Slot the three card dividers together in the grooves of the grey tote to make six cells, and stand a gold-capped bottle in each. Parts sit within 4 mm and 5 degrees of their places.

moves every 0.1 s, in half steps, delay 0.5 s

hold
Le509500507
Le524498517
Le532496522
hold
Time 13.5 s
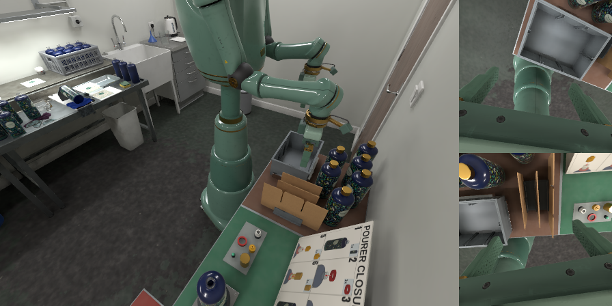C541 R568618381500600499462499407110e513568428 L588615469499600500462500408110e545570526

hold
L498498500
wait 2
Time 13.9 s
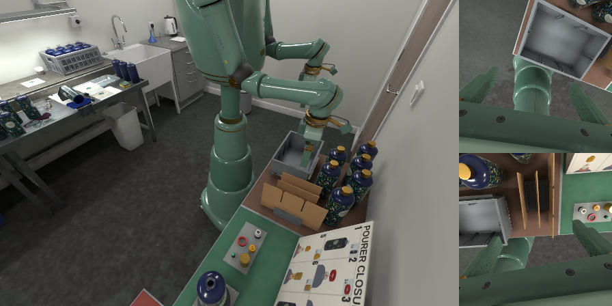C541 R568618381500600499462499407110e513568428 L588615469500600500462500408110e548570528

hold
Re491504489
R500498500e481506474
R498498500e477506471
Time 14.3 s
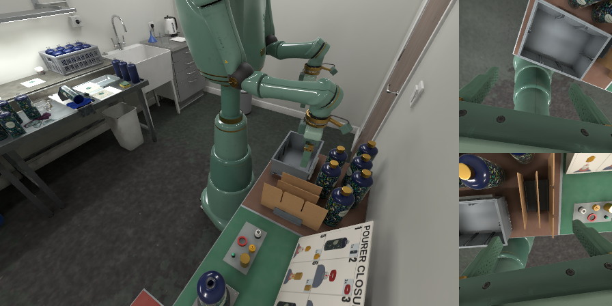C541 R568618381500600499462499407110e513568428 L588615469499600500462500408110e550570529

Re486504482
hold
hold
hold
hold
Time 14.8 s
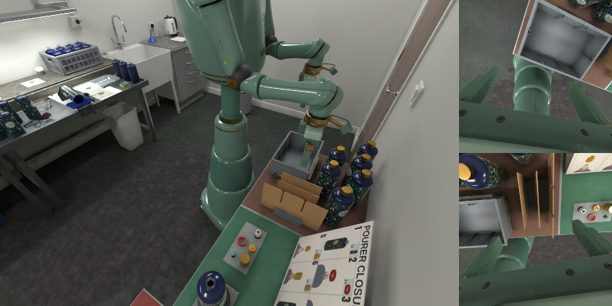C541 R568618381499600499462499407110e510569424 L588615469499600500462500408110e550570529

hold
B498497493
B494491481
B490485467
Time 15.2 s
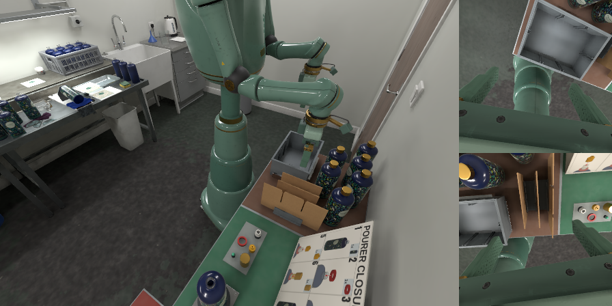C541 R568618381500600499462499407110e509569424 L588615469499600500462500408110e550570529

B486479454
B482474443
B479470435
B478469432
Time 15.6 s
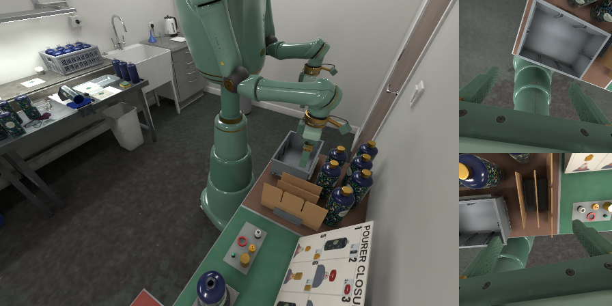C541 R566618380499600499461499408110e508569423 L587615468499600500461500408110e550570528

B477468431
B478470433
B481473440
B484477450
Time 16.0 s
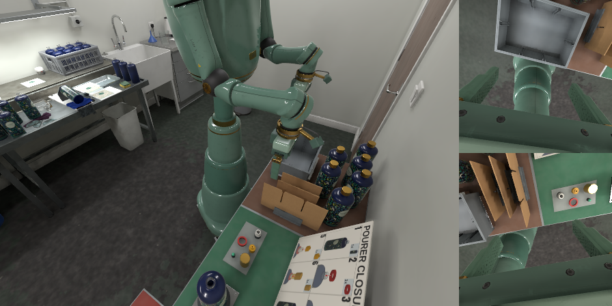C541 R535618364499600499446499416110e485569416 L570615446499600501446500416110e544570513

B488482462
B493488475
B497495489
B501497492
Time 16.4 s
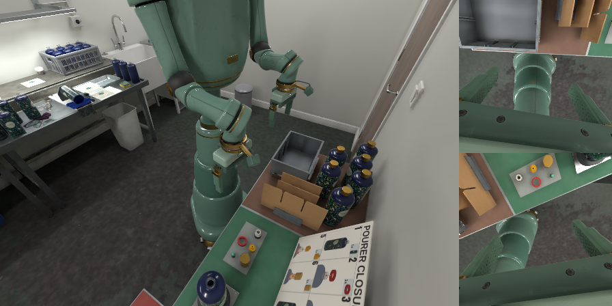C541 R497618352500600499431499428110e458569414 L547615426500600501430500428110e535570496

B505494484
B508490472
B511485461
B514481451
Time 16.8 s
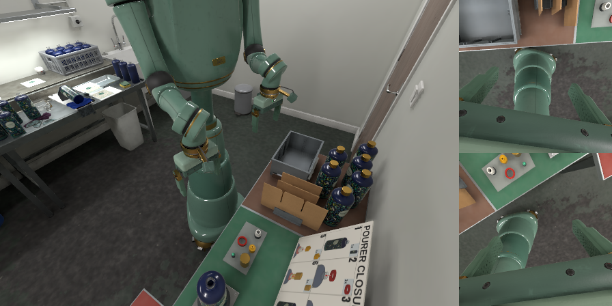C541 R480618350500600499425499434110e446569414 L536615420500600501425500434110e530570490

B516478441
B518475433
B519473428
B520471423
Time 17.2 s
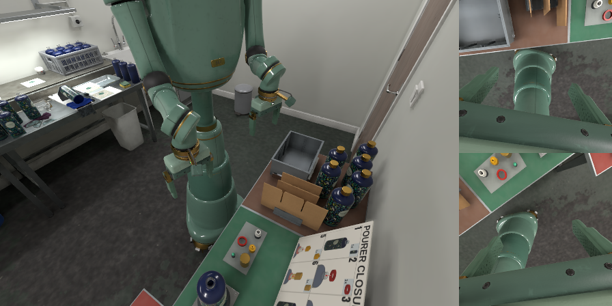C541 R473618346499600499421499438110e443569412 L534615413499600500421500438110e530570485

B521470420
B521469419
B521469420
B521470422
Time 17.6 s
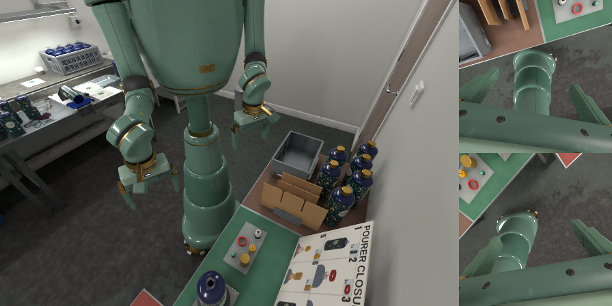C541 R443618335499600499410499455110e426569405 L516615387500600501410500456110e527570457

B520472426
B517475433
B516477440
B514480448
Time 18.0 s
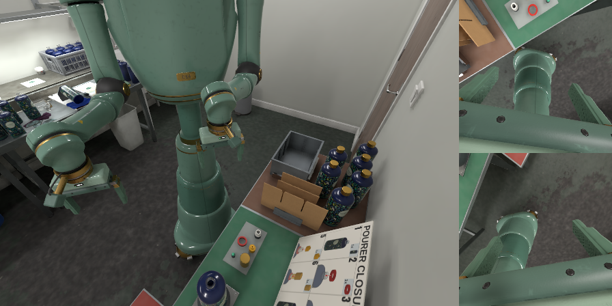C541 R411618330499600500403499475110e412569403 L493615366500600501403500475110e520570436

B512484458
B509489469
B505493480
B502497491
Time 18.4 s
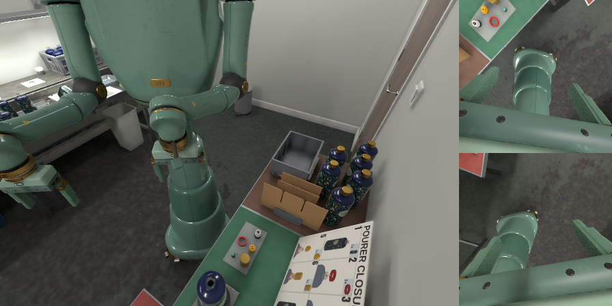C541 R378618332499600500400499496110e394569403 L465615351500600501400500496110e506570412

hold
hold
hold
hold
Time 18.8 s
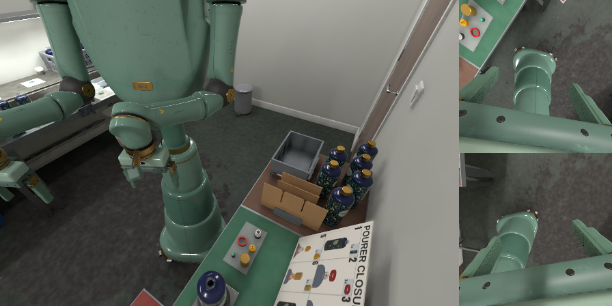C541 R359618336499600500400499508110e382569406 L449615344500600501400500508110e495570399

hold
hold
hold
R500502500 L500502500
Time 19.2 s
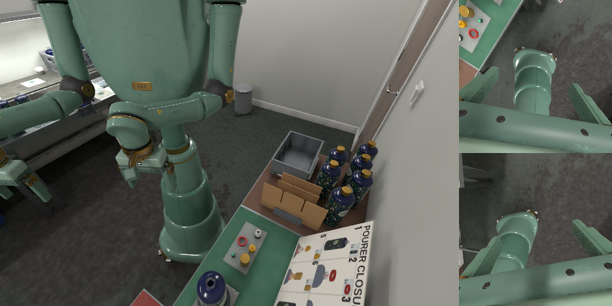C541 R359618337499600500400499508110e382569406 L449615345500600501400500509110e495570398

R500514500e500514500 L500514500e500514500
R500528500e500530500 L500528500e500530500
R500542502e500542500 L502542502e500542500
R500550500e504544500 L500550500e502544498
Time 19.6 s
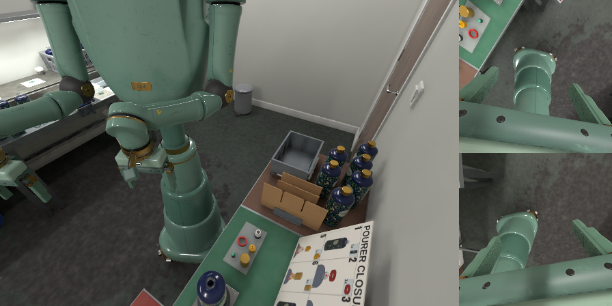C541 R359618337499600500400499508110e382569406 L449615345500600501400500509110e495570398

R502554500e504544498 L500554500e504544498
R502546500e502542500 L500546500e502542500
R500540500e500542500 L500540502e500542500
R498538502e500542500 L500538502e500542500
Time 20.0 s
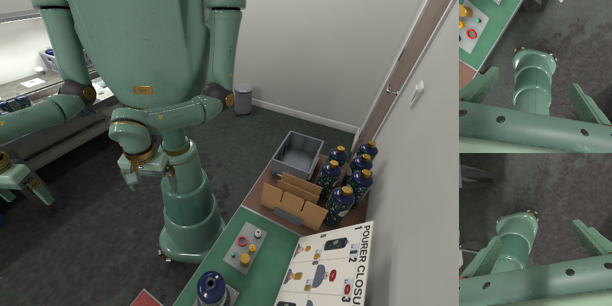C541 R359624337499600500400499508110e382574406 L449620344500600501400500508110e495575398

R500542502e500542500 L500542500e500542500
R500538500e500542500 L500540500e498542500
R500542500e500544500 L500542500e500544500
R500542500e500544500 L500542500e500544500
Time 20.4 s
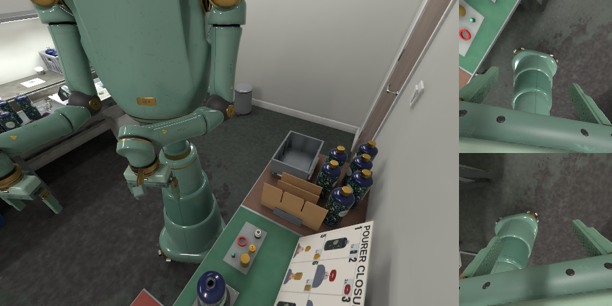C541 R360634337499600500400499508110e383583406 L449631344500600501400500508110e496584398

R500536502e496544502 L500534500e498544502
R500520500e494536501 L500520502e494536501
hold
L500500500
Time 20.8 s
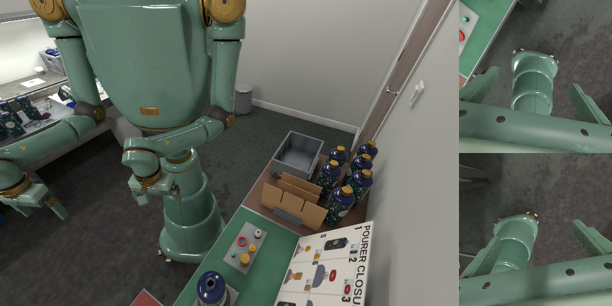C541 R359642337499600500400499508110e383590406 L449639344500600501400500509110e495591398

hold
hold
hold
L535498512500490500460
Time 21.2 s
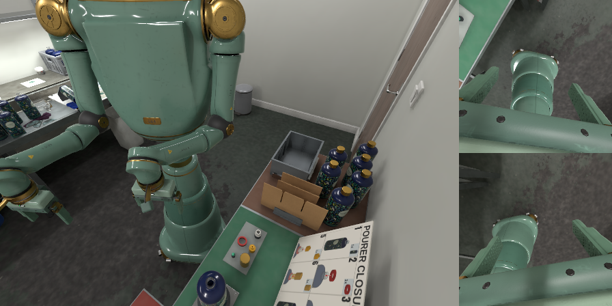C541 R359648337499600500400499508110e382600406 L449645345500600501400500509110e495600399

L570496524500478500460
L591496535500470500460
L599496536500468500463
L599496536500468500500
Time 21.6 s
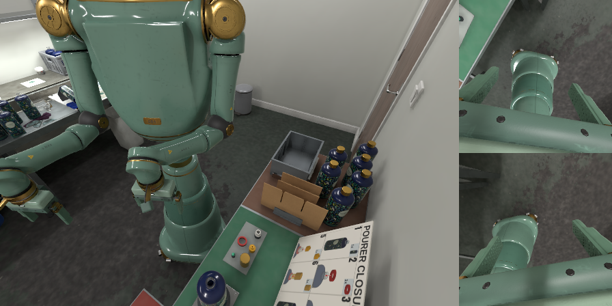C541 R359648337499600500400499508110e382599406 L449645344500600501400500509110e495600398

L599494536500468500500e553500561
L601494536500466498500e554496557
L603494536500466498500
L600496538500468500500
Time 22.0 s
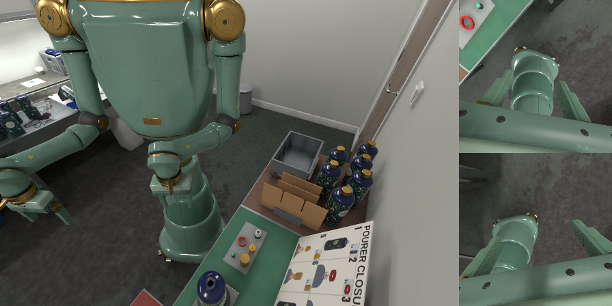C541 R359648337499600500400499508110e382599406 L466644350499600500401499489040e503603410

L599496536500468500500
L599494536502468498500
L601494536502468498500
L601494536500468498500
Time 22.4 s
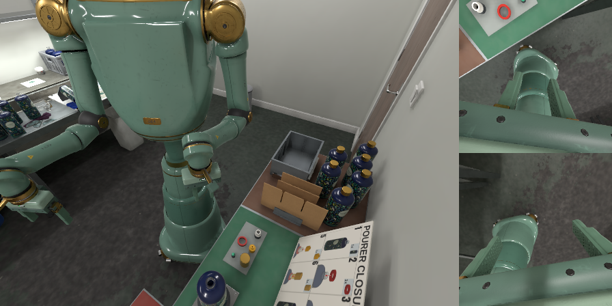C541 R359648337499600500400499508110e382599406 L487642357499600500406499466040e515602422

L599494536500468498500
L599494536500468500500
L599494536500468500500
L597494535500468498500
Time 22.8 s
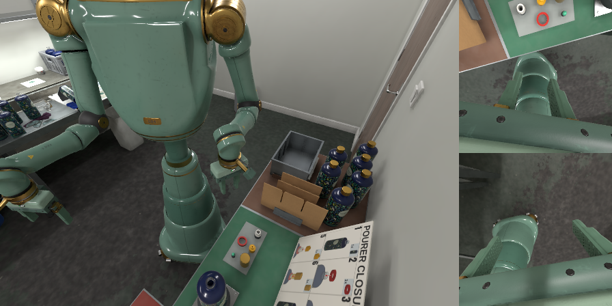C541 R359648337499600500400499508110e382599406 L508641365499600500417500445040e524598434

L591496533500470498500
L573496527500476498500
L556496521500482500500e504492515
L529498511500490500500
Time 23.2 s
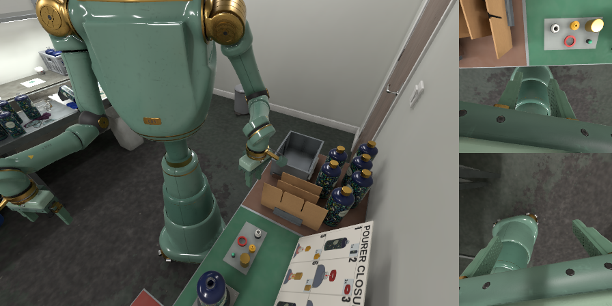C541 R359648337499600500400499508110e382599406 L526640371499600500430499429040e530594442

L510500503
hold
hold
L498528504
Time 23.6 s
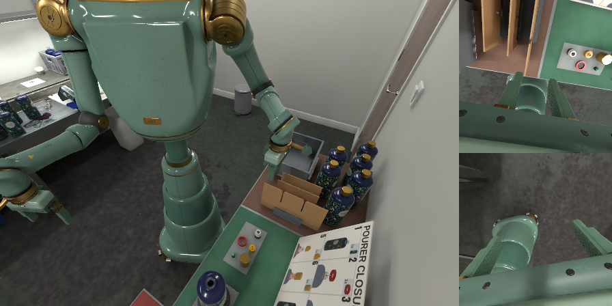C541 R359648337499600500400499508110e382599406 L544639378500600500446500416040e535589449

L495558507
L493578509
L495580507500500498500
L496576504
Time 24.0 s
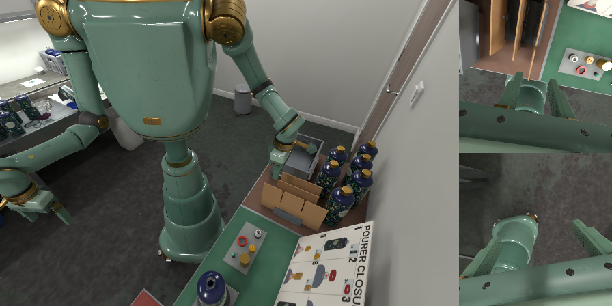C541 R359648337499600500400499508110e382600406 L546639378500600500448499415040e535589450

L498566502
L498556502
L500544502
L500524500
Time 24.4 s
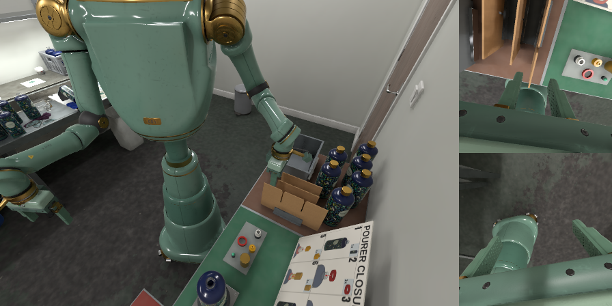C541 R359648337499600500400499508110e382600406 L545653380500600500448500415040e530592450

hold
hold
hold
L500498500500500500460
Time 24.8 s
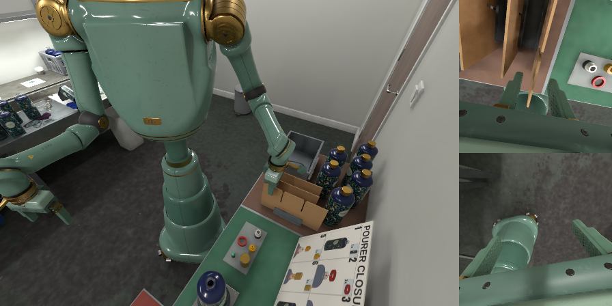C541 R359648337499600500400499508110e382600406 L545666380500600500448500415040e528593448

hold
hold
hold
L500480500
L500442502
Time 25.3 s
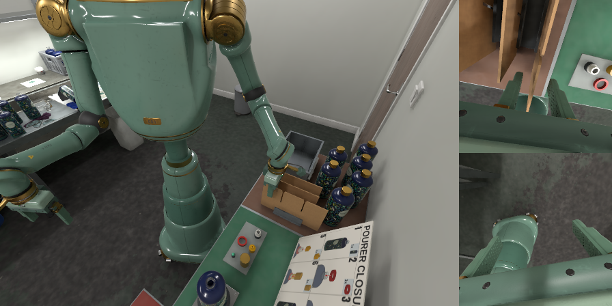C541 R359648337499600500400499508110e382600406 L545667380500600500448500415040e527593448

L500412502
L500396502
L502390502
L504388504502502500500
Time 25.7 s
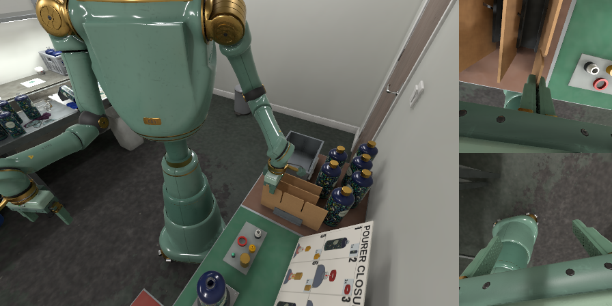C541 R359648337499600500400499508110e382600406 L545666380500600500448500415002e528593448

L514406522502510500500
L529430546500524500500e529460542
L541458565500534500500e505460557
L544482574500538500500e485466561
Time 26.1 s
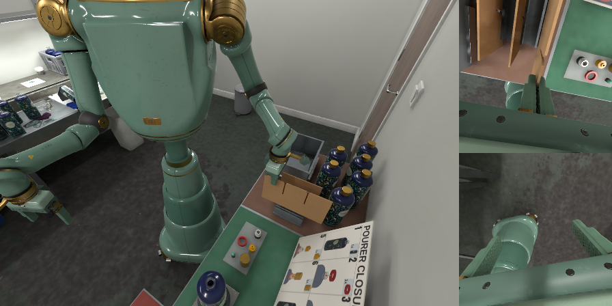C541 R359648337499600500400499508110e382599406 L545647380501600499448500415002e531590451

L546496576500538498500e473470557
R500500500 L548500576500538498500e468474553
L546500574500538498500e468476547
L546502574500538498500e469476541
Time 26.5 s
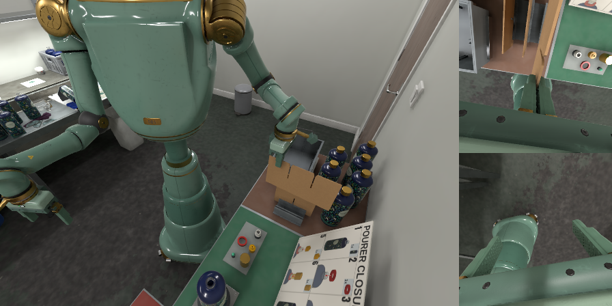C541 R359648336499600500400499508110e382599406 L548631385501600499441500419002e537585456

L546500574500538498500e462486532
L546500574500538498500e456500519
L544500572498538498500e464500516
L544502572498540498500e474496515
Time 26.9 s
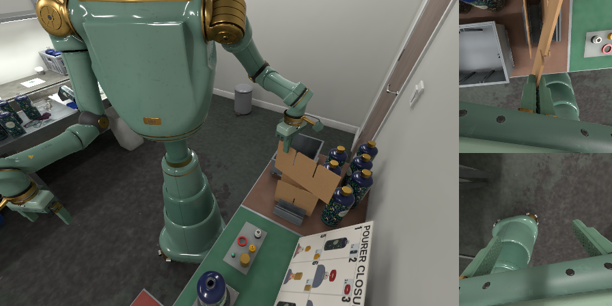C541 R359648337499600500400499508110e382600406 L559628402500600498419499441002e530577471

L546500574500540498500e475506503
L546500574500538498500e482506500
L544502574500538500500e493496505
L544500572500538500500e503490508
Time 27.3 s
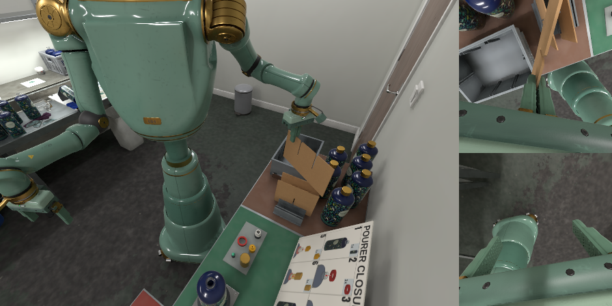C541 R359648337499600500400499508110e382599406 L568628416501600498407500463002e524575475

L544500572500540498500
L544500572498540498500
L546500574498538500500
L546500574500538500500e521494496
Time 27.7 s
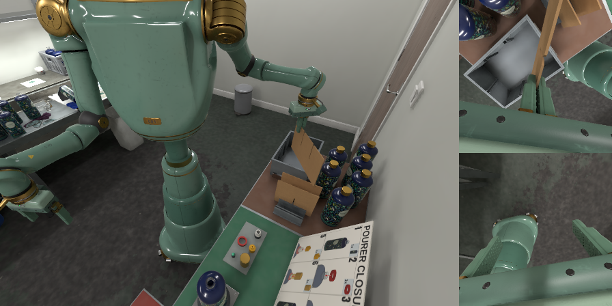C541 R359648337499600500400499508110e382599406 L577629431500600496400500491002e519575477

L544502572500538498500e520514480
L542508569500538498500e523516478
R500500500 L532522552500530500500e524510481
L517540528502516500500e514514480
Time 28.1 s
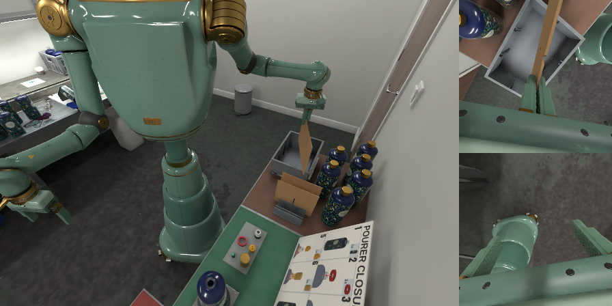C541 R359648337499600500400499508110e382599406 L588629448499600495403500523002e522572479

L505540509
L500522500
hold
hold
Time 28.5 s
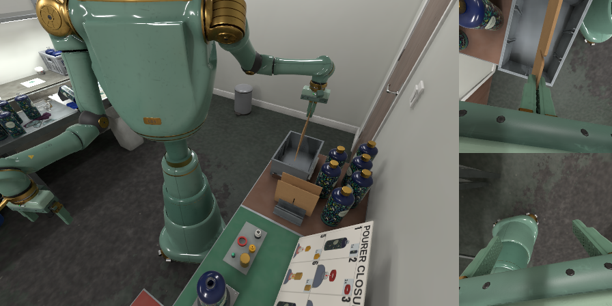C541 R359648337499600500400499508110e382599406 L597630463497600494412500548002e528574475

hold
L505502495
L507504491
L505510493
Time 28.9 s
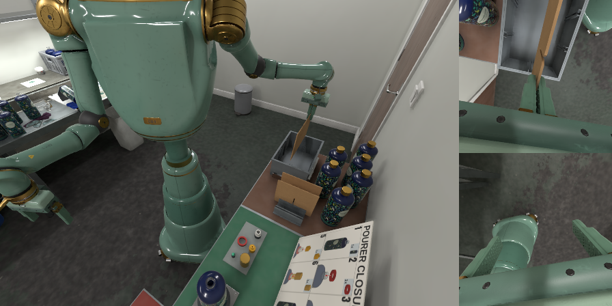C541 R359648337499600500400499508110e382599406 L599636466497600495415500552002e528576473

L502516496
L500520500
L500522502
L502518504
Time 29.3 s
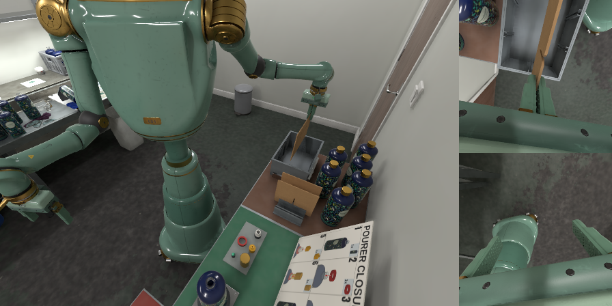C541 R359648337499600500400499508110e382599406 L599636465497600495414500552002e529576472

L505512507
L504514504
L500522498502500498500
L495532493507500495500
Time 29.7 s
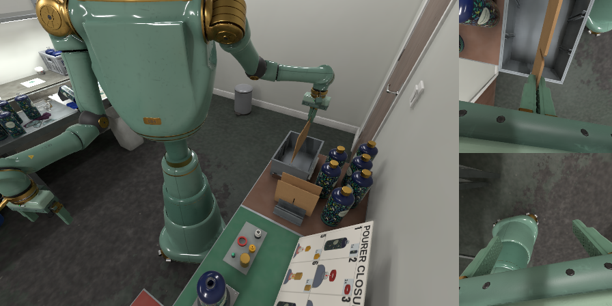C541 R359648337499600500400499508110e382599406 L600640464497600495414500552002e530577471

L493540491507500495500
L495550493504500496500
L498558496
L500564498e512520469
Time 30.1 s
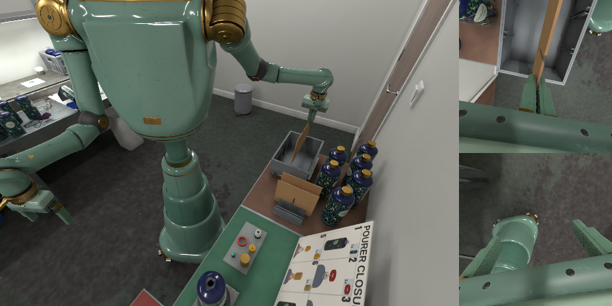C541 R359648337499600500400499508110e382599406 L600644465497600495414500552002e530578469

L500564498
L500554498
L500538498
L498520498
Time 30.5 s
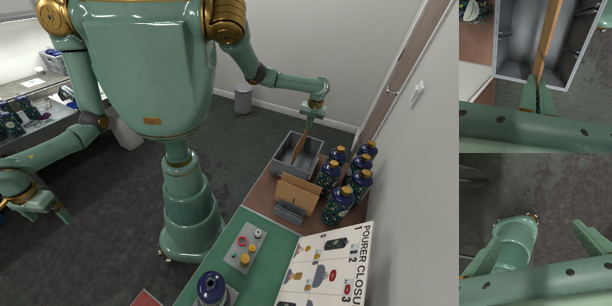C541 R359648337499600500400499508110e382599406 L599652464499600499415500552002e529581467

hold
L500508500
hold
hold
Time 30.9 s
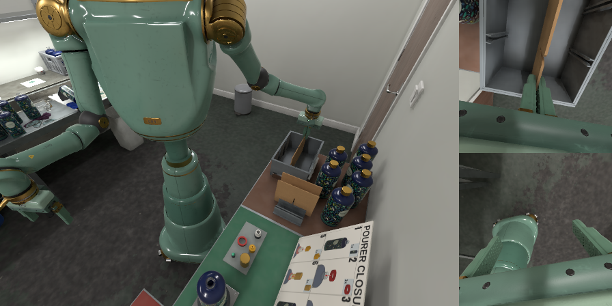C541 R360648337499600500400499508110e382599406 L599665464499600499415500552002e532584461

L500508500498500500524
hold
hold
L500500498500500500500
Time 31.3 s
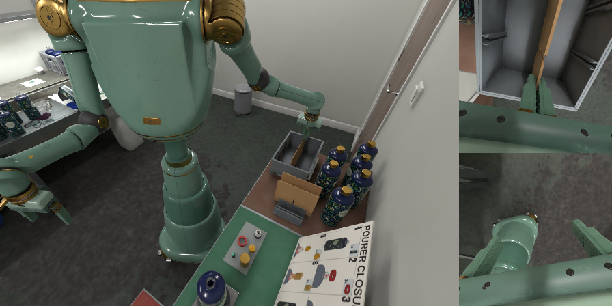C541 R359648337499600500400499508110e382599406 L599666464500600500415500552002e533584460

L498490498
L498458500
L500424500500498500500
L496400496500494500500
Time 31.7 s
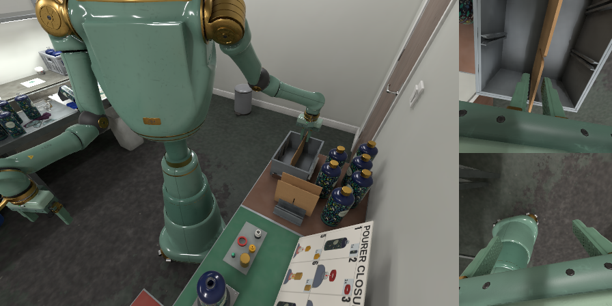C541 R359648337499600500400499508110e382599406 L599667464500600499415500552026e533584460

L492394485500488500513e476486531
L484410468500478502500
L476436451500466502500
L472462442500462502500
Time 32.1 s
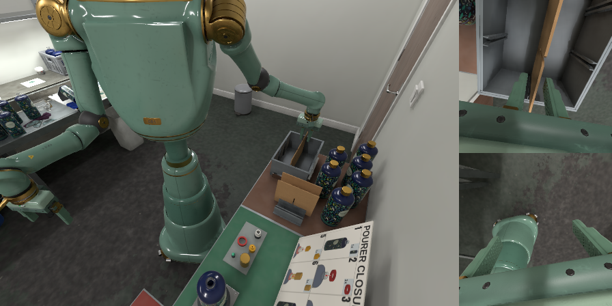C541 R359648337499600500400499508110e382599406 L599662463500600499415500552026e530583464

L473480440500460502500
L473492440498460502500
L471498440498460502500e484522482
L471500440500460502500e484522478
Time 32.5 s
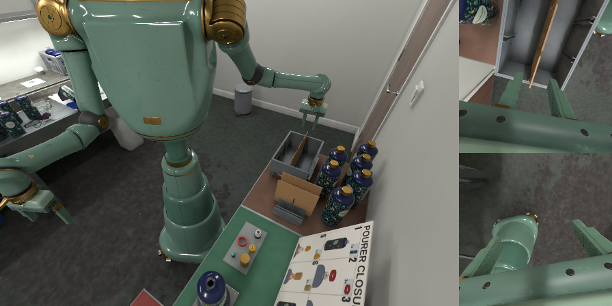C541 R359648337499600500400499508110e382599406 L597644460500600500410500544039e526581468

L471500438500460502500e489520477
L472500442500460500500e488518479
L472502442500460500500e489520477
L473502440500462500500e491520475
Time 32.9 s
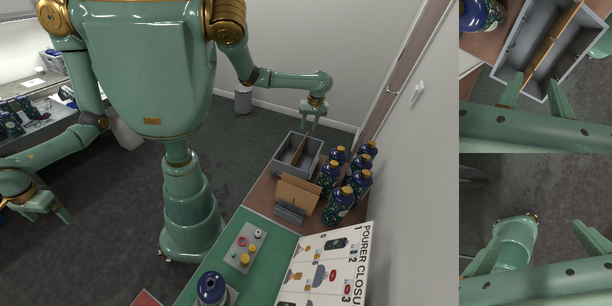C541 R359648337499600500400499508110e382599406 L592638447500600500401500517039e522583468

L473500440500462502500e491520473
L473500440500460502500e492520469
L472500442500460502500e490520467
L472500442500460500500
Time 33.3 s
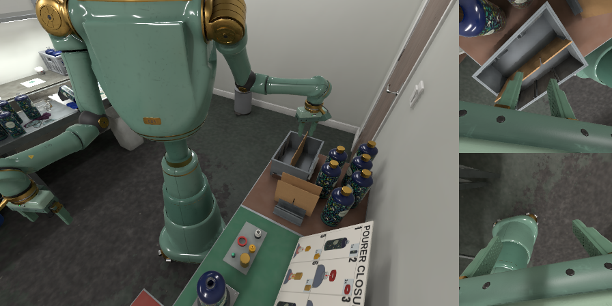C541 R359648337499600500400499508110e382599406 L585639433500600500401500483039e518589462

L471502440500460500500
L473500440500462500500
L472500442500462500500
L472500442498462502500
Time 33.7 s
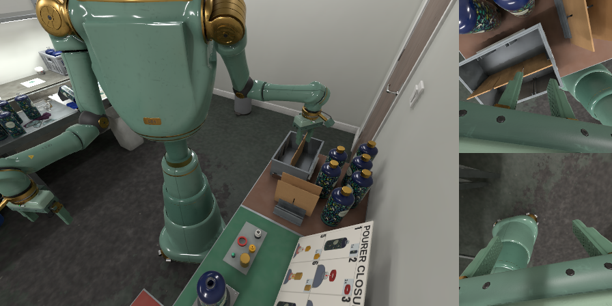C541 R359648337499600500400499508110e382599406 L580639422500600500409500460039e517592457

L474502445498462502500e482520448
L479500453500468500500
L484500466500478500500
L490500483500488500500
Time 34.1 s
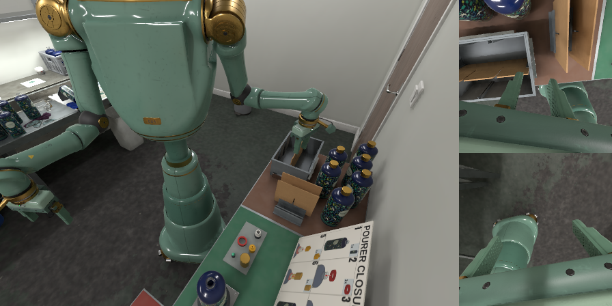C541 R359648337499600500400499508110e382599406 L573639408501600500426501432039e514597447

L496500496
hold
hold
L500528500
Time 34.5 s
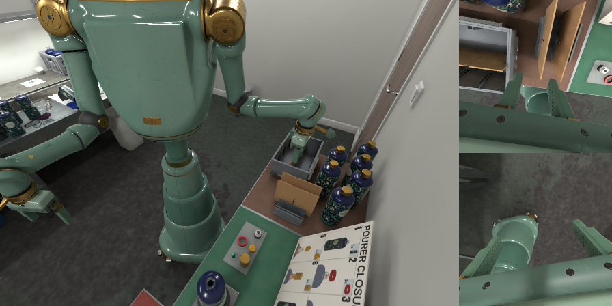C541 R359648337499600500400499508110e382599406 L568639398500600500444500417039e511600440

L500558498
L500576498500502502500
L502580498
L502576500
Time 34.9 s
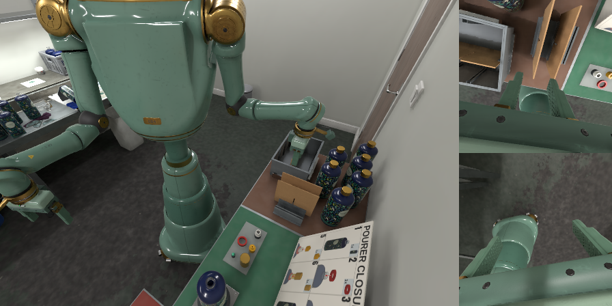C541 R359648337499600500400499508110e382599406 L567639396500600500448500414039e510601437

L500566500
L500554500
L500542500
L500524500
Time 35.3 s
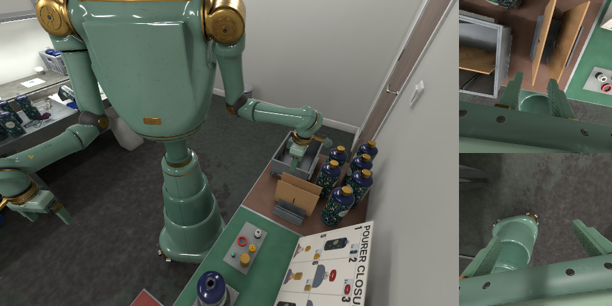C541 R359648337499600500400499508110e382599406 L567651396499600500448500415039e511600439

hold
hold
hold
hold
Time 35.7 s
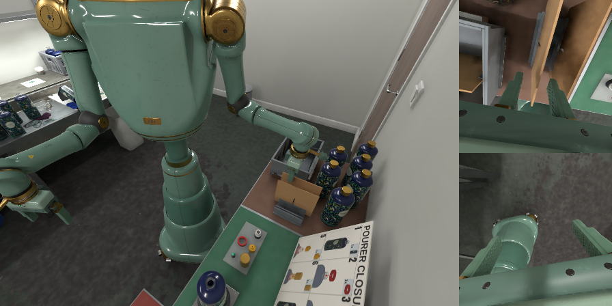C541 R359648337499600500400499508110e382599406 L567665396499600500448500415039e512600440

L500500502500500500461
hold
hold
hold
L500492500
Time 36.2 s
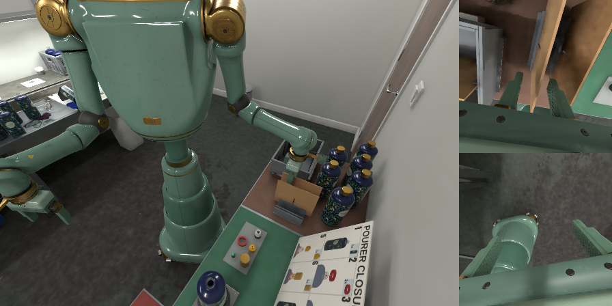C541 R359648337499600500400499508110e382599406 L567667396499600500448500415039e512600440

L500460500
L500422500
L500398502
L501388506
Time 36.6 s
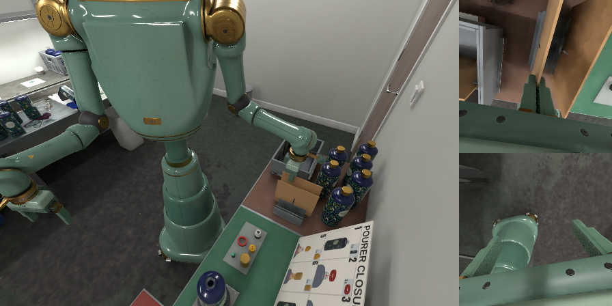C541 R359648337499600500400499508110e382599406 L567667396499600500448500415002e511600440

L504388517
L507392529502500500500e517496506
L508402549500500498500e543474565
L512416572e558442622
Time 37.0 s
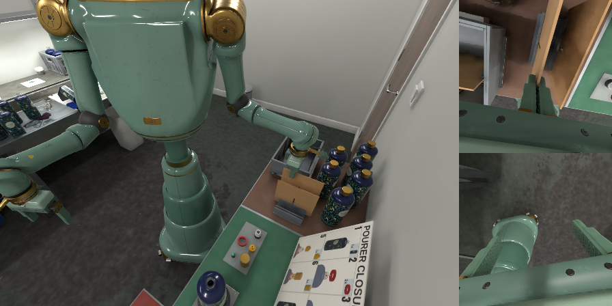C541 R360648337499600500400499508110e382599406 L567659396500600500448500415002e510600440

L511440594498500500500e539428633
L514462606498500500500e498438606
L515484612498500498500
L515496612498500496500
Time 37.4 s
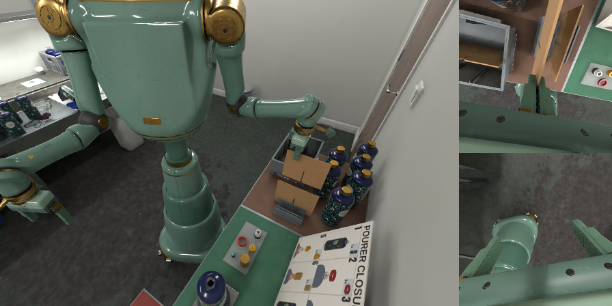C541 R359648337499600500400499508110e382599406 L568633400501600499448500415002e514598444

L513504610e446498516
L512512602500498496500
L508532567
L503546529
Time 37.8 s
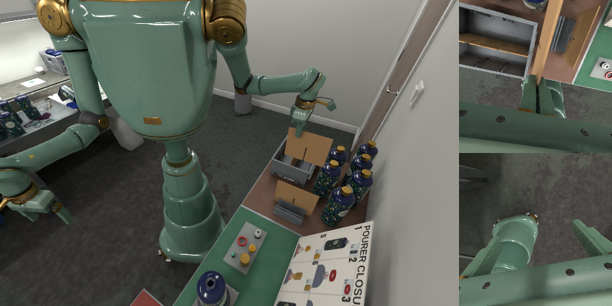C541 R360648337499600500400499508110e382599406 L570622417502600498448499415002e517588463

L500534504
hold
hold
hold
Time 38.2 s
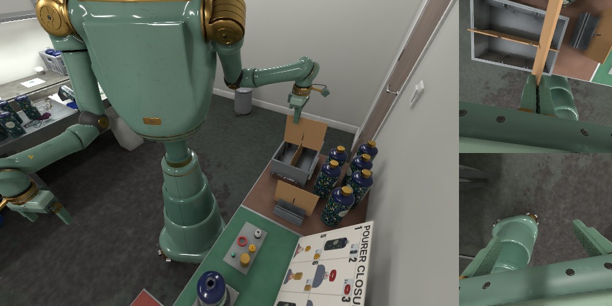C541 R359648337499600500400499508110e382599406 L573623440504600496448499415002e507586468

L500502496
L501506492500502502500
L499518492e498512484
L498532498e491518475
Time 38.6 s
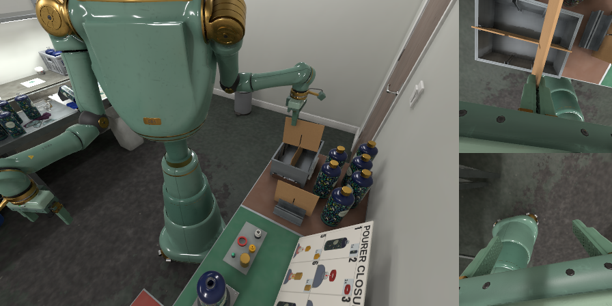C541 R359648337499600500400499508110e382599406 L574629443505600497448500414002e503589465

L498538502
L496538502
L498534502e490500499
L498530500e494492513
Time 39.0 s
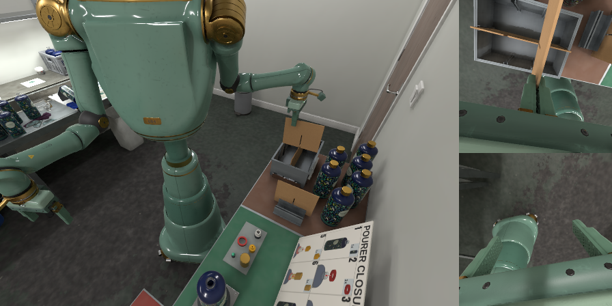C541 R359648337499600500400499508110e382599406 L574630443504600497448500415002e504589465

L496518504e496486520
L491510505e492488519
L496512504e498490514
L500522500502500502500e509496507
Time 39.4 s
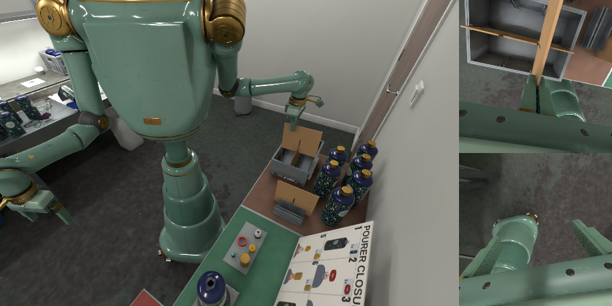C541 R359648337499600500400499508110e382600406 L573637442504600497448499415002e502592460

L507530495503500508500
L511540493505500509500
L509554495503500506500
L502564496
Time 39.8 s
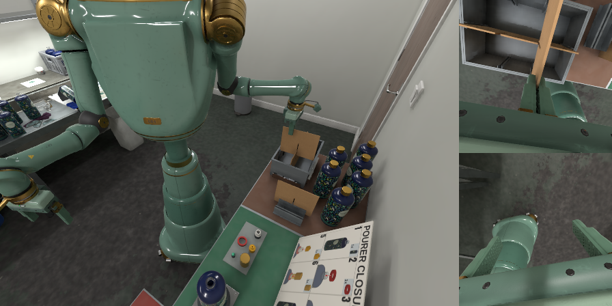C541 R359648337499600500400499508110e382599406 L573642443504600497448500415002e500590463

L500568498
L500566498
L500554500
L500538498
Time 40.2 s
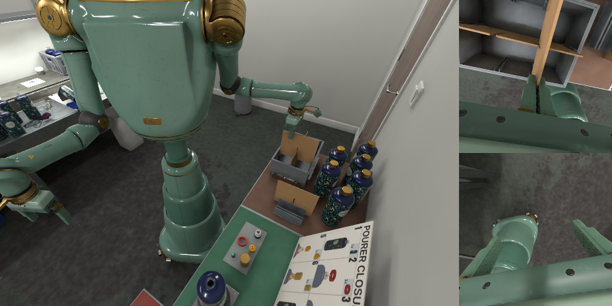C541 R359648337499600500400499508110e382600406 L574649442500600500448500415002e505591462

L500518498
hold
L500504500
hold
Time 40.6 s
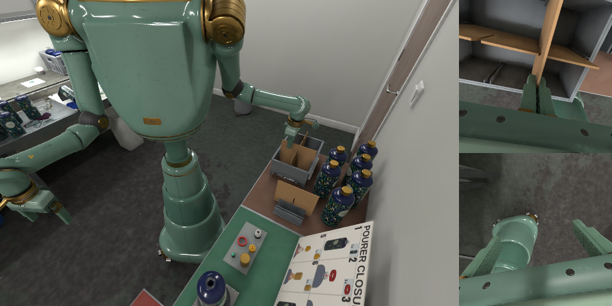C541 R359648337499600500400499508110e382600406 L574664442499600500448499415002e506593458

L500504500500500500524
hold
hold
hold
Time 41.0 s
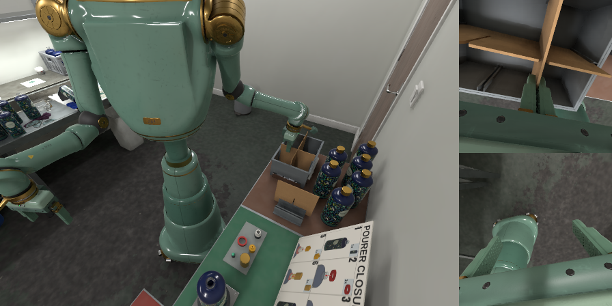C541 R359648337499600500400499508110e382599406 L574667442499600500448500415002e506593458

L500492500
L500464502
L500430502e490492513
L498408496
L496402485
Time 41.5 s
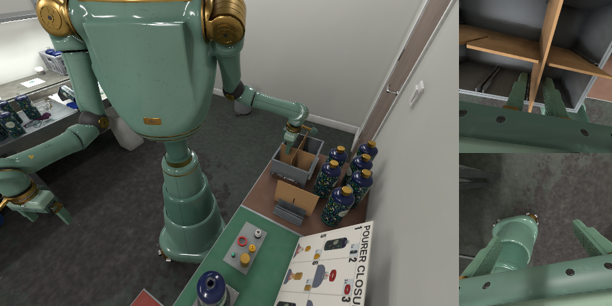C541 R360648337499600500400499508110e382600406 L574667442499600500448500415026e506593458

L492410465
L487426440500500502513
L481454417e514512482
L479476403e512522463
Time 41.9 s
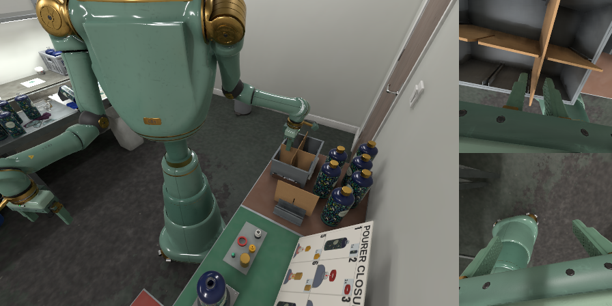C541 R359648337499600500400499508110e382599406 L574660442500600500448500415026e505592459

L478492395500500500500
L476498395
L476500397
L478500399498500500500e509524439
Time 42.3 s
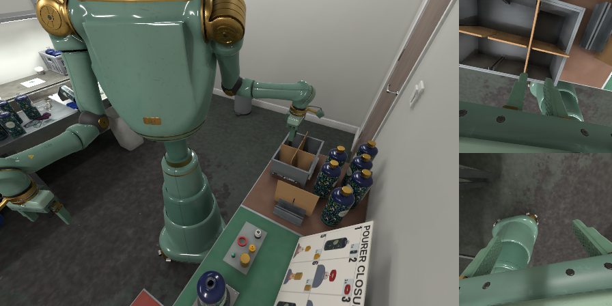C541 R359648337499600500400499508110e382599406 L572640433500600500448500415039e506591461

L477502401e506524432
L479502405
L483500422
L487498442
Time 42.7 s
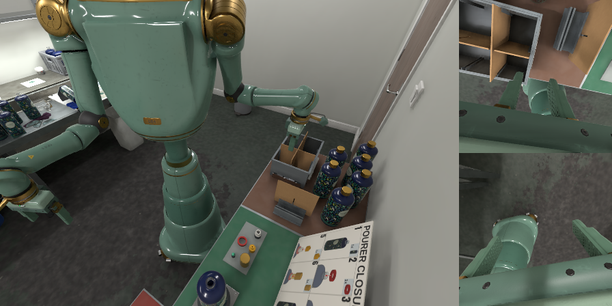C541 R359648337499600500400499508110e382599406 L567639411500600501448500415039e509596451

L494498469
L497500490
hold
hold
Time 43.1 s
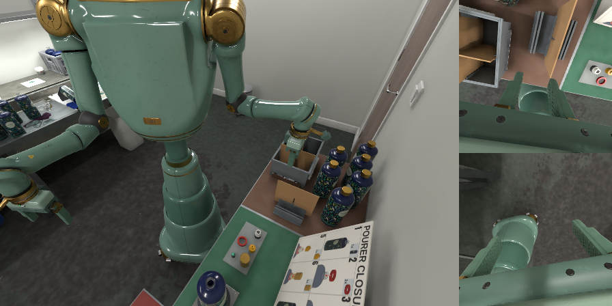C541 R359648337499600500400499508110e382599406 L563639393500600500448500415039e510600440

L500528502
L498558502
L498576502
L500580502
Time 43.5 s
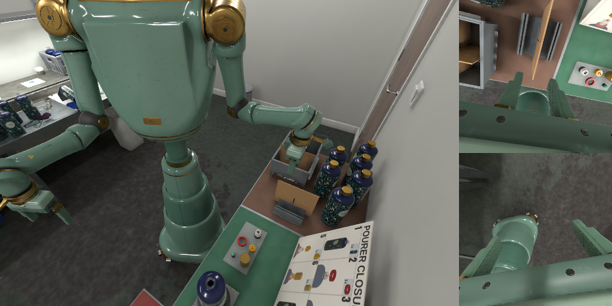C541 R359648337499600500400499508110e382599406 L561639385500600500448500415039e511601434

L500576502
L500566500
L500554500
L500542500
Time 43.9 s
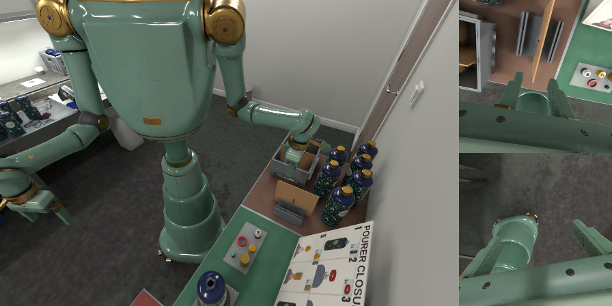C541 R359648337499600500400499508110e382599406 L561647385500600500448500415039e511601437

L500524502
hold
hold
hold
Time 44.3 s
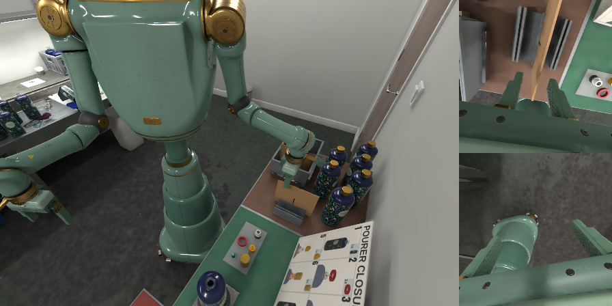C541 R359648337499600500400499508110e382599406 L561661385500600500448500415039e512600438

L500500500500498500461
hold
L500500500500500500500
hold
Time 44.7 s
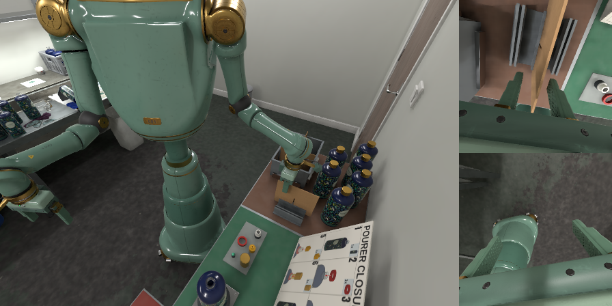C541 R359648337499600500400499508110e382599406 L561667385500600500448500415039e513600438

L500492500
L500462500
L500428500
L500406502
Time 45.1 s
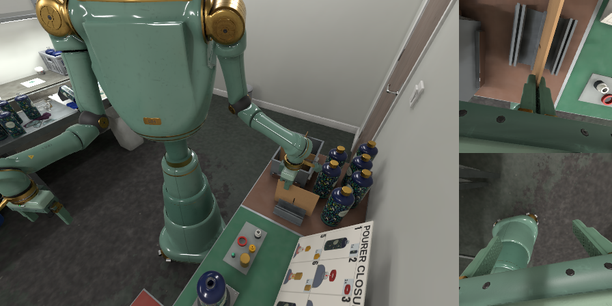C541 R359648337499600500400499508110e382599406 L561667385500600500449500414002e513600438

L500396502
L501394508
L506396517e513500491
L514404538e548482540
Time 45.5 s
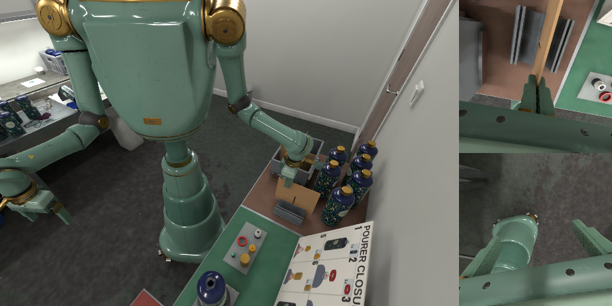C541 R360648337499600500400499508110e382599406 L561659385500600499448500414002e512600439

L521418559500500500500e578456594
L527440582500500500500e571438621
L527464596500500500500e541432617
L531482600498500500500e501444593
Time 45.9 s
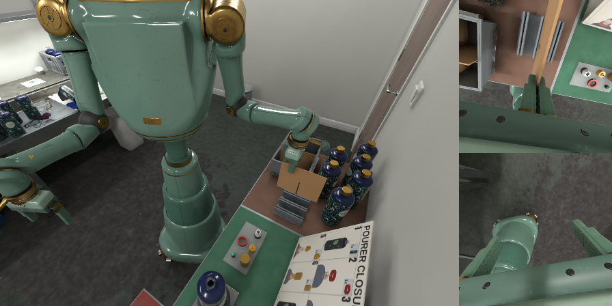C541 R359648337499600500400499508110e382599406 L561637387500600499448499414002e511601437

L531492600498500498500e469468561
L532498602e455486539
L532500604500500498500e457490527
L532500604500500498500e463490522
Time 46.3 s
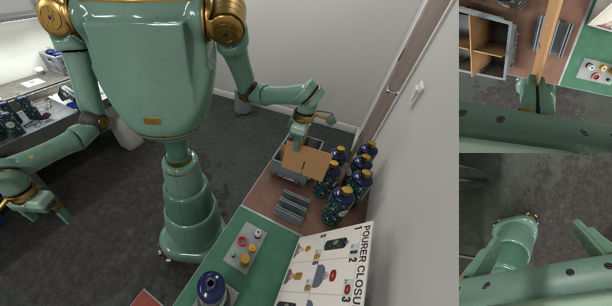C541 R360648337499600500400499508110e382599406 L565625400501600499448500414002e522593452

L532500606500500496500e467490520
L530502604e476490517
L530500602500500498500e484490514
L531500600500500498500e493490511
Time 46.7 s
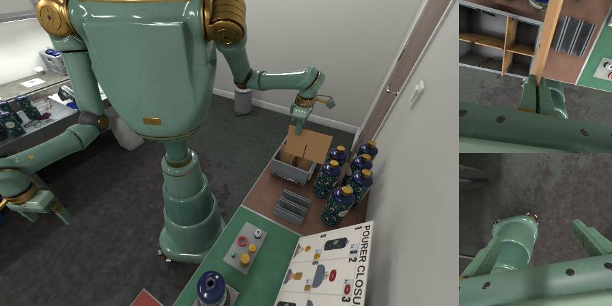C541 R359648337499600500400499508110e382599406 L573623424502600498448499414002e516585468

L529506594500500496500e497494508
L521520565e496506496
L510534535e496514485
L503526512e497512488
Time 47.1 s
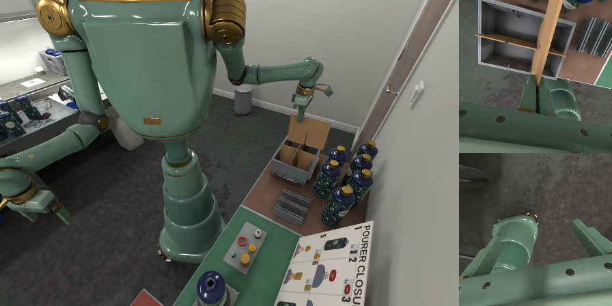C541 R359648337499600500400499508110e382599406 L580623446504600497448499415002e511582472

Le499506494
hold
hold
L500504498
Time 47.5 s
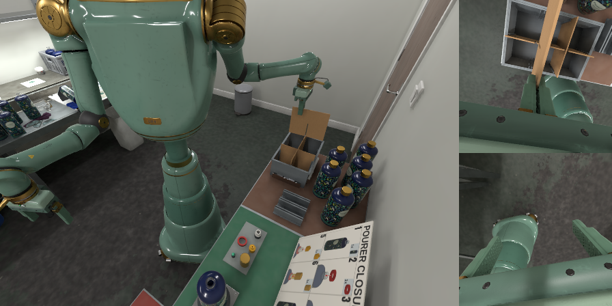C541 R359648337499600500400499508110e382599406 L584627460505600497448500415002e510583472

L503510494500500502500
L502522496
L500532498
L498538500
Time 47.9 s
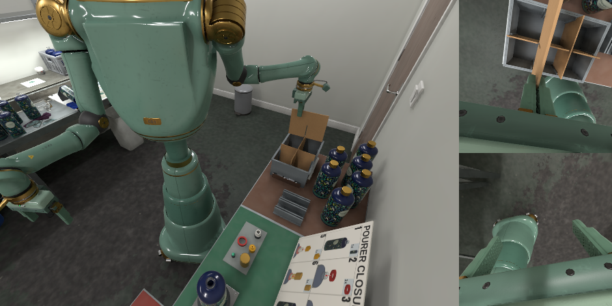C541 R359648337499600500400499508110e382600406 L584628461505600497448500415002e510583471

L496538502
L496534502
L498528502e494514483
L496518504
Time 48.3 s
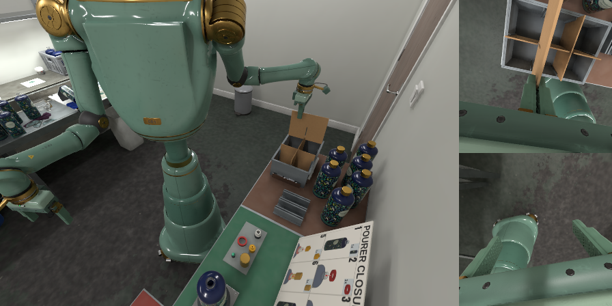C541 R359648337499600500400499508110e382600406 L585633460504600497448500415002e511585469

L491512505
L496514504
L500522500502498504500
L507530495505498509500
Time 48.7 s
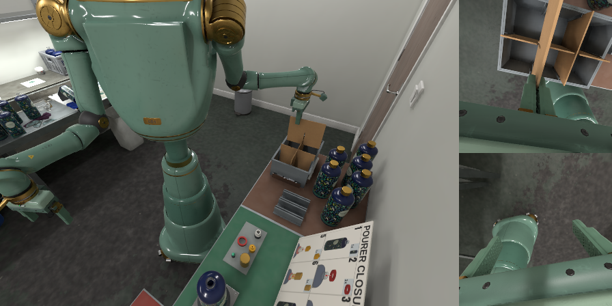C541 R359648337499600500400499508110e382600406 L584639460504600497448500415002e509587467

L509540493505500509500
L507554495503500506500
L504566496
L500568498
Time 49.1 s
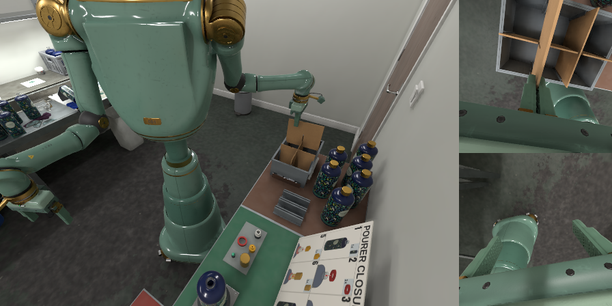C541 R359648337499600500400499508110e382600406 L584644461504600497448500414002e509589465

L500564498
L500552498
L500538498
L500520498
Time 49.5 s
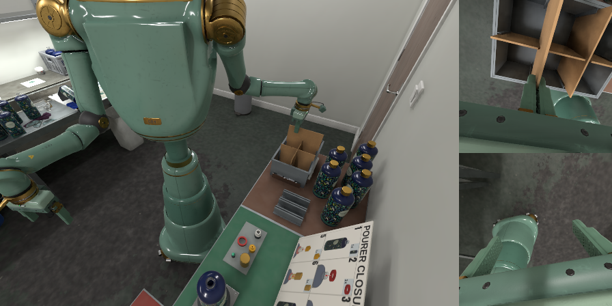C541 R360648337499600500400499508110e382600406 L585653460500600500449500414002e513590462

L500506498
hold
hold
L500504498500500500524
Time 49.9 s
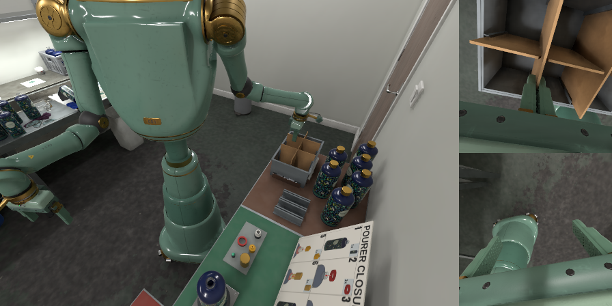C541 R359648337499600500400499508110e382600406 L585666460500600500449500414002e515592459

hold
L500502500
hold
L500478502498500500527e494500499
L500442502
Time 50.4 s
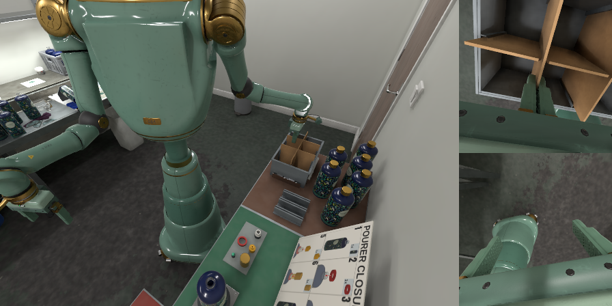C541 R359648337499600500400499508110e382600406 L585667460500600500449500414002e515592458

L500412498500500500500
L503398490
L513404471500500500540
L524422446500500502540
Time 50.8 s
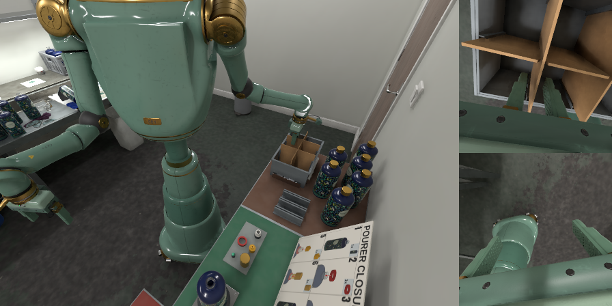C541 R360648337499600500400499508110e382600406 L585667460500600500449500414026e515592458

L533446421500500502527e545504479
L539472406e553510462
L542492398e556512452
L542498396e557508446
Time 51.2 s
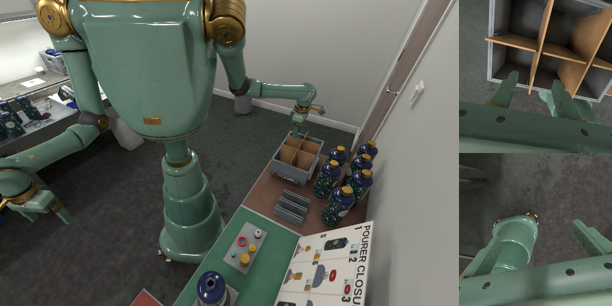C541 R359648337499600500400499508110e382599406 L586648458501600500449500414068e513590462

L542500398e555506442
L542502398500502500500
L540506400
L540512402
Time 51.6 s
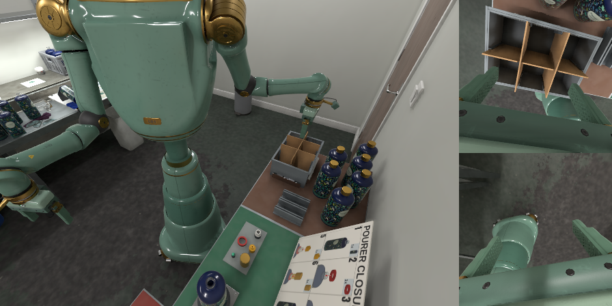C541 R359648337499600500400499508110e382599406 L591639444500600500449500414110e520590458

L534518415
L525522437
L517518462
L508508485
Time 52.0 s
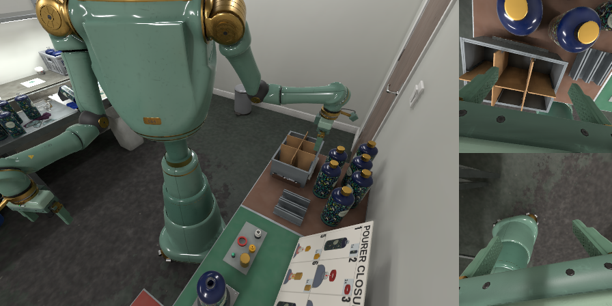C541 R359648337499600500400499508110e382599406 L601640420500600500448500415110e535591443

L500502496
hold
hold
L500512500
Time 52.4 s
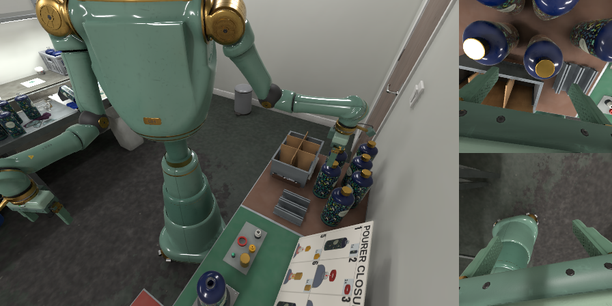C541 R360648337499600500400499508110e382599406 L607644404499600500448500414110e542590435

L500526498
L500532496
L500530496
L500518498
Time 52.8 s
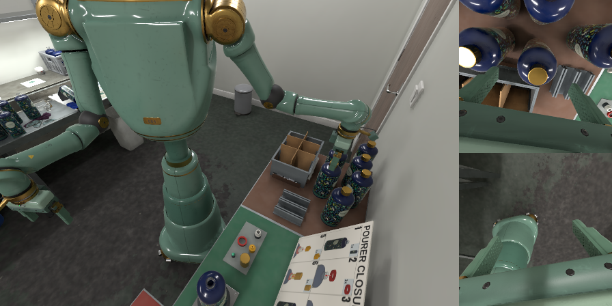C541 R359648337499600500400499508110e382599406 L608645402500600500448500415110e543590433

hold
hold
hold
hold
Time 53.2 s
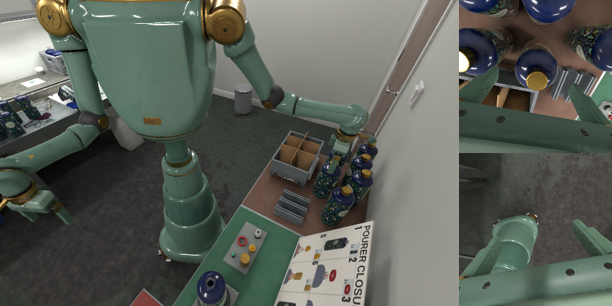C541 R359648337499600500400499508110e382599406 L609650402500600500448500415110e543590432

L500500500500500500460
L500500500500500500460
L500498500500500500460
L500498500500500500460
L500500500500500500460
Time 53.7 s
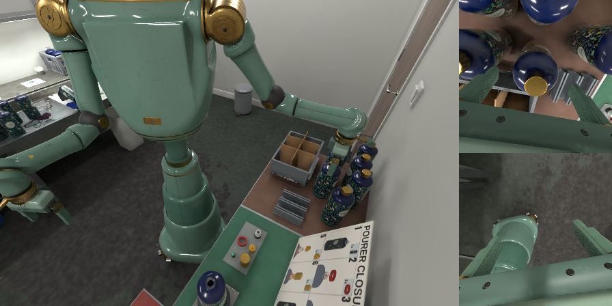C541 R359648337499600500400499508110e382599406 L609652401500600500448500415110e543590432

L500500502500500500469
hold
hold
L500478500
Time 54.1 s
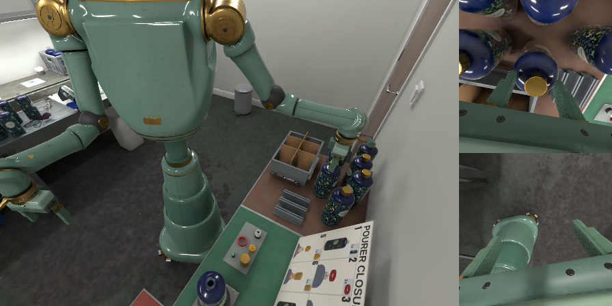C541 R359648337499600500400499508110e382599406 L609652401500600500448500415043e543590432

L500442500
L500404500
L500388502
L500382502
L500380504e529474528
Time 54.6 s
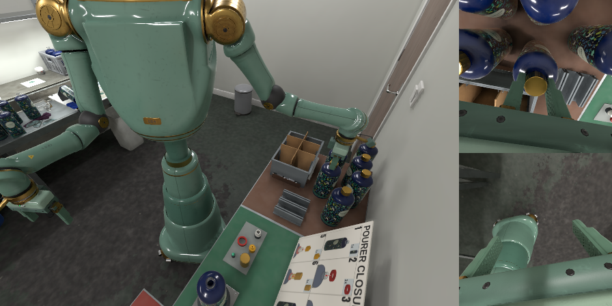C541 R360648337499600500400499508110e382599406 L608651402500600500448500415031e543590432

L484392516e535450583
L460410536e523430628
L431436554500500498500e496428638
L414466565
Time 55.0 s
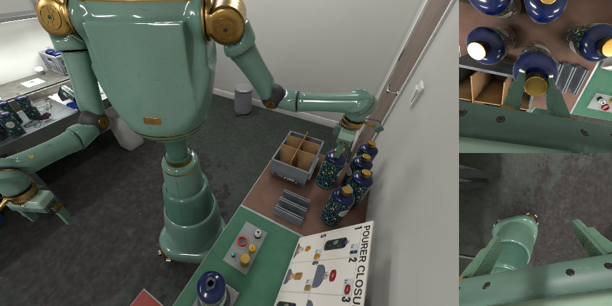C541 R359648337499600500400499508110e382599406 L608632402499600500448500415031e544589433

L410486568
L410492568e419496577
L409496570e408500566
L409498572e397500556
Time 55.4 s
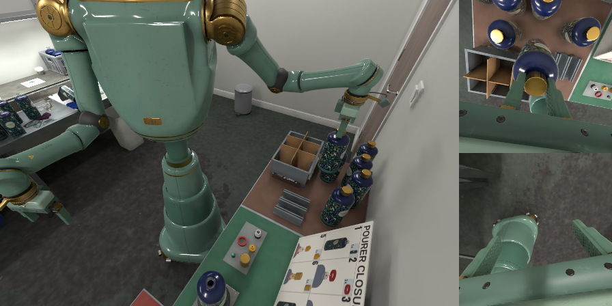C541 R360648337499600500400499508110e382599406 L603612407500600500448500414031e549580448

L420504563e401504539
L436512547
L461514528
L482506512
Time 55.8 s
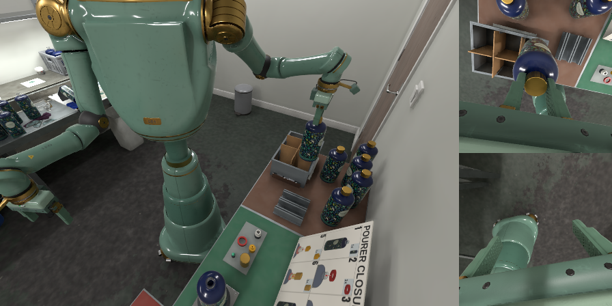C541 R360648337499600500400499508110e382599406 L584609421501600500448500414031e537575468

hold
hold
hold
L498502498502500502500
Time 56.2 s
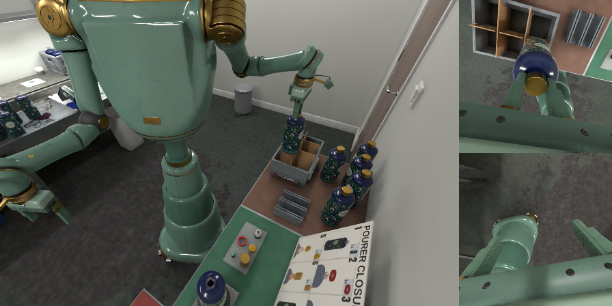C541 R359648337499600500400499508110e382599406 L569611433501600500448500414031e517577477

L496508496504500504500
L498522498502500504500
L500538500
L498550500e473536469
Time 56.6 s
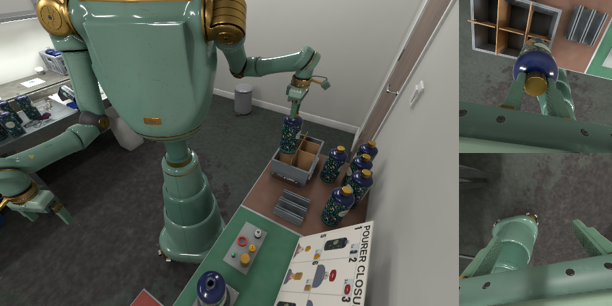C541 R360648337499600500400499508110e382599406 L568612434500600500448500414031e513577477

L496556500e473532469
L498562500e470536460
L498568500e469540452
L498576500e470538450
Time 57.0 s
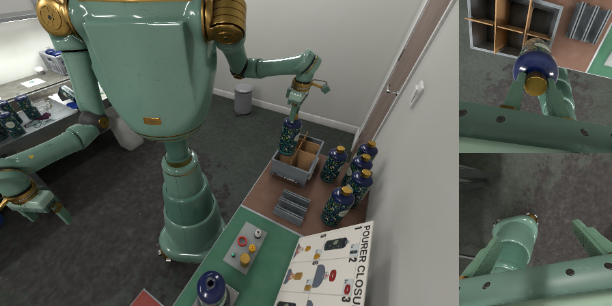C541 R360648337499600500400499508110e382599406 L568617433498600501448500414031e512580474

L498578498
L498570500
L498558500
L500544502
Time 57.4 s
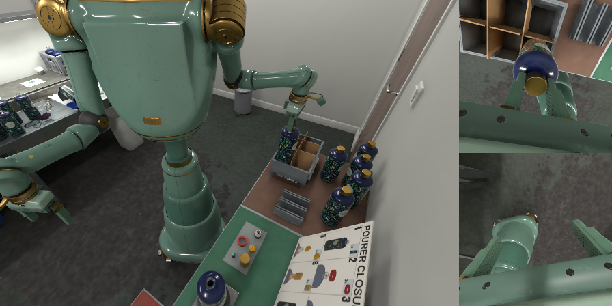C541 R359648337499600500400499508110e382599406 L568631433498600501448500414031e505588466

L500532500
L498514500
L498502498
hold
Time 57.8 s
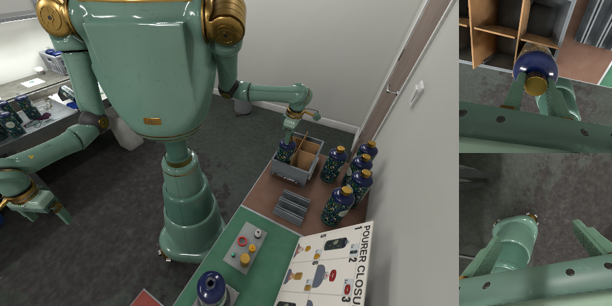C541 R359648337499600500400499508110e382600406 L568646433498600501448500414031e501593459

L500500500500500502500
hold
hold
L498502500500500502522
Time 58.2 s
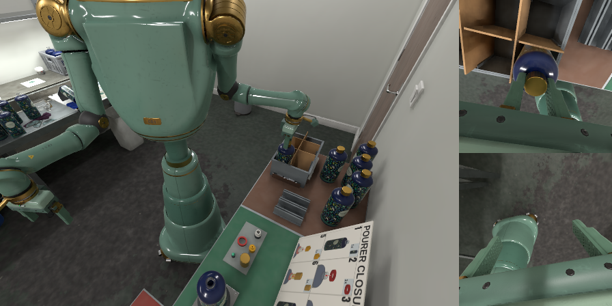C541 R359648337499600500400499508110e382600406 L568651433498600501448500414031e501593458

hold
hold
hold
L500494500
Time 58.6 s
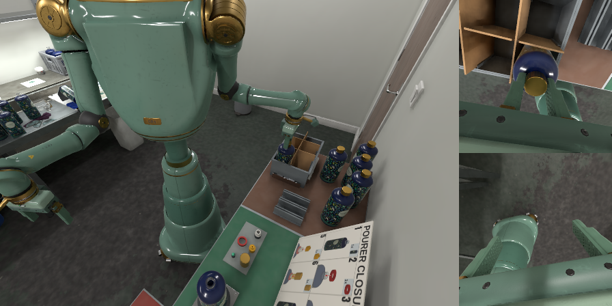C541 R359648337499600500400499508110e382600406 L568651433498600501448500414031e501593458

L502460500
L507428493500500500540e513494510
L525436461500500498540
L545464427500500500539
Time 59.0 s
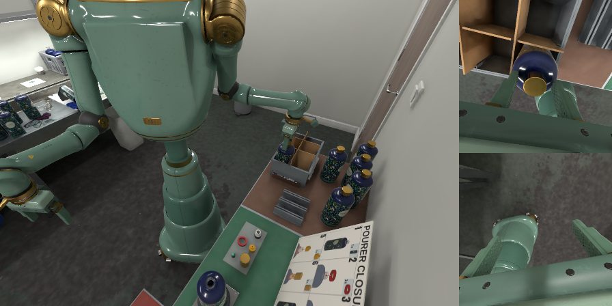C541 R359648337499600500400499508110e382600406 L567651433497600501448499414053e501593458

L559486406500500500500
L562496400e580516437
L560500400498500498500e573512428
L560500402e571506428
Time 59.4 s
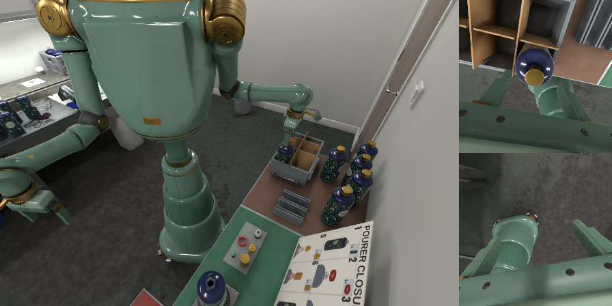C541 R359648337499600500400499508110e382599406 L569640430498600501448500414093e505593458

L560500402e571498424
L560502402
L562502400498500498500
L560502400
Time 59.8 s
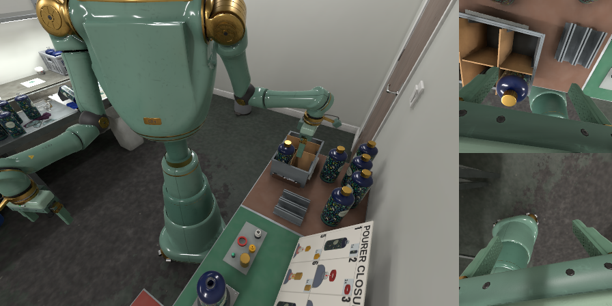C541 R360648337499600500400499508110e382599406 L582639410498600501448500414110e522596446

L558506402
L555512408
L545520427
L533524445
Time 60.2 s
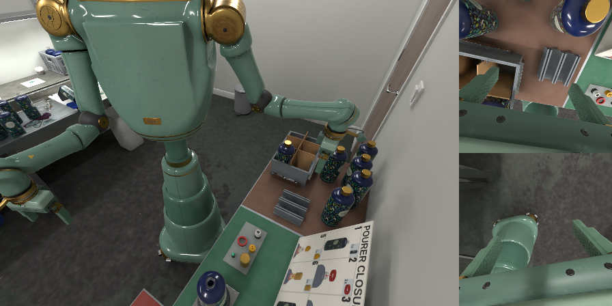C541 R359648337499600500400499508110e382599406 L595640389498600501448500414110e537594430

L517516472496500496500
L505504491
hold
hold
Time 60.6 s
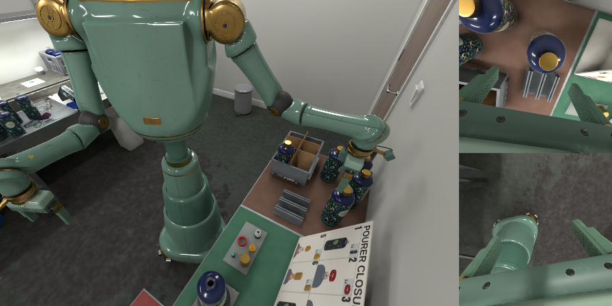C541 R359648337499600500400499508110e382599406 L605642372499600501448500414110e547589417

hold
hold
L498516502
L496530504
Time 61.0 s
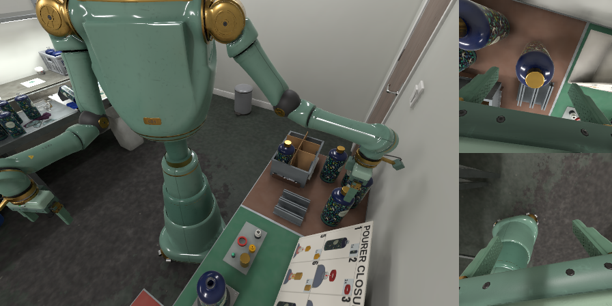C541 R359648337499600500400499508110e382599406 L608644366500600500449500414110e551585410

L493534505500500502500
L496530504
L498518502
L498506502
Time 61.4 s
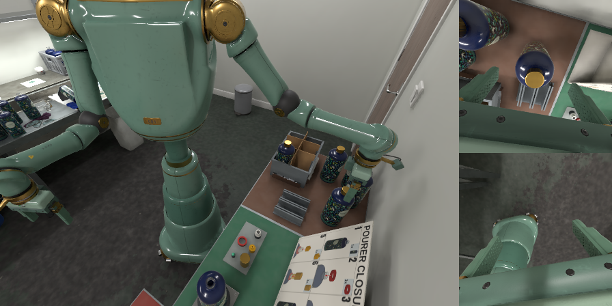C541 R359648337499600500400499508110e382599406 L608645366500600500448500414110e551585411

hold
hold
hold
hold
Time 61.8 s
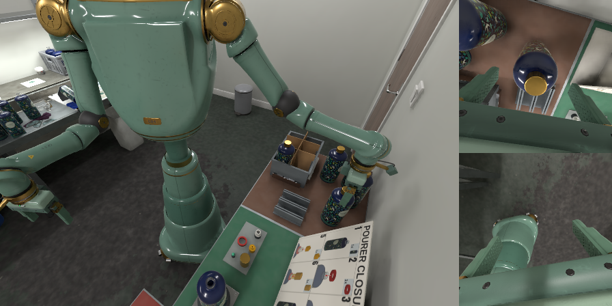C541 R359648337499600500400499508110e382599406 L607652367499600500448500414110e551585410

L500500500502500500460
L500500500502500500460
L500498500500500500460
L500498500498500500460
L500500500500500500460
L500500500500500500460
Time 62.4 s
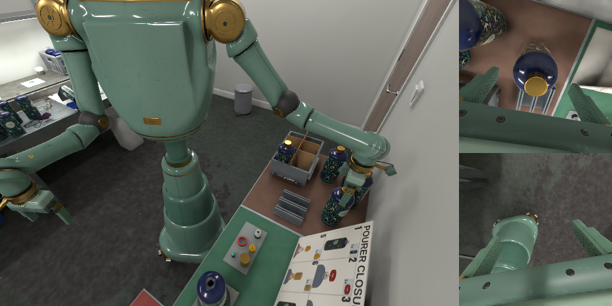C541 R359648337499600500400499508110e382599406 L607652367500600500448500414110e550585410

L500500500500500500490
L500500500500500500490
L500480500500500500490
L500444502
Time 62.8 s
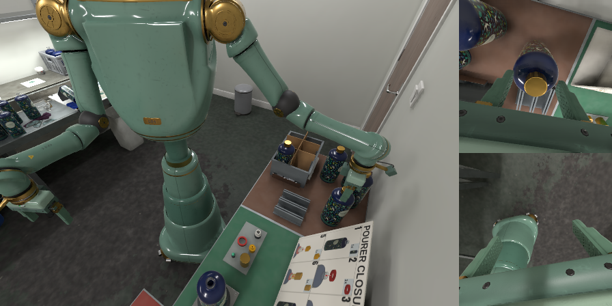C541 R359648337499600500400499508110e382599406 L607652367500600500448500414037e551585410

L500408502
L500392504
L499388508
L496388514
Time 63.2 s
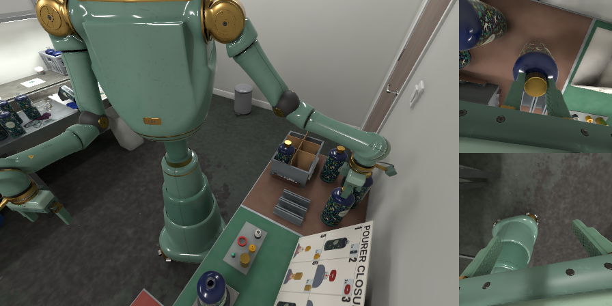C541 R359648337499600500400499508110e382599406 L607652367500600500448500414031e551585410

L495390528e511494513
L491396543e535476566
L485406561500500496500e554452623
L477420576e553430649
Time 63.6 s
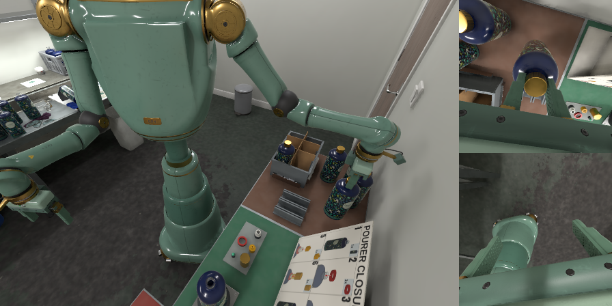C541 R359648337499600500400499508110e382599406 L607634368499600500448500414031e550586411

L468438587e533426647
L465454595e508432636
L462470598e484446623
L464482603
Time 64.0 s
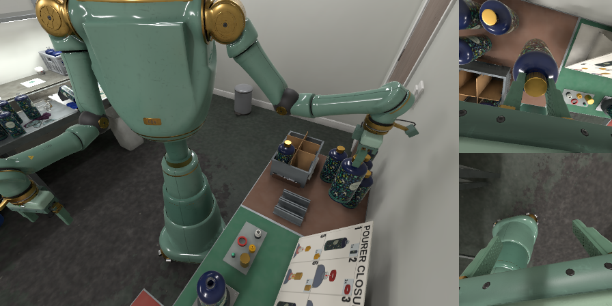C541 R360648336499600500400499508110e382599406 L605614373499600500449499414031e553584416

L463488607
L463494607
L463496607e426508568
L463498607
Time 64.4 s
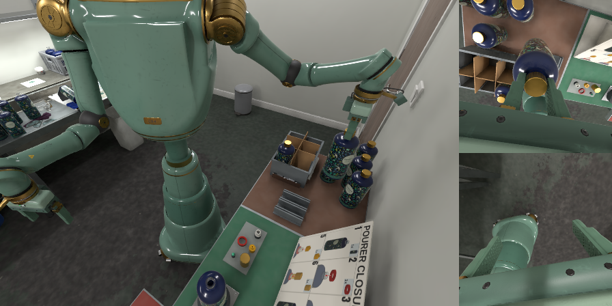C541 R360648337499600500400499508110e382599406 L600602390500600500449500414031e560570446

L463498607
L463498608e414508546
L463498607
L464498603
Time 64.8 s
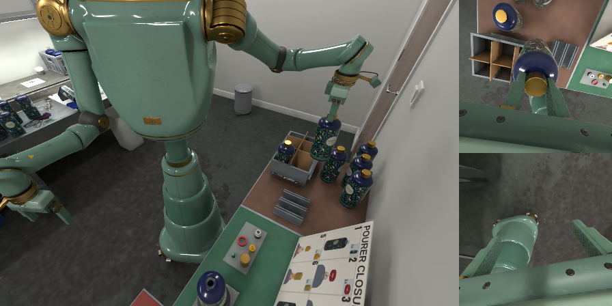C541 R360648337499600500400499508110e382599406 L591599414500600500449500414031e545567469

L470508583
L480526552e450520500
L491530525e471524491
L497516510e489512493
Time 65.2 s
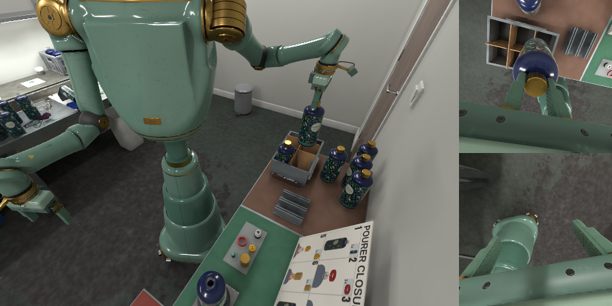C541 R360648337499600500400499508110e382599406 L584599437500600499449499414031e527570479

Le498502500
hold
hold
hold
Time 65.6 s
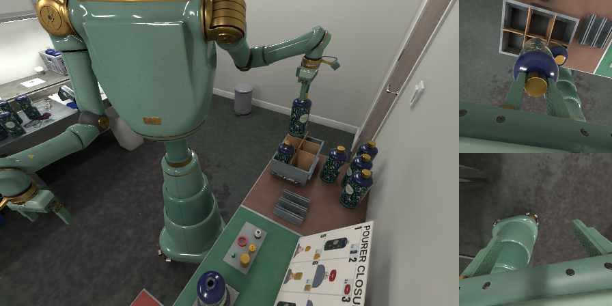C541 R359648337499600500400499508110e382599406 L579602451500600500449500414031e517572480

hold
L500496498
hold
hold
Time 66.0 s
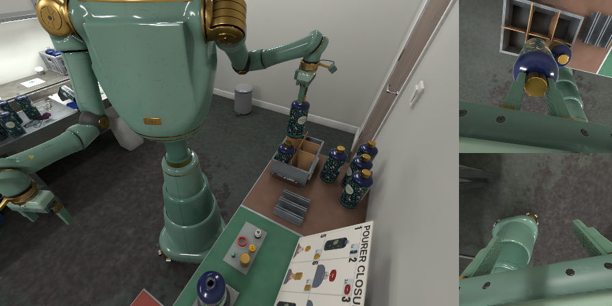C541 R360648337499600500400499508110e382600406 L578604452500600500449500414031e516574479

hold
L498504498502502502500
L501514494504502504500
L501528494502500504500e501510490
L500542498e490522483
L498548500e485530476
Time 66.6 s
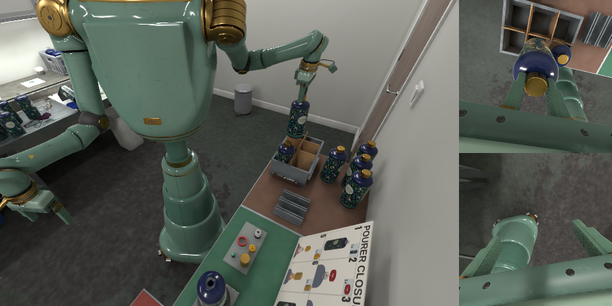C541 R359648337499600500400499508110e382600406 L578604452500600500449500414031e516574479

L496548500e485530476
L498550500e485526476
L500556500
L498562500
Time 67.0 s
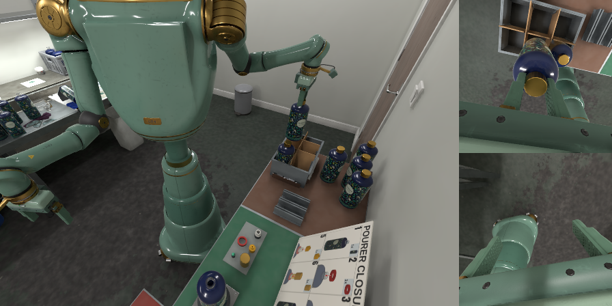C541 R360648337499600500400499508110e382599406 L579610451498600501448500415031e516576477

L498570500
L498578500e484540448
L498584500e485534452
L498578500
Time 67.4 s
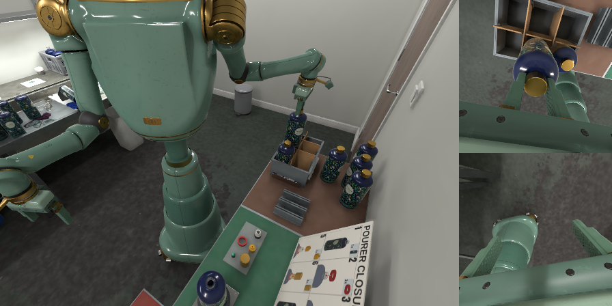C541 R359648337499600500400499508110e382599406 L579622451498600501448500415031e512583471

L498564500
L498548500
L498534500
L498516500
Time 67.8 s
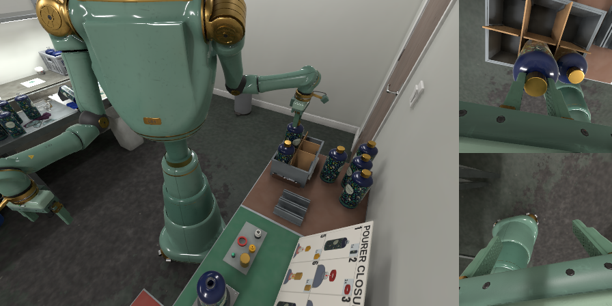C541 R360648337499600500400499508110e382599406 L579639451498600501448500415031e508592460

hold
L498502502
hold
L498504502500500502522
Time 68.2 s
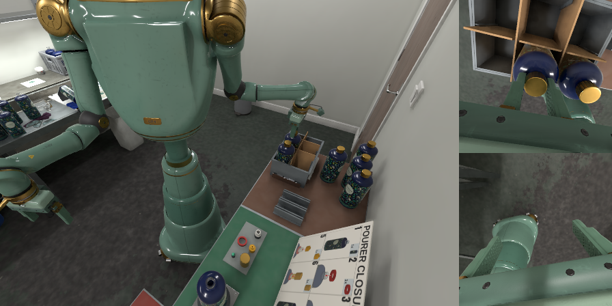C541 R360648337499600500400499508110e382599406 L579650451498600501448500415031e508593457

hold
hold
hold
L500494500
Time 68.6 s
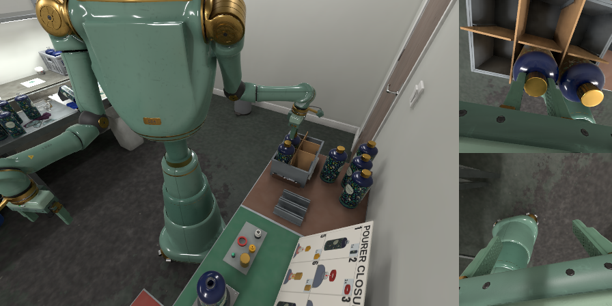C541 R359648337499600500400499508110e382599406 L579651451498600501448500415031e508594457

L502462500
L508430497500500500540e511494509
L539436478500500500540
L571460458498500498527
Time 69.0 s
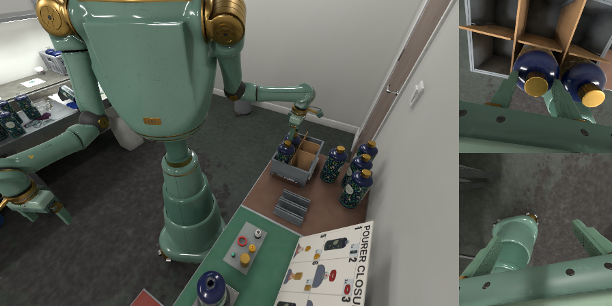C541 R359648337499600500400499508110e382599406 L578651451497600501448500415053e508594457

L591484446
L597498443
L597502443500500498500e594488453
L597502443e591482446
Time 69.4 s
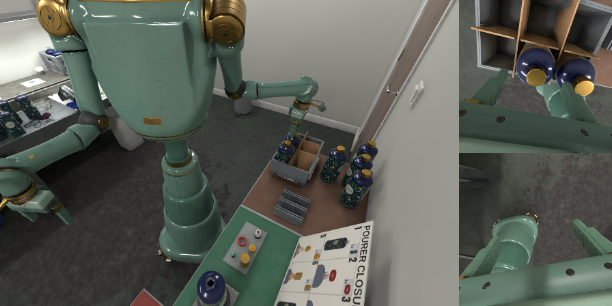C541 R359648337499600500400499508110e382599406 L582641449498600501448500415093e511593458

L595508443498500496500
L591516446
L573522458
L554522470
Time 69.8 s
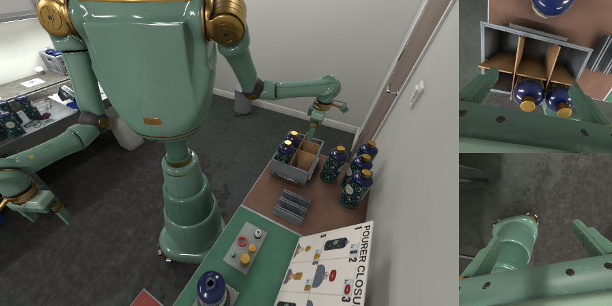C541 R360648337499600500400499508110e382600406 L601640438498600501448500415110e531590451

L528514485
hold
hold
hold
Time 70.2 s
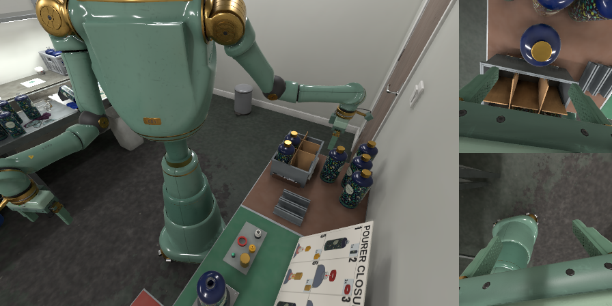C541 R360648337499600500400499508110e382599406 L620643427499600500448500415110e549584440

hold
hold
L502516496
L505530495
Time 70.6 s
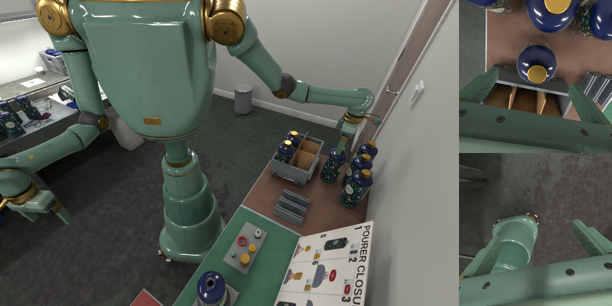C541 R359648337499600500400499508110e382599406 L623645425500600500448500415110e553582438

L507534495
L506530497
L504518496
hold
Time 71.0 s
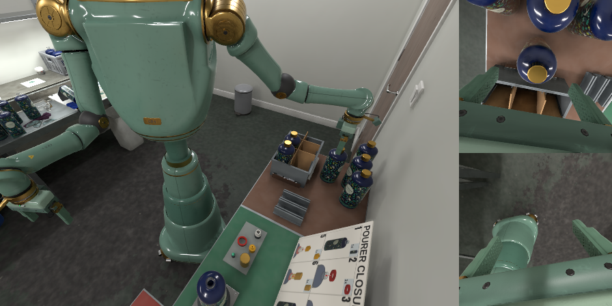C541 R359648337499600500400499508110e382599406 L623645425500600500448500415110e552582438

hold
hold
L500500502500500500460
L500500502500500500460
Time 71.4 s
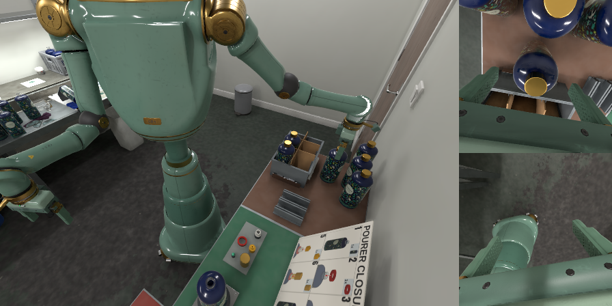C541 R360648337499600500400499508110e382599406 L625652424500600500448500415110e555580435

L500500500500500500460
L500500500500500500460
L500498500500500500460
L500498500498500500468
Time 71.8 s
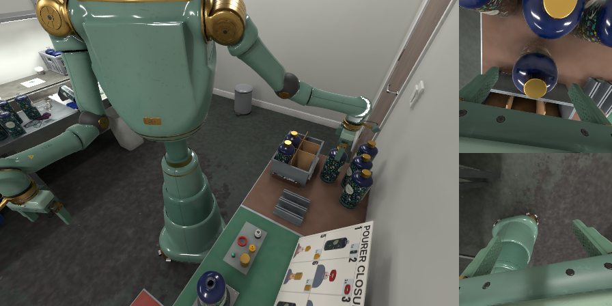C541 R359648337499600500400499508110e382599406 L625652424500600500448500415110e555580434

L500492500
L500462498
L500426500
L500402502
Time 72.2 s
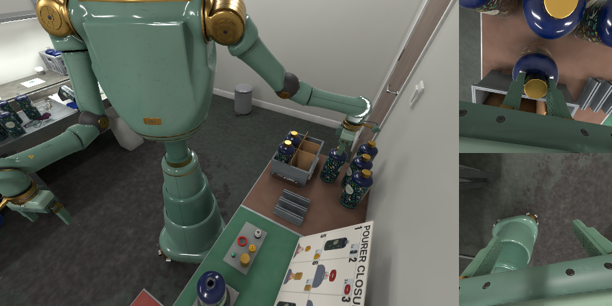C541 R359648337499600500400499508110e382599406 L625652424500600500448500415031e555580434

L498394504
L495390509
L490392517
L480398532
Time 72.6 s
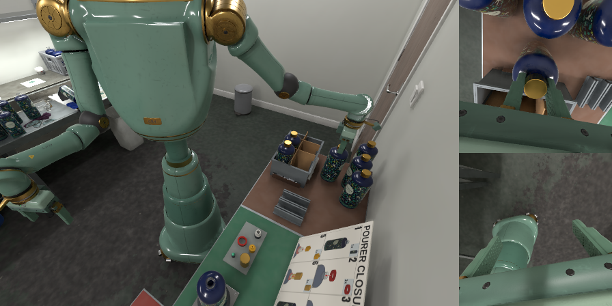C541 R360648337499600500400499508110e382599406 L625645424499600499448499415031e554581436

L471408545502500498500e490486553
L457426559e478470600
L447442572e465452629
L438460583e449448627
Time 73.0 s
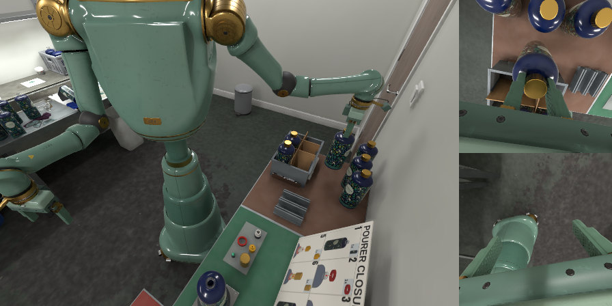C541 R360648337499600500400499508110e382599406 L624626425499600499448499415031e553580439

L436474585e436464599
L434488585e429486570
L434492583e426500552
L434494585
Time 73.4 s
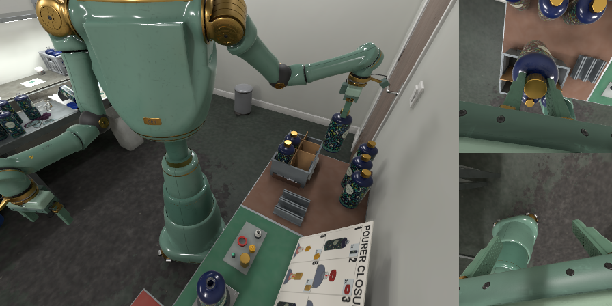C541 R360648337499600500400499508110e382600406 L615608437500600500448500415031e549575457

L438496581
L448498568
L462498550
L479496526
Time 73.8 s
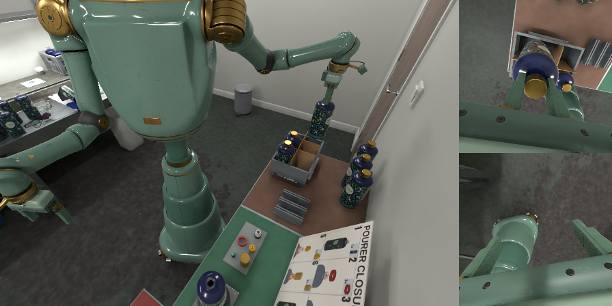C541 R360648337499600500400499508110e382599406 L601605454500600500448500415031e535571474

hold
hold
hold
L500506500e501512490
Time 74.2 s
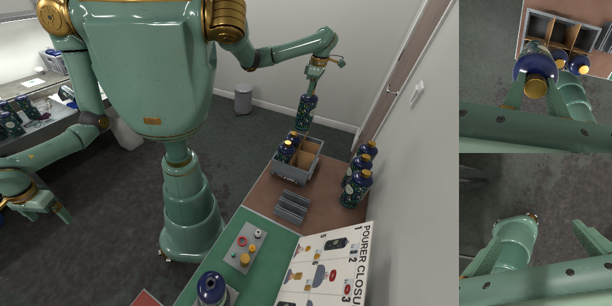C541 R359648337499600500400499508110e382599406 L591605468500600500448500415031e524571479

L502514498
L502528498
L500540498
L498548498500500502500
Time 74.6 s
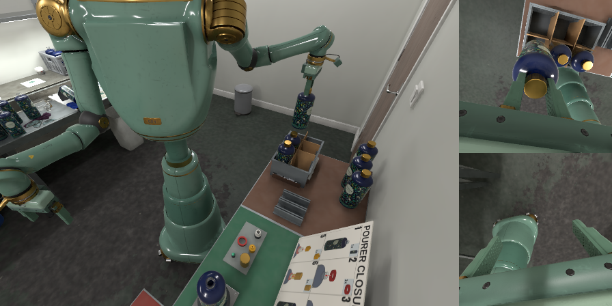C541 R360648337499600500400499508110e382599406 L590605469500600500448500415031e521571480

L498548500e492524479
L498552500e492524479
L498556500e491528471
L498562498e494530467
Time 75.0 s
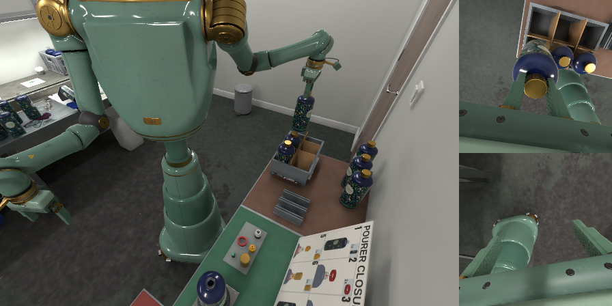C541 R360648337499600500400499508110e382599406 L590609469500600500448500415031e521574477

L500568498
L498578498
L498582500
L498578500
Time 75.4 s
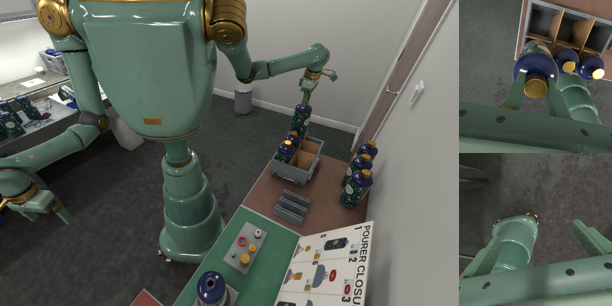C541 R359648337499600500400499508110e382599406 L590623469499600500448500415031e519583469

L498566500
L500548498
L500532498
L500516500
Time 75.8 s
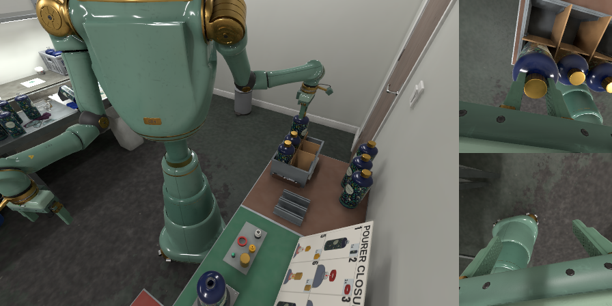C541 R360648337499600500400499508110e382599406 L590639469500600500448500415031e518588463

hold
hold
hold
L500506500500500500522
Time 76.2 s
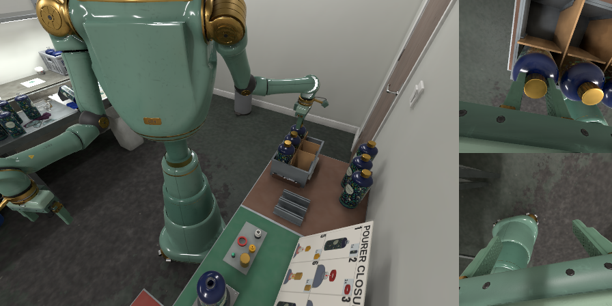C541 R360648337499600500400499508110e382599406 L590650469499600500448500415031e519589461

hold
L498502500
hold
L500494502
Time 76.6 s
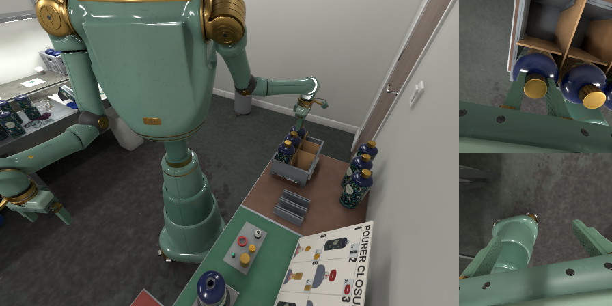C541 R359648337499600500400499508110e382599406 L590651469499600500448500415031e519589460

L500468502e498500500
L500438500
L500420500
L500418502
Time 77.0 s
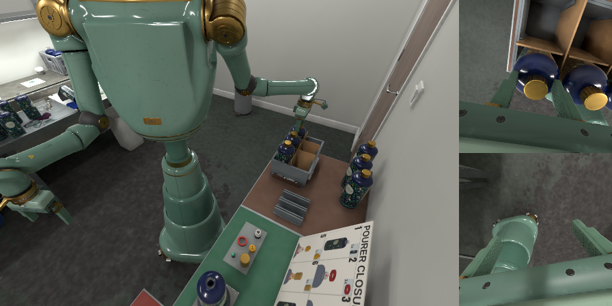C541 R359648337499600500400499508110e382599406 L590652469500600500448500415053e519590460

L500430502
L500448500
L500472500e505494507
L500490500
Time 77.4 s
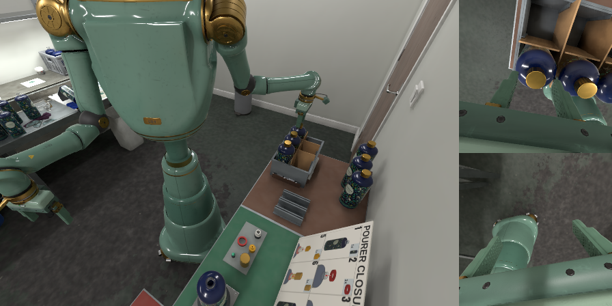C541 R359648337499600500400499508110e382599406 L590641469500600501448500415053e518589462

hold
hold
hold
B498502499
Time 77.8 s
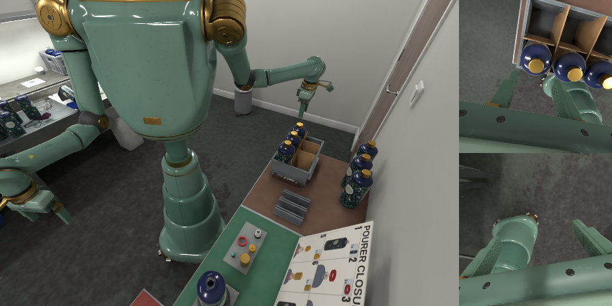C541 R359648337499600500400499508110e382599406 L590630469500600501448500415053e518586465

B493505499
B487508498
B483511497
B478514496
B474517496
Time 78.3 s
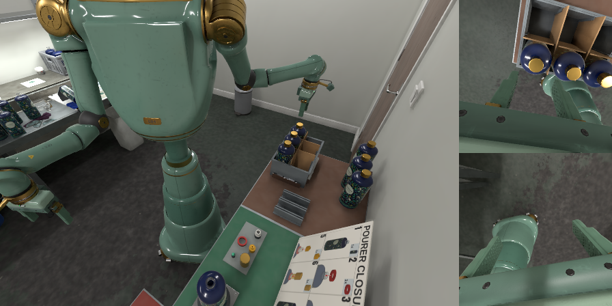C541 R359648337499600500400499508110e382599406 L590630469500600500448500415053e519586466

B471520495
B468522494
B465523494
B463524494
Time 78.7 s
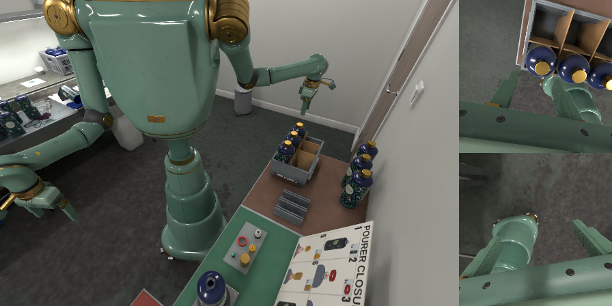C541 R362648342499600500400499509110e385599411 L594630473500600500447500415053e523586469

B463525494
B463524494
B464524494
B465523494
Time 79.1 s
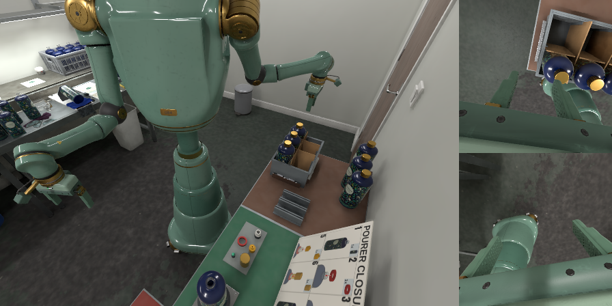C541 R371648356499600500401499510110e397599426 L605630483500600500446500416053e535586483

B468521494
B471519495
B475517496
B479514496
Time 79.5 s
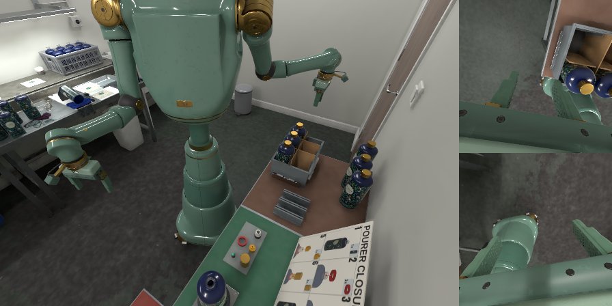C541 R381648370499600500401499512110e406599438 L616630494499600500445500417053e545586492

B483511497
B488508498
B494504499
hold
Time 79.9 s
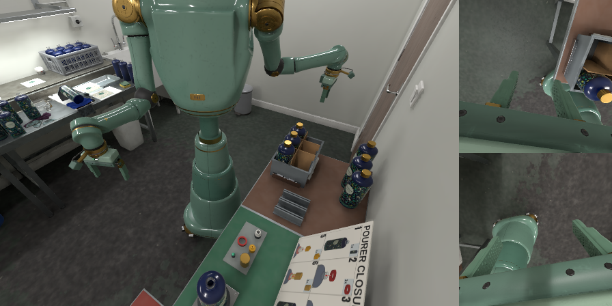C541 R390648384499600500401499514110e416599452 L628630504499600500443500418053e556586504

hold
hold
hold
hold
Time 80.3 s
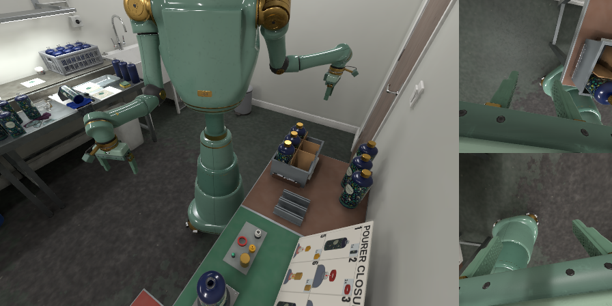C541 R395648392499600500401499515110e422599459 L634630509499600500443500418053e563586510

L512504467500500500540
L524508430500498500540
L535512407500498500539e537514458
L537514404500498500500e540514450
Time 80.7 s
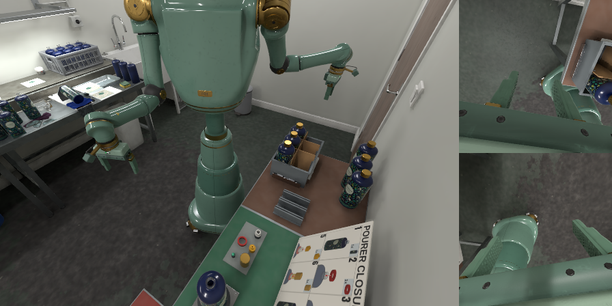C541 R395648392499600500401499515110e422599459 L634630509500600500442500418053e563586510

L537514404500496500500e542512447
L535514403
L536514401
L536512401498498498500
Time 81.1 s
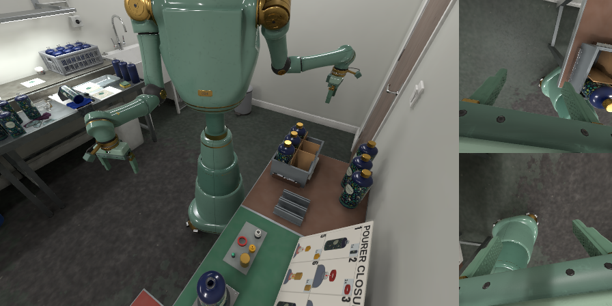C541 R395648392499600500401499515110e422599459 L637631500500600500443500418093e567588505

L538512400498496498500
L536514401
L536514401500498500500
L536514401
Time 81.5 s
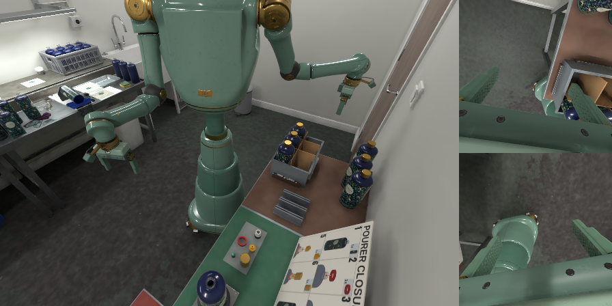C541 R395648392499600500401499515110e422599459 L644634482499600500445500417110e574589496

L535518405498498500500
L532524411
L526526429498498498500
L518522450
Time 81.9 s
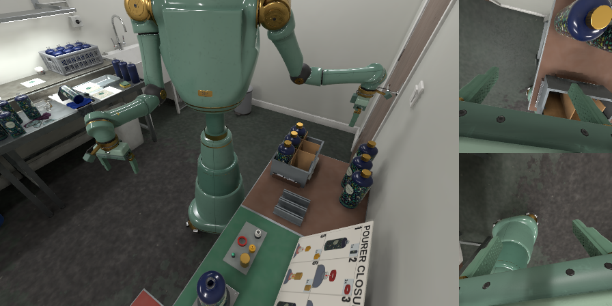C541 R395648392499600500401499515110e422599459 L653638458500600500446500416110e586588481

L509514473
hold
hold
hold
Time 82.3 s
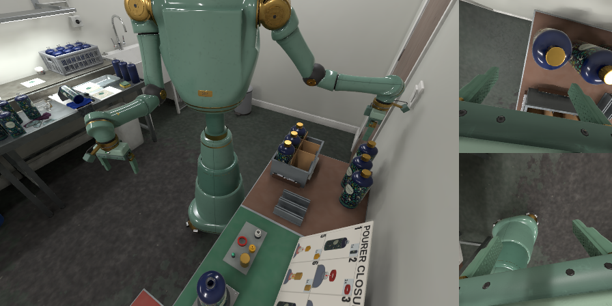C541 R395648392499600500401499515110e422599459 L660642439499600500448500415110e595583467

hold
hold
L500500502
hold
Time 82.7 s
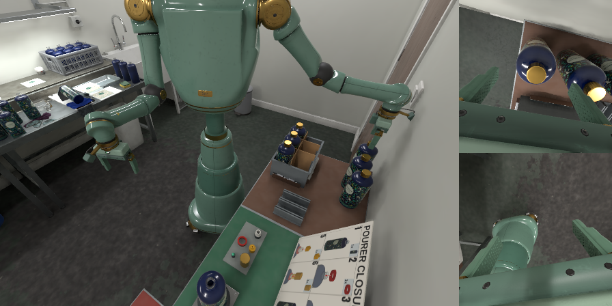C541 R395648392499600500401499515110e422599459 L662645434500600500448500415110e597581464

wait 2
L502514500
L504528498
L504532496
L504530496
L502518498500500500500
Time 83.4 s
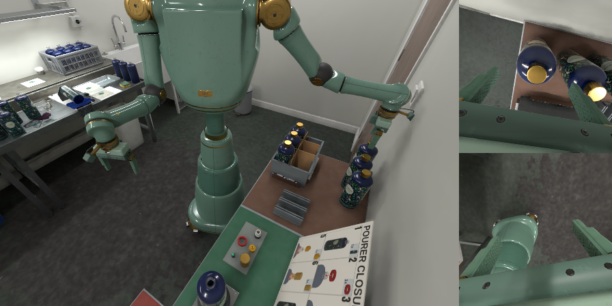C541 R395648392499600500401499515110e422599459 L662645434500600500448500415110e597581465

hold
hold
hold
L500500500500500500460
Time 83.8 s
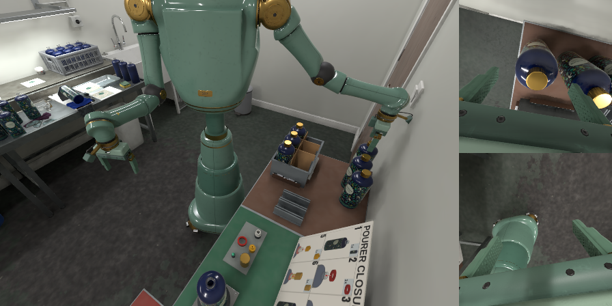C541 R395648392499600500401499515110e422599459 L663651434500600500448500415110e598580462

L500500500500500500460
L500498500500500500460
L500498500500500500460
L500500500500500500460
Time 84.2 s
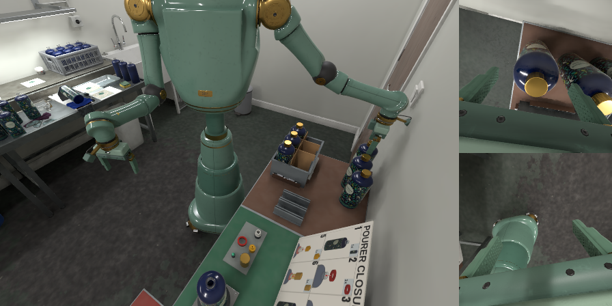C541 R395648392499600500401499515110e422599459 L663652433500600500448500415110e598579461

L500500500500500500465
L500494500
L500464500
L500426502
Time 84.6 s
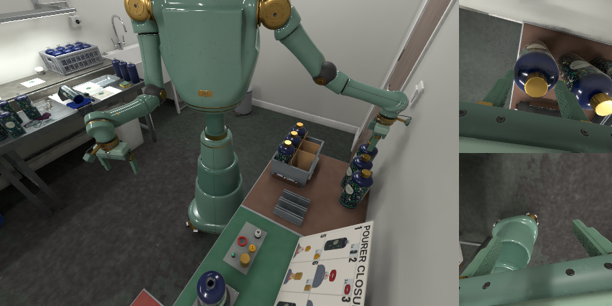C541 R395648392499600500401499515110e422599459 L663652433500600500448500415064e599579461

L498400504
L493392505
L485392506
L475394511e481518488
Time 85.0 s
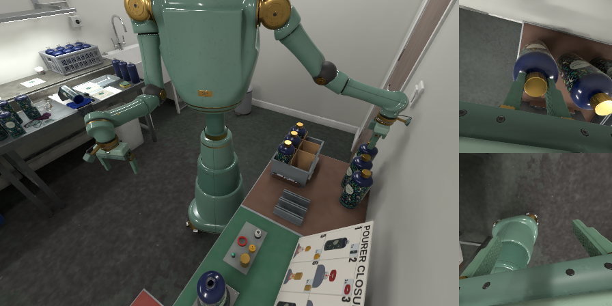C541 R395648392499600500401499515110e422599459 L663651433499600500448500415031e598580462

L461406520e477522493
L451416526e486512535
L440428533500500496500e501488611
L427438540e512458660
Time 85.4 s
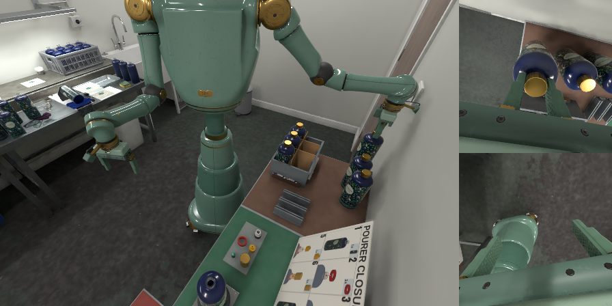C541 R395648392499600500401499515110e422599459 L661631434499600500448500415031e596582465

L410456546e503442663
L402470545e492436642
L400482543e474448616
L400490543e459466592
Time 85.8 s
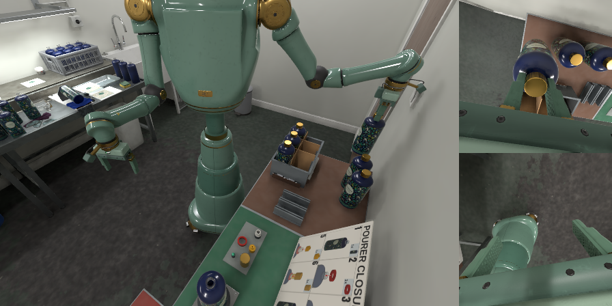C541 R395648391499600500401499514110e422599459 L653613438500600500448500414031e593584474

L402492545e445484574
L406494545e438492563
L419496537
L436498527
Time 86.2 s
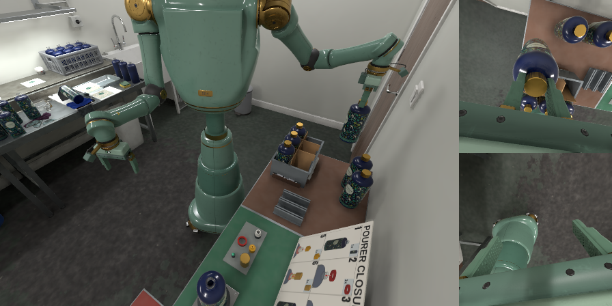C541 R395648392499600500401499515110e422599459 L634605447501600500448500414031e591573504

L464498516
L485498506
hold
hold
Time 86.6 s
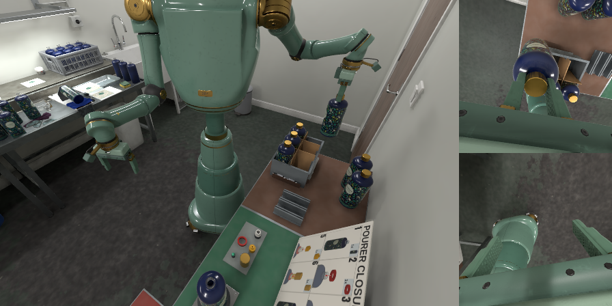C541 R395648392499600500401499515110e422599459 L617604455501600500448500415031e582571515

L498504500502500502500
L496514500504500504500
L498528500502500504500e486528484
L500540500
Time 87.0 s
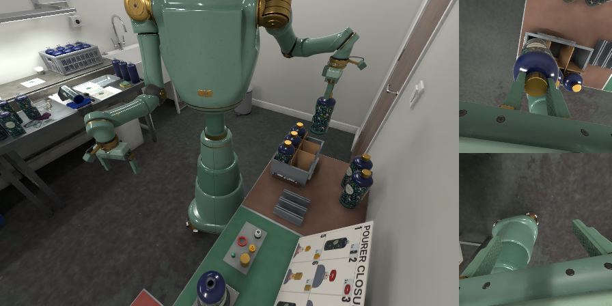C541 R395648392499600500401499515110e422599459 L608604459500600500448500414031e575570520

L498546498
L498548500e464538480
L498552500e466532482
L498556502
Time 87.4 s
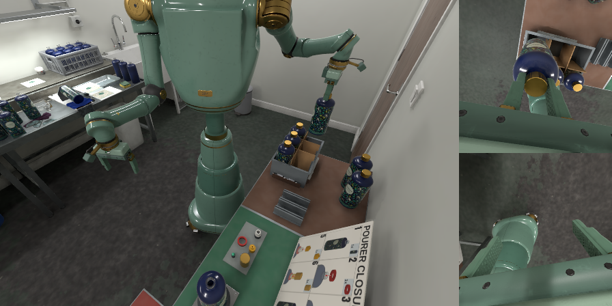C541 R395648392499600500401499515110e422599459 L608607459498600502448500415031e575572519

L498562500
L498568500
L498578500
L498582500e456534459
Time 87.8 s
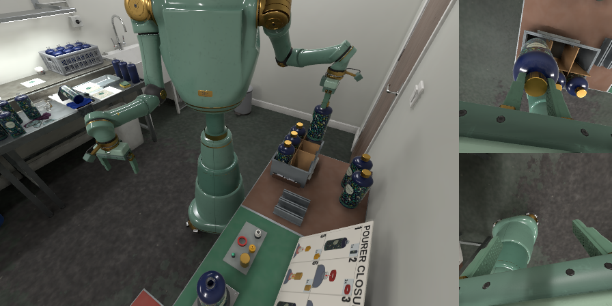C541 R395648392499600500401499514110e422599459 L608617459498600501448500415031e566582513

L498576502e467524468
L498564502
L500550502
L500536500
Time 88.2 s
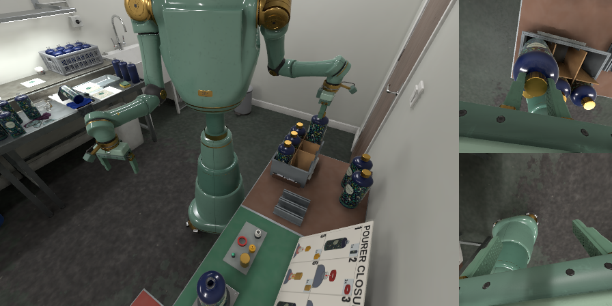C541 R395648392499600500401499515110e422599459 L608630458498600501448500415031e558589508

L500516500
hold
hold
hold
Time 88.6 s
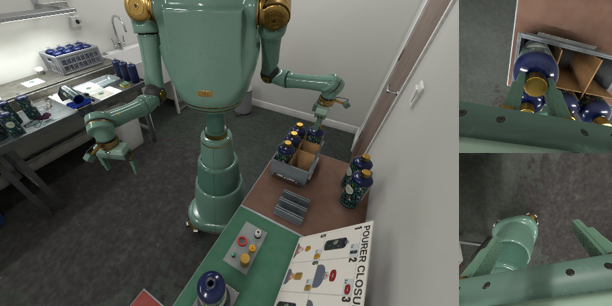C541 R395648392499600500401499514110e422600459 L608646458498600501448500415031e551594501

L500504502500500502522
hold
hold
hold
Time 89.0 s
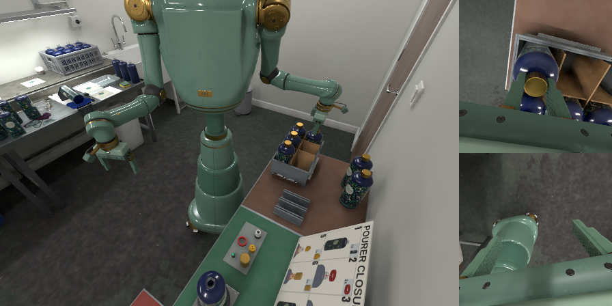C541 R395648392499600500401499515110e422600459 L608651458498600501448500415031e550595500

L500478500
L500442498
L516430482500500498540
L540446454500500498540
L558472430500500500539e575508444
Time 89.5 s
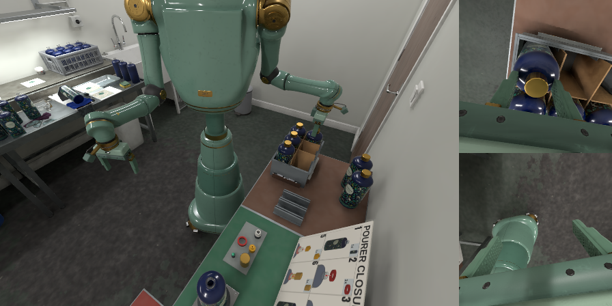C541 R395648392499600500401499515110e422600459 L608652459497600501448500415053e550595500

L570490418e579508427
L570500414
L570502414498500498500
L570502414
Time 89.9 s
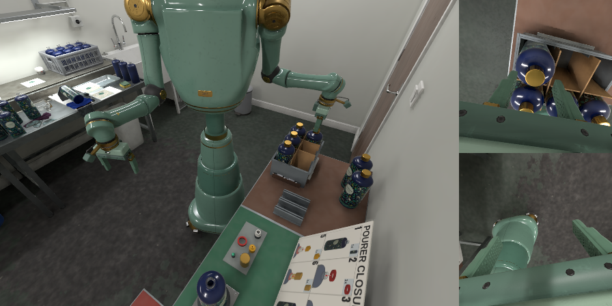C541 R395648392499600500401499515110e422600459 L610641456499600501448500415086e557594499

L570502414
L568506415
L568512415498500496500
L559518426
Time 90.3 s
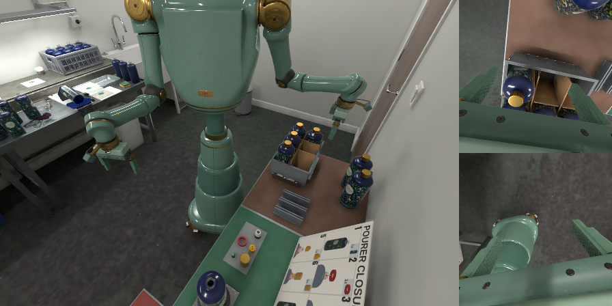C541 R395648392499600500401499515110e422599459 L624639439498600501448500415110e573595483

L545522445
L528520467
L512510485
hold
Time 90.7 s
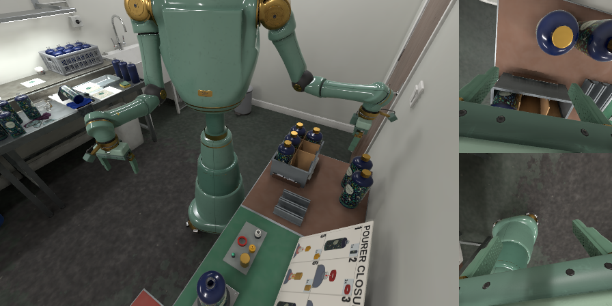C541 R395648392499600500401499515110e422599459 L637640423498600501448500415110e584591470

hold
hold
L498514504
L495528505
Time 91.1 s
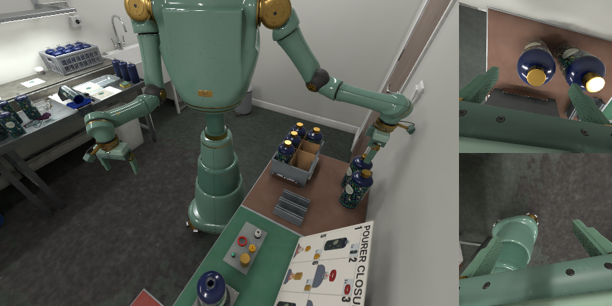C541 R395648392499600500401499515110e422599459 L647645411499600501448500414110e592584457

L493536505
L493532505
L496518504
hold
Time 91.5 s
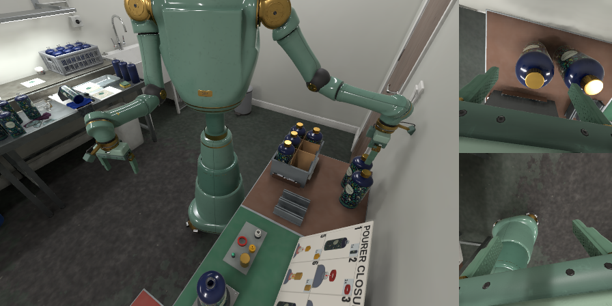C541 R395648392499600500401499515110e422599459 L647645410500600500448500415110e592585457

hold
L500500500498500500460
L500500500500500500460
L500498500500500500460
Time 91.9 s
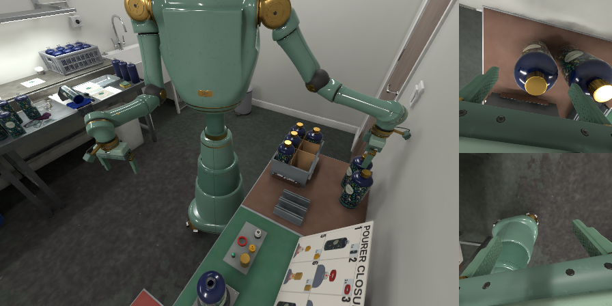C541 R395648392499600500401499515110e422599459 L646652411500600500448500415110e591585457

L500498500500500500460
L500500500500500500460
L500500500500500500462
hold
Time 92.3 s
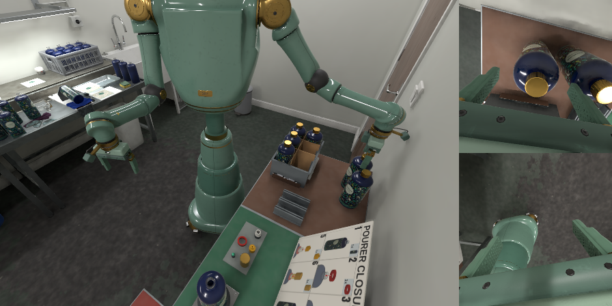C541 R395648392499600500401499515110e422599459 L646652411500600500448500415092e591585458

hold
L500494502
L500464502
L500428502
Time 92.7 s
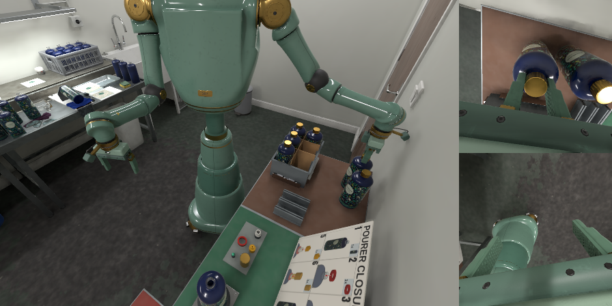C541 R395648392499600500401499515110e422599459 L646652411500600500448500415031e591585458

L498404502
L494398503
L487394509
L480398514
L467406522e512492540
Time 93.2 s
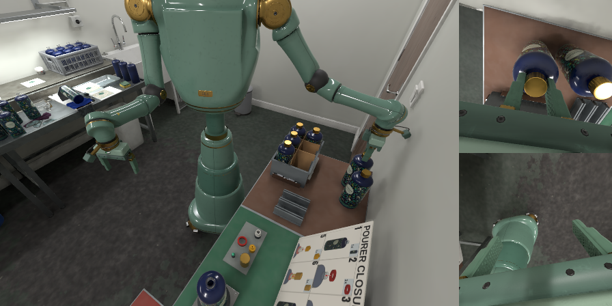C541 R395648392499600500401499514110e422599459 L646645411500600500448500415031e591586459

L454412529498500498500e538466589
L439424539e552440621
L426438546e548424624
L418456549e531426612
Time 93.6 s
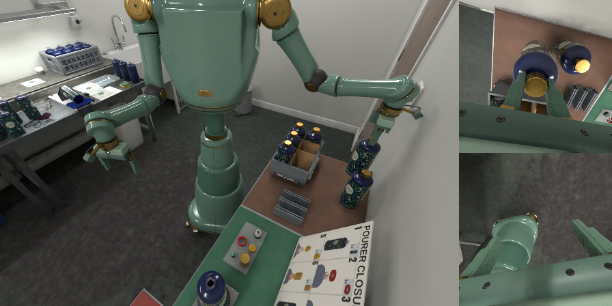C541 R395648392499600500401499515110e422599459 L643627413499600500448500415031e591586460

L412468550e507446593
L409482552e485470577
L409488554e472486567
L411494554e465492562
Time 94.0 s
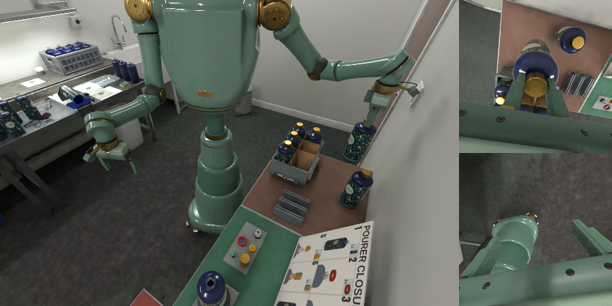C541 R395648392499600500401499514110e422599459 L631609421501600499448500414031e599576482

L418496551502500502500e465494556
L431496540
L448498530
L470498517
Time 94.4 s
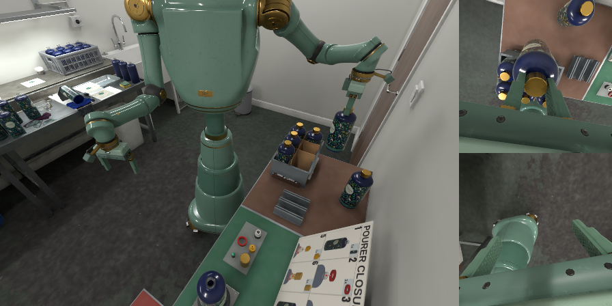C541 R395648392499600500401499515110e422599459 L612605431501600499448500414031e597569500

hold
hold
hold
L498504500
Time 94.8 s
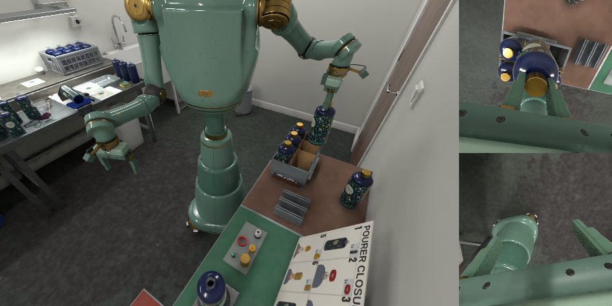C541 R395648392499600500401499515110e422600459 L599604440500600500448500414031e592568508

L496514500
L498528498500500502500
L500540500e463542492
L500546500
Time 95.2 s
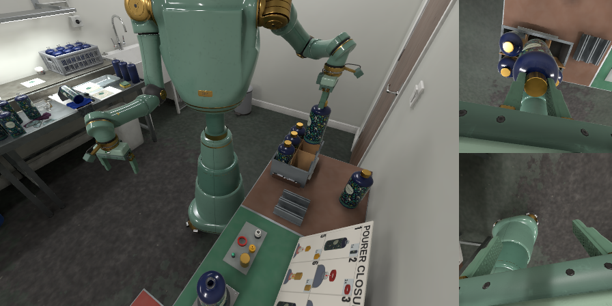C541 R395648392499600500401499515110e422600459 L597605441500600500448500414031e590568511

L498548500
L496552500
L498556502e440548483
L500562502e432550478
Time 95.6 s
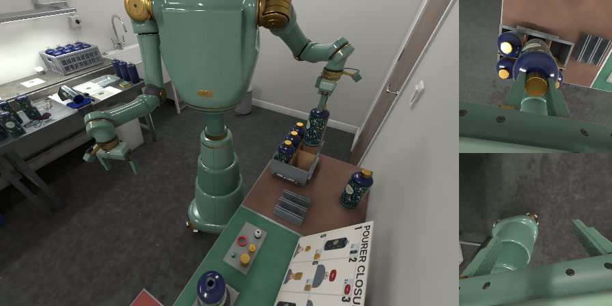C541 R395648392499600500401499515110e422600459 L597609441499600500448500414031e587571510

L498568502e434544476
L498576502
L498582500
L498576500
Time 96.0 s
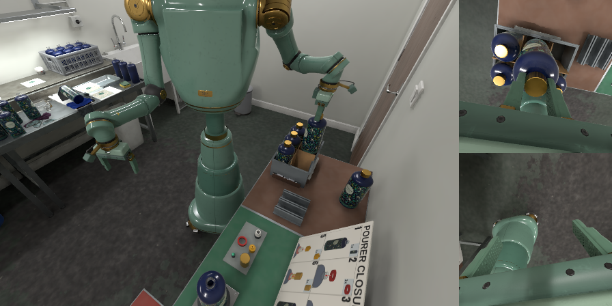C541 R395648392499600500401499515110e422599459 L597623441499600500448500415031e573584507

L500566502
L500548502
L500534502
L500516500
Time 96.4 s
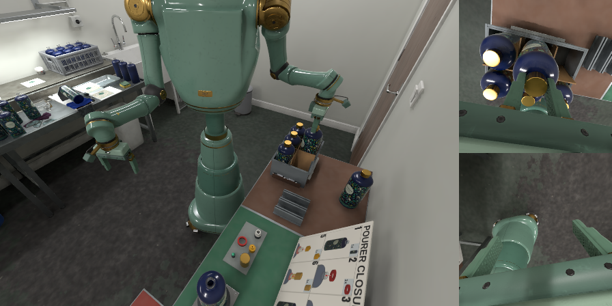C541 R395648392499600500401499514110e422600459 L597637441499600500448500415031e562591503

hold
hold
hold
L500504502500500500522
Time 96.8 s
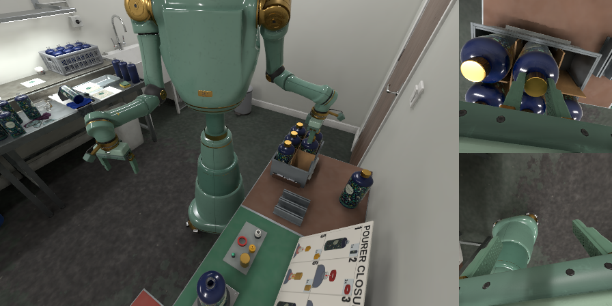C541 R395648392499600500401499515110e422600459 L596650441499600500448500415031e557593501

hold
hold
hold
L500478500
L500440498
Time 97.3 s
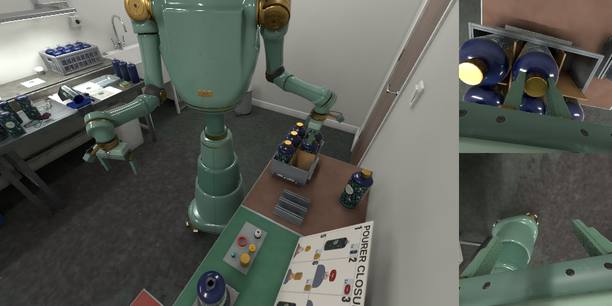C541 R395648392499600500401499515110e422600459 L596651440499600500448500415031e557594500

L514428480500500500540
L540446450500500500540
L559472422500500502527e569510423
L567492409
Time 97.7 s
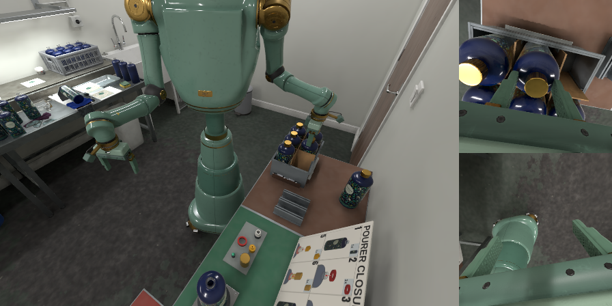C541 R395648392499600500401499515110e422600459 L596650441499600501448500415053e557593501

L569500407500500500500
L569502409
L567500409
L567500407498500498500
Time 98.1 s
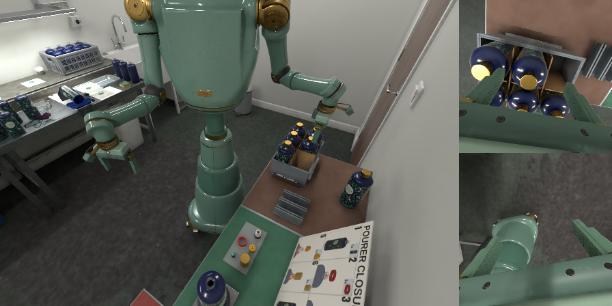C541 R395648392499600500401499515110e422600459 L602639434500600500448500415093e564593497

L567506409
L565512411
L557518422
L543522441
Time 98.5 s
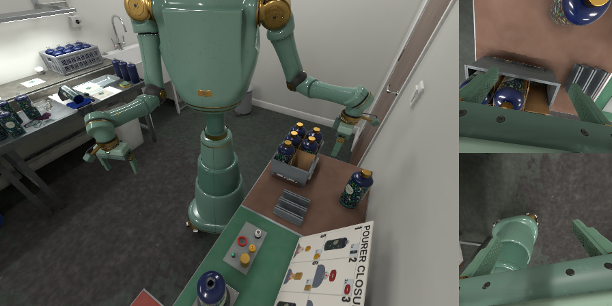C541 R395648392499600500401499515110e422599459 L616640414499600501448500415110e578594478

L528520463
hold
hold
hold
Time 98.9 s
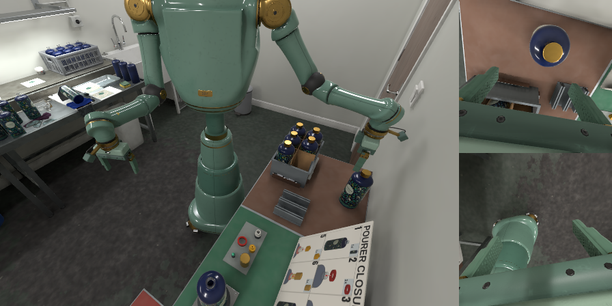C541 R395648392499600500401499515110e422599459 L631642394499600501448500414110e590586452

hold
L500516498
L500530498
L500536498
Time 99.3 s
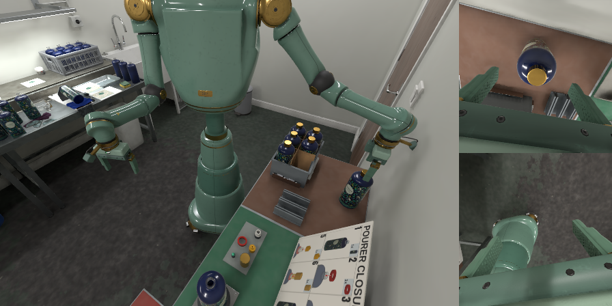C541 R395648392499600500401499514110e422599459 L635645389500600500448500414110e592582446

L500532498
L500518498
hold
hold
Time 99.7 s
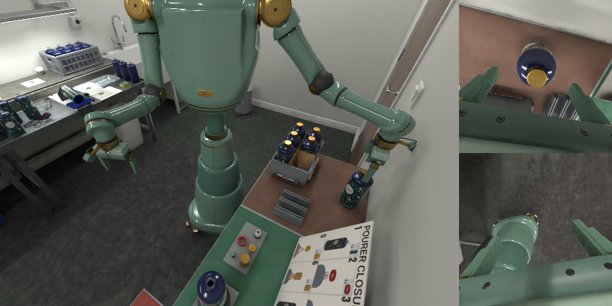C541 R395648392499600500401499515110e422599459 L635647389500600500448500414110e591582446

hold
L500500502500500500460
L500500500500500500460
L500500500500500500460
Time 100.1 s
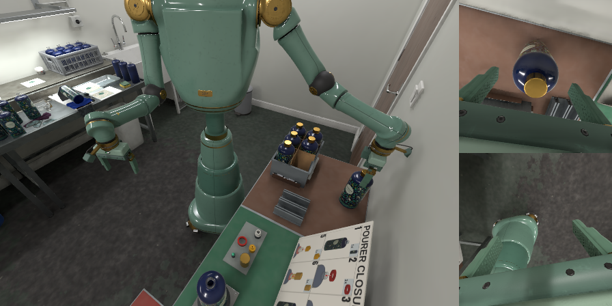C541 R395648392499600500401499515110e422599459 L635653388500600500448500415110e591582443

L500498500500500500460
L500498502500500500460
L500498500500500500469
L500492500
L500462500
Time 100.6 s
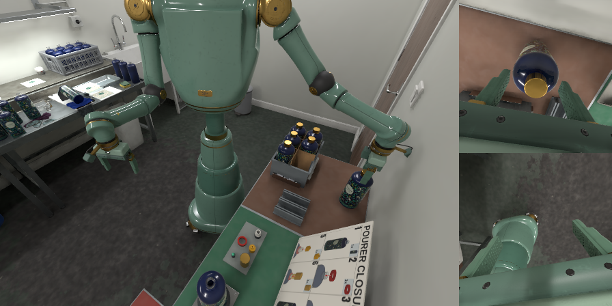C541 R395648392499600500401499515110e422599459 L635653388500600500448500415056e591582443

L500426502
L498402504
L493394505
L487392511
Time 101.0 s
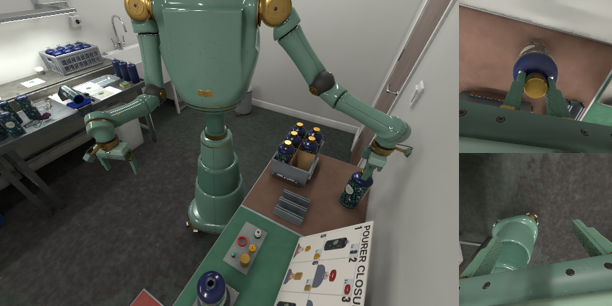C541 R395648392499600500401499515110e422599459 L635653388500600500448500415031e591582443

L478396518498500498500
L467402528e517496542
L453412537e552468576
L438428545e569444601
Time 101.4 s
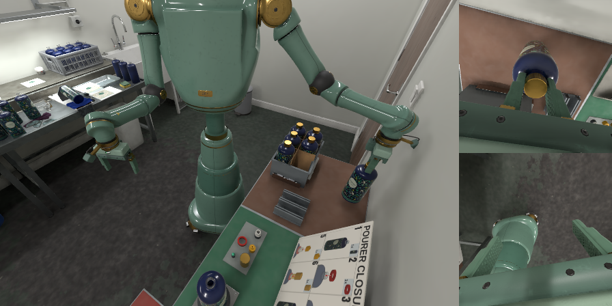C541 R395648392499600500401499515110e422599459 L635640389499600501448500415031e592582446

L426442552e565432602
L415458557
L411472558
L410484560
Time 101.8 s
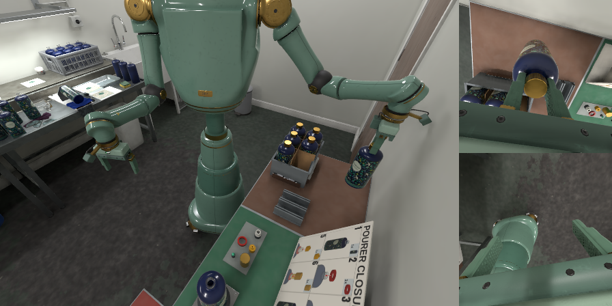C541 R395648391499600500401499515110e422599459 L630619392500600500448500414031e593583452

L412492562e493492562
L412494562e487498557
L417494559e486496551
L430496548e489494541
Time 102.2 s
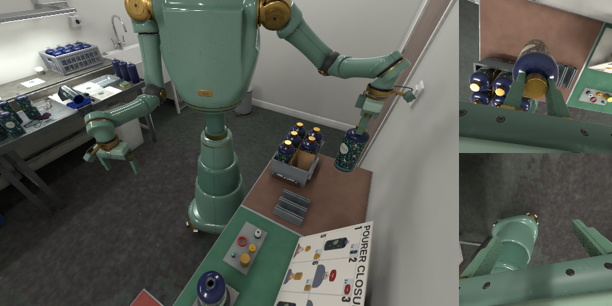C541 R395648392499600500401499515110e422599459 L615607403501600500448500415031e605572471

L447498536
L471498521
hold
hold
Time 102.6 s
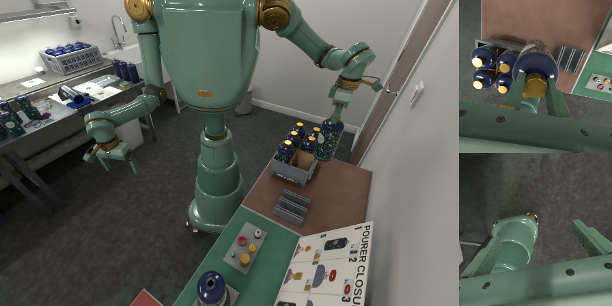C541 R395648392499600500401499515110e422599459 L595605417501600500448500415031e603569487

hold
L498504498
L496514498500500502500
L498530498
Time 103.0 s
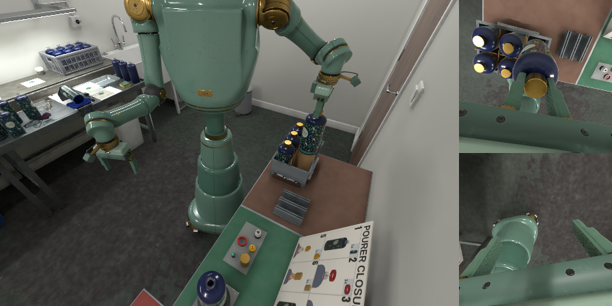C541 R395648392499600500401499515110e422599459 L586605423500600500448500415031e602568491

L500540500
L500546502e457546505
L498548502e451548504
L496552502e445548504
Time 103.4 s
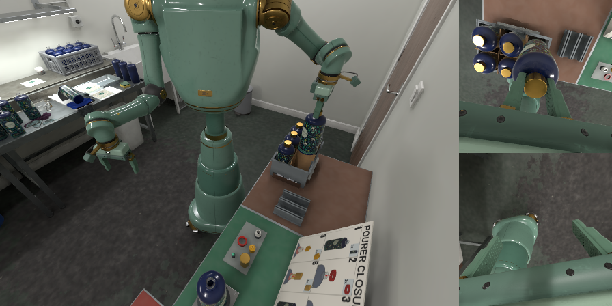C541 R395648392499600500401499515110e422599459 L586605423500600500448500415031e602569491

L498556500e439544503
L498562500e436544501
L498568502502500500500e434542498
L500576502
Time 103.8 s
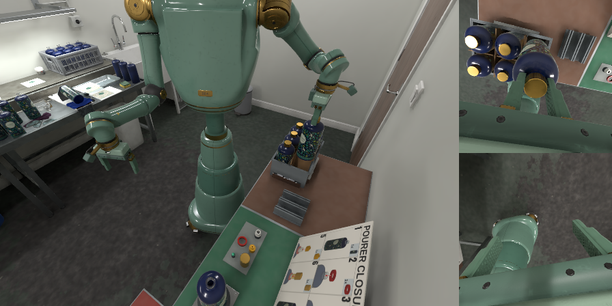C541 R395648392499600500401499514110e422600459 L586615423499600500448500415031e592579492

L500584500
L500576502
L498566502
L500548502
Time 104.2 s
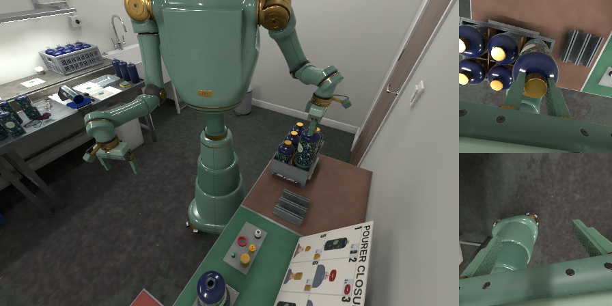C541 R395648392499600500401499515110e422599459 L586626422499600500448500415031e581587493

L500534502
L500516502
hold
hold
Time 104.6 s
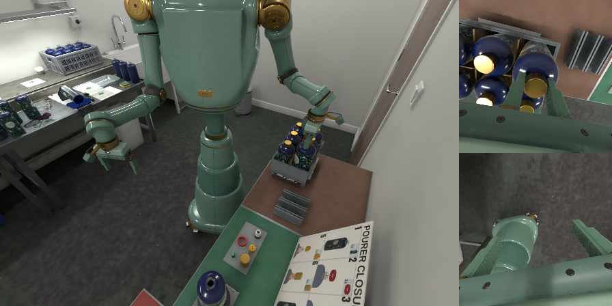C541 R395648392499600500401499514110e422599459 L586645422499600500448500415031e569593492

L500502500500500500522
hold
hold
hold
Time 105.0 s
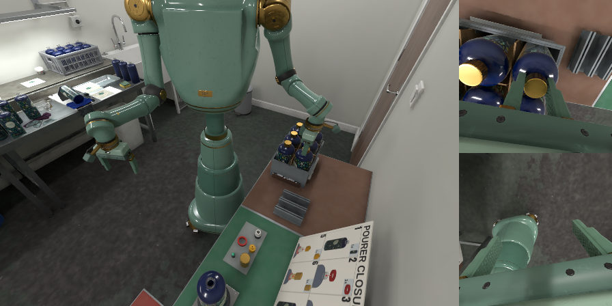C541 R395648392499600500401499515110e422599459 L586652423499600501448500415031e568594492

L500494500500500500509
L500468500
L502438502
L502418502
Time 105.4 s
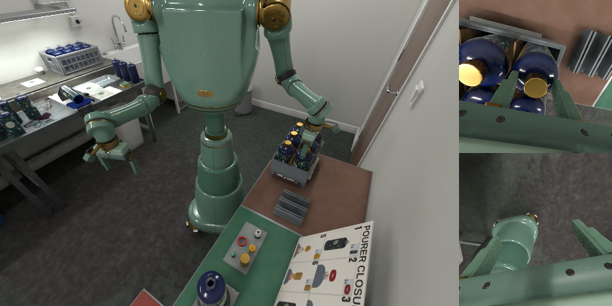C541 R395648392499600500401499515110e422599459 L586652423499600501448500415053e568594492

L500410500
L500410500
L502414500
L500432500
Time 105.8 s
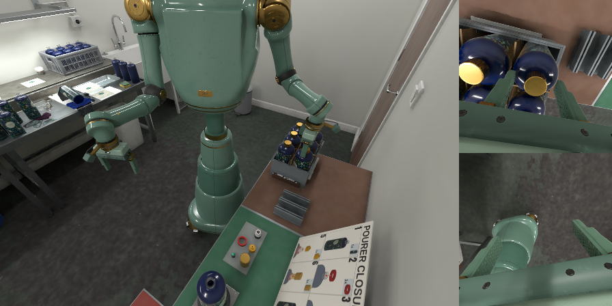C541 R395648392499600500401499515110e422599459 L586648422499600501448500415062e569593493

L500450500e566452500
L498472502e544466501
Le520484502
hold
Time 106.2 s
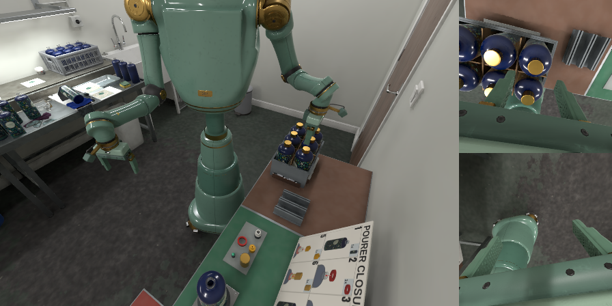C541 R395648392499600500401499515110e422599459 L586631423499600500448500415062e576590493

hold
hold
hold
hold
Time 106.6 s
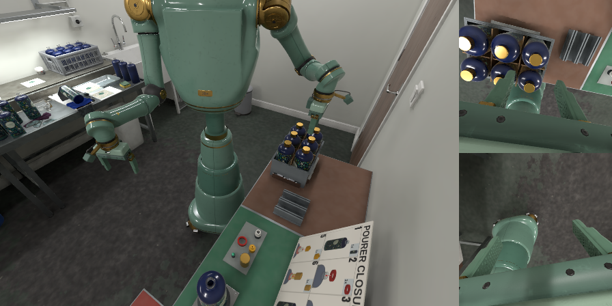C541 R395648392499600500401499515110e422599459 L586620423499600501448500415062e589581493

L500498500
hold
hold
L500500500
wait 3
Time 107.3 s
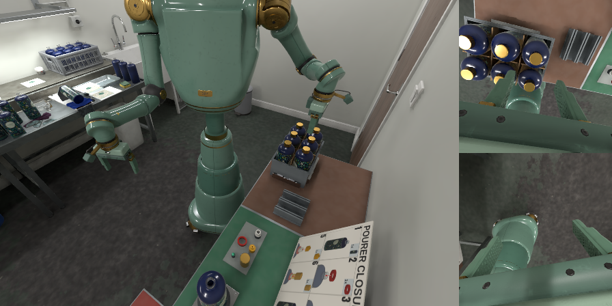C541 R395648392499600500401499515110e422599459 L586620423499600501448500415062e589581493

hold
hold
hold
hold
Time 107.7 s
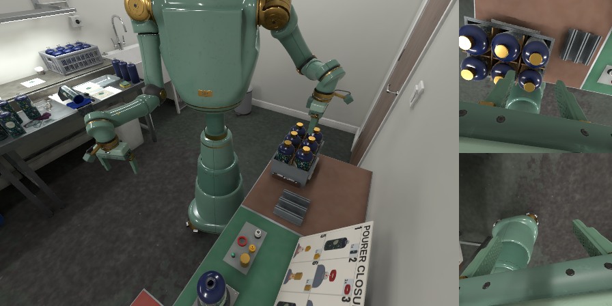C541 R395648392499600500401499515110e422599459 L586620423499600501448500415062e590581492

hold
hold
hold
hold
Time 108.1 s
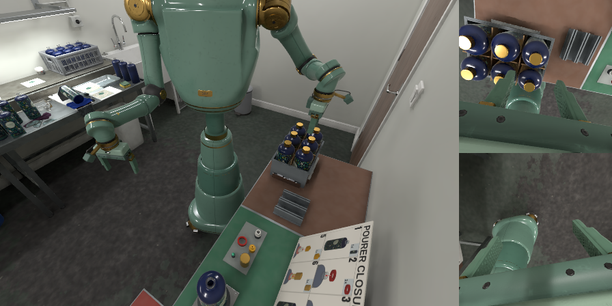C541 R395648392499600500401499515110e422599459 L586620423499600501448500415062e590581492

done
